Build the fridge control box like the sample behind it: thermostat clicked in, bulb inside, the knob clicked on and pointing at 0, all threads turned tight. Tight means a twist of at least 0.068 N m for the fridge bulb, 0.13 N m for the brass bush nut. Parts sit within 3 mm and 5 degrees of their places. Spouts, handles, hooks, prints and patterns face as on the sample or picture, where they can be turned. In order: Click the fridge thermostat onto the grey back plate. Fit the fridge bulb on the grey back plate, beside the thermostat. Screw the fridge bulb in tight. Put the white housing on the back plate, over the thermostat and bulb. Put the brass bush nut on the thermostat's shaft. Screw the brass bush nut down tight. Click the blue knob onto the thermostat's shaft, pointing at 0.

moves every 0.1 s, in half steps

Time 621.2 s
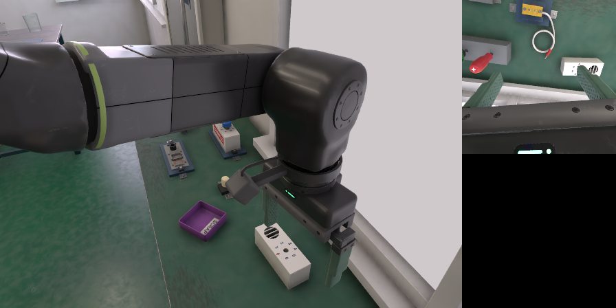C535 R520592323500600500445500583110e447501277

R498500499
B500502500
B500506499
B501512498
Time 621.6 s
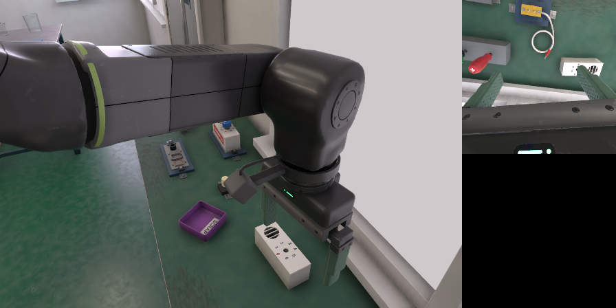C535 R520592323500600500445500583110e446501278

B501518497
B501523497
B501529496
B501535495
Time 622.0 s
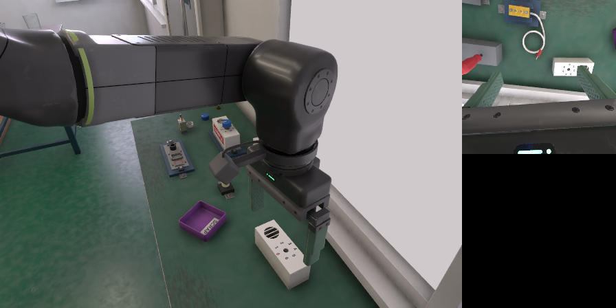C535 R515592331500600500446500584110e441501286

B502540494
B502544494
B502548493
B502552492
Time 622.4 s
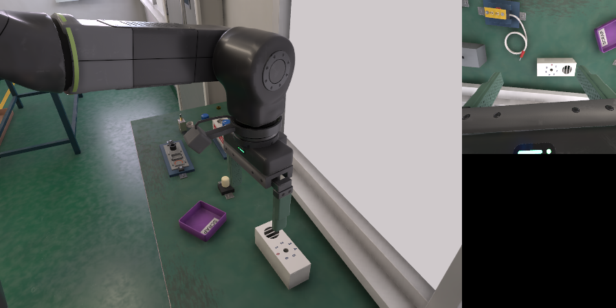C535 R506592348500600500448500585110e432501302

B503556492
R499498502 B503560492
B503563491
B503566490
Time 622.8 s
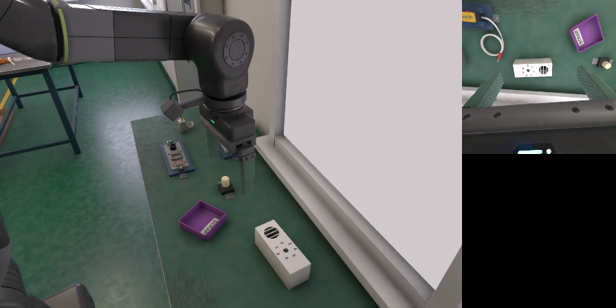C535 R494592369500600500450500587110e420501325

B503568490
B503569490
B504571490
B504572490
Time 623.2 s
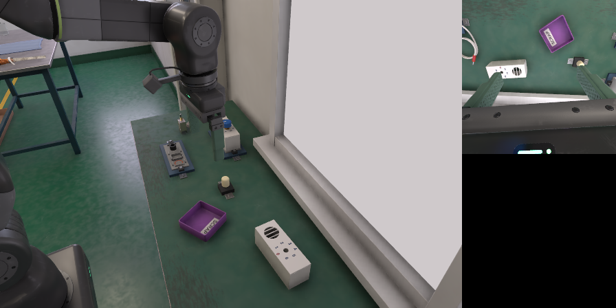C535 R482592394500600500453500588110e406501352

B503572490
B503571490
B504570489
B504569489
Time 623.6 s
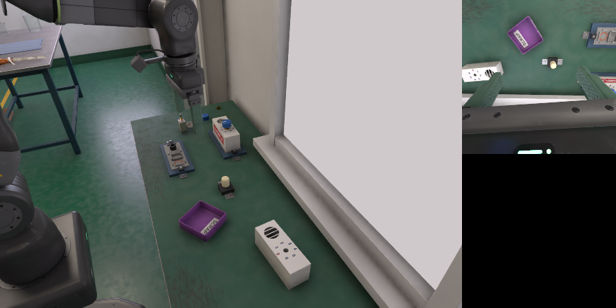C535 R470592419500600500456500590110e393501380

B503568490
B503566491
B503564491
B503561491
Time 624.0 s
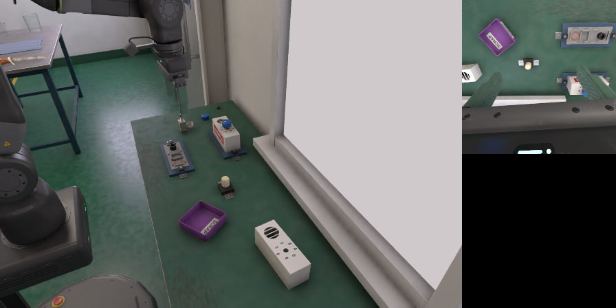C535 R460592443500600500458500591110e382501406

B502557492
B502553493
B502549493
B502544493
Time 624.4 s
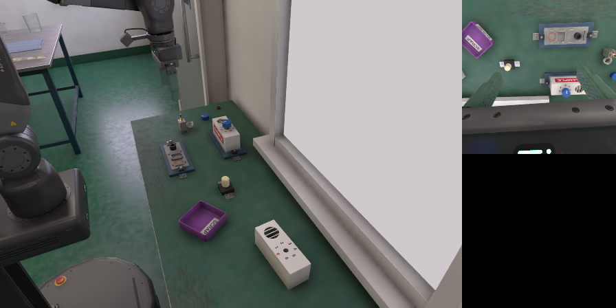C535 R453592462500600500460500592110e373501428

B502539494
B502535495
B502530496
B501524497
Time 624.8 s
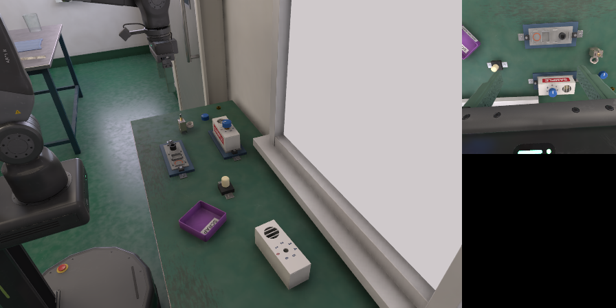C535 R448592475500600500462500592110e368501442

B500518497
B500513498
B500507499
hold
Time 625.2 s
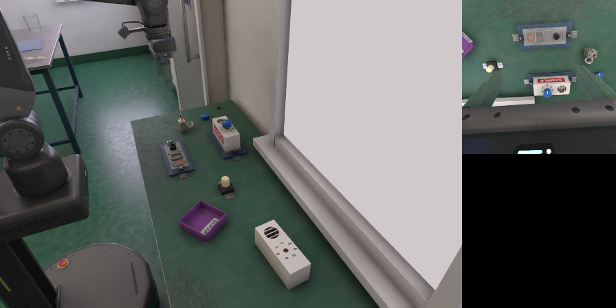C535 R447592479500600500462500593110e366501448

hold
hold
hold
hold
R499508510500490500460
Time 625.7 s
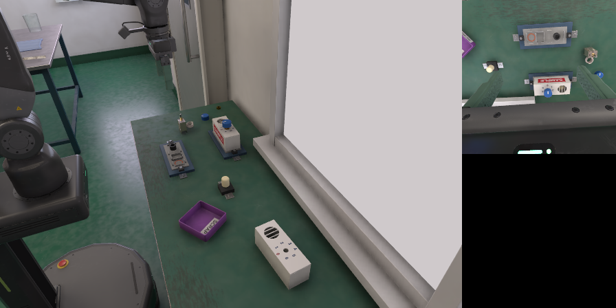C535 R447592478500600500462500593110e366501448

R498520524500478500460
R496538544500462500460
R496554560500446500460
R495564570500436500463
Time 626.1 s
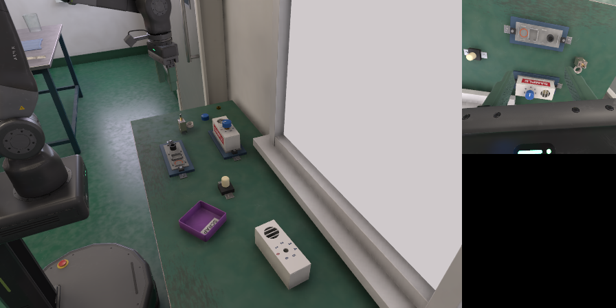C535 R446598485500600500442500582074e370502453

R496566575501432498500
R495568577501430498500
R495568577500430500500
R495566577502432501500
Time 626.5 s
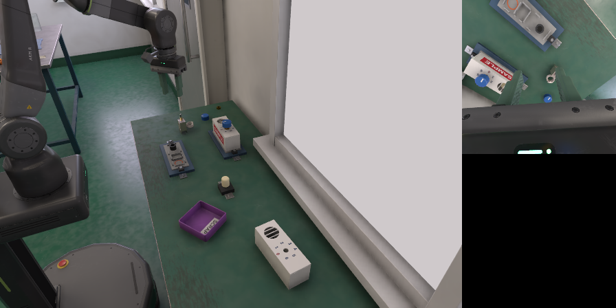C535 R445615505500600499406500535048e378507465

R496566575502432501500
R496566575501430498500
R496566573501432498500
R495560559503442500500
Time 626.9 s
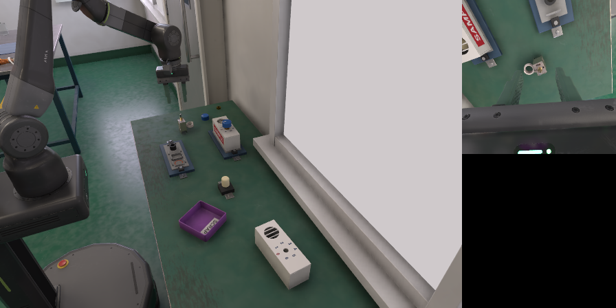C535 R444631522500600499402500482048e385514480

R496550544502454501500
R498534527500468500500
R498522511501480498500
R499510502
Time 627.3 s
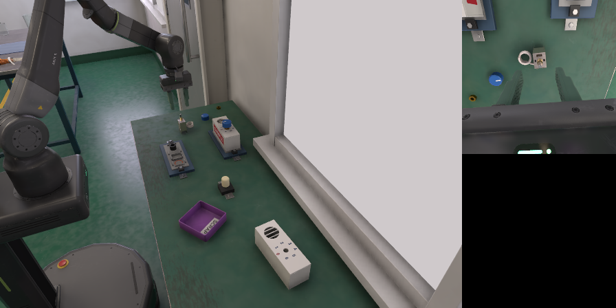C535 R444640529500600500410500457048e389519487

hold
hold
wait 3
R498496496
hold
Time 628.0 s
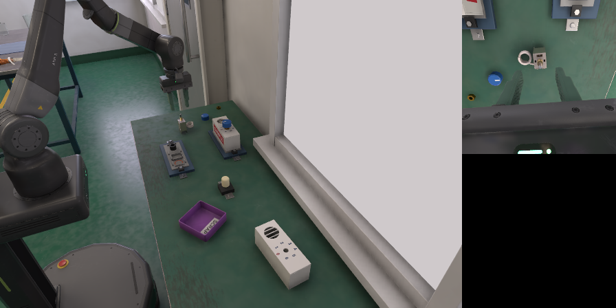C535 R444640529500600500410500456048e389519487

hold
hold
R497508497
R497522497
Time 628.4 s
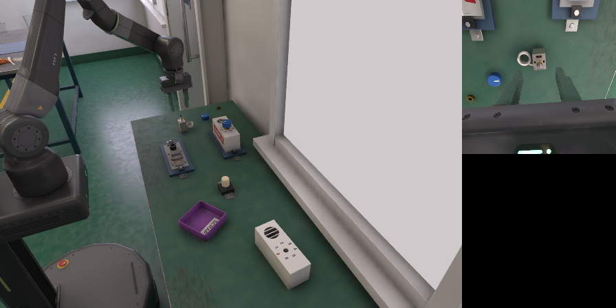C535 R444641529500600500410500456048e389520487

R497542497500498500500
R497556497
R498556499
R498546499
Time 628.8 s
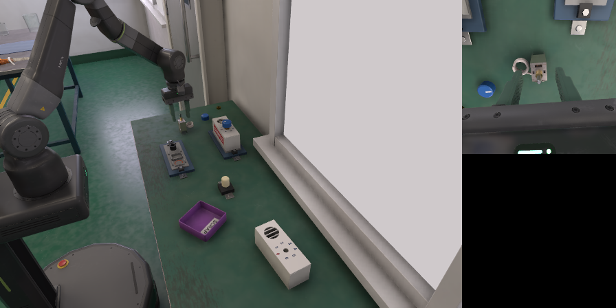C535 R444652529500600500410500456048e393525492

R497530497
R497518497
R498508499
hold
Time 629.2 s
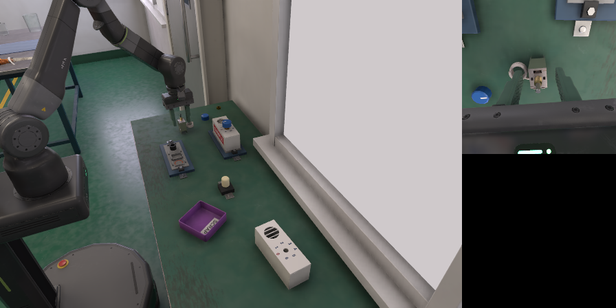C535 R443657529500600500410500456048e394527494

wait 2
R500498497500500500460
R500498497500500500460
R500498497500500500460
hold
R500498500500500500465
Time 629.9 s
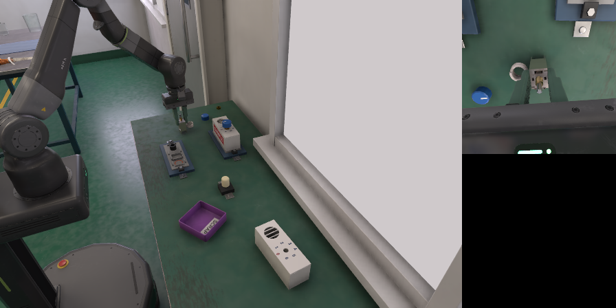C535 R443657529500600500410500456024e395527494

hold
R498498499
hold
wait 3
R498484496
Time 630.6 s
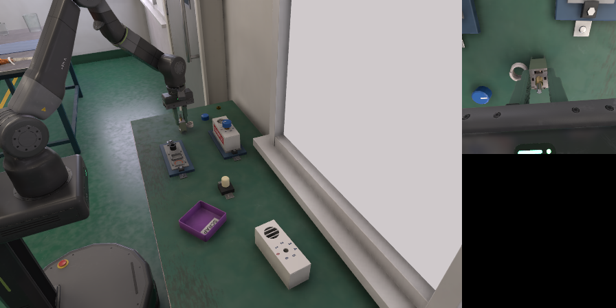C535 R443657529500600499410500456024e395527494

R499468492500506500500
R500452479501526498500
R500446463500546500500
R500454448500558500500
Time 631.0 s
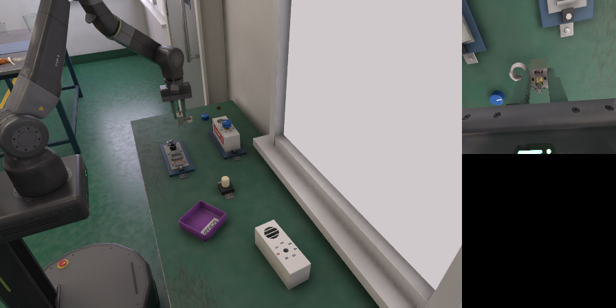C535 R443647523500600500402500479024e391521488

R501470438500564500500
R499484433500566500500
R499492431500568500500
R499496431500568500500
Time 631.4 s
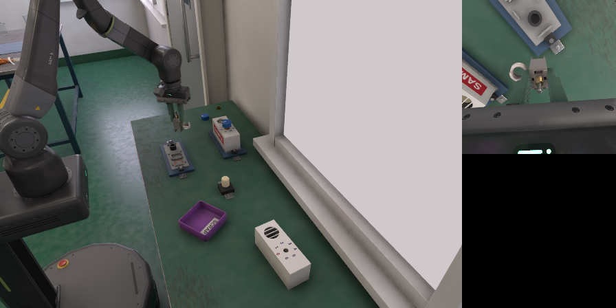C535 R444644508500600500405500531024e390516479

R499496431500566500500
R500496429500566500500
R502498430500566500500
R500498432500566500500
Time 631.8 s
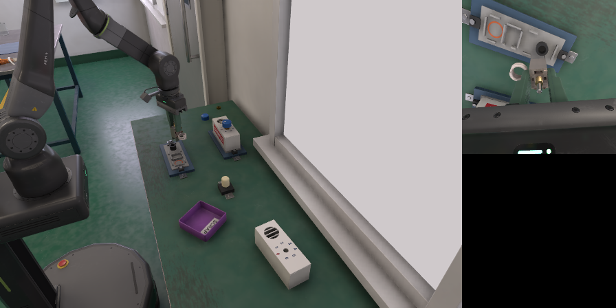C535 R444644493500600500432500574024e390513471

R499498433500564500500
R498500438498554499500
R497506445497540500500
R498510462500522500500
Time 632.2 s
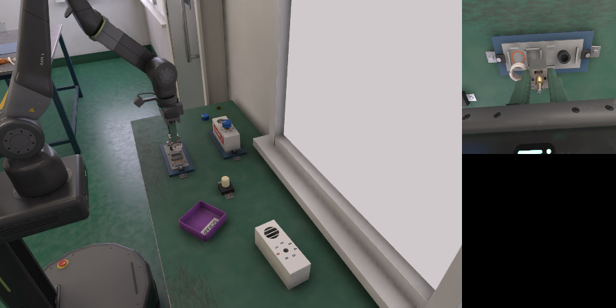C535 R444645480500600500464500593024e391512466

R500512479500508500500
R498506490
R498500496
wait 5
R499500502
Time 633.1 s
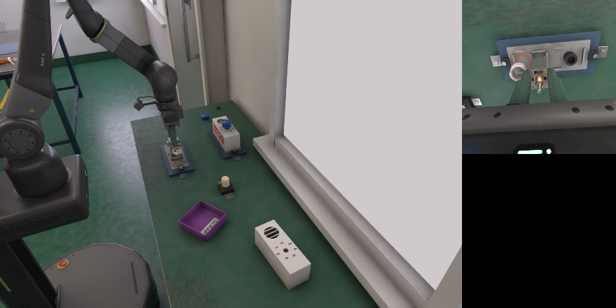C535 R445646478500600500465500594024e393512465

hold
hold
hold
R498504499
R498512499
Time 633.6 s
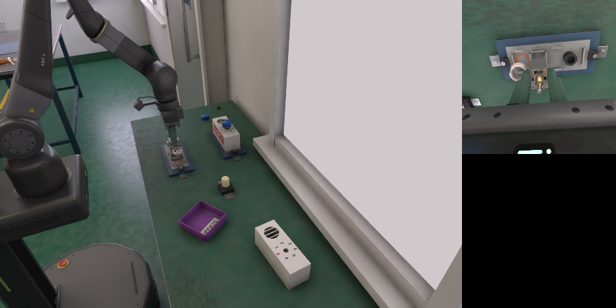C535 R445647479500600500465500594024e393512465

R498518499
R498520499
R498518499
R498516499
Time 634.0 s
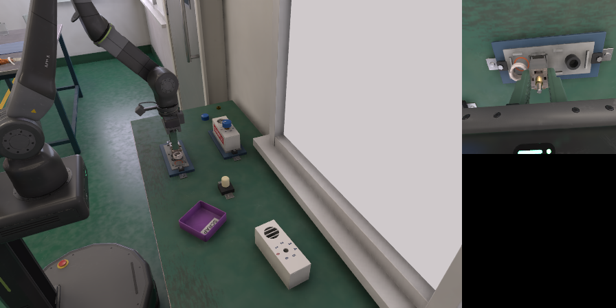C535 R445651479500600500465500594024e396515467

R498514499
R498510499
R498512499
hold
hold
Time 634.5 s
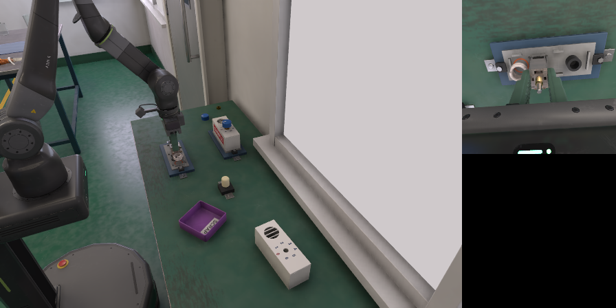C535 R445652479500600501465499594024e397515468

R498516499
R498520499
R498524499
R498526499
R498528499
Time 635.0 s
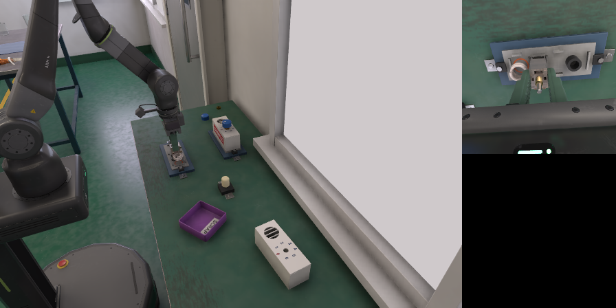C535 R444653479500600500465500594024e397515468

R498530499
R500530500
hold
hold
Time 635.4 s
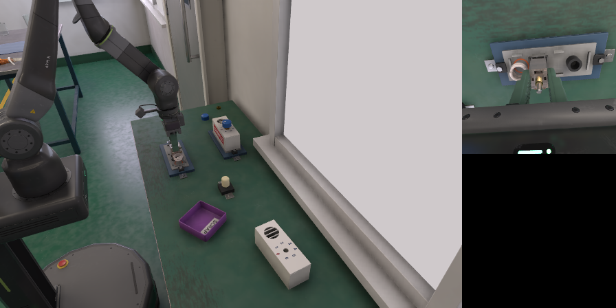C535 R445653478500600500465500594024e398515468

R500520500
R500510500
R500502500
R500498500
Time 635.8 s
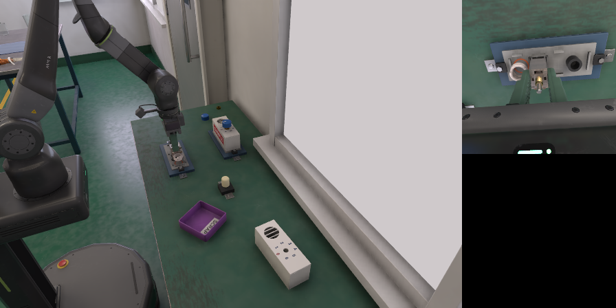C535 R445653478500600500465500594024e397515468

R500496500
R500494500
hold
hold
R498498499500500500500
hold
hold
hold
R498498499500500500510
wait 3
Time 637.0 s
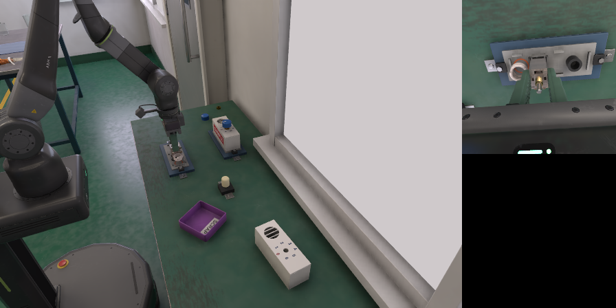C535 R445653478500600500465499594024e397515468

hold
hold
hold
hold
R498484499498500499510
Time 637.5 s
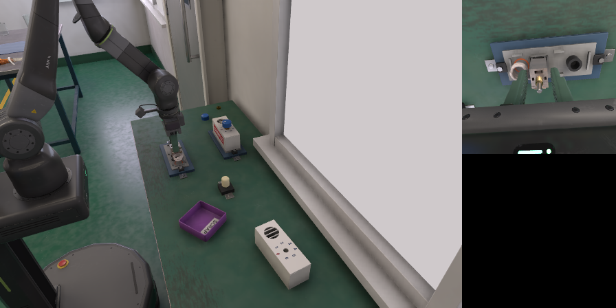C535 R445652478500600500465500594043e397515468

R500462500498498499500
R499432502500486500500
R501412496500472500500
R516410482500454500500
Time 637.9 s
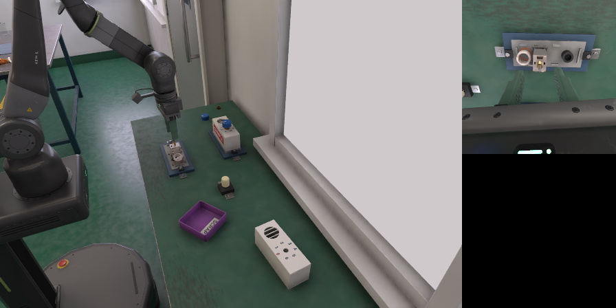C535 R445639478500600500455500589044e388509462

R534424466500440500500
R554462449500434500500
R567500437500432500500
R574522432499430502500
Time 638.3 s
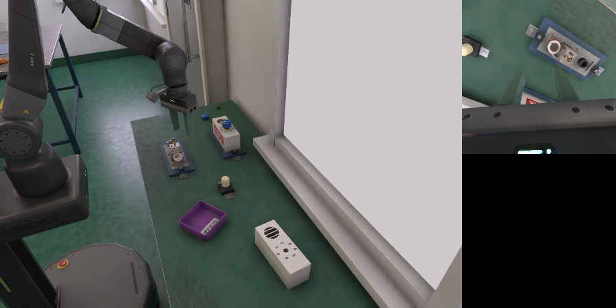C535 R456630468500600500418500557044e389508455

R573528431500430500500
R571530432500432500500
R571530432498432499500
R570530434500432497500
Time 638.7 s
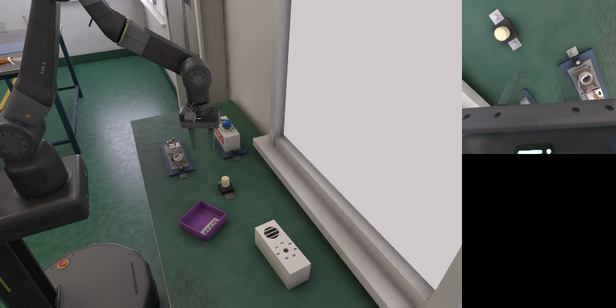C535 R473636453499600500400499508044e405516452

R566530435500436497500
R558530444498450499500
R546528455498466499500
R529524472498482499500
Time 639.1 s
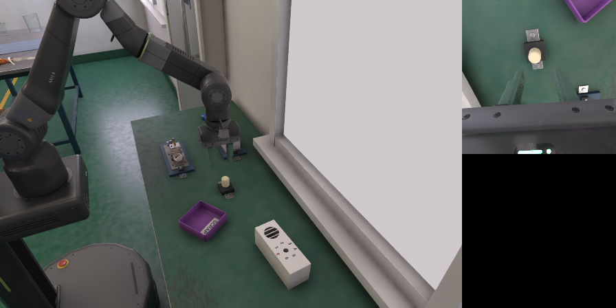C535 R487644440500600500405500468044e417524447

R515518486
R504508495501498498500
R498502499
hold
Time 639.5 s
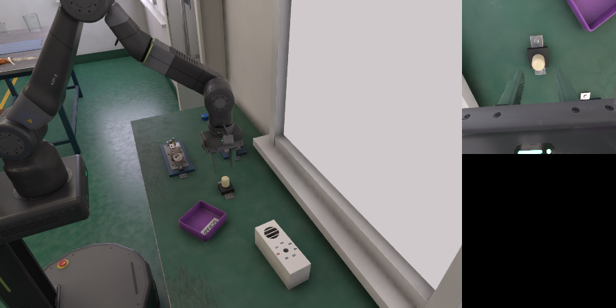C535 R489646438500600500406500467044e420526446

hold
hold
hold
R497498503
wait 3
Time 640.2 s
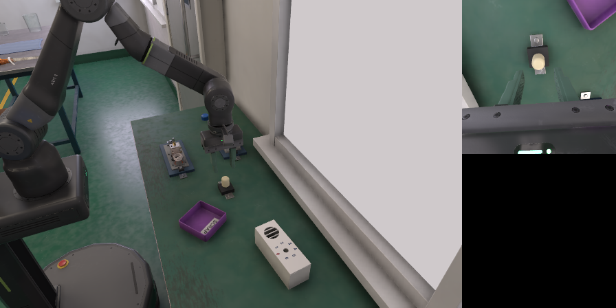C535 R489646439500600500406500467044e419526446

R499506502
R499518502
R498532499
R498542499
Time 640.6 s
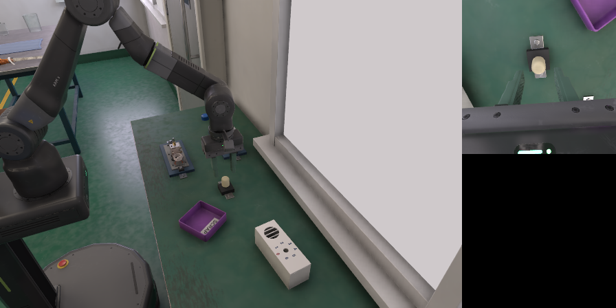C535 R489651439500600500406500467044e422528446

R500544500
R500536500
R497524500
R497514500
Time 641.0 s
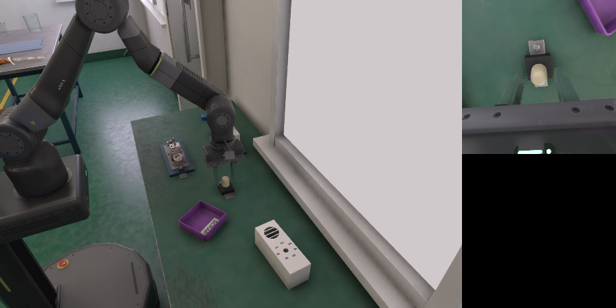C535 R489659439500600500406500467044e426532447

hold
hold
hold
R497500500500500500476
hold
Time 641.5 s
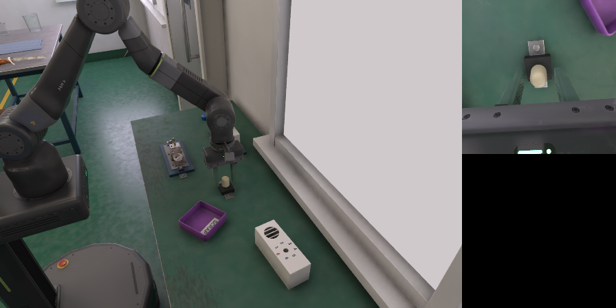C535 R489660439500600500406500467044e426532447

hold
hold
hold
hold
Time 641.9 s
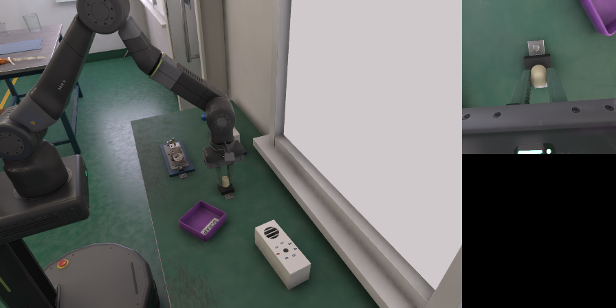C535 R489660439500600500406500467023e427532447

hold
hold
R499482502
R496464505
R484438515498492499500
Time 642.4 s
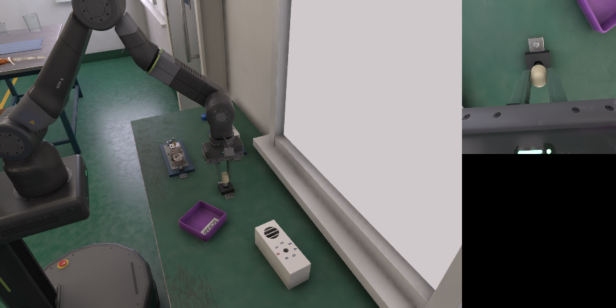C535 R489656439500600500406500467023e424530447

R471422531500480500500
R451426551500462500500
R437444567500444500500
R428458578500436500500
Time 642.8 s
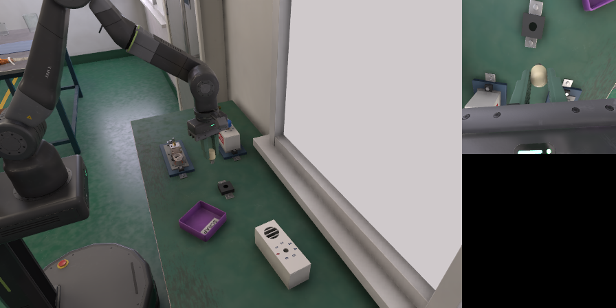C535 R477640452501600500423500436023e410519451

R425466581500436500500
R424468582500436503500
R426470584500436503500
R425470581502436501500
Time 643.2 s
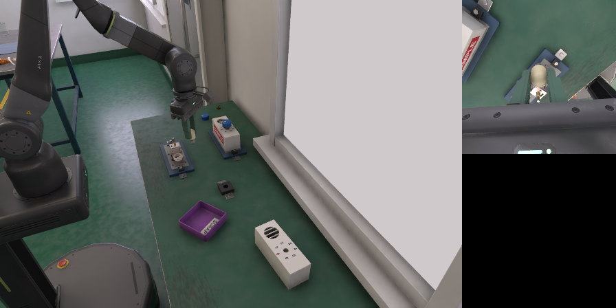C535 R462634468500600499457499410023e396512457

R425470581502436501500
R424474582500436500500
R425486581500436500500
R437522567502438501500
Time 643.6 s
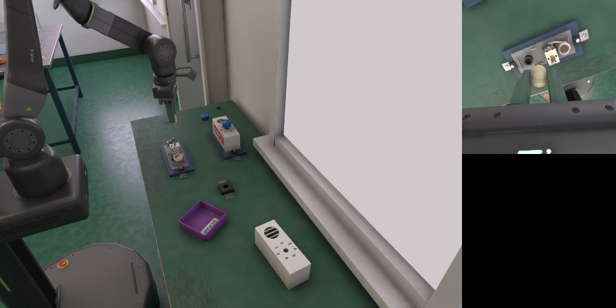C535 R444629488501600499512499401023e382507461

R454560550502442501500
R477576527502456501500
R491570508503474500500
R498552499503488500500
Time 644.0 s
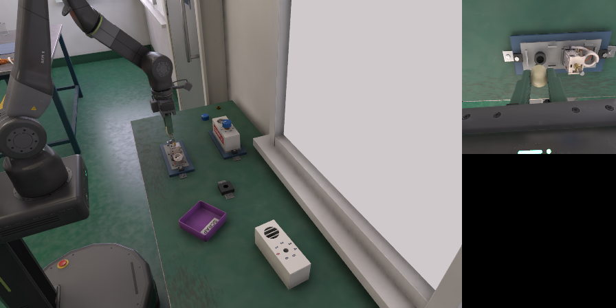C535 R439645493500600500540500408023e387511470

R500530497500496500500
R500512497
R498502499
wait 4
R500498497
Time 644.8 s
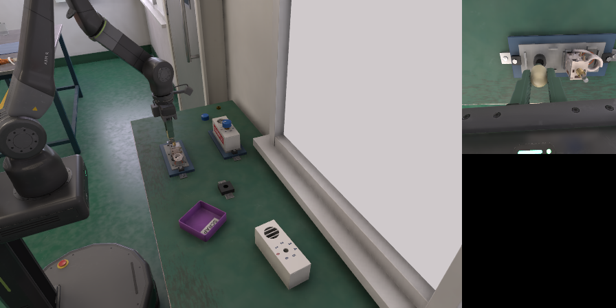C535 R439648493500600500541500409023e390513472

hold
hold
hold
R500506497
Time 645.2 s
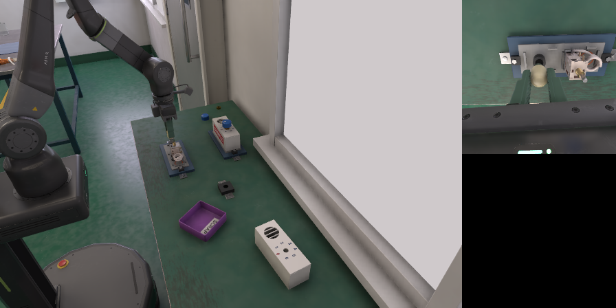C535 R439648493500600500541500409023e390513472

R500514497
R498520499
R498520499
R498516499
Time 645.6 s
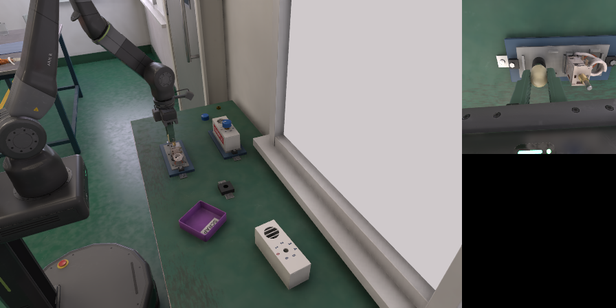C535 R439652492500600500541500409023e393515474

R498512499
hold
hold
R498506499501524498500
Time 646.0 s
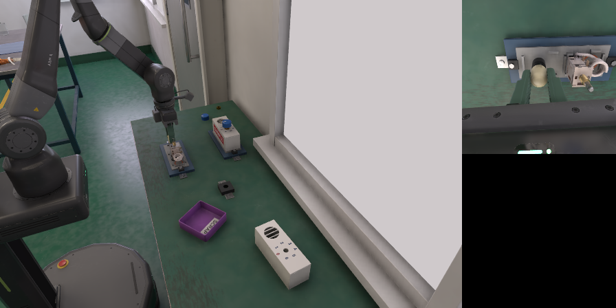C535 R439653492500600500538500408023e393516475

R498506499501554498500
R498506499502580501500
R500506497502598501500
R500506497500604500500
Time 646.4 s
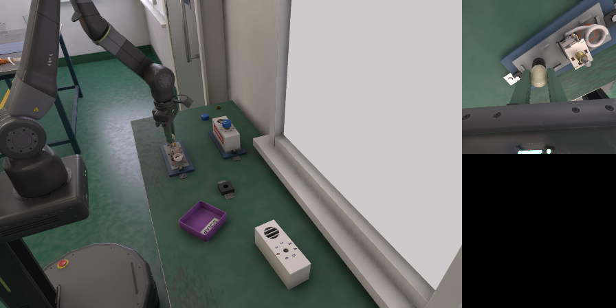C535 R439653493500600500476500403023e393516475

R500506497500606500500
R500504497500608500500
R500504497500608500500
R500504497500608500500
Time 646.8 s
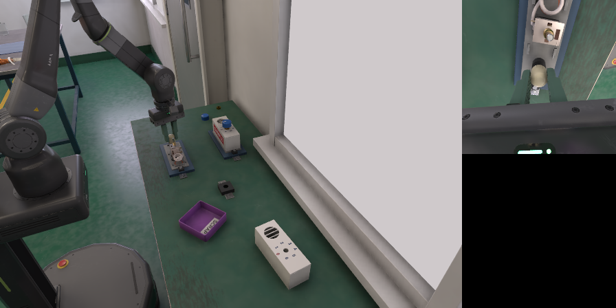C535 R439653493500600500413500451023e393516475

R498504496500608500500
R498504496500608500500
R498504496500608500500
R498504496500608500500
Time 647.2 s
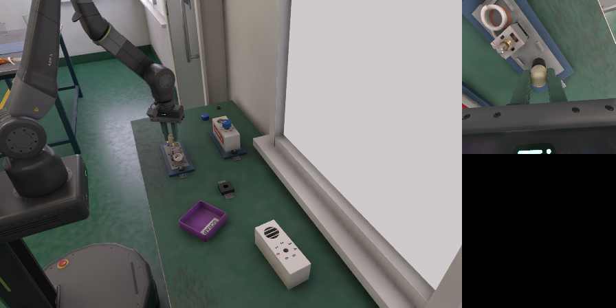C535 R439653493500600500402500521023e393516475

R498504496500608500500
R498504496500608500500
R497504497500606500500
R497504497500606500500
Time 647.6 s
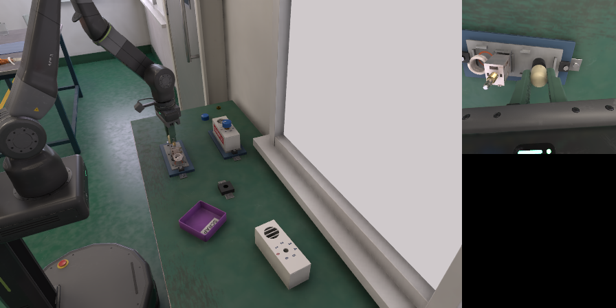C535 R440653493500600500457500590023e393516475

R497502497500608500500
R497502497500608500500
R497502497500608500500
R497502497500608500500
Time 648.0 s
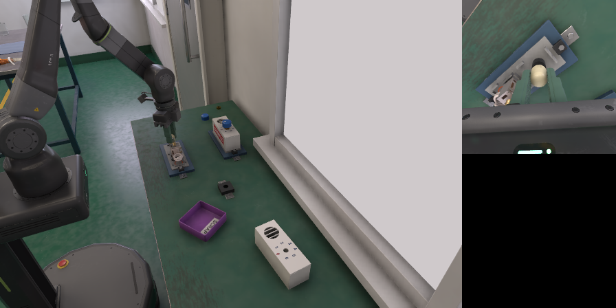C535 R440653492500600500537500593023e393516475

R497502497500608500500
R497502497500608500500
R497502497500608500500
R497502497500608500500
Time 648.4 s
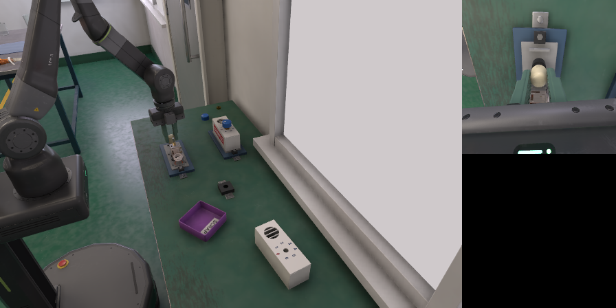C535 R439653492500600500593500537023e393516475

R498502499502606501500
R498502499502606501500
R498500499500604500500
R498500499500588500500
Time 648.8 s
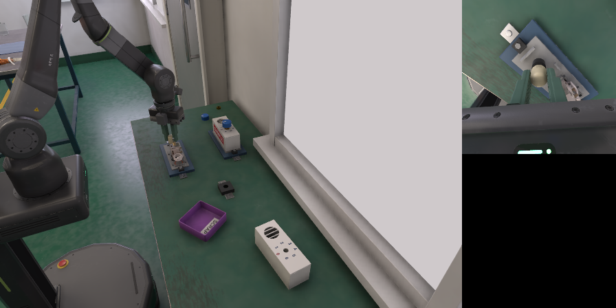C535 R439653492500600500592500460023e394516475

R498500499500566500500
R498500499500536500500
hold
hold
R498500499500500500510
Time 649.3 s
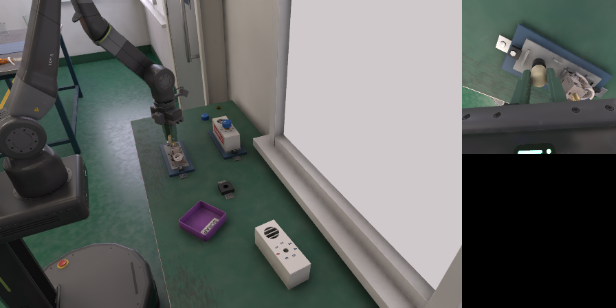C535 R439654492500600500580500440023e394516475

hold
hold
hold
R498500499500496500500
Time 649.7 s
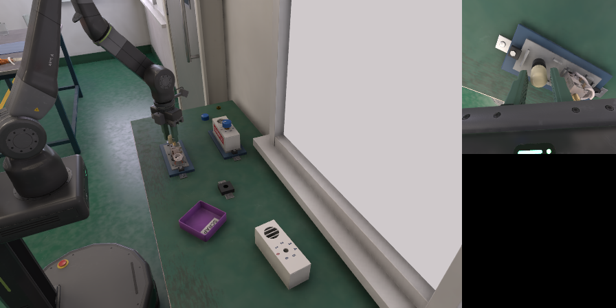C535 R439654492500600500580500440033e394516475

R498498499500474500500
R498498499500450500500
R498498499500424500500
R498500499500404500500
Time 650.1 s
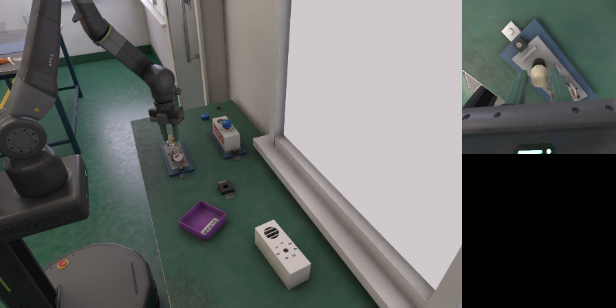C535 R439654492500600500596500473033e394516475

R498500499500396500500
R498498499500394500500
R498498499502394501500
R498498499502396501500
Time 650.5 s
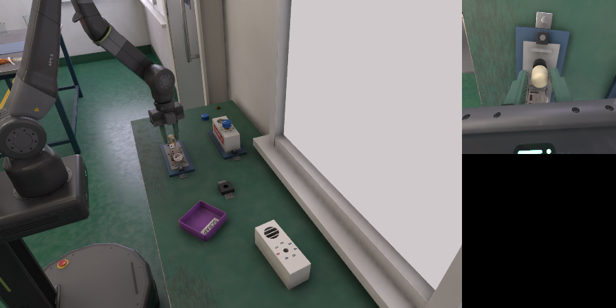C535 R439654492500600500580500560033e394516475

R500500500500396500500
R500500500500394500500
R498498499500394500500
R498498499500396500500
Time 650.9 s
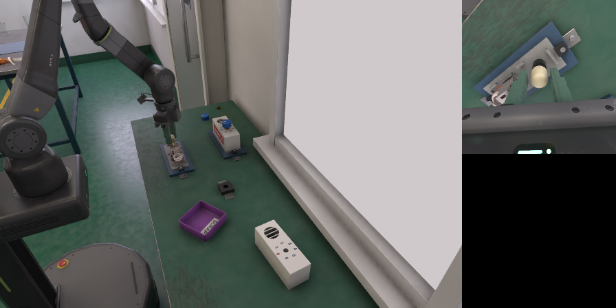C535 R439654492500600500512500599033e394516475

R498498499500394500500
R498500499500394500500
R498500499500396500500
R498498499500396500500
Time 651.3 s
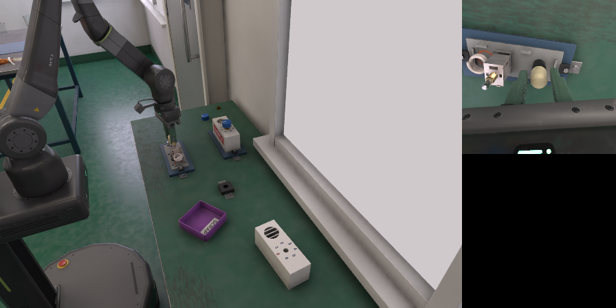C535 R439654493500600500445500583033e394516475

R498498499500394500500
R500498497500394500500
R500500497500394500500
R498498499500394500500
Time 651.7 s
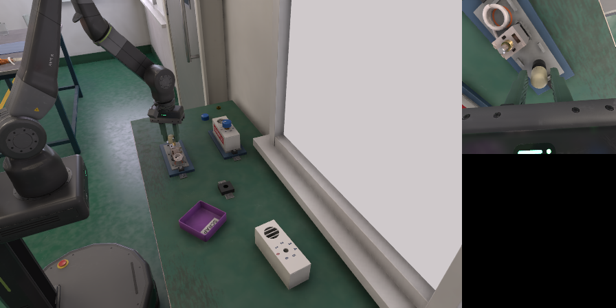C535 R439654492500600500400500507033e394516475

R498498499500396500500
R498498499500396500500
R498500499500394500500
R498500499500394500500
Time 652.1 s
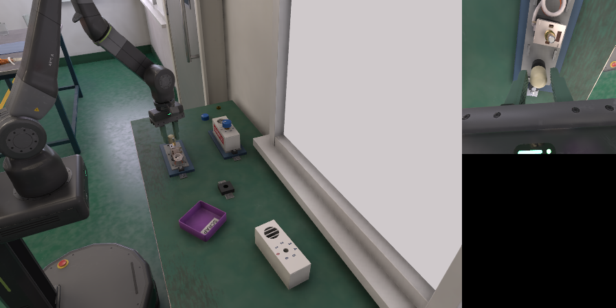C535 R439654492500600500420500440033e394516475

R498498499502396501500
R498498499502396501500
R498498499501394498500
R498500499501398498500
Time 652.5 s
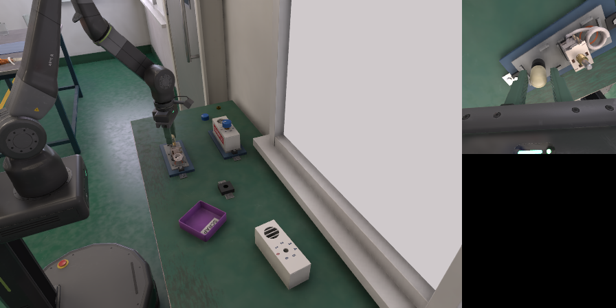C535 R439654492500600500498500400033e394516475

R498498499500414500500
R498498499500436500500
R498498499500466500500
R498500499500490500500
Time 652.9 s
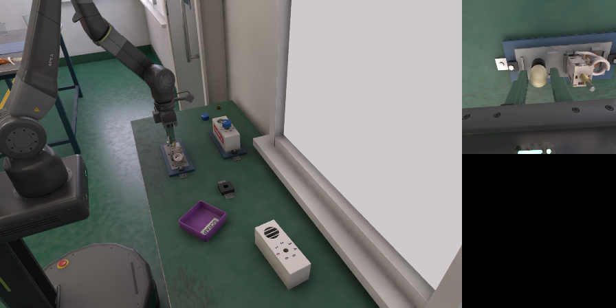C535 R439654492500600500536500407033e394516475

hold
hold
R498498499500500500487
hold
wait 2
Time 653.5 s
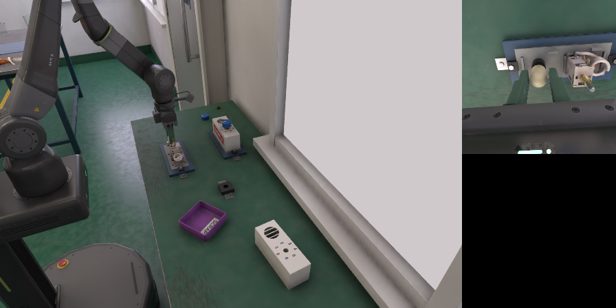C535 R439654492500600500537500407023e394516475

hold
hold
R498498499500504500500
R498498499500526500500
R498500499501552498500
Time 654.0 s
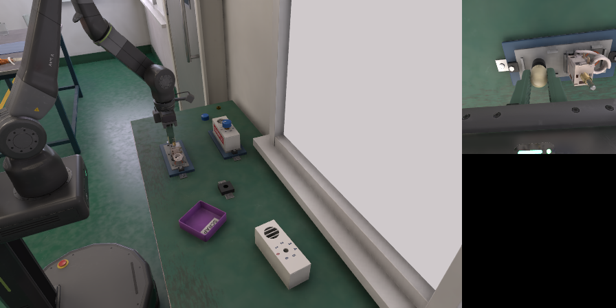C535 R439654492500600500529500404023e394516475

R500500497501576498500
R500500497500596500500
R500500497500604500500
R500500497500604500500
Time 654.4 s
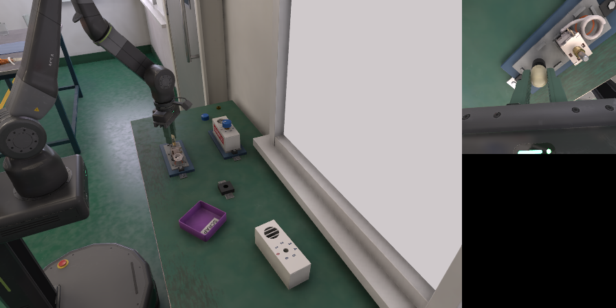C535 R439654493500600500471500404023e394516475

R500500497500606500500
R500500497500606500500
R500500497500606500500
R498500496500606500500
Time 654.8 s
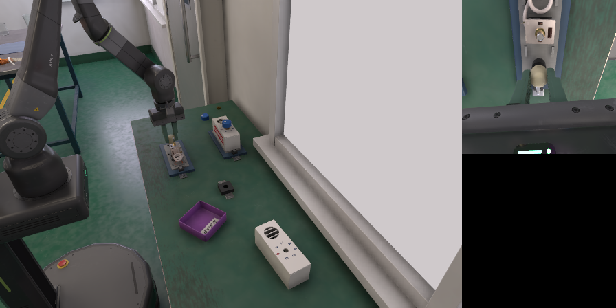C535 R439654493500600500407500465023e394516475

R498500496500604500500
R498500496500604500500
R498500496500606500500
R498500496500606500500
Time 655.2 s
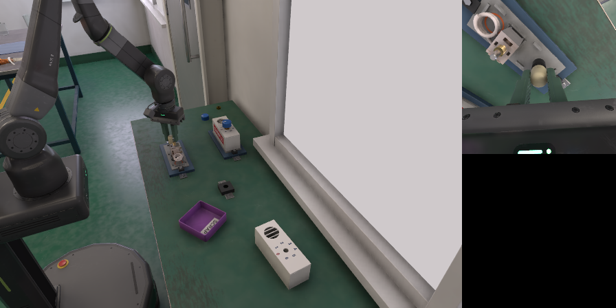C535 R439654493500600500406500534023e394516475

R498500496500606500500
R497500497500606500500
R497500497500606500500
R497500497500606500500
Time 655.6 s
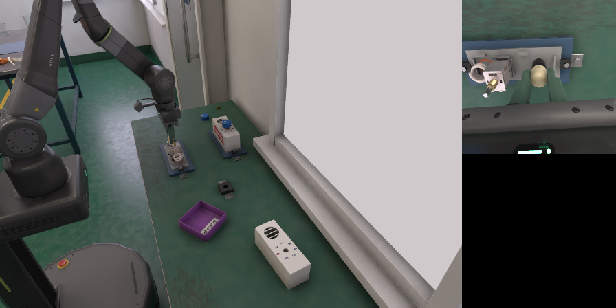C535 R440654493500600500470500595023e394516475

R497500497500606500500
R497500497500604500500
R497500497500604500500
R497500497500606500500
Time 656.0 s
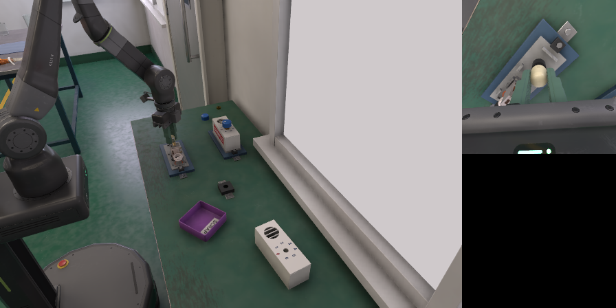C535 R440654492500600500548500588023e394516476

R497500497500606500500
R497500497500606500500
R496500499500606500500
R497500500500606500500
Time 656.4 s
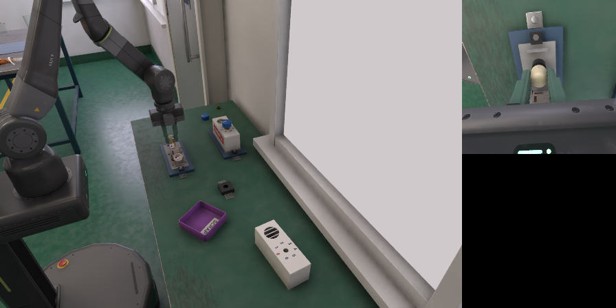C535 R439654492500600500597500525023e394516476

R498500499500606500500
R498500499500602500500
R498500499500584500500
R498500499500562500500
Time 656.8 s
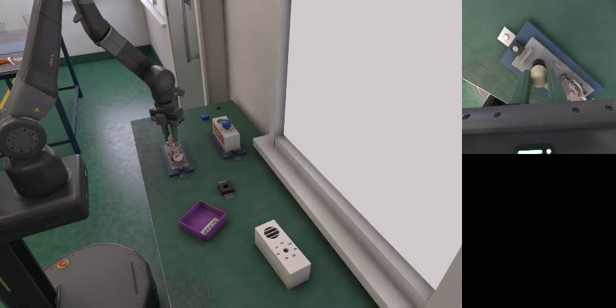C535 R439654492500600500588500453023e394517476

R498500499500534500500
R498500499500512500500
hold
hold
R498500499500498500510
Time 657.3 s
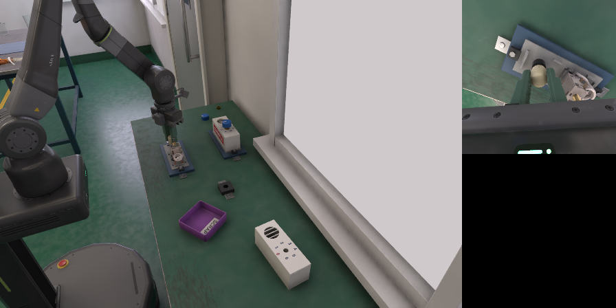C535 R439654492500600500579500439023e394517476

hold
hold
hold
hold
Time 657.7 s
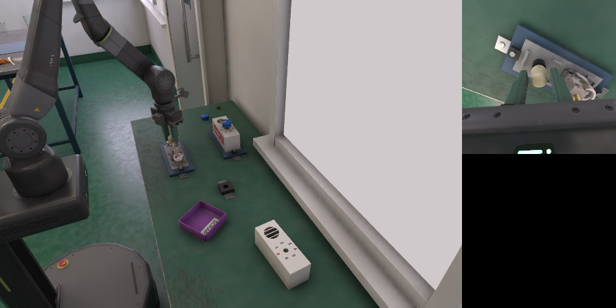C535 R439655492500600500580500440033e394517476

hold
R498498499500496500500
R498498499500474500500
R500498500500446500500
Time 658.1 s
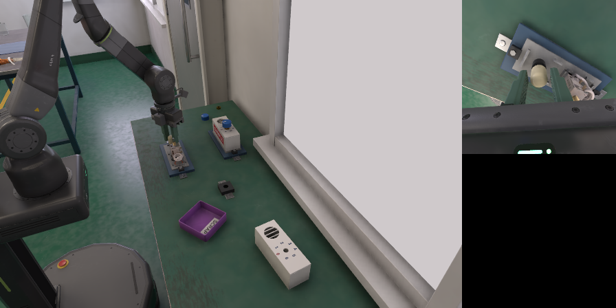C535 R439654492500600500585500447033e394517476

R500498500500418500500
R498498499500398500500
R498498499502390501500
R498498499502386501500
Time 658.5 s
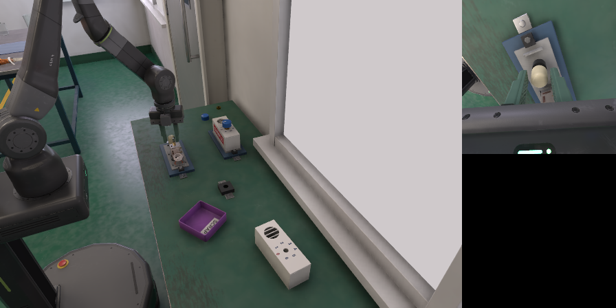C535 R439654492500600500599500517033e394517476

R498498499501386498500
R498498499501388498500
R498498499500388500500
R498500499500386500500
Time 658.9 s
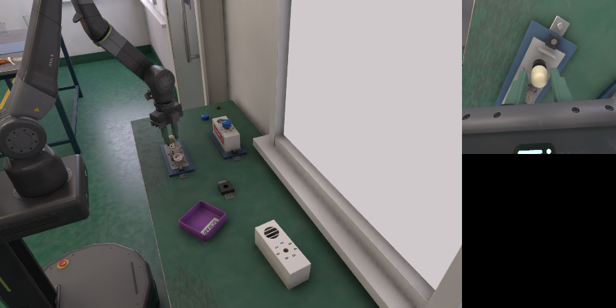C535 R439654492500600500560500580033e394516475

R498500499500386500500
R498498499500388500500
R498498499500388500500
R498498499500386500500
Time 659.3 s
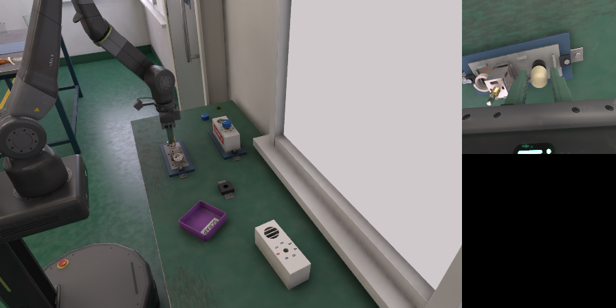C535 R439654493500600500477500597033e394516476

R498498499500386500500
R500498497500388500500
R500498497500388500500
R498500499500386500500
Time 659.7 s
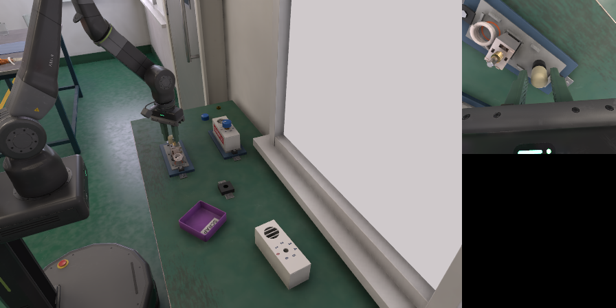C535 R439654492500600500406500535033e394516475

R498500499500386500500
R498498499501388498500
R498498499501388498500
R498498499500386500500
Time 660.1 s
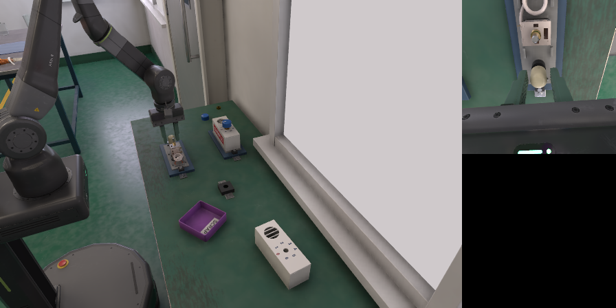C535 R439654492500600500413500451033e394516475

R498498499500386500500
R498498499500388500500
R498498499500388500500
R500500500500390500500
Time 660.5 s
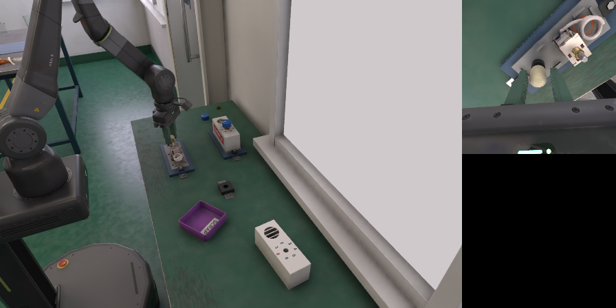C535 R439654492500600500481500402033e394516475

R500500500501408498500
R498498499501432498500
R497498497500464500500
R498498499500488500500
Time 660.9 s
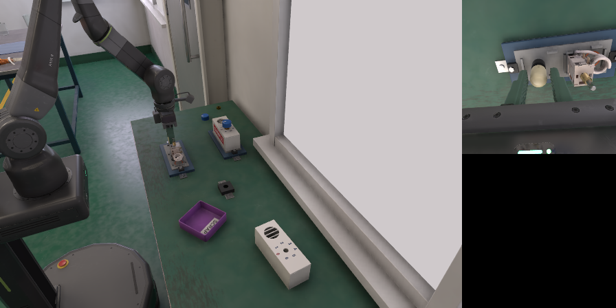C535 R439654492500600500533500406033e394516475

hold
hold
R498498499500502500487
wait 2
R498500499
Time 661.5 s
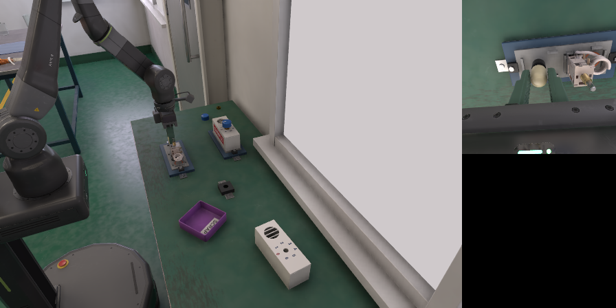C535 R439654492500600500534500406025e394516475

R498500499500504500500
R498500499500526500500
R498500499500554500500
R498500499500582500500
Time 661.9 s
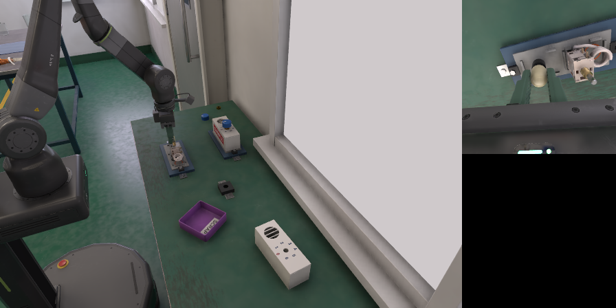C535 R439654493500600500513500401023e394516476

R498500499500602500500
R498500499500610500500
R498500499500612500500
R498500499500614500500
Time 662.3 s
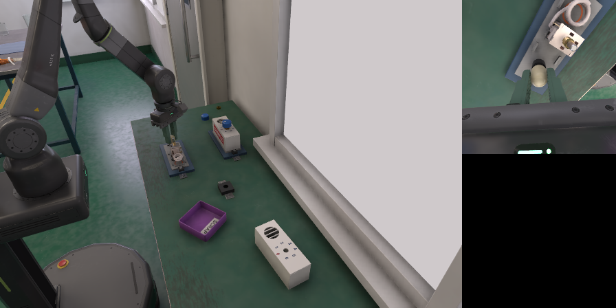C535 R439654493500600500436500423023e394516476

R498500499500614500500
R497500497500612500500
R497500497500612500500
R497500497500614500500
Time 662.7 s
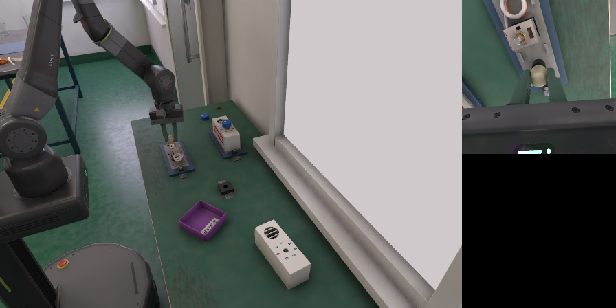C535 R439654493500600500400500499023e394516475

R497500497500614500500
R497500497500612500500
R497500497500612500500
R497500497500614500500
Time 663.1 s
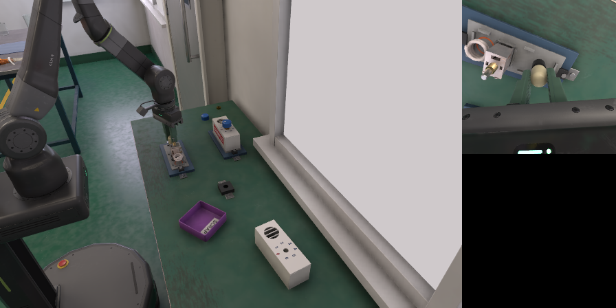C535 R439654493500600500435500576023e394516475

R497500497500614500500
R497500497499612502500
R497500497499612502500
R497500497500614500500
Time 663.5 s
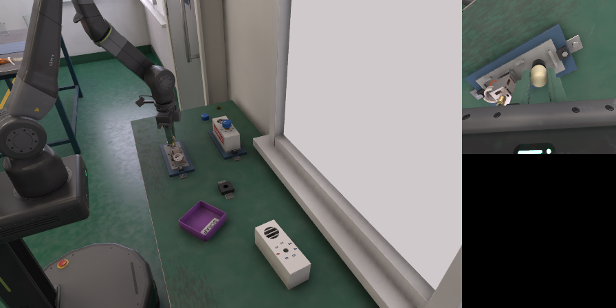C535 R439654493500600500505500600023e394517475

R497500497499614502500
R497500497499612502500
R497500497500612500500
R497500497499614502500
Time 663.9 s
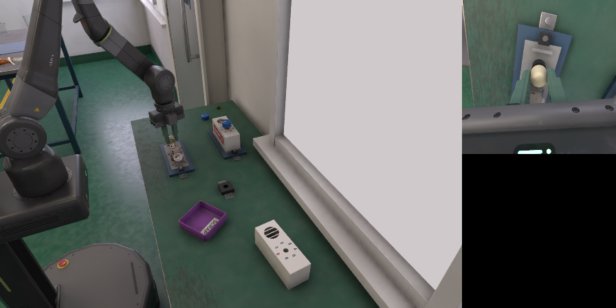C535 R439654493500600500586499551023e394517476

R497500497499614502500
R497500497500612500500
R497500497500610500500
R498500499500592500500
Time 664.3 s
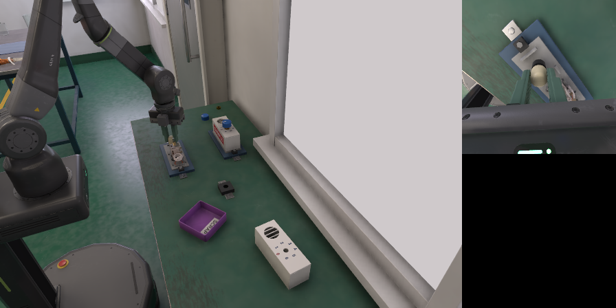C535 R439655493500600500598500478023e394517476

R498500499502568501500
R498500499500536500500
R498500499500512500500
hold
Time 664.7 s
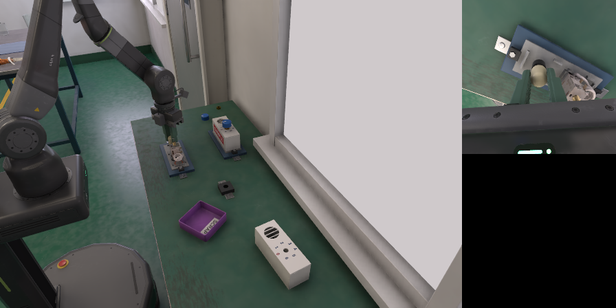C535 R439655493500600500580500440023e394517476

hold
R498500499500498500510
hold
hold
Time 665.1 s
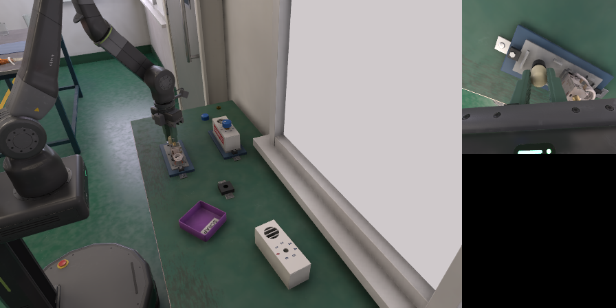C535 R439655493500600500580500440025e394517476

hold
hold
R498498499
R498498499500486500500
R498498499500460500500
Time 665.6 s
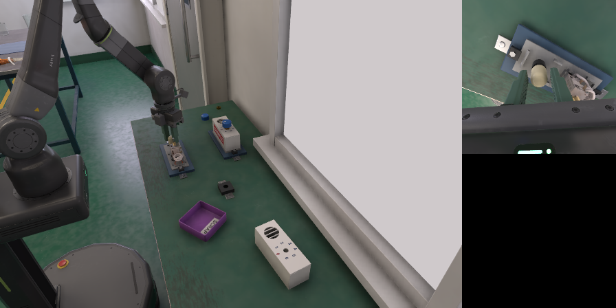C535 R439655492500600500581500441033e394517476

R498498499500432500500
R498498499500406500500
R498500499502392501500
R498500499502388501500
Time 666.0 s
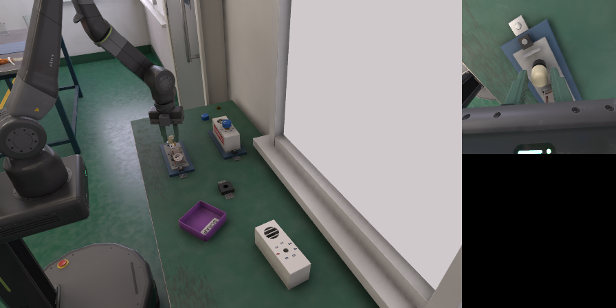C535 R439655492500600500600500507033e394517476

R498498499500388500500
R498498499500388500500
R498498499500386500500
R500500497500386500500
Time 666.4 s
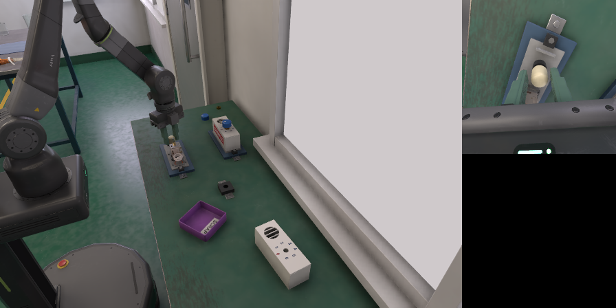C535 R439655492500600500568500573033e394517476

R498500499500388500500
R498498499500388500500
R498498499500386500500
R498498499500386500500
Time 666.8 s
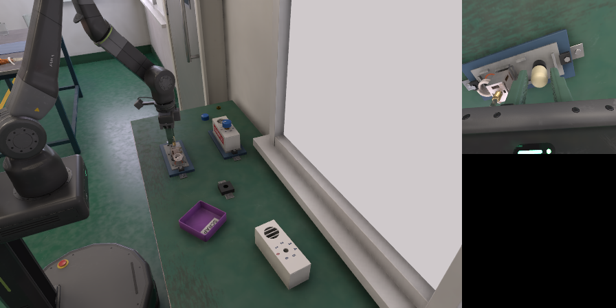C535 R439655492500600500477500597033e394517476

R498500499500386500500
R498498499500388500500
R498498499500388500500
R498498499500386500500
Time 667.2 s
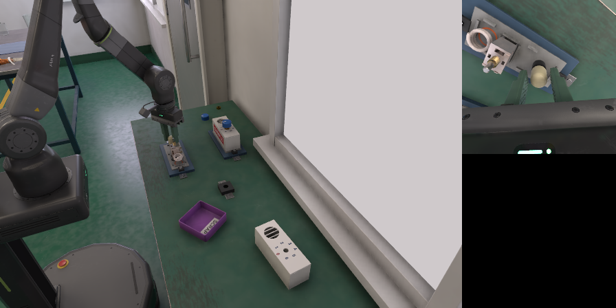C535 R439655492500600500411500545033e394517476

R498500499500386500500
R498500499500388500500
R498498499500388500500
R498498499500386500500
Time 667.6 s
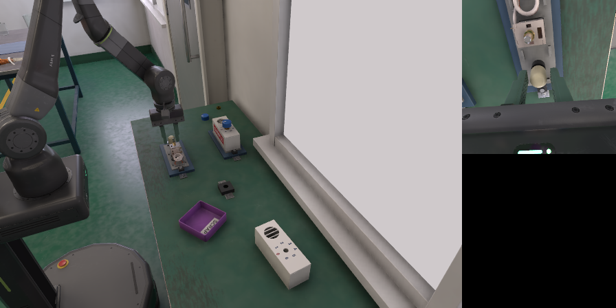C535 R439655492500600500404500471033e394517476

R498498499500386500500
R498500499500388500500
R498500499500388500500
R498498499500386500500
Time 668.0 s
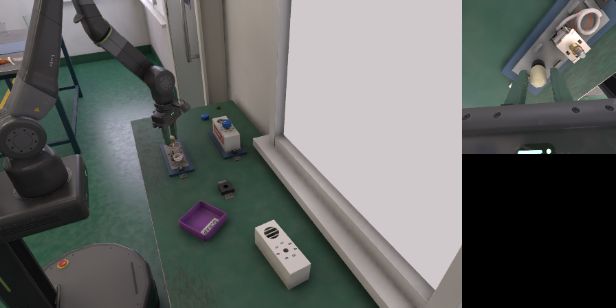C535 R439655492500600500471500404033e394517476

R498498499500398500500
R498498499502420501500
R498500499502448501500
R501500498500478500500
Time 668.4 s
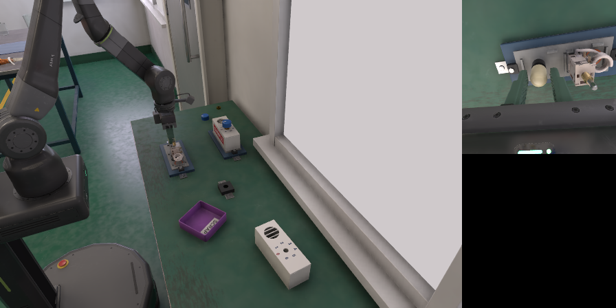C535 R439655492499600500532500405033e394517476

hold
R498498499
R498498499501500498500
hold
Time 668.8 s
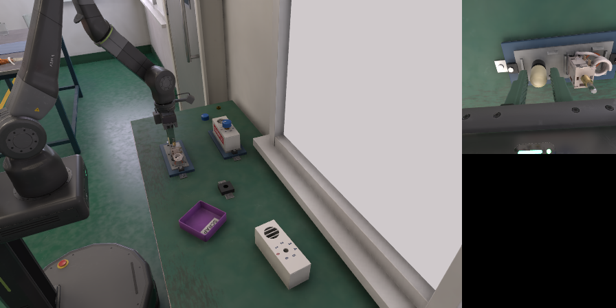C535 R439655492500600500534500406033e394517476

hold
R498498499500500500486
hold
hold
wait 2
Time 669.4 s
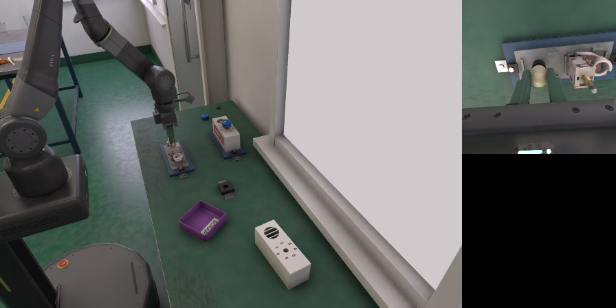C535 R439655493500600500534500406023e394517476

hold
hold
hold
R498500499500506500500
R498500499500514500500
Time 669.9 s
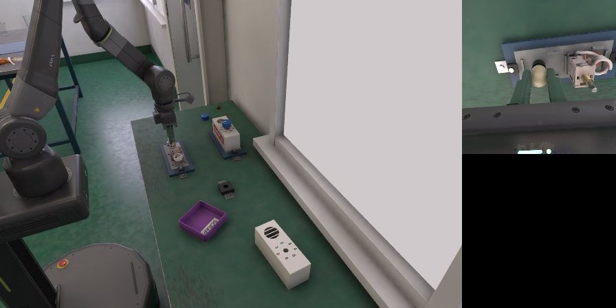C535 R439655493500600500531500405023e394517476

R498500499500518500500
R498500499500520500500
R498500499500520500500
R498500499500520500500
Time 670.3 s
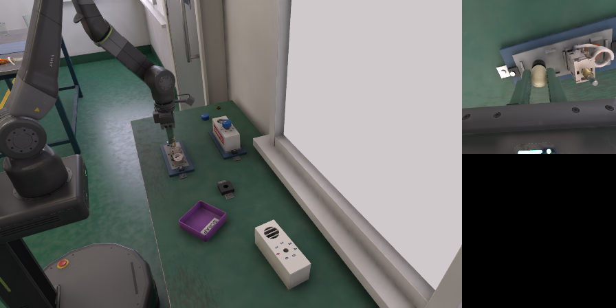C535 R439655493500600500516500401023e394517476

R498500499500540500500
R498500499500576500500
R498500499500602500500
R498502499500610500500
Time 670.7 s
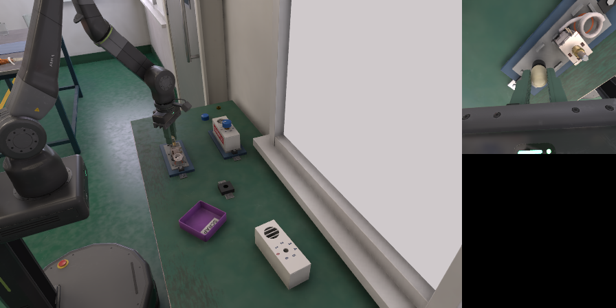C535 R439655493500600500456500410023e394517476

R498502499500610500500
R497502497500610500500
R497502497500610500500
R497502497500610500500
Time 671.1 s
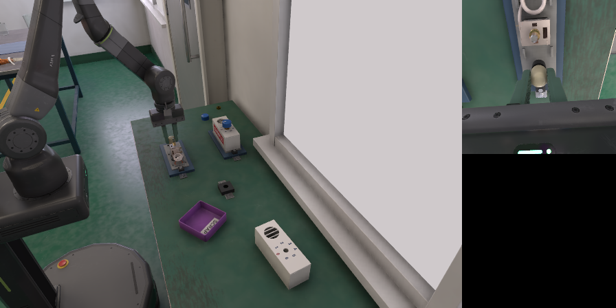C535 R439655493500600500404500473023e394517476

R497502497500610500500
R497502497500610500500
R497502497500610500500
R497502497500610500500
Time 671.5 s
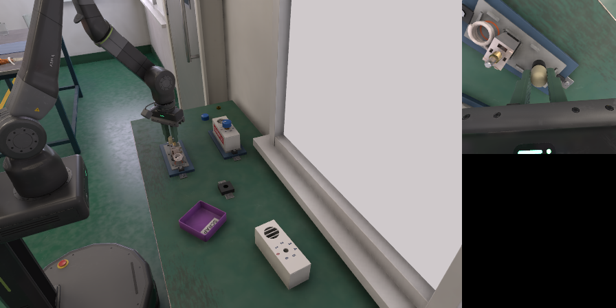C535 R439655493500600500416500554023e394517476

R497502497500592500500
R497500497500562500500
R497500497500544500500
R497500497500538500500
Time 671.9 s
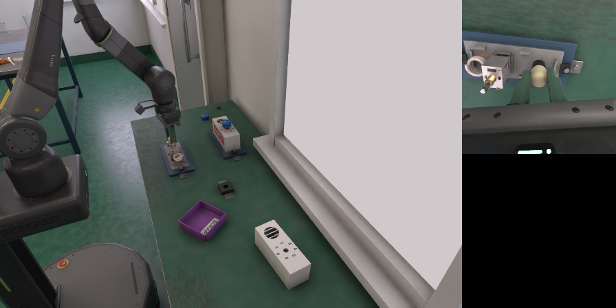C535 R439655493500600500450500587023e395517476

R497500497500536500500
R497500497500534500500
R497500497500552500500
R497500497500584500500
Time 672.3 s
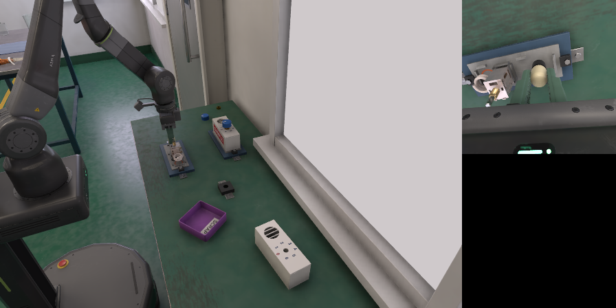C535 R439655493500600500478500597023e395517476

R497502497500596500500
R497500497500590500500
R497500497500570500500
R497500497500542500500
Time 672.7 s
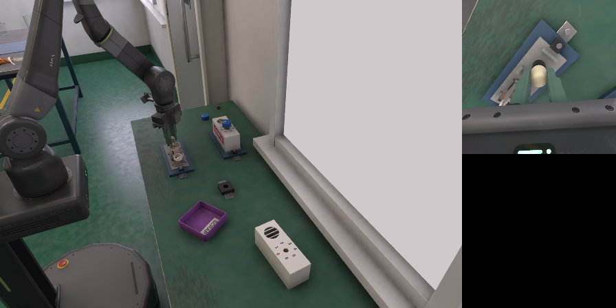C535 R439655493500600500545500589023e395517476

R497500497500524500500
R497500497500520500500
R497500497499518502500
R497500497499518502500
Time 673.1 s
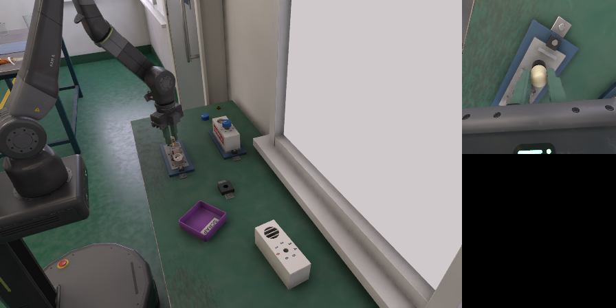C535 R439655493500600500558500581023e395517476

R497500497500528500500
R497500497500542500500
R497500497500544500500
R497500497500532500500
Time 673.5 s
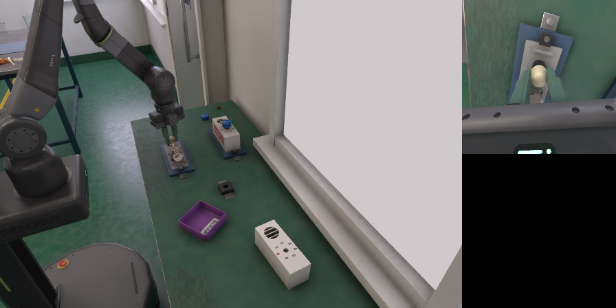C535 R439655493500600500577500564023e395517476

R497500497499522502500
R497500497499520502500
R497500497500518500500
R497500497500518500500
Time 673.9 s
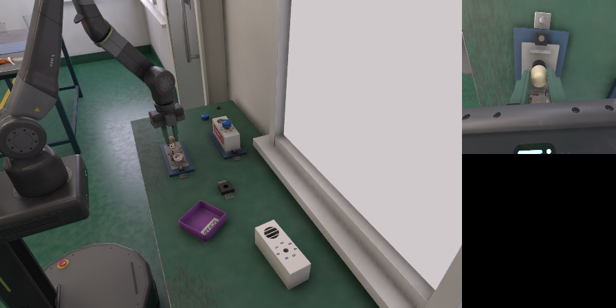C535 R439655493500600500587500548023e395517476

R497500497499528502500
R497500497500542500500
R497500497500552500500
R498500499499556502500
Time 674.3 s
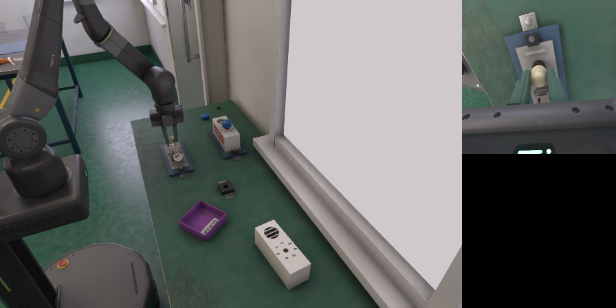C535 R439655493500600500599500516023e395517476

R497500497500558500500
R497500497500558500500
R498500499499548502500
R497500497500532500500
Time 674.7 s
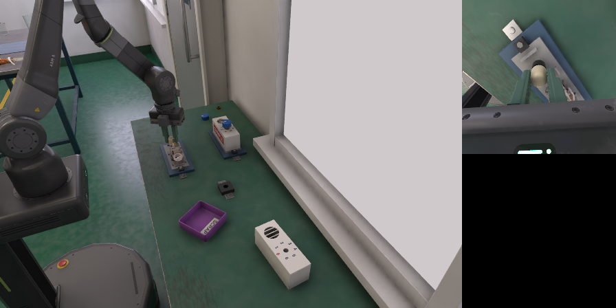C535 R439655493500600500597500478023e395517476

R497500497500522500500
R498500499499518502500
R498500499500518500500
R497500497500520500500
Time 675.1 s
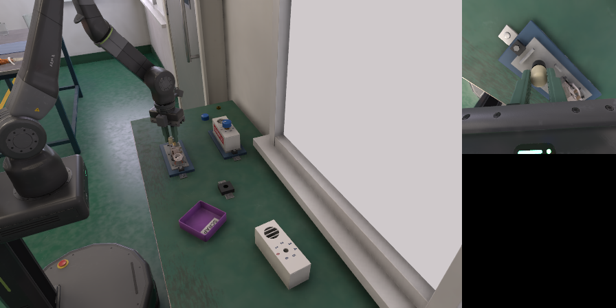C535 R439655493500600500593500463023e395517476

R498500499500528500500
R497500497500542500500
R498500499500540500500
R498500499500522500500
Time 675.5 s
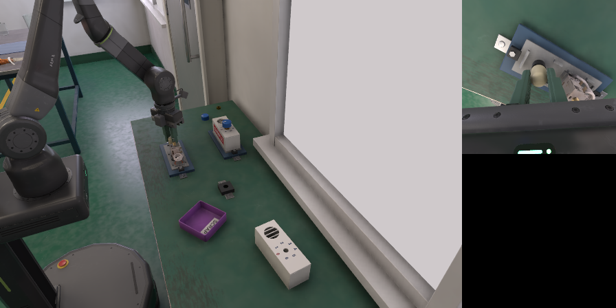C535 R439655492500600500581500442023e395517476

R498498499500490500500
hold
hold
hold
hold
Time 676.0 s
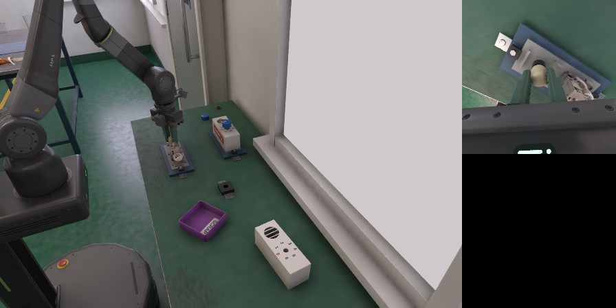C535 R439655492500600500584500446023e395517476

R498498499500506500500
R498498499500514500500
R498498499500516500500
R498498499500514500500
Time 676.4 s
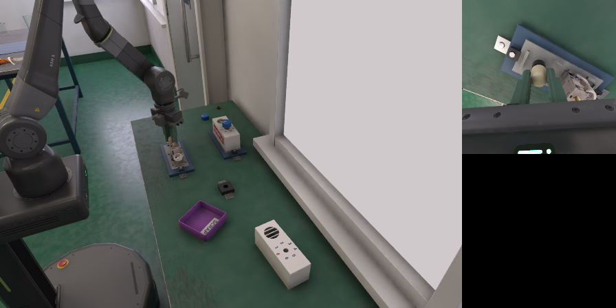C535 R439655492500600500580500441023e395517476

hold
hold
R498498499500504500511
hold
hold
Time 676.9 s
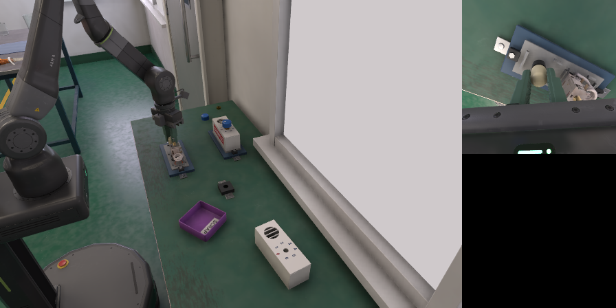C535 R439655492500600500579500438023e395517476

hold
hold
hold
R498484499
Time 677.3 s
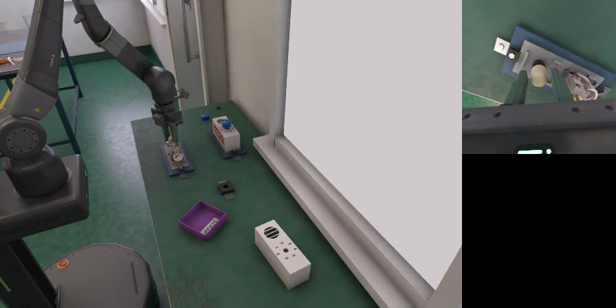C535 R439655492500600500578500437034e395517476

R498466499
R501438496503498500500
R508416488503494500500
R524418463500488500500
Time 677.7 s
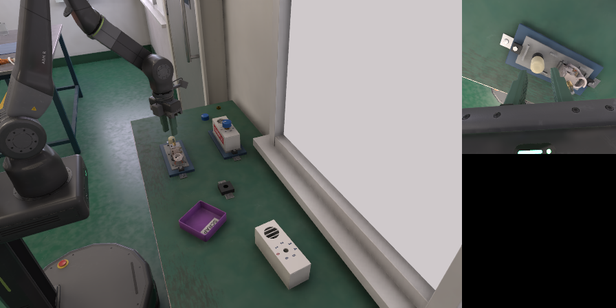C535 R440642491500600501579500439034e387511469

R542436436497480500500
R555466418500476500500
R560492409500474500500
R564504407500474500500
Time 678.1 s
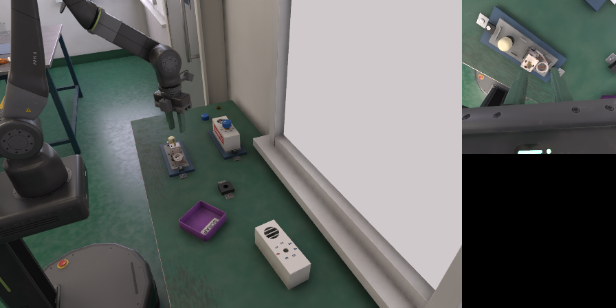C535 R450634477500600501587500451034e389509459

R564506407500474500500
R562506406498472499500
R562506406498472499500
R562504406498474499500
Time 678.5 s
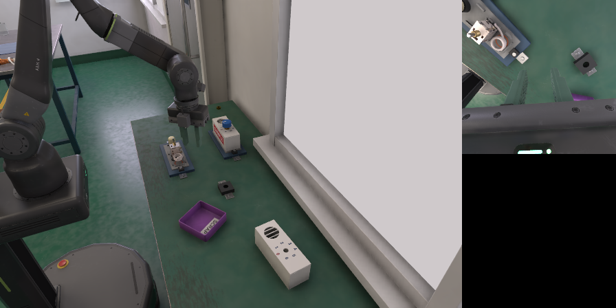C535 R466635454500600501596501473034e400513452

R562506406498474499500
R561506407498472499500
R562506409498472499500
R562504409500474500500
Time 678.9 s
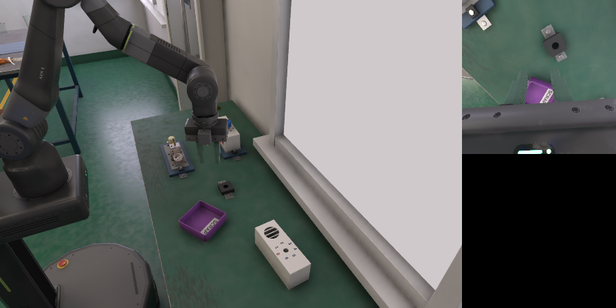C535 R481637433500600501600500494034e411519443

R561504407500474500500
R561504407498472499500
R562506409498472499500
R562506409498474499500
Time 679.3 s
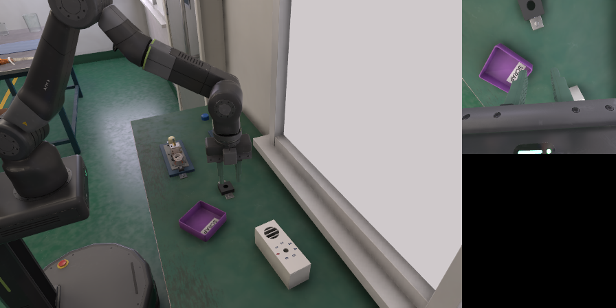C535 R495638413499600501599501515034e422527433

R561504407498474499500
R561504407498472499500
R561506410500474500500
R561506410501476498500
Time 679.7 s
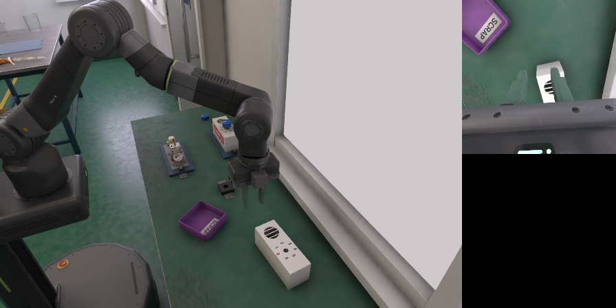C535 R508640394499600500595501533034e433541422

R559506413500478497500
R548508425498486499500
R538510443498494499500
R524512463498498499500
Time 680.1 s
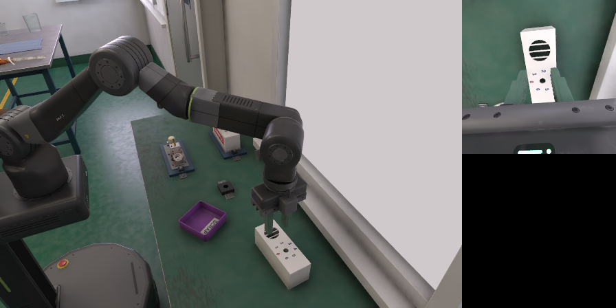C535 R521642376499600501589500545034e441557413

R511512481
R502506494
hold
hold
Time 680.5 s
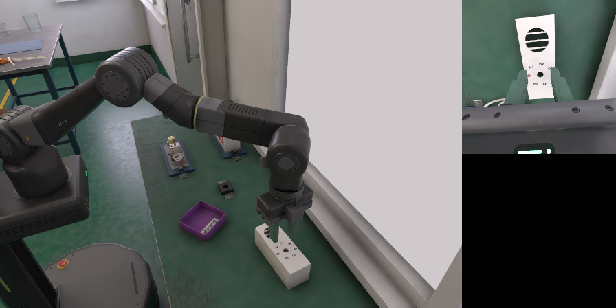C535 R523644372500600500589500545034e443561411

hold
hold
R497498503
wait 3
R497498503500500500540
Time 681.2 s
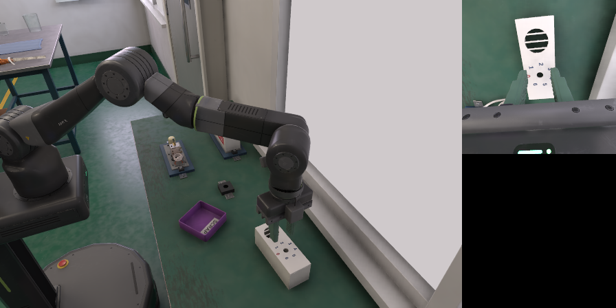C535 R523644373500600500589500545034e443560412

R497498503500500500540
R497498500500500500540
R497496500500500500540
R497498500500500500528
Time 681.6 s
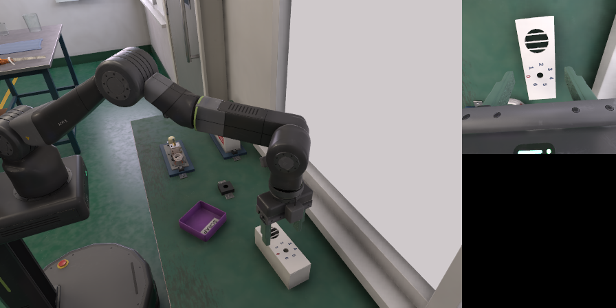C535 R523644373499600500589500545074e443560412

hold
hold
hold
hold
hold
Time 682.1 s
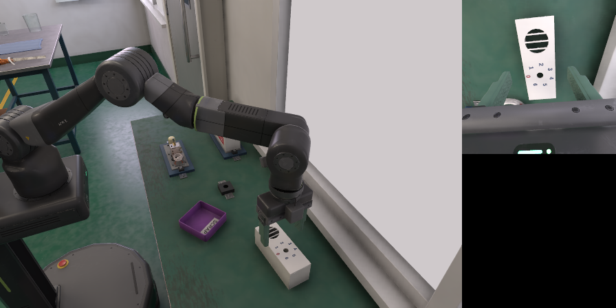C535 R523644373499600500589500545083e443561412

R499502502
R499510502
R497526500
R497542500500498500500
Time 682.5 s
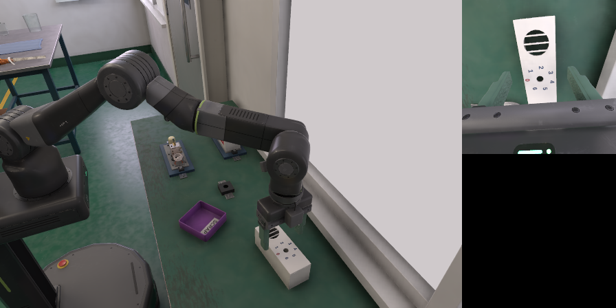C535 R523649373499600500589501546083e444562411

R497548500
R497542503
R497532503
R497520500
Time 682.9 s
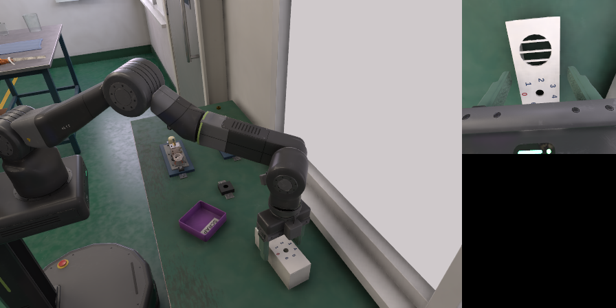C535 R523657373499600500589501546083e445566411

R497510500
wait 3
R497498500500500500469
hold
hold
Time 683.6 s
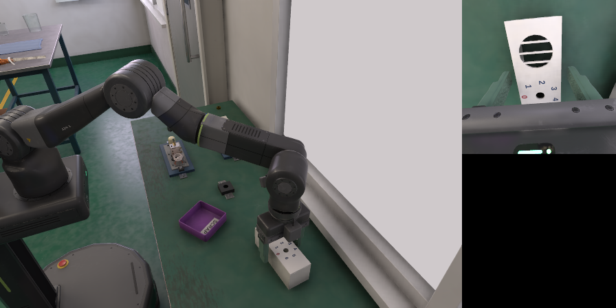C535 R523659373499600500589501546083e446567411

hold
hold
hold
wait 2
R499498502500500497495
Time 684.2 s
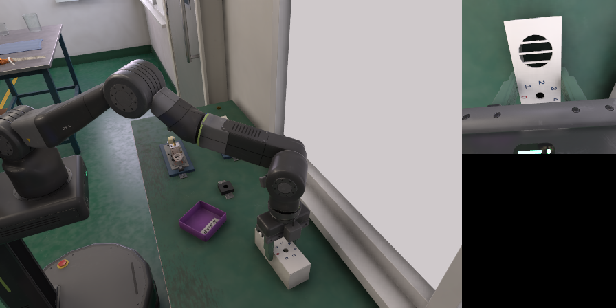C535 R523659373499600500589501546056e446567411

hold
R499498502500500500500
hold
hold
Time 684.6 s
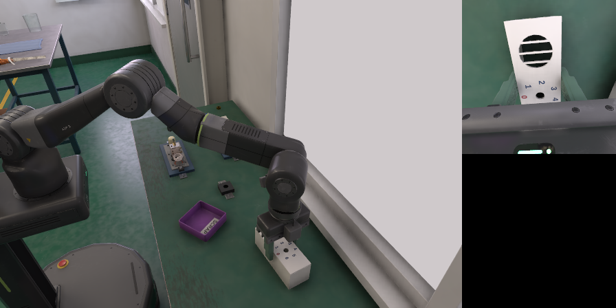C535 R523659373499600500589500546056e446567411

hold
hold
R492484506
R484470518
R468460544
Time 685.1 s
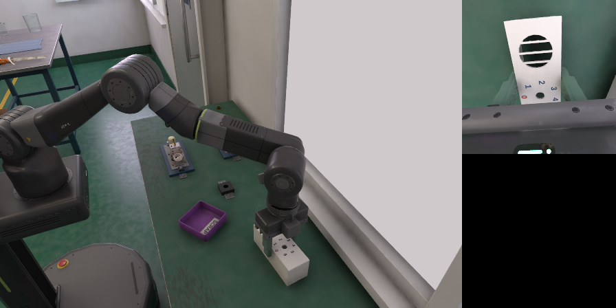C535 R522656375500600500589500546056e444563412

R450458568500502500500
R437462586
R433468593500502500500
R432472595500504500500
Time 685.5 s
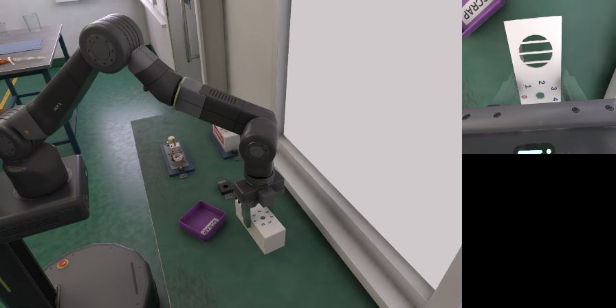C535 R509648392500600500589500545056e435543422

R431472593
R431472593502504501500
R432472595
R432472595500504500500
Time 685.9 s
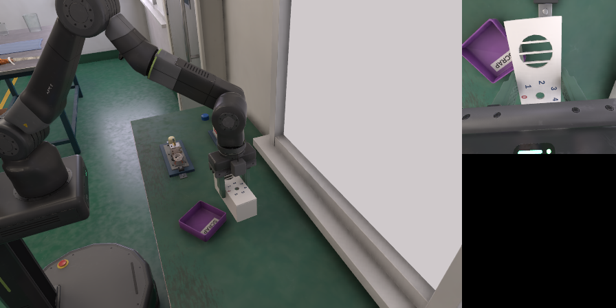C535 R494643413500600500591500543056e423528433

R431472593
R431472593502502501500
R432472595502504501500
R432472595
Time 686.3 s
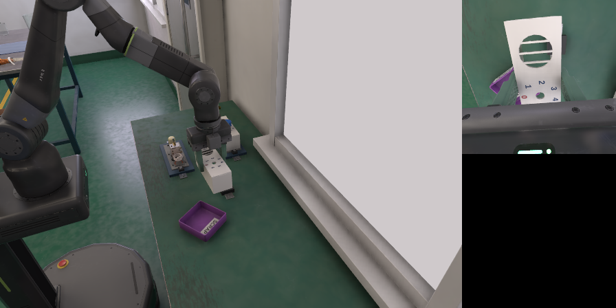C535 R479637434500600500592500540056e409518443

R431472593500504500500
R431472593
R432472595502502501500
R432472595502504501500
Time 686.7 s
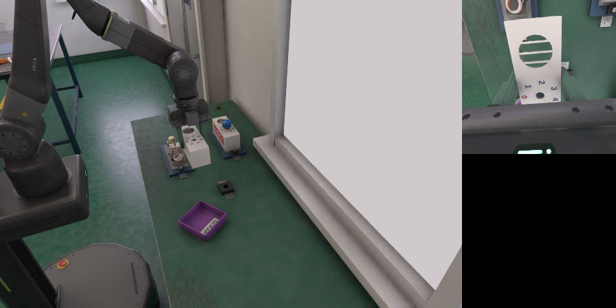C535 R466632452500600500592500538056e395510451

R433472593
R432474592502502501500
R435480589502504501500
R445498577
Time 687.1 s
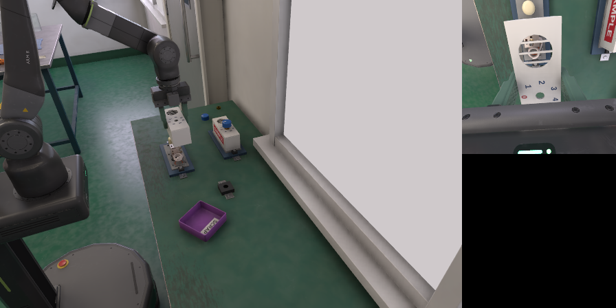C535 R449626475500600500594500535056e382506456

R458516559
R476524534
R491522513
R499512502
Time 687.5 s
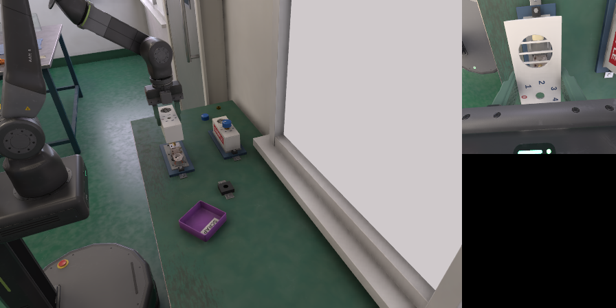C535 R443630483500600500594500535056e381506460

hold
R498498499
hold
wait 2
R500500497
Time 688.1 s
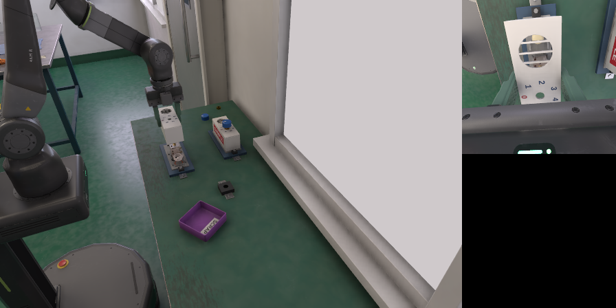C535 R443631483500600501594500535056e382506460

hold
R500500497
hold
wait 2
R498504499
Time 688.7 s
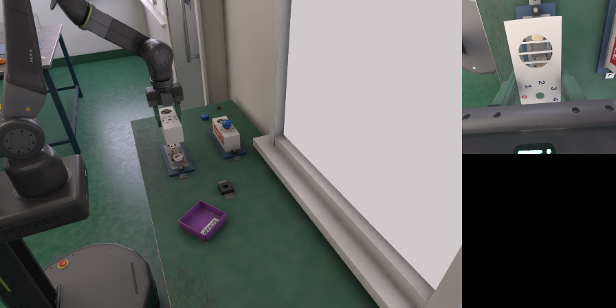C535 R443631483500600501594500535056e382507460

R501514498
R501530498
R498542499
R498548499
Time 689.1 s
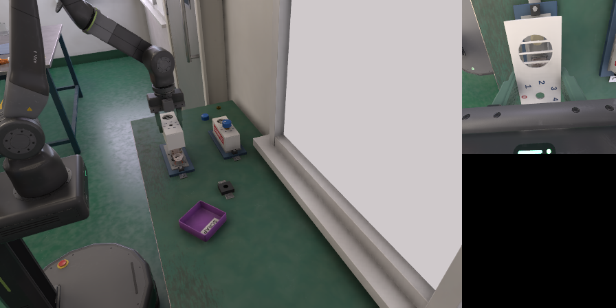C535 R443636483499600500594500535056e386509463

R498550499
R498546499
R498538499
R498528499
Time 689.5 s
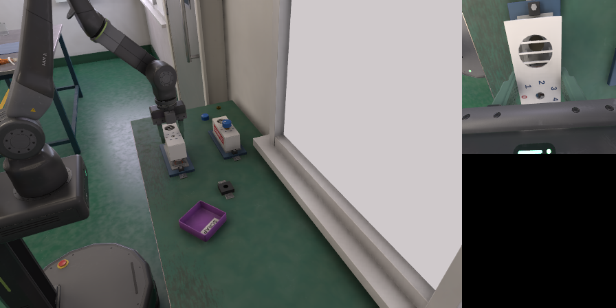C535 R443648483499600500594500535056e393513468

R498522499
R498522499
R498520499
R497516500
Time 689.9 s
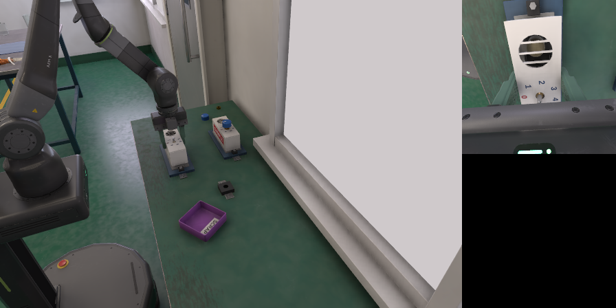C535 R443653483499600500594500535056e396516470

R497512500
hold
R498500499
hold
hold
R498500499500500500510
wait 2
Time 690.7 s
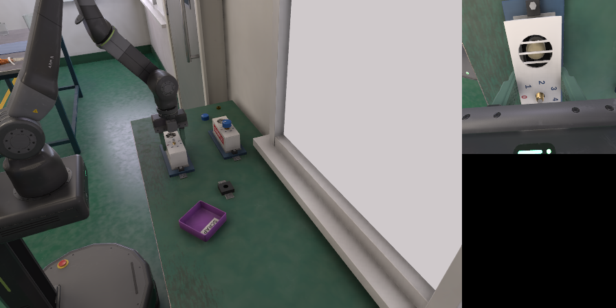C535 R443655483500600500594500535056e397516471

hold
hold
hold
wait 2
R498482499
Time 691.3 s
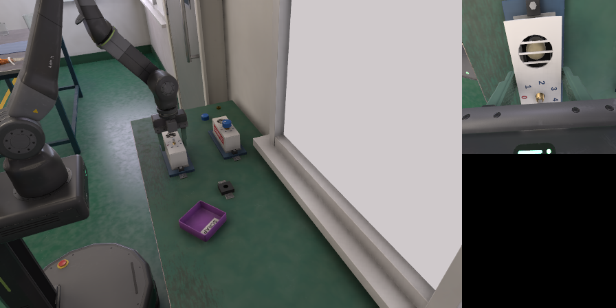C535 R443655483499600500594500535066e398517471

R500460500500498500500
R500430503500492500500
R502410510500482500500
R515416541500466500500
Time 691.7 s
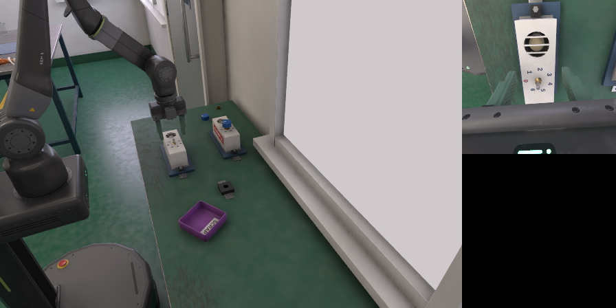C535 R443641484500600500591500542066e388510465

R528440574500452500500
R537480598500448500500
R541512606500446500500
R541524609500446500500
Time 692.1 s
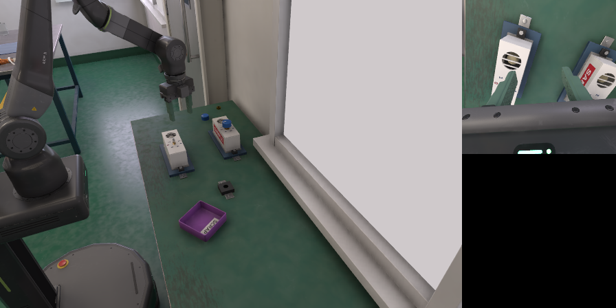C535 R451635504499600500568501573066e390514473

R541524609501446498500
R539524608501446498500
R541524606502446501500
R541524606502446501500
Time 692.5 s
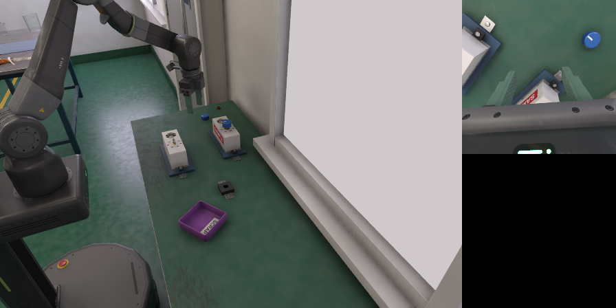C535 R459640526500600499537501593066e399526489

R542526607501446498500
R541524606501446498500
R539524608503446500500
R541524606503448500500
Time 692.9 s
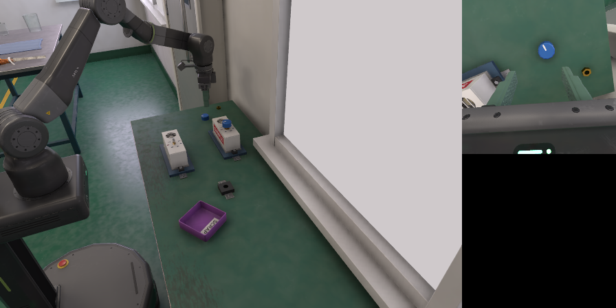C535 R469646553499600499490501600066e405543504

R541524603501450498500
R535524588501464498500
R527524570501478498500
R518520544501490498500
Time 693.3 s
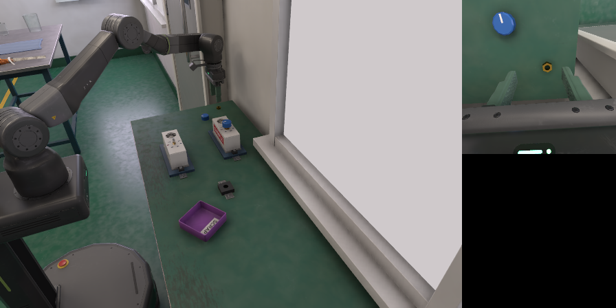C535 R477652574500600499462501593066e410565516

R509518521
R503508505
R500502500
hold
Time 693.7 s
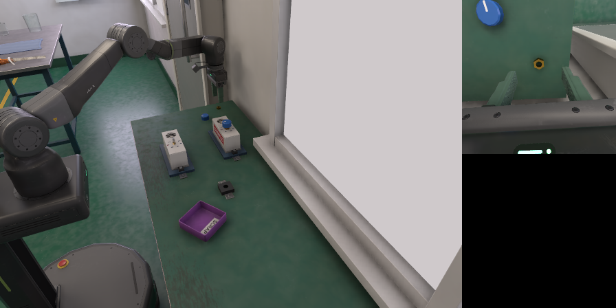C535 R478655577500600499462501592066e411571518

hold
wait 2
R500494497
hold
hold
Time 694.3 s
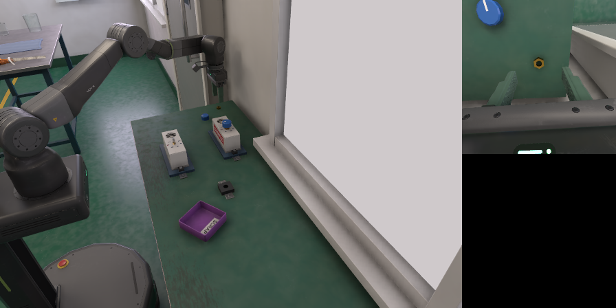C535 R478655577500600500462500592066e411571518

hold
R500506497500498500472
R500514497
R498528496502496501500
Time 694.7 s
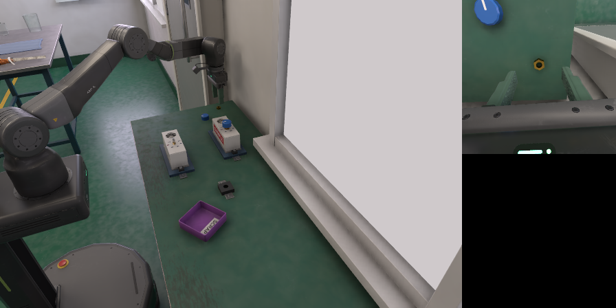C535 R478657577500600500461500592066e412572518

R497538497
R498538499500498500500
R498530499
R500518497
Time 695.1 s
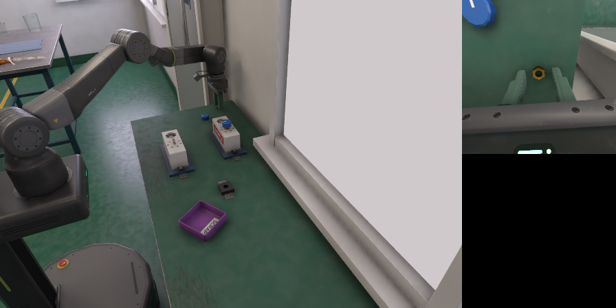C535 R478665577500600500459500591038e412576519

R498512496
hold
hold
hold
R500498497500500500473
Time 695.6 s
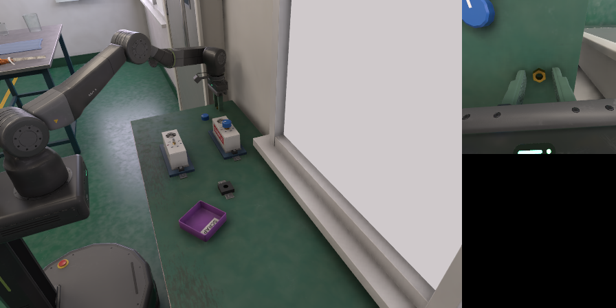C535 R478666577500600500459500591038e413576519

hold
hold
hold
hold
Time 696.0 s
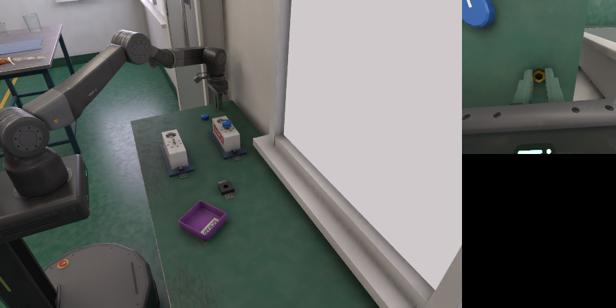C535 R478667577499600499459500591017e413577519

R498498499
hold
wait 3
R497486492
R493472481500498500500
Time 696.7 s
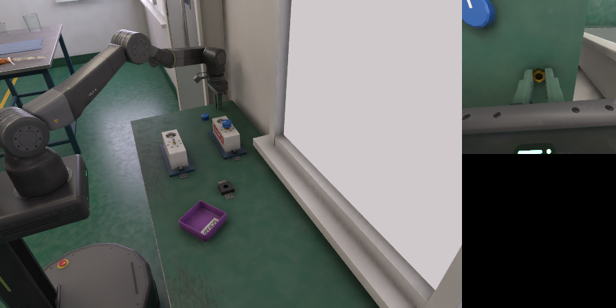C535 R478666576499600499459500591017e412575519

R484460454500488500500
R475456428500478500500
R469458407500464500500
R464466398500452500500
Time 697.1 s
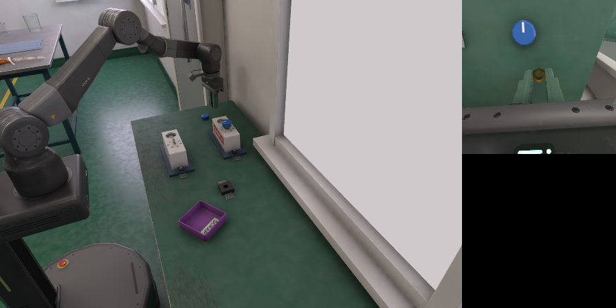C535 R473657562500600500444500583017e409555510

R462470397500446500500
R462468397499446502500
R462468397499446502500
R464470395500446500500
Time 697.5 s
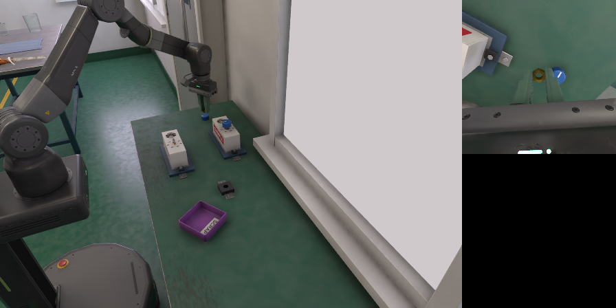C535 R465651539500600500415500553017e404536497

R464470395500446500500
R465468396497446500500
R464468398497446500500
R462470397500446500500
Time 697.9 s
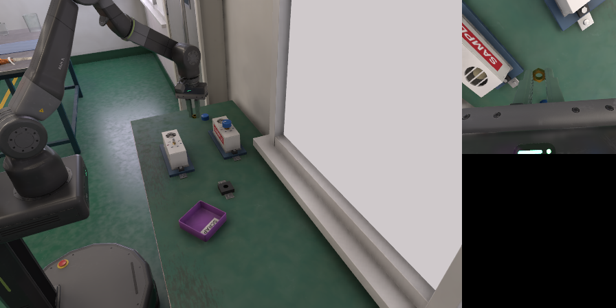C535 R458644516500600500401500514017e398522483

R462470397500446500500
R464470398499448502500
R465470399499448502500
R465474402498452499500
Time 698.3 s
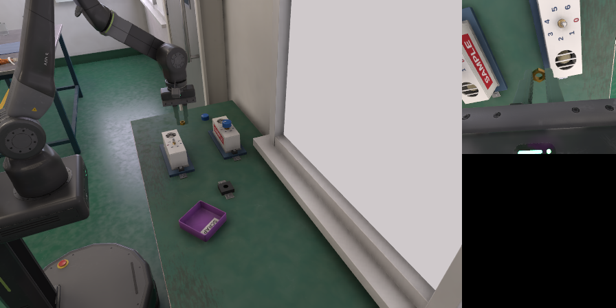C535 R450638493500600500404500473017e391512469

R469486416498466499500
R475500434499480502500
R484512460499490502500
R493516481
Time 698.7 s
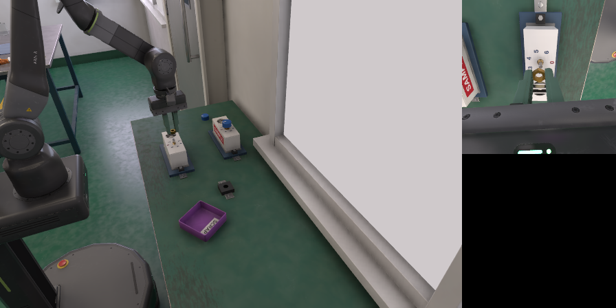C535 R445637479500600500410500456017e387509461

R497510495
hold
hold
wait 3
R500500500
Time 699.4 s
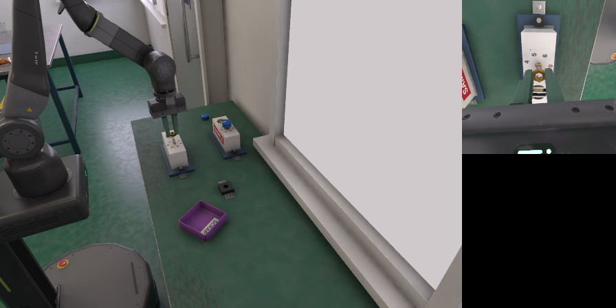C535 R445639478500600499410500456017e388509462

hold
R498500499
hold
hold
R497506500
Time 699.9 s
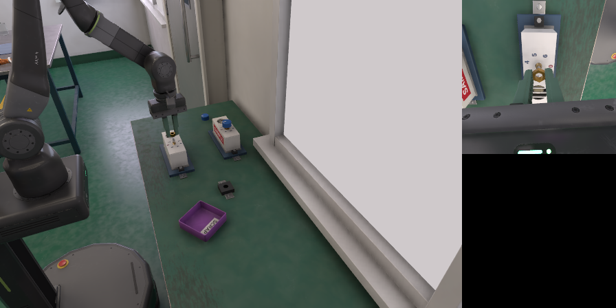C535 R445639478500600499410500456017e388509462

R499512502
R499516502
R497518500501500498500
R497522500
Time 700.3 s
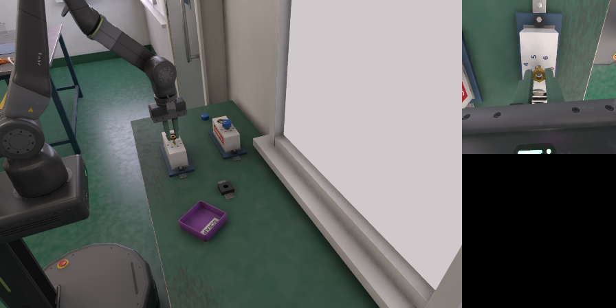C535 R444643478500600500410500456017e390510463

R498520499
R498516499
R498510499
hold
hold
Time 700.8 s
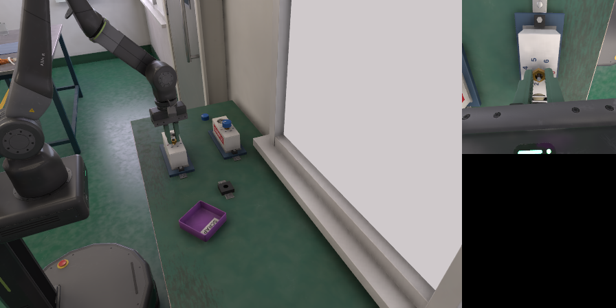C535 R445646479501600500410500456017e392512465

R498504499500526500500
R498504499500556500500
R498504499500584500500
R498504499500604500500
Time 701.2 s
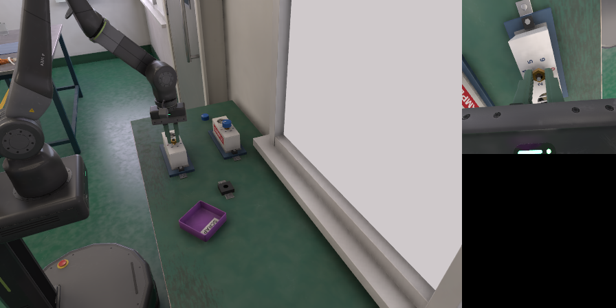C535 R445646479500600500400500493017e392512465

R498504499500612500500
R498502499500612500500
R497502500500612500500
R497502500500614500500
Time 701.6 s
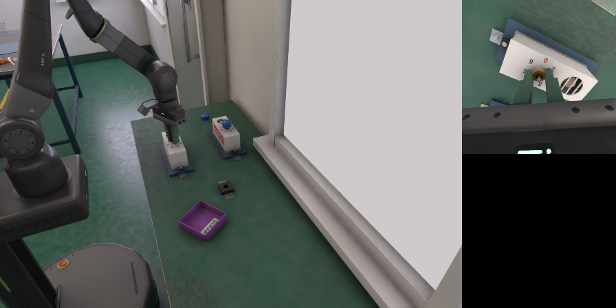C535 R445646479500600499422500562017e393512465

R497502500500614500500
R497502500500614500500
R497502500500614500500
R497502500500614500500
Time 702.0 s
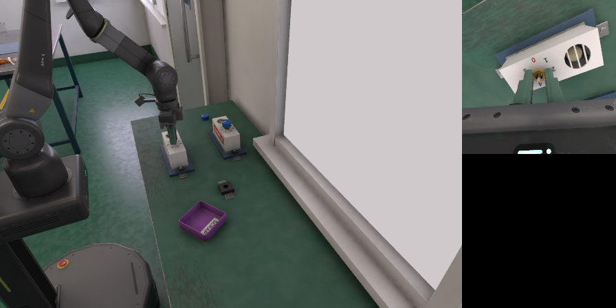C535 R445646478500600500508500600017e393512465

R497502500500614500500
R497502500500614500500
R497502500500614500500
R497502500500614500500
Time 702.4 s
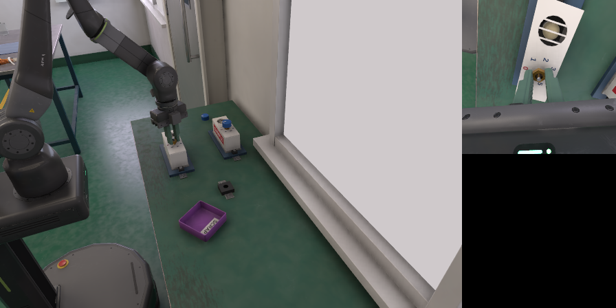C535 R445646478500600500581500558017e393512465

R497502500500614500500
R497502500500614500500
R497502500500614500500
R497502500500610500500
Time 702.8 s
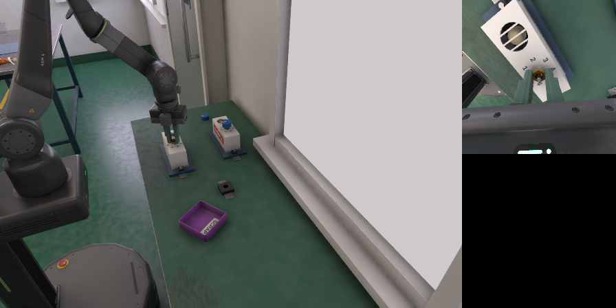C535 R445646478500600500597500476017e393512465

R497502500500592500500
R497502500500568500500
R499502502500538500500
hold
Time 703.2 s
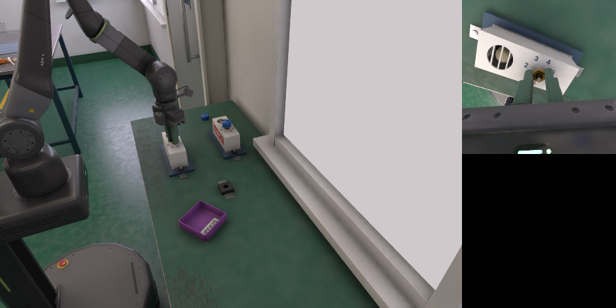C535 R445646478500600500573500432017e393512465

hold
R500500500
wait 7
R498500499500500500511
hold
hold
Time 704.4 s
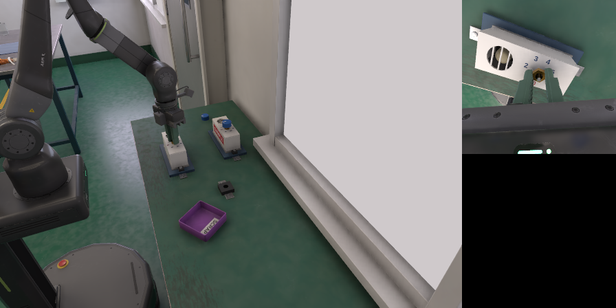C535 R445646478500600500572500430019e393512465

hold
hold
R498498499500484500500
R497500500500458500500
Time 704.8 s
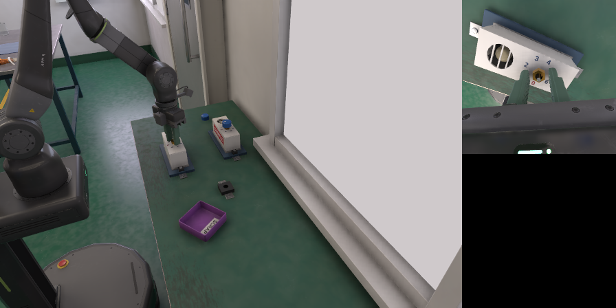C535 R445646478500600500578500438028e393512465

R499500502500430500500
R500500500500406500500
R498498499500392500500
R498498499500388500500
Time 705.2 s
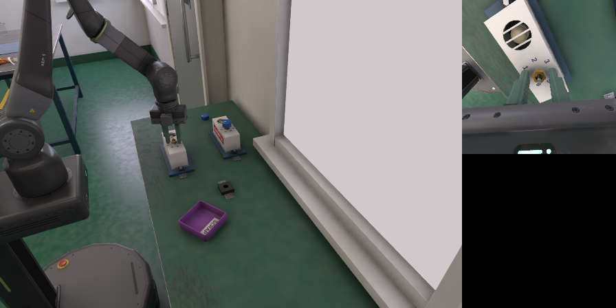C535 R445646479500600500600500506028e393512465

R498498499500388500500
R498498499500388500500
R497498500502388501500
R497500500502388501500
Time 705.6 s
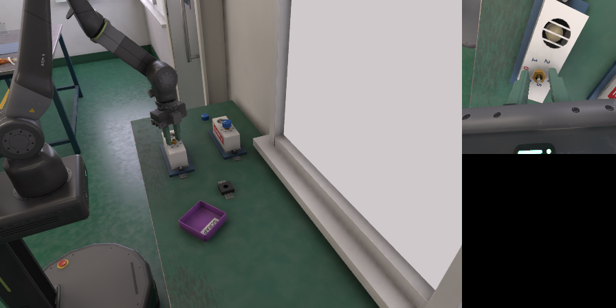C535 R444646479499600500568500573028e393512465

R498500499500388500500
R498498499500386500500
R498498499500386500500
R498498499500388500500
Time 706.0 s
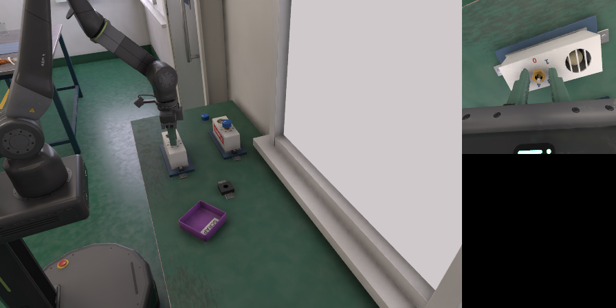C535 R444646479499600500488500599028e393512465

R498498499500388500500
R498500499500388500500
R498500499500388500500
R498498499500388500500
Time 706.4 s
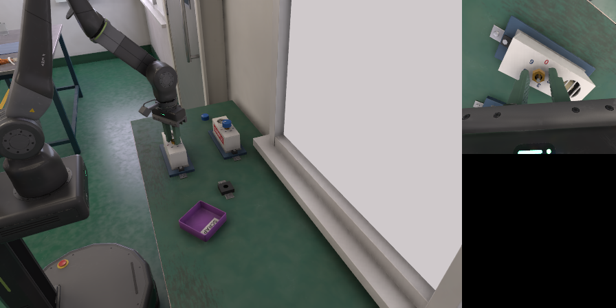C535 R444646478500600499417500556028e393512465

R498498499500388500500
R498498499500388500500
R500500500500388500500
R500500500500388500500
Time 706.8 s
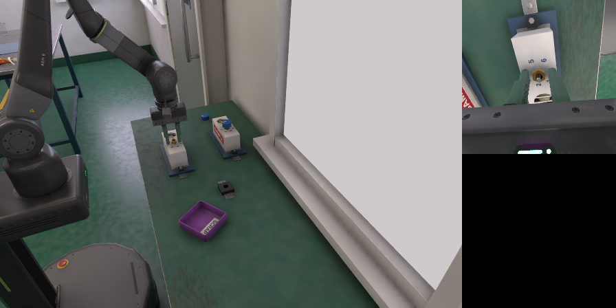C535 R445646479500600499404500473028e393512465

R498498499500388500500
R498498499500388500500
R498498499500400500500
R498498499500422500500
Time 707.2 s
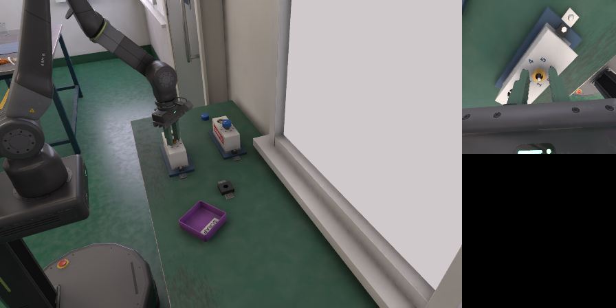C535 R445646479500600499455500411028e393512465

R498498499500452500500
R498500499500480500500
hold
hold
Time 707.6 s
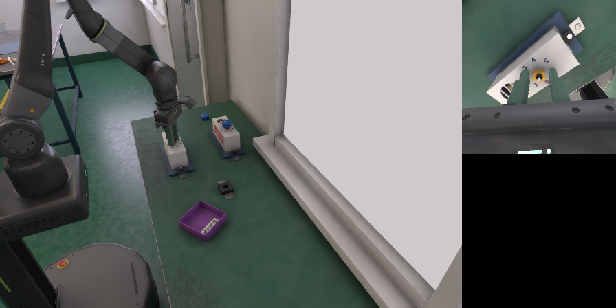C535 R445646478500600499476500403028e393512465

R498498499502502501483
hold
R498498499501500498500
hold
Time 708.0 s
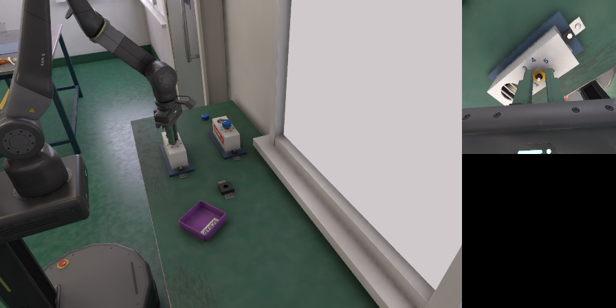C535 R445646478500600500475500403018e393512465

hold
hold
hold
R497500500500516500500
R497500500500542500500
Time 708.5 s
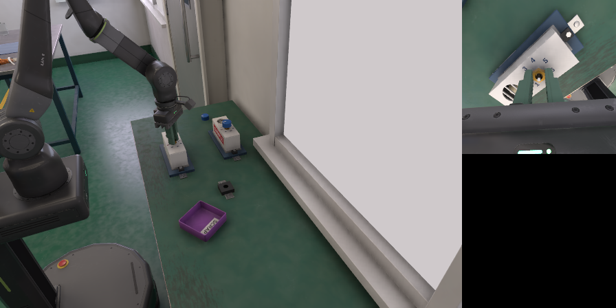C535 R445646478500600500466500406017e392512465

R498500499500572500500
R498500499500596500500
R498500499500608500500
R498500499500612500500
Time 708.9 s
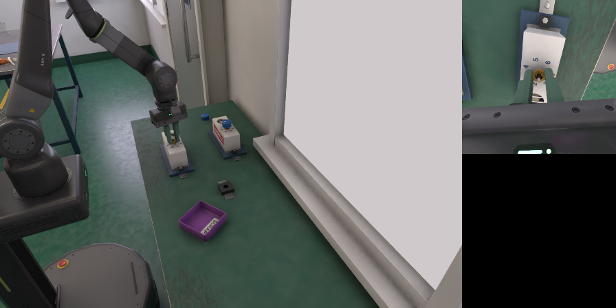C535 R445646478500600500411500454017e393512465

R497500500500612500500
R497500500500612500500
R497500500500612500500
R498500499500612500500
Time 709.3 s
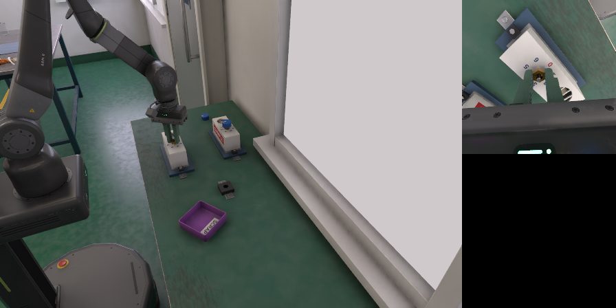C535 R445646478500600500407500537017e393512465

R498500499500612500500
R497500500500612500500
R497500500500612500500
R497500500500614500500
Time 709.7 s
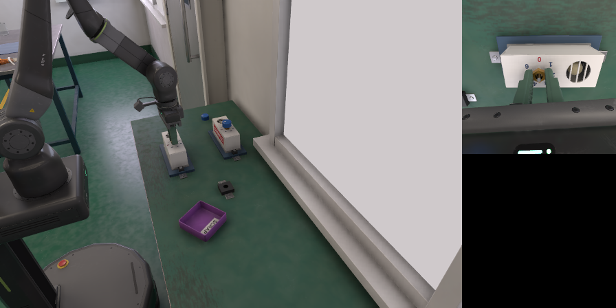C535 R445646478500600500458500591017e393512465

R497500500500614500500
R497500500500612500500
R497500500500612500500
R497502500500612500500
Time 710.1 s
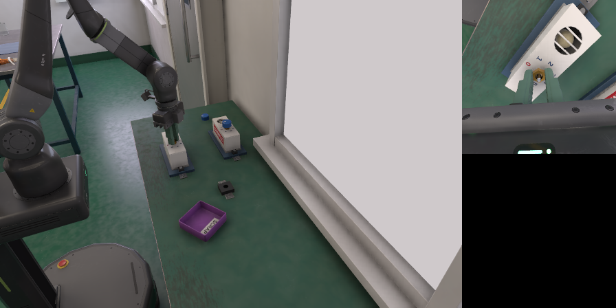C535 R445646478500600500552500586017e393512465

R497502500500612500500
R497502500500612500500
R497502500500612500500
R497502500500614500500
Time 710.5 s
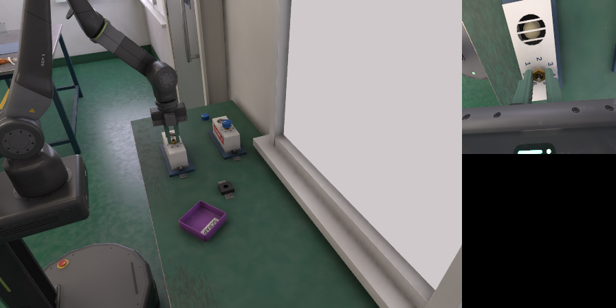C535 R445646478500600500599500517017e393512465

R497502500500614500500
R497502500500612500500
R497502500500598500500
R497502500500578500500
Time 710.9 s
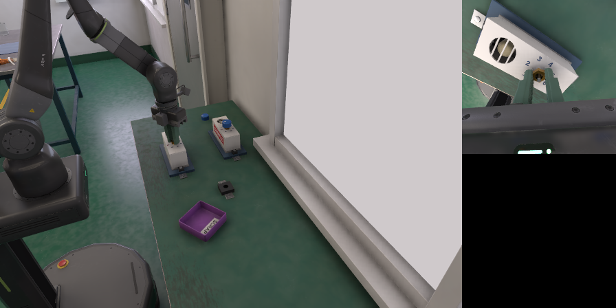C535 R445647478500600500585500448017e393512465

R497502500500550500500
R497502500500520500500
hold
hold
R498498499500500500500
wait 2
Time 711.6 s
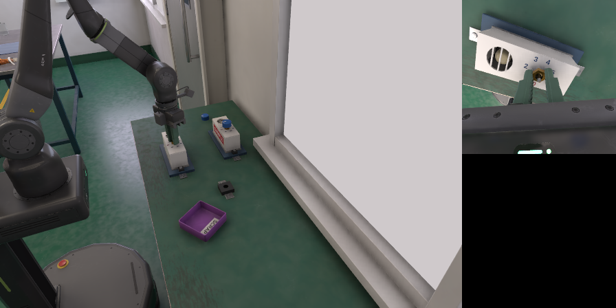C535 R445647478500600500571500430017e393512465

hold
R498498499500500500511
hold
hold
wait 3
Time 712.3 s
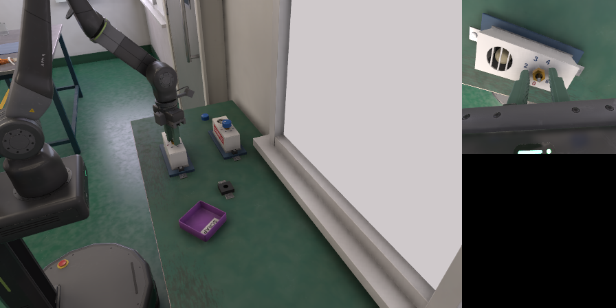C535 R445646478500600500571500430028e393512465

R499500502500496500500
R499500502500474500500
R498502499500448500500
R498500499500422500500
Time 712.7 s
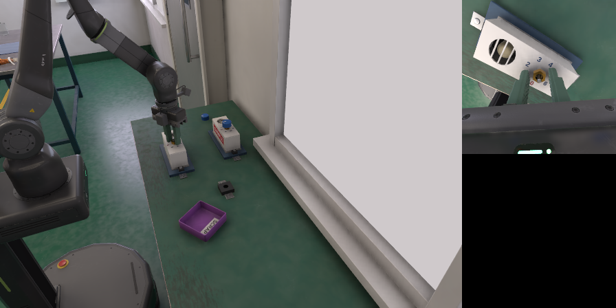C535 R445647479500600500584500446028e393512465

R498500499500400500500
R498498499501390498500
R498498499500388500500
R498498499500388500500
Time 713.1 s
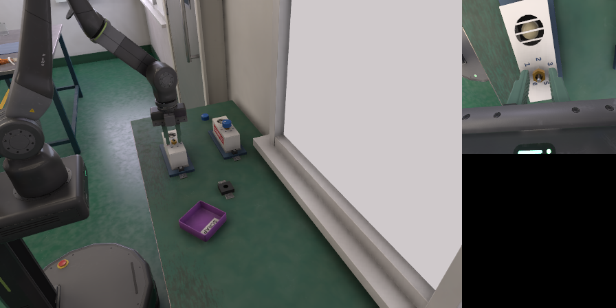C535 R445647479500600500594500534028e393512465

R497500500502388501500
R498498499500388500500
R498498499500388500500
R498498499500388500500
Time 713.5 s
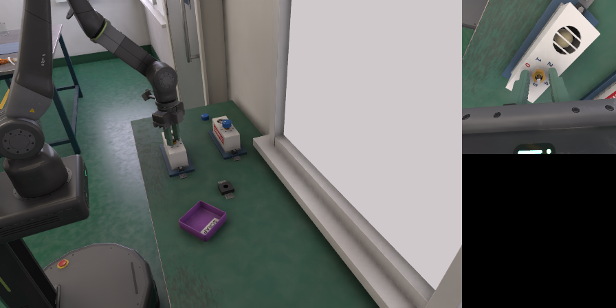C535 R444647479500600500536500593028e393512465

R498500499500388500500
R498500499500388500500
R498498499500388500500
R498498499500386500500
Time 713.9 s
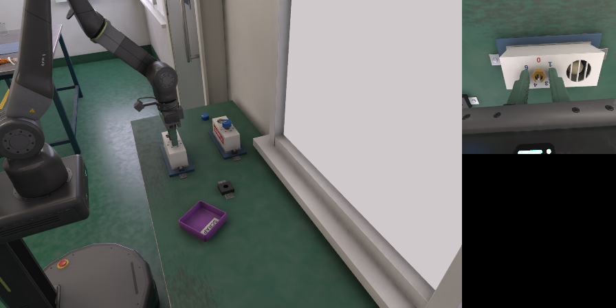C535 R445647478500600500452500588028e393512465

R498498499500386500500
R498498499500388500500
R498498499500388500500
R498500499500388500500
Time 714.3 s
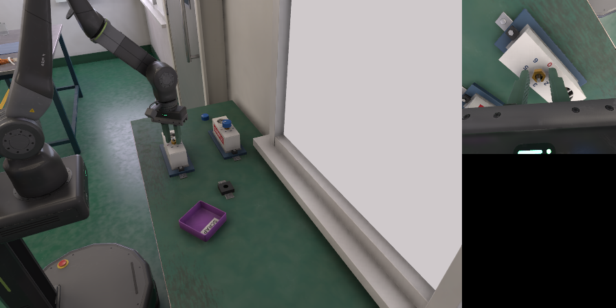C535 R445647478500600500402500520028e393512465

R497500500500388500500
R497498500500388500500
R500498500500388500500
R500498500500388500500
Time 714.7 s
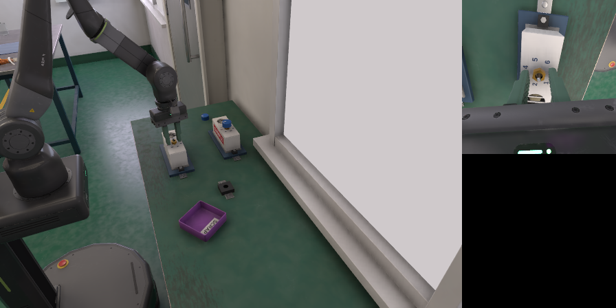C535 R445647479500600499421500438028e393512465

R498498499500390500500
R498498499501406498500
R498500499501430498500
R498500499500462500500
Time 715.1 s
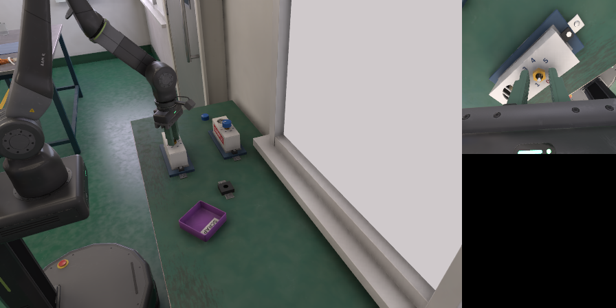C535 R445647479501600500473500404028e393512465

R498498499500488500500
R498498499500498500500
hold
R498500499500500500483
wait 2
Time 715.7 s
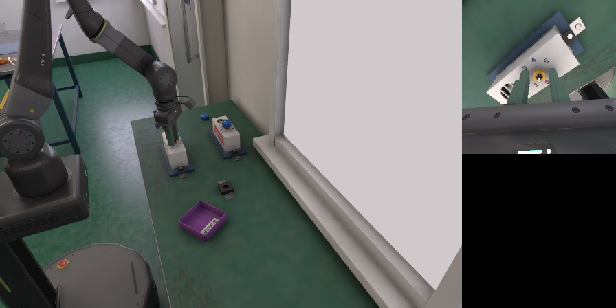C535 R445647479500600500475500403028e393512465

hold
hold
hold
R498498499500504500500
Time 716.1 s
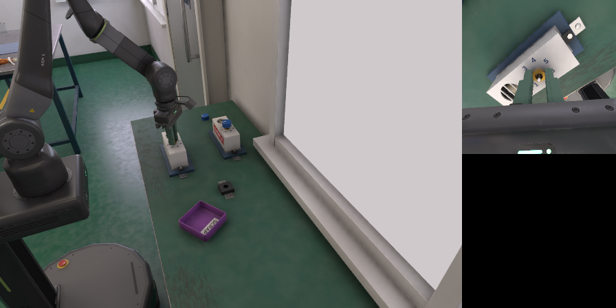C535 R445647478500600500475500403017e393512465

R498498499500524500500
R498498499500550500500
R498498499500578500500
R498498499500600500500
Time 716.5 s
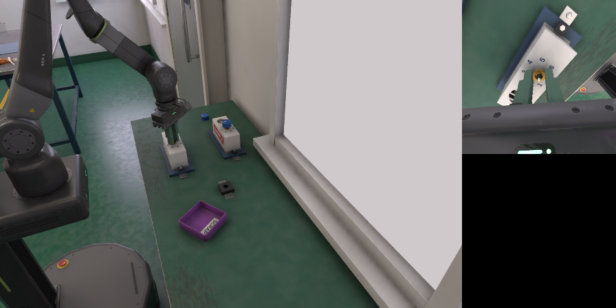C535 R445647478500600500442500419017e393512465

R498500499500610500500
R498500499500612500500
R498500499500612500500
R498500499500614500500
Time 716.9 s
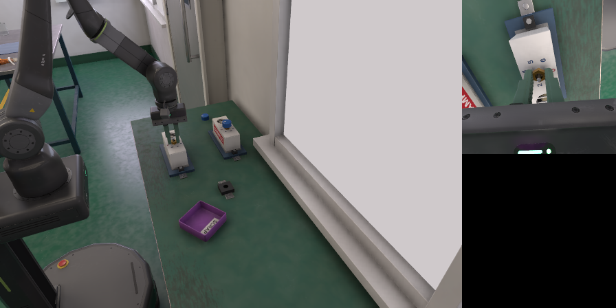C535 R445647479500600500400500490017e393512465

R498500499500614500500
R498500499500612500500
R498500499500612500500
R497500500500612500500
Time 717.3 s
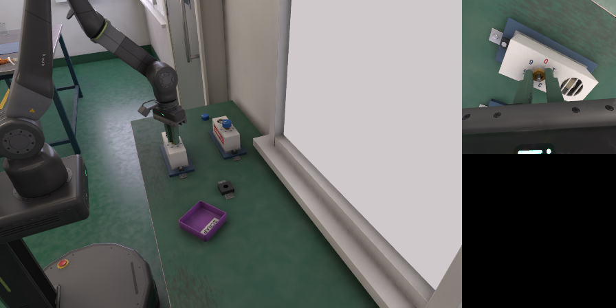C535 R445647479500600500428500570017e393512465

R497500500500612500500
R497500500500612500500
R497500500500612500500
R497500500500612500500
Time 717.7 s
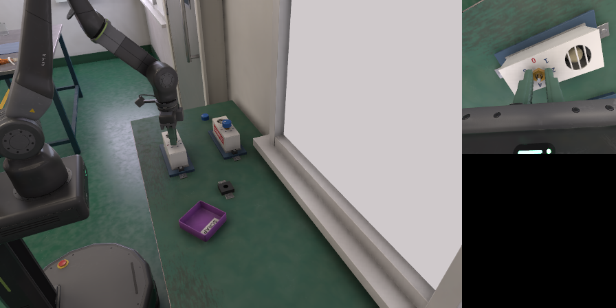C535 R445647478500600500506500600017e393512465

R497500500500612500500
R497500500500614500500
R497500500500614500500
R497500500500612500500
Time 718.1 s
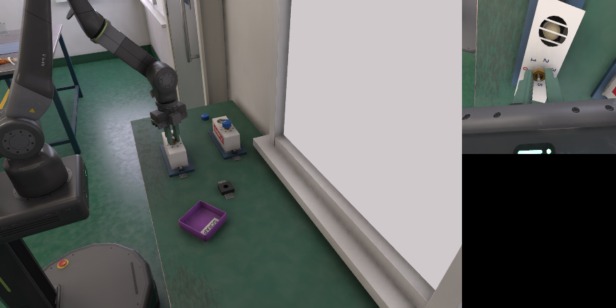C535 R445647478500600500580500559017e393512465

R497500500500612500500
R497500500500612500500
R497500500500612500500
R497500500500610500500
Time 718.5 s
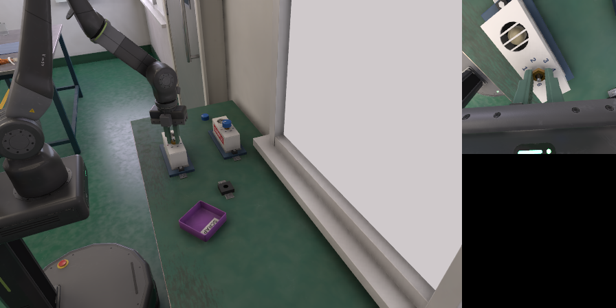C535 R445647478500600500599500488017e393512465

R497500500500592500500
R497500500500570500500
R497500500500540500500
R499500502500514500500
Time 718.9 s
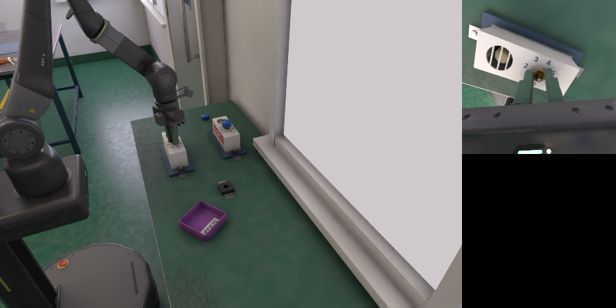C535 R445647478500600500573500432017e393512465

hold
hold
R498498499500500500500
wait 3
R498498499500500500511
hold
hold
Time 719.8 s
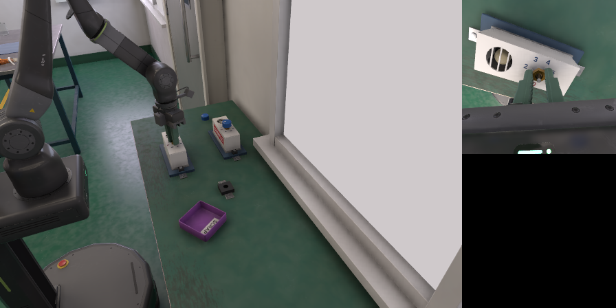C535 R445647478500600500571500430017e393512465

hold
hold
hold
R499500502500490500500
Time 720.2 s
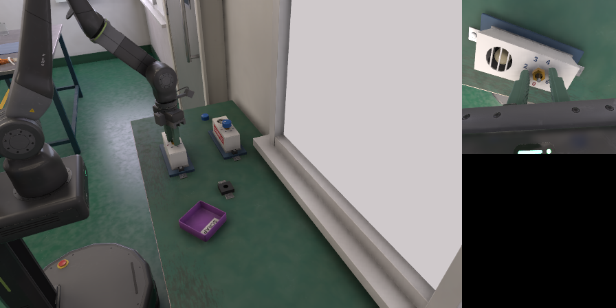C535 R445647478500600500572500430028e393512465

R499500502500466500500
R498500499500440500500
R498500499500414500500
R498500499500396500500
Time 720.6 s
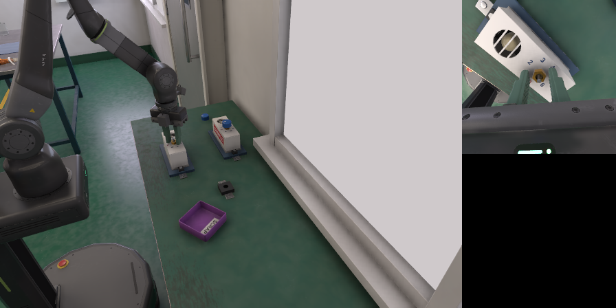C535 R445647479500600500594500467028e393512465

R498500499500390500500
R498498499500388500500
R497498500500388500500
R497498500502388501500
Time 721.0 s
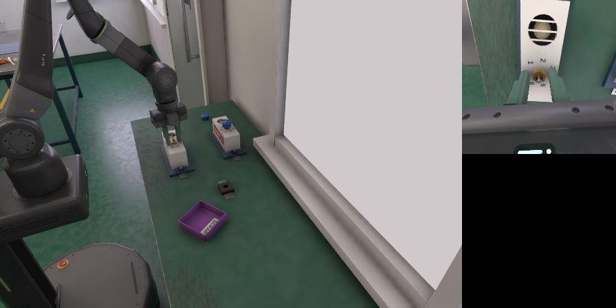C535 R444647479500600500581500558028e393512465

R498500499502388501500
R500500497500388500500
R498498499500386500500
R498498499500386500500
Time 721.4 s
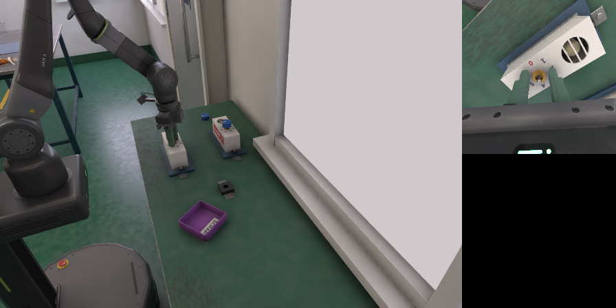C535 R444647478499600500519500598028e393513465

R500498500501388498500
R498500499500388500500
R498500499500388500500
R498498499500388500500
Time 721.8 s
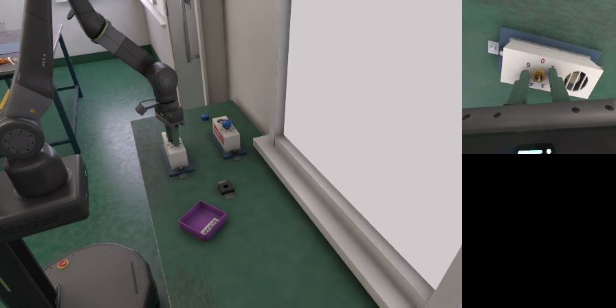C535 R445647478500600500429500571028e393513465

R498498499500388500500
R497498500500388500500
R500500500500388500500
R498500499501388498500
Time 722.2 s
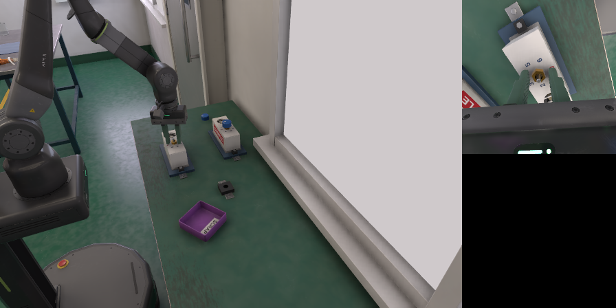C535 R445647479500600499400500503028e393513466

R498498499501388498500
R498498499500388500500
R498500499500388500500
R498500499500394500500
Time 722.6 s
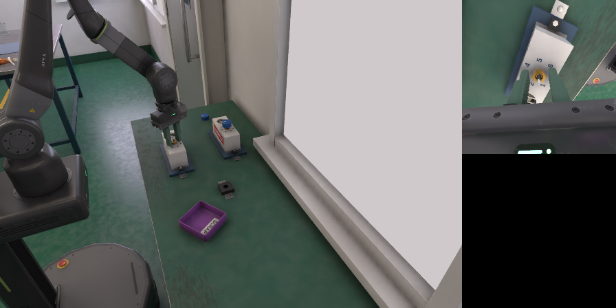C535 R445647478500600500441500419028e393512465

R498498499500414500500
R498498499500438500500
R498498499500468500500
hold
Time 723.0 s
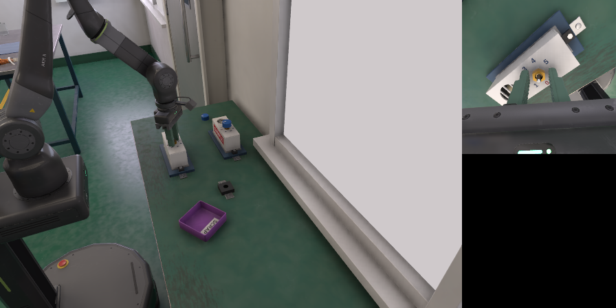C535 R445647478500600500476500403028e393512465

hold
R498500499501502498483
hold
R497498500500500500500
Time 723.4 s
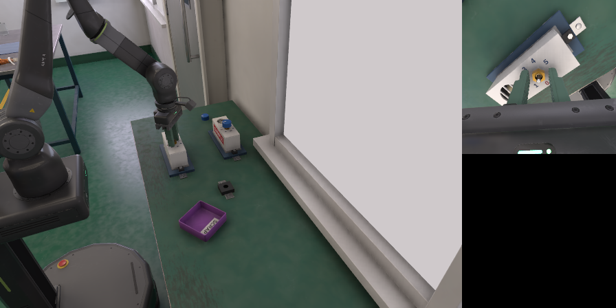C535 R445647478500600500475500403028e393512465

hold
hold
hold
hold
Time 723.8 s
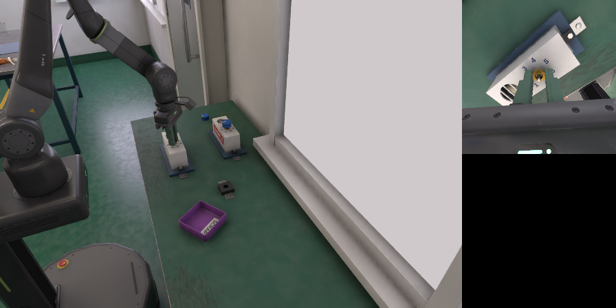C535 R444647479500600500475500403017e393512465

hold
hold
R500500500500518500500
R500500500500546500500
R498500499500574500500
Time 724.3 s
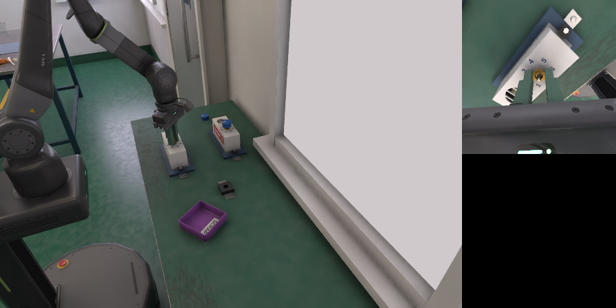C535 R444647479500600500459500409017e393512465

R498500499500598500500
R498500499500610500500
R498500499500612500500
R498500499500612500500
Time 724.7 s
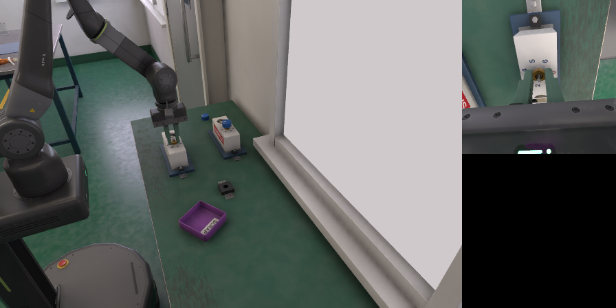C535 R445647479500600500403500476017e393512465

R498500499500612500500
R498500499500612500500
R497500497500612500500
R497500497500612500500
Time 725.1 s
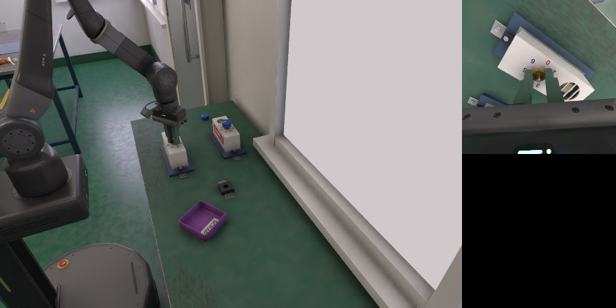C535 R445647479500600500419500558017e393512466

R497500497500614500500
R496500499500614500500
R496500499500612500500
R496500499502612501500
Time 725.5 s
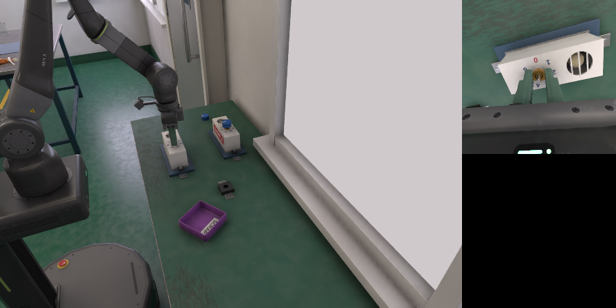C535 R445647478500600500492500600017e393513465

R496500499502612501500
R496500499500612500500
R497500500500614500500
R497502500502614501500
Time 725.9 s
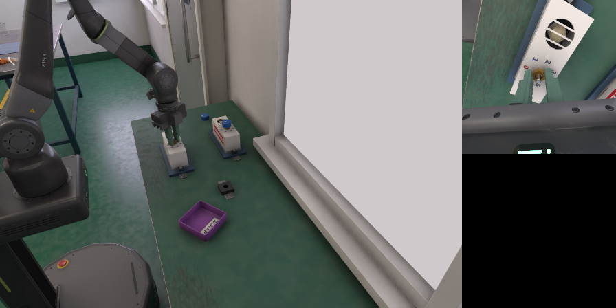C535 R445647478500600500571500571017e393513465

R496502502500612500500
R496502502500612500500
R497502500502614501500
R497502500500614500500
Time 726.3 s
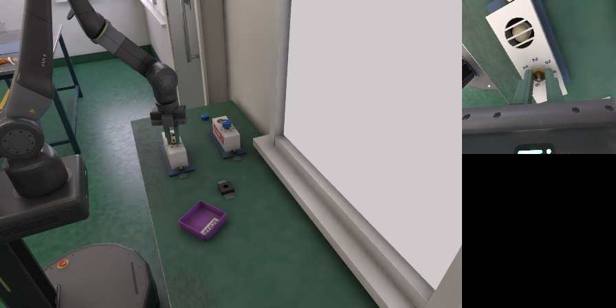C535 R445647478500600500600500491017e394513465

R499502502500612500500
R499502502500596500500
R499502502501576498500
R499502502501546498500
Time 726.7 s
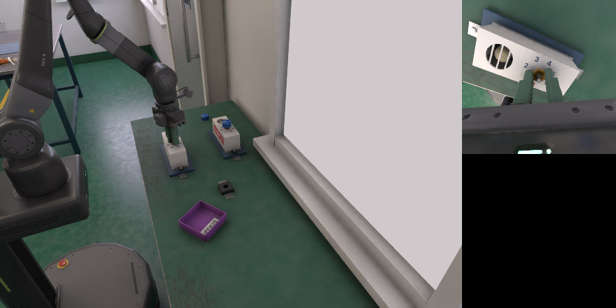C535 R444647478500600500573500432017e393513465

R499502502500518500500
hold
hold
R498500499500500500500
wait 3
R500500500500500500511
hold
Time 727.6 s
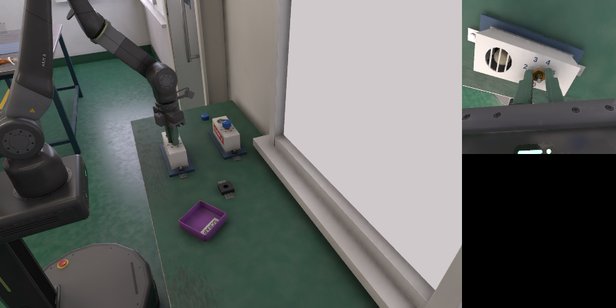C535 R444647478500600500570500429017e393513465

hold
hold
R497498500500494500500
R497498500500472500500
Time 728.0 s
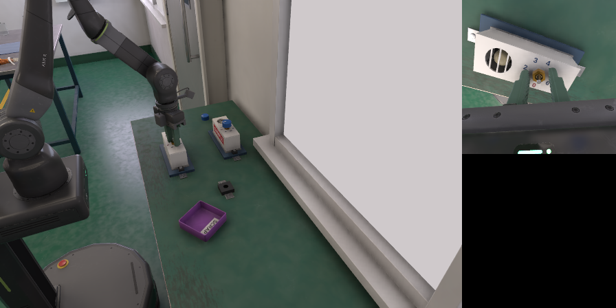C535 R445648478500600500571500430028e394513466

R498500499501446498500
R498500499501418498500
R498500499500398500500
R500498500500390500500
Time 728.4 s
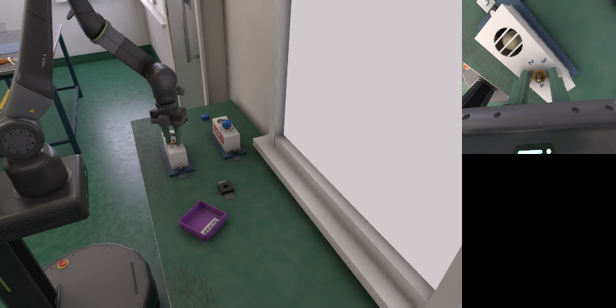C535 R444648478500600500598500481028e394513466

R500498500500388500500
R498498499500386500500
R497500500500386500500
R498500499500388500500
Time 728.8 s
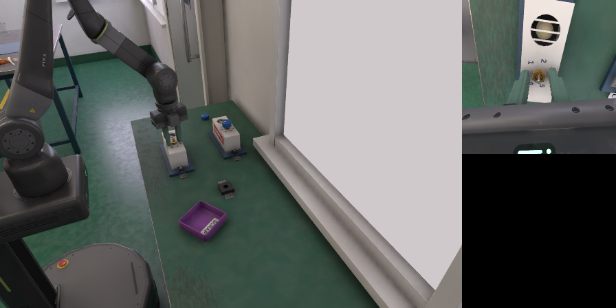C535 R445648479500600500578500563028e394513466

R498498499500388500500
R498498499500388500500
R498498499500388500500
R498498499500388500500
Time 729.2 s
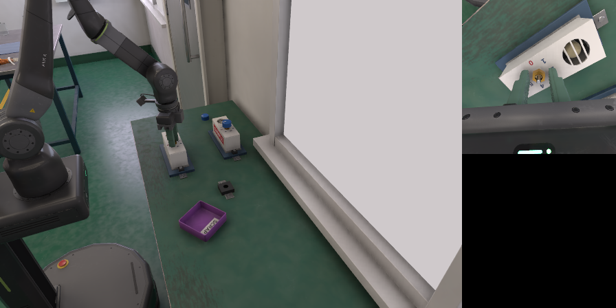C535 R445648479500600500502500600028e394513466

R498498499500388500500
R498500499500388500500
R498500499500388500500
R498498499500388500500
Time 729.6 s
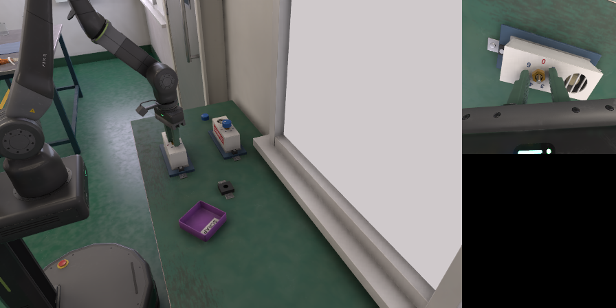C535 R445648478500600500426500567028e394513466

R498498499500388500500
R498498499500388500500
R498498499500388500500
R497498500501388498500
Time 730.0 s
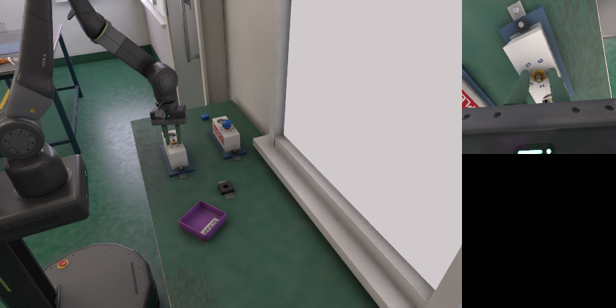C535 R445647478500600500401500487028e394513466

R497500500501386498500
R498500499500386500500
R500498500500392500500
R500498500500410500500
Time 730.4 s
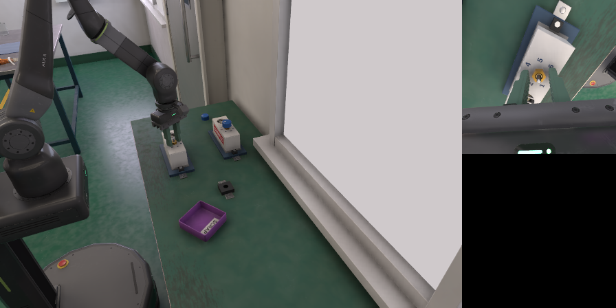C535 R445647479500600500445500416028e393513466

R498498499500432500500
R498500499500464500500
hold
R498498499
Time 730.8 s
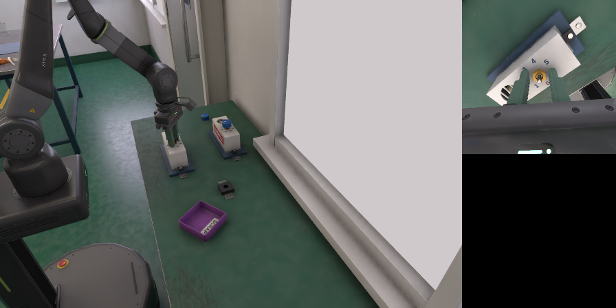C535 R445648479500600500474500403028e394513466

R498498499501500498500
hold
R498498499500500500500
hold
R498500499500500500472
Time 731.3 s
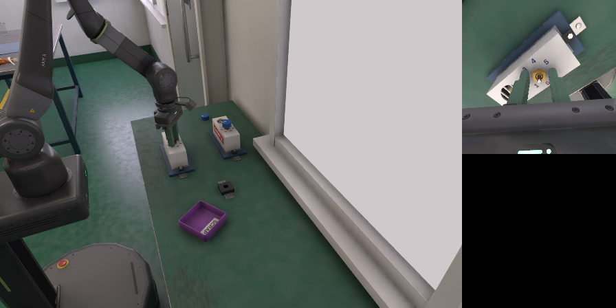C535 R445647479500600500474500403028e393512465

hold
hold
hold
hold
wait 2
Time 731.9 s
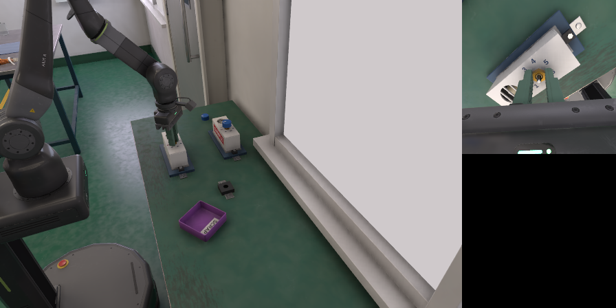C535 R445647478500600500474500403017e393513465

hold
R498498499500504500500
R498498499500524500500
R498500499500548500500
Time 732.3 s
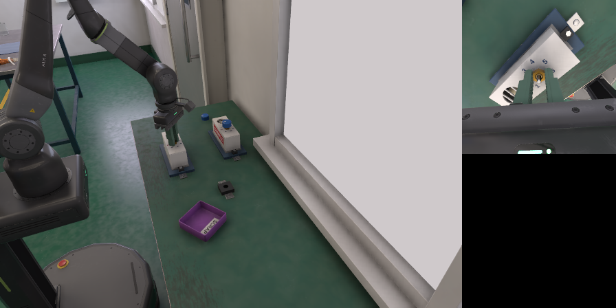C535 R445647478500600500466500406017e393513465

R498500499500574500500
R498500499500590500500
R498500499500572500500
R498500499500548500500
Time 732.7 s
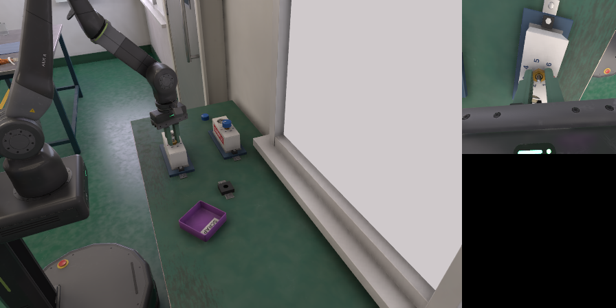C535 R445648478500600500419500442017e393513465

R498500499500536500500
R498500499500534500500
R498500499500534500500
R498500499500538500500
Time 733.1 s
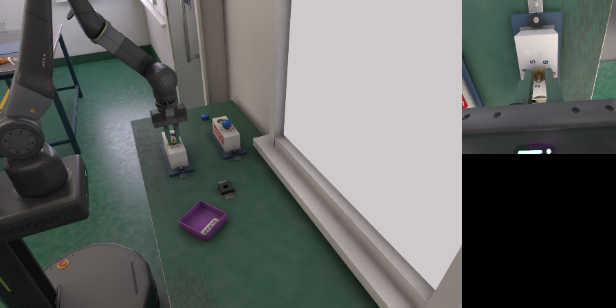C535 R445648478500600500406500466017e393513466

R498500499500562500500
R498500499500584500500
R498500499500572500500
R498500499500548500500
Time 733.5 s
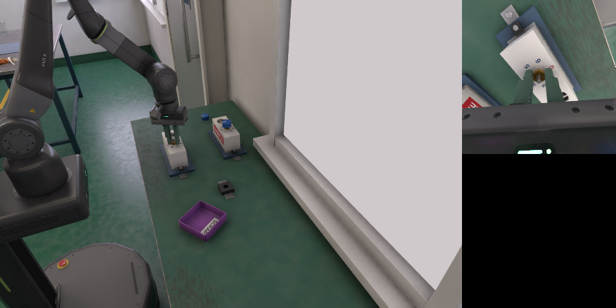C535 R445648478500600500402500518017e394513466

R498500499500536500500
R498500499500534500500
R497500500500534500500
R497500500500538500500
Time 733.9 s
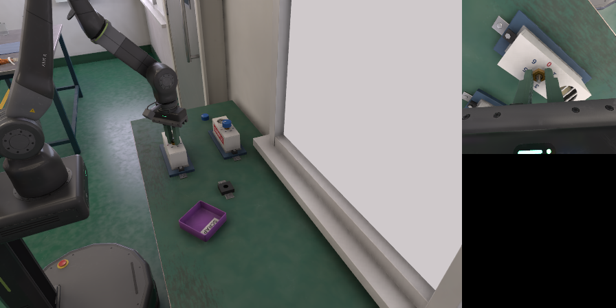C535 R445648478500600500408500540017e394513466

R498500499500562500500
R498500499500584500500
R497500500500572500500
R497500500500548500500
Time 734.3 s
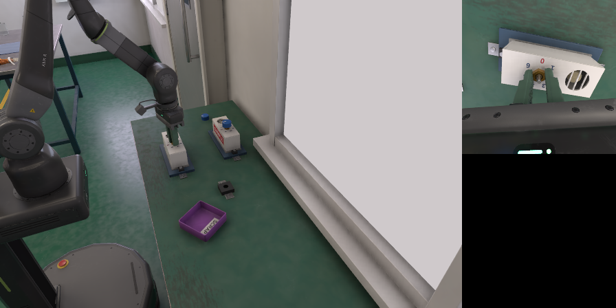C535 R445648478500600500444500583017e394513466

R497500500500536500500
R497500500500534500500
R497500500502534501500
R497500500502536501500
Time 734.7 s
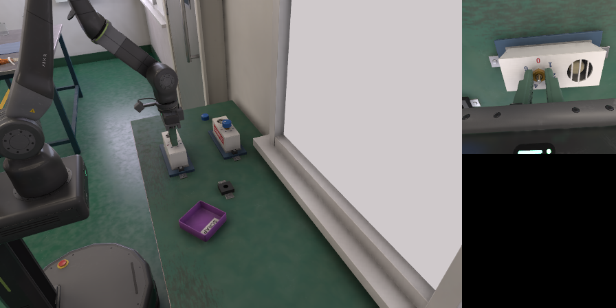C535 R445648478500600500465500594017e394513466

R497500500500552500500
R497500500500564500500
R497500500500550500500
R497500500502530501500
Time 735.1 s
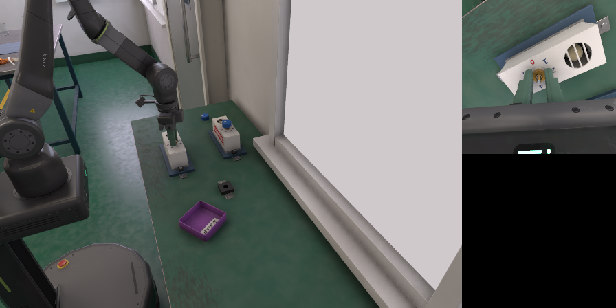C535 R445648478500600500504500600017e394513466

R497500500502520501500
R497500500500518500500
R497500500500518500500
R497500500500518500500
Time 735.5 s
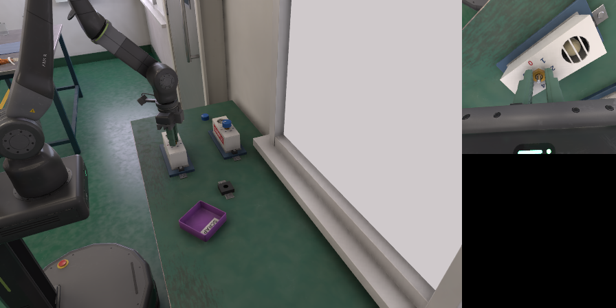C535 R445648478500600500521500598017e394513466

R497500500502516501500
R497500500502516501500
R497500500500518500500
R497500500500518500500
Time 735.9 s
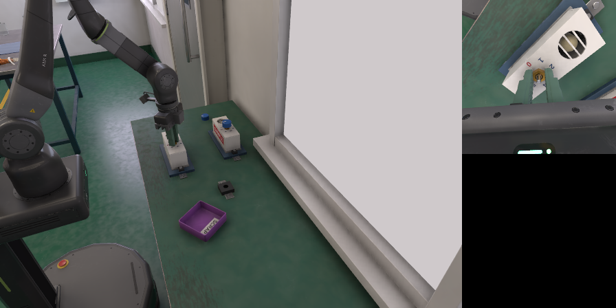C535 R445648478500600500532501595017e394513466

R497500500500518500500
R497500500500520500500
R497500500500534500500
R497500500500548500500
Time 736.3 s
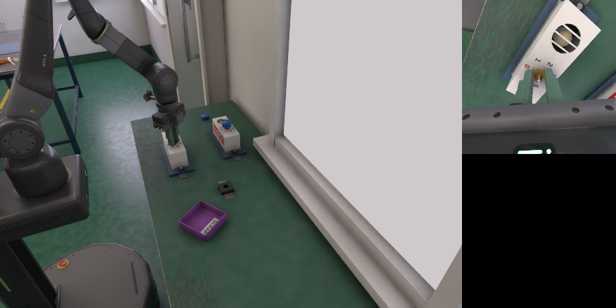C535 R445648478500600500554501584017e394513466

R497500500500554500500
R497500500500554500500
R497500500500554500500
R497500500500552500500
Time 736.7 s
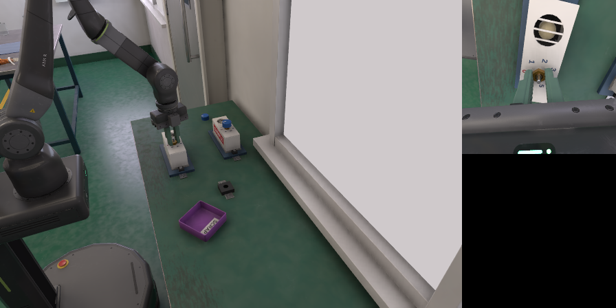C535 R445648478500600500581500559017e394513466

R497500500500540500500
R497500500500526500500
R497500500500520500500
R497500500500518500500
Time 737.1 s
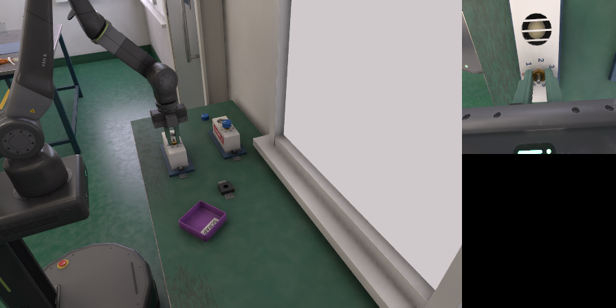C535 R445648478500600500592500538017e394513466

R497500500502516501500
R497500500502518501500
R497500500500518500500
R497500500500518500500
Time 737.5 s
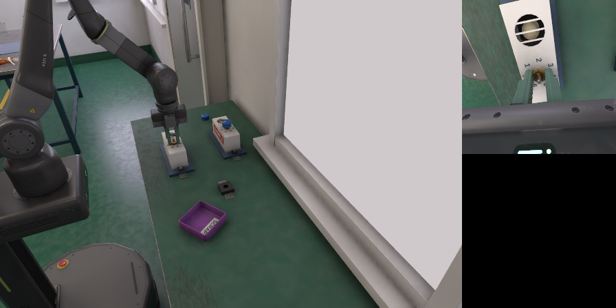C535 R445648478500600500597500523017e394513466

R497500500500518500500
R497500500500518500500
R497500500500518500500
R497500500500520500500
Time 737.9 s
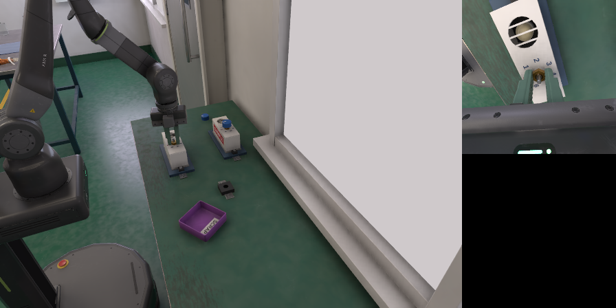C535 R445648478500600500599500511017e394513466

R497500500502532501500
R497502500502548501500
R497502500500554500500
R497502500500552500500
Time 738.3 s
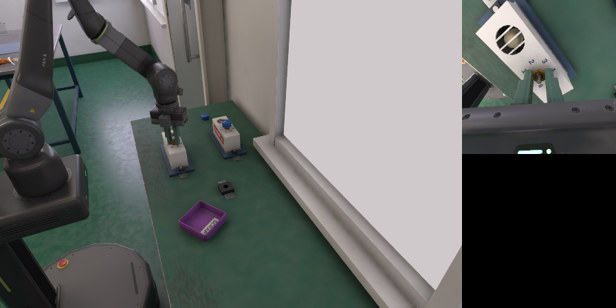C535 R445648478500600500596500474017e394513466

R497502500500540500500
R497502500500526500500
R497502500502518501500
R497502500502518501500
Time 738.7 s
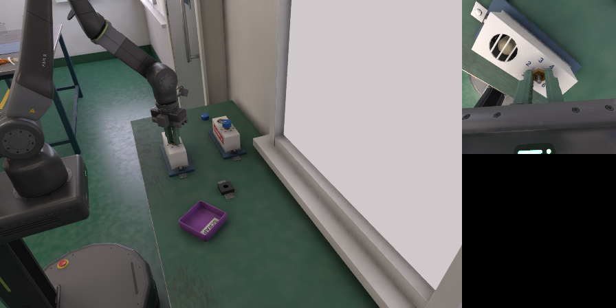C535 R445648478500600500589500455017e394513466

R497502500500518500500
R497502500500520500500
R497502500502534501500
R497502500502544501500
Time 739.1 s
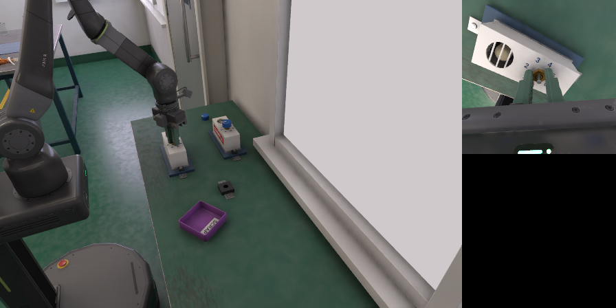C535 R445648478500600500577500436017e394513466

R497502500500530500500
hold
hold
R498498499500500500500
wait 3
R498498499500500500511
hold
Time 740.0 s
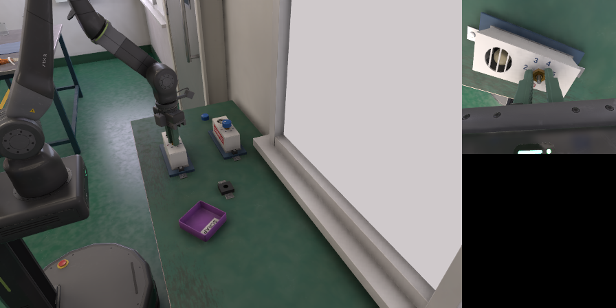C535 R445648478500600500572500430017e394513466

hold
hold
hold
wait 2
R499500502503482500500
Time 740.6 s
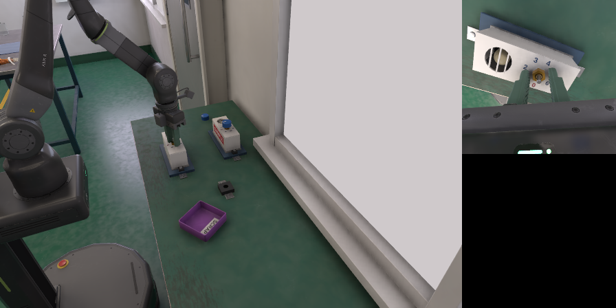C535 R445648478500600500572500430028e394513466

R497502500503456500500
R498500499500428500500
R498498499500406500500
R498498499500396500500
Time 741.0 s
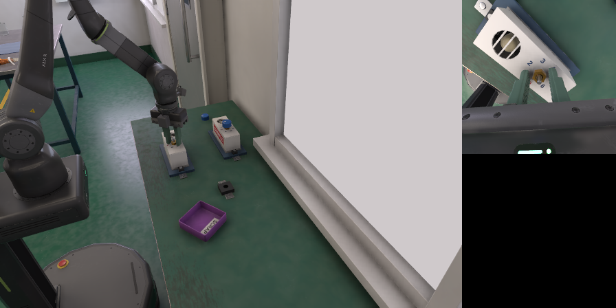C535 R445648479500600500597500475028e394513466

R498498499500394500500
R498498499500394500500
R498498499500394500500
R498498499500394500500
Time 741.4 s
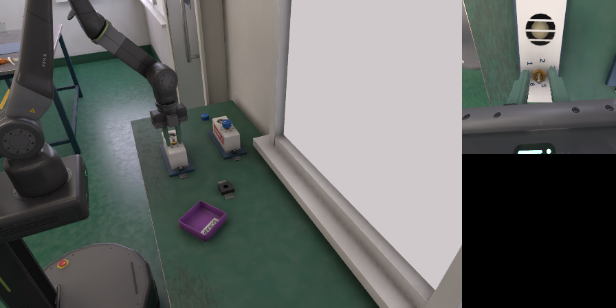C535 R445648478500600500589500545028e394513466

R497498500500394500500
R497498500500410500500
R498498499500432500500
R498498499500460500500
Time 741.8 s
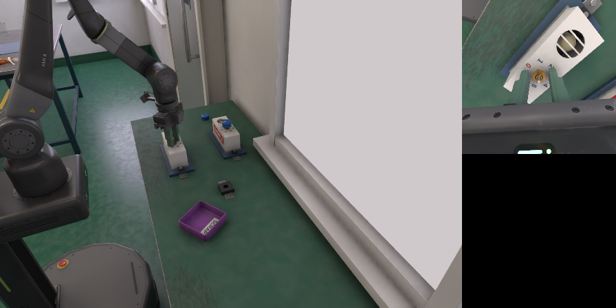C535 R444648479500600500532500595028e394513466

R498498499500484500500
hold
hold
R500498500500502500472
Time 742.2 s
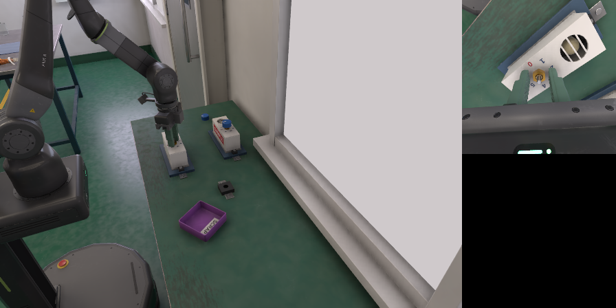C535 R444647478500600500525500597028e394513466

hold
R498500499
hold
hold
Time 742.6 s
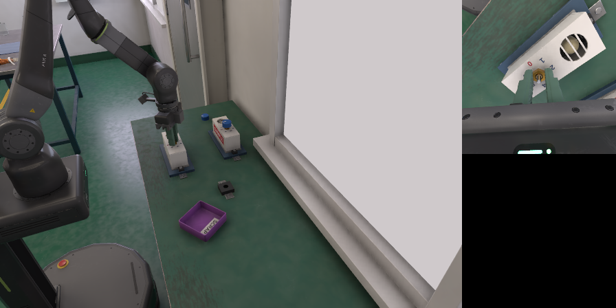C535 R445647478500600500526501597017e394513466

hold
R498500499500508500500
R498500499500530500500
R498500499501552498500
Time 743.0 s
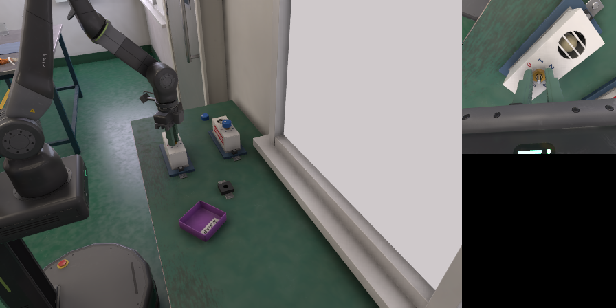C535 R444647478499600500533501594018e394513466

R498498499500486500500
hold
hold
hold
hold
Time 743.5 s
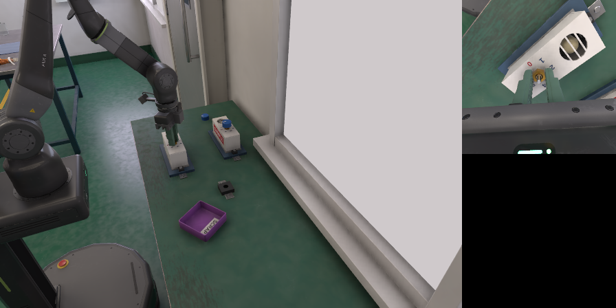C535 R445647478500600500527500596018e393513465

R498496499500512500500
R498494499500522500500
R498494499500526500500
R498494499500522500500
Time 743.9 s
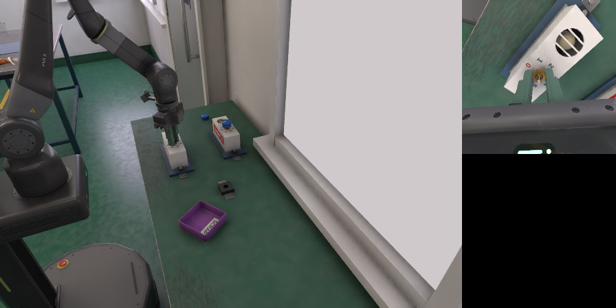C535 R445647478500600500540500592018e393513465

R498494499500514500500
hold
hold
R498494499500516500500
R498494499500528500500
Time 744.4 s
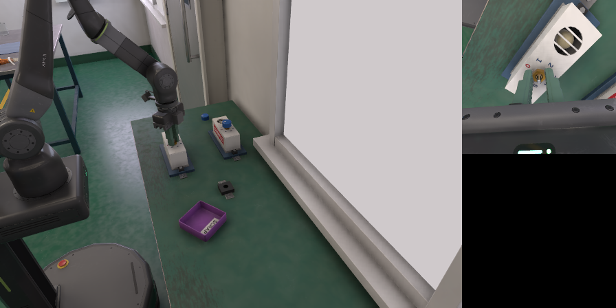C535 R444647479500600500546500589019e393513465

R498494499500532500500
R498494499500528500500
R498494499500518500500
hold
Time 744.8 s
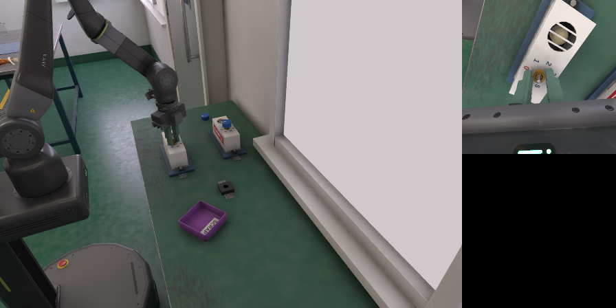C535 R444647479499600500559500581019e393513465

hold
R500496497500506500510
R500498497500506500508
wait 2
R498498499
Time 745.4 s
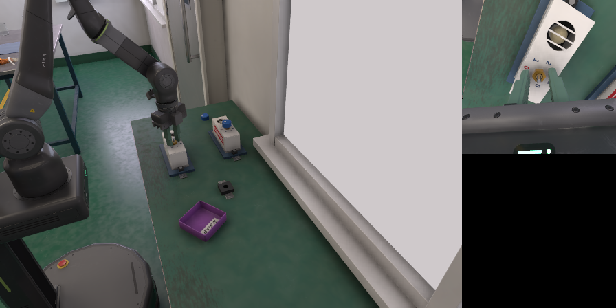C535 R445647478499600500561500579027e394513465

hold
hold
hold
R498486499498500499526
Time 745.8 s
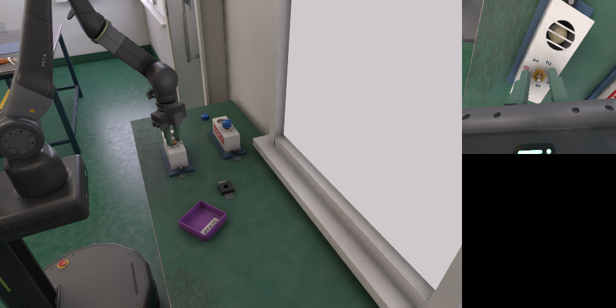C535 R445647478499600500562500579027e394513465

R498466499
R500438503
R502420513500498500500
R510430543
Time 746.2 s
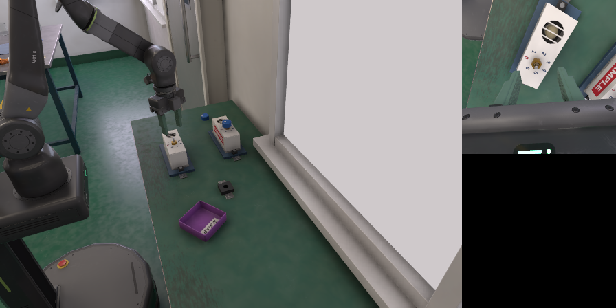C535 R445635480500600499561501579053e385508461

R519456577500498500500
R524492595500496500500
R526520599
R528534600502498501500
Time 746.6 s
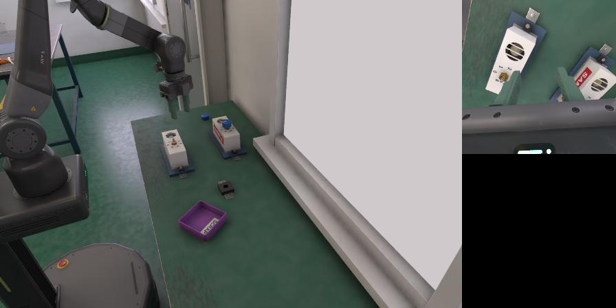C535 R451633502500600499559501581053e388511470

R528534600502496501500
R526534602
R525534600501498498500
R526534599501498498500
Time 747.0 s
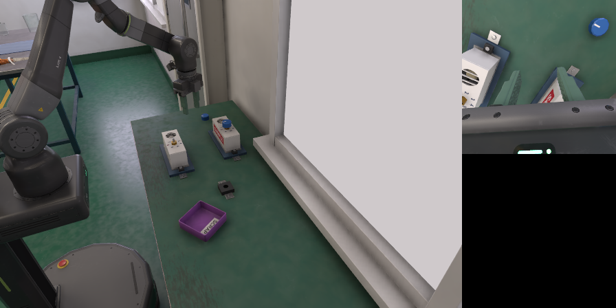C535 R456640522499600499558501582053e396522485

R528532600501496498500
R526532599
R526532593503498500500
R521532576503498500500
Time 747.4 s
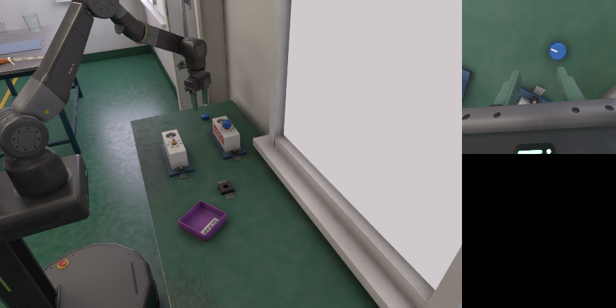C535 R463648547499600499556501583053e401535499

R515530560
R508522536
R504516517
R502508504
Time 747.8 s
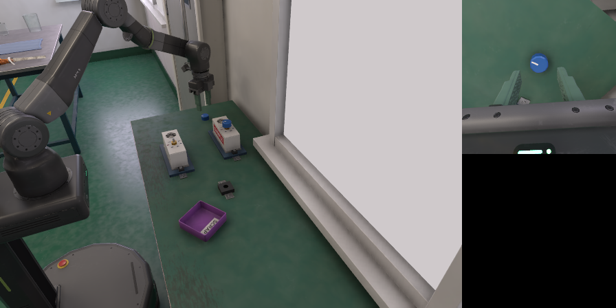C535 R464654554500600500556501583053e404544505

hold
hold
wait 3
R500496497
hold
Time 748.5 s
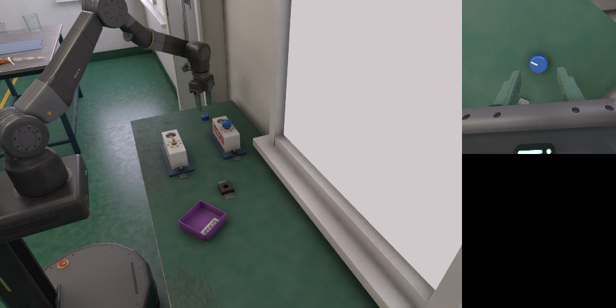C535 R464653554500600500555500583053e404544505

hold
hold
R498506496
R498516496
R500532497
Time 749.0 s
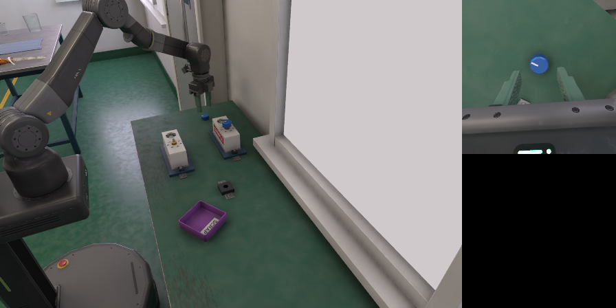C535 R464655554500600500555500583053e404545506

R500542497
R498542496
R498532499
R498522499
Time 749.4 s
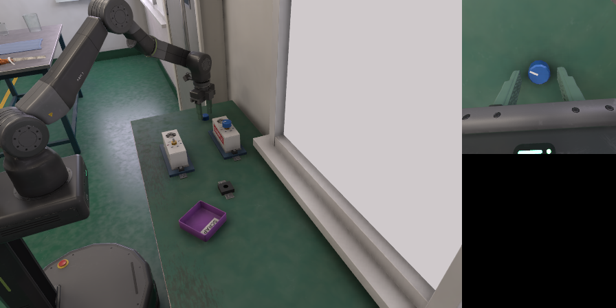C535 R464664554500600500555500583053e406549508

R498514499
hold
hold
R500498497
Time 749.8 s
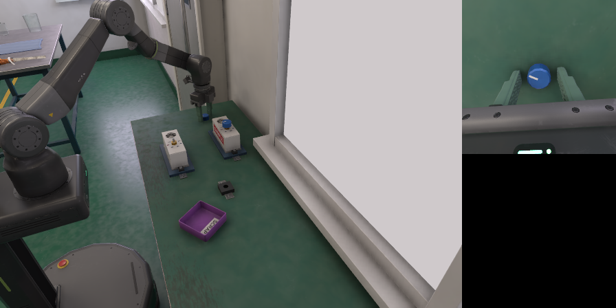C535 R464666554500600500555500583053e407550509

hold
R500498497500500500460
R498498499500500500460
R498498499500500500460
hold
R500498497500498500460
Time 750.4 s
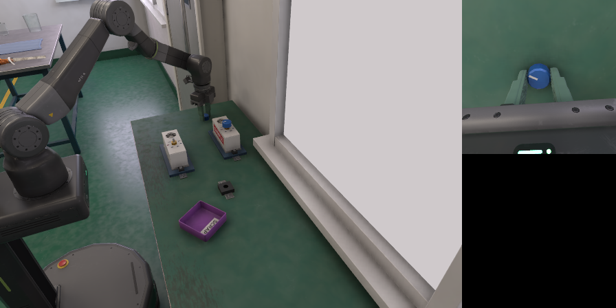C535 R464666554500600500555500583033e407550509

R500498497500500500467
hold
hold
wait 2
R497486492
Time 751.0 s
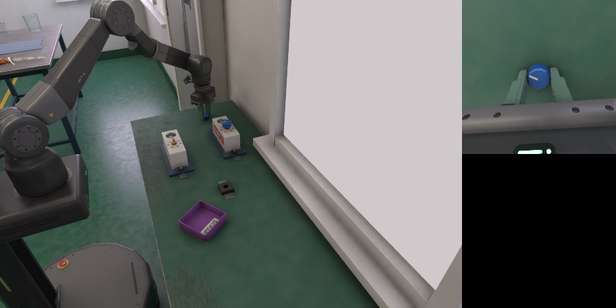C535 R465666554500600500555501583032e407551509

R494470482
R488458456
R479454429500502500500
R475454410500504500500
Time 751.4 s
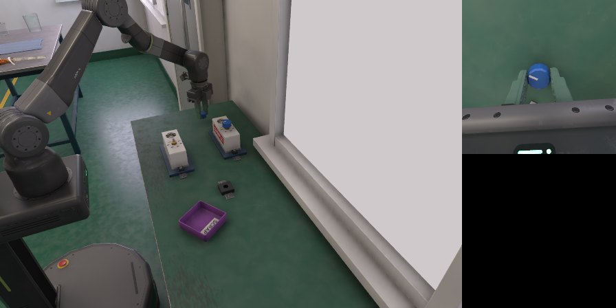C535 R462658545500600500556500583032e404541502

R472456400500504500500
R472460397500504500500
R471460396499504502500
R471460396499504502500
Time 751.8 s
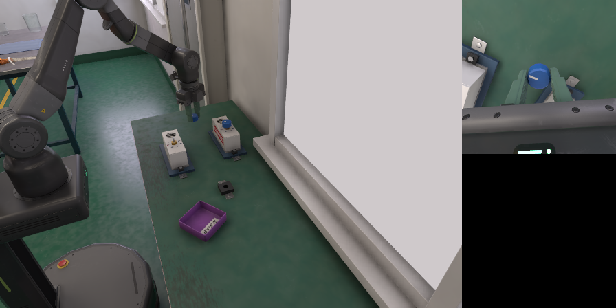C535 R456649522500600500558500581032e399526488

R472460397498506499500
R472462397498506499500
R472462397499504502500
R471462399499504502500
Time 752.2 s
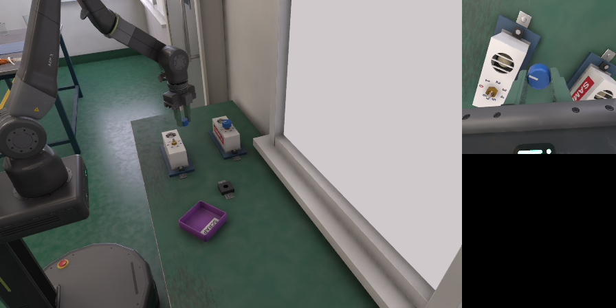C535 R450641500500600500562500579032e392515473

R471466402500504500500
R475478415500504500500
R482494432
R488508458
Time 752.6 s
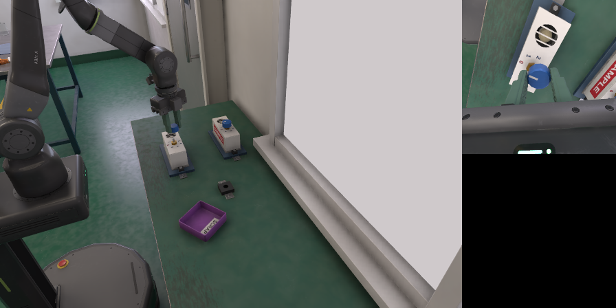C535 R445636481500600501564500577032e387509462

R493514481
R497510495
hold
hold
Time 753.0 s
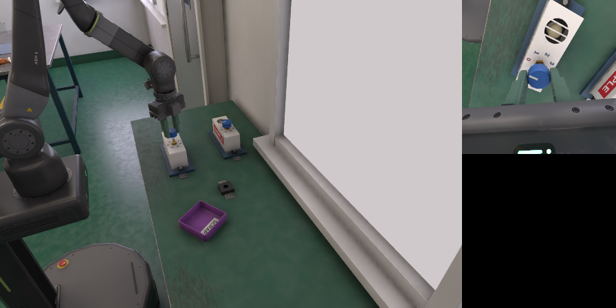C535 R445639478500600500564500577032e387509462

hold
hold
hold
R500500500
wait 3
R497506500
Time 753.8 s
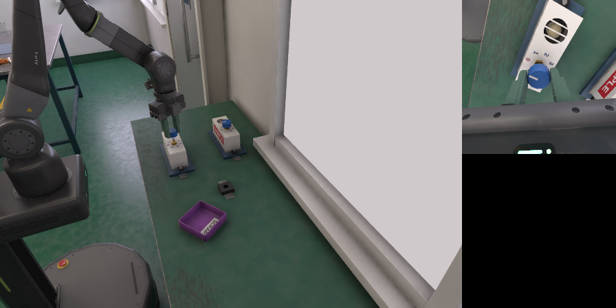C535 R445639478500600500564500577032e388509462

R497514500
R497518500500498500500
R498516499
R498516499
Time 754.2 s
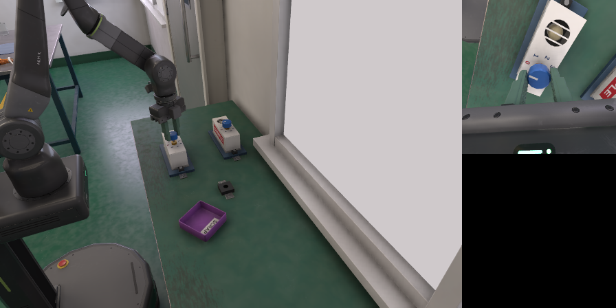C535 R444642479500600500563500578032e390510463

R498522499
R498528499
R498532499
hold
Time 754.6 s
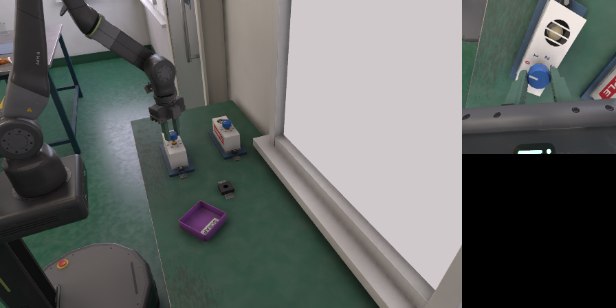C535 R444642479501600500563499578032e390510463

R498534499
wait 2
R498526499
R498516499
R498502499
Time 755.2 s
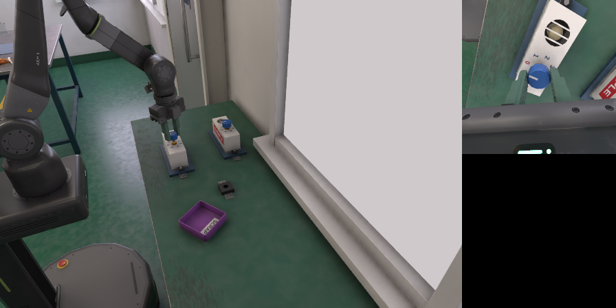C535 R444642479500600500563500578032e389510463

R498488499
R498482499
R498482499
hold
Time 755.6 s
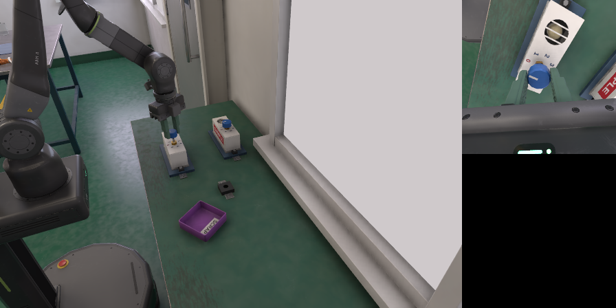C535 R444639479500600500563500578032e388509462

hold
hold
R500506500
R500514500
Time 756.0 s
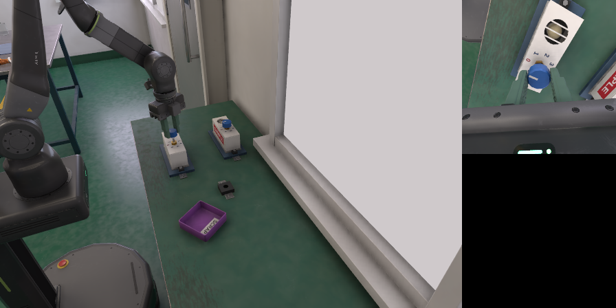C535 R445639479500600500563500578032e388509462

R500518500
R498518499
R498518499
R498520499
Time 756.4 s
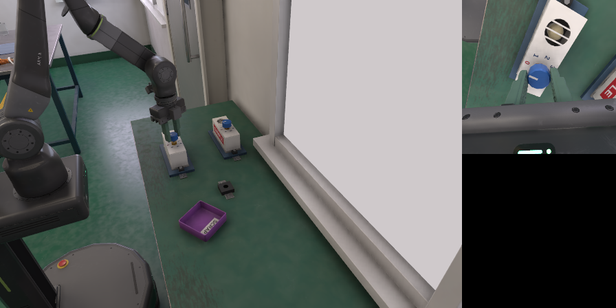C535 R445642478500600500563500578032e391511464

R500516500
R498512499
hold
hold
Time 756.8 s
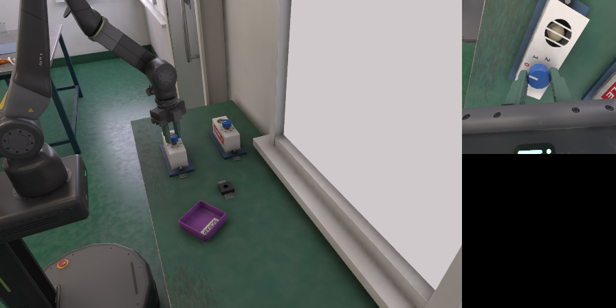C535 R445644478500600500563500578032e392511464

R498516499
R498520499
R498524499
R499526502
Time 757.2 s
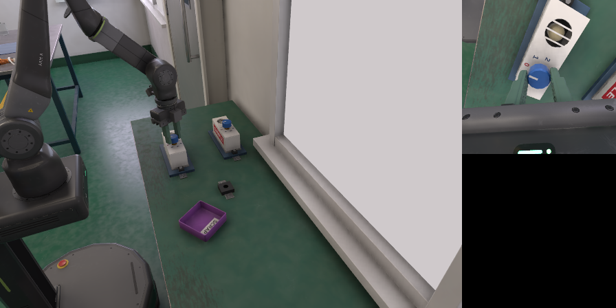C535 R445645478500600500563500578032e392511464

hold
R497528500
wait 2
R498520499
R498510499
R497504500
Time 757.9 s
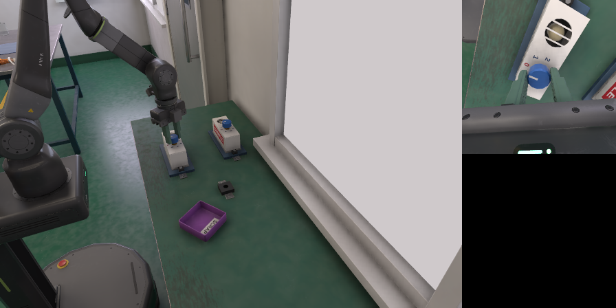C535 R445645478500600500563500578032e392511464

R497500500
R499498502
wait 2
R499496502500500500510
R499496502500500500509
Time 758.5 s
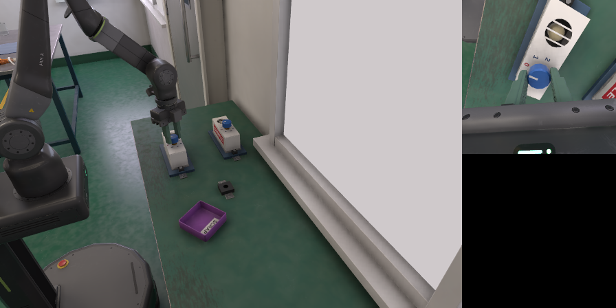C535 R445645478500600500563500578032e392511464

hold
hold
R498500499
hold
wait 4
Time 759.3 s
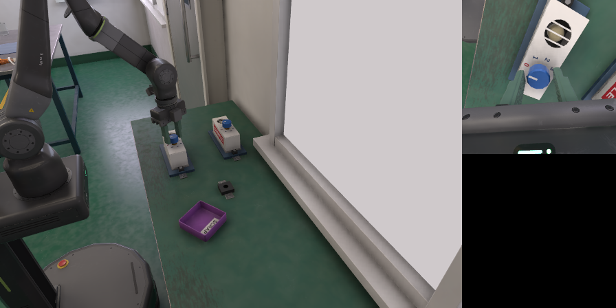C535 R445644479500600500563500578041e391511464

R498488499
R498474499
R498456499
R498442499
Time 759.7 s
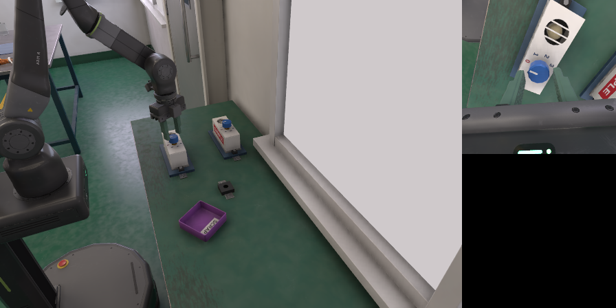C535 R445639479500600500563500578041e388509462

R498442499
R498450499
R498464499
R498478499
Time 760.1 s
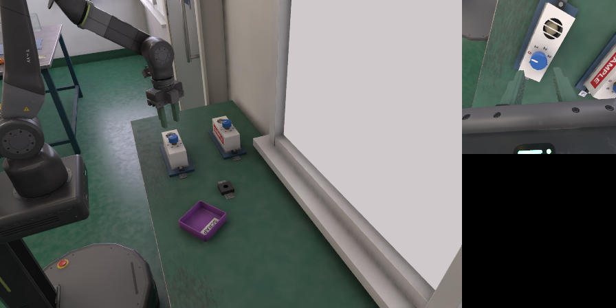C535 R445628478500600500563500578041e381506457

R498490499
hold
hold
hold
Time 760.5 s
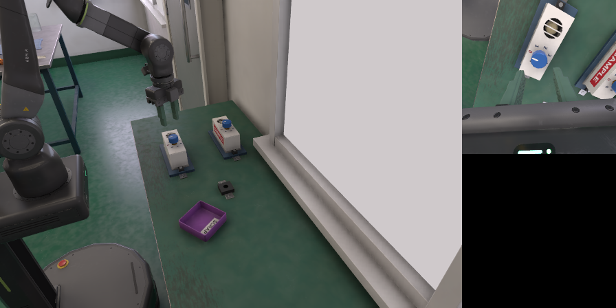C535 R445627478500600500563500578041e380505457

hold
hold
hold
hold
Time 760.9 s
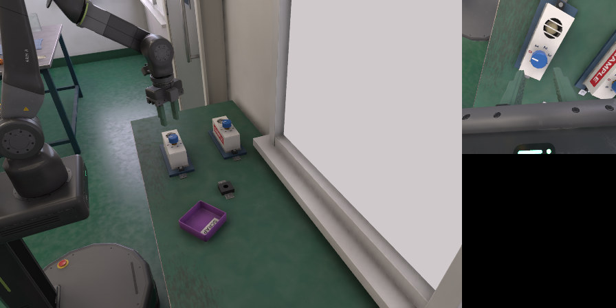C535 R445627478500600500563500578041e380505457

hold
hold
hold
hold
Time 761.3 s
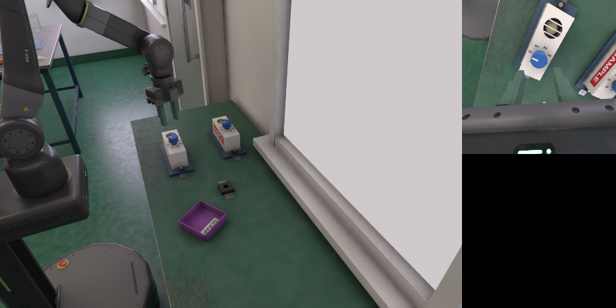C535 R445627478500600500563500578041e380505457

done
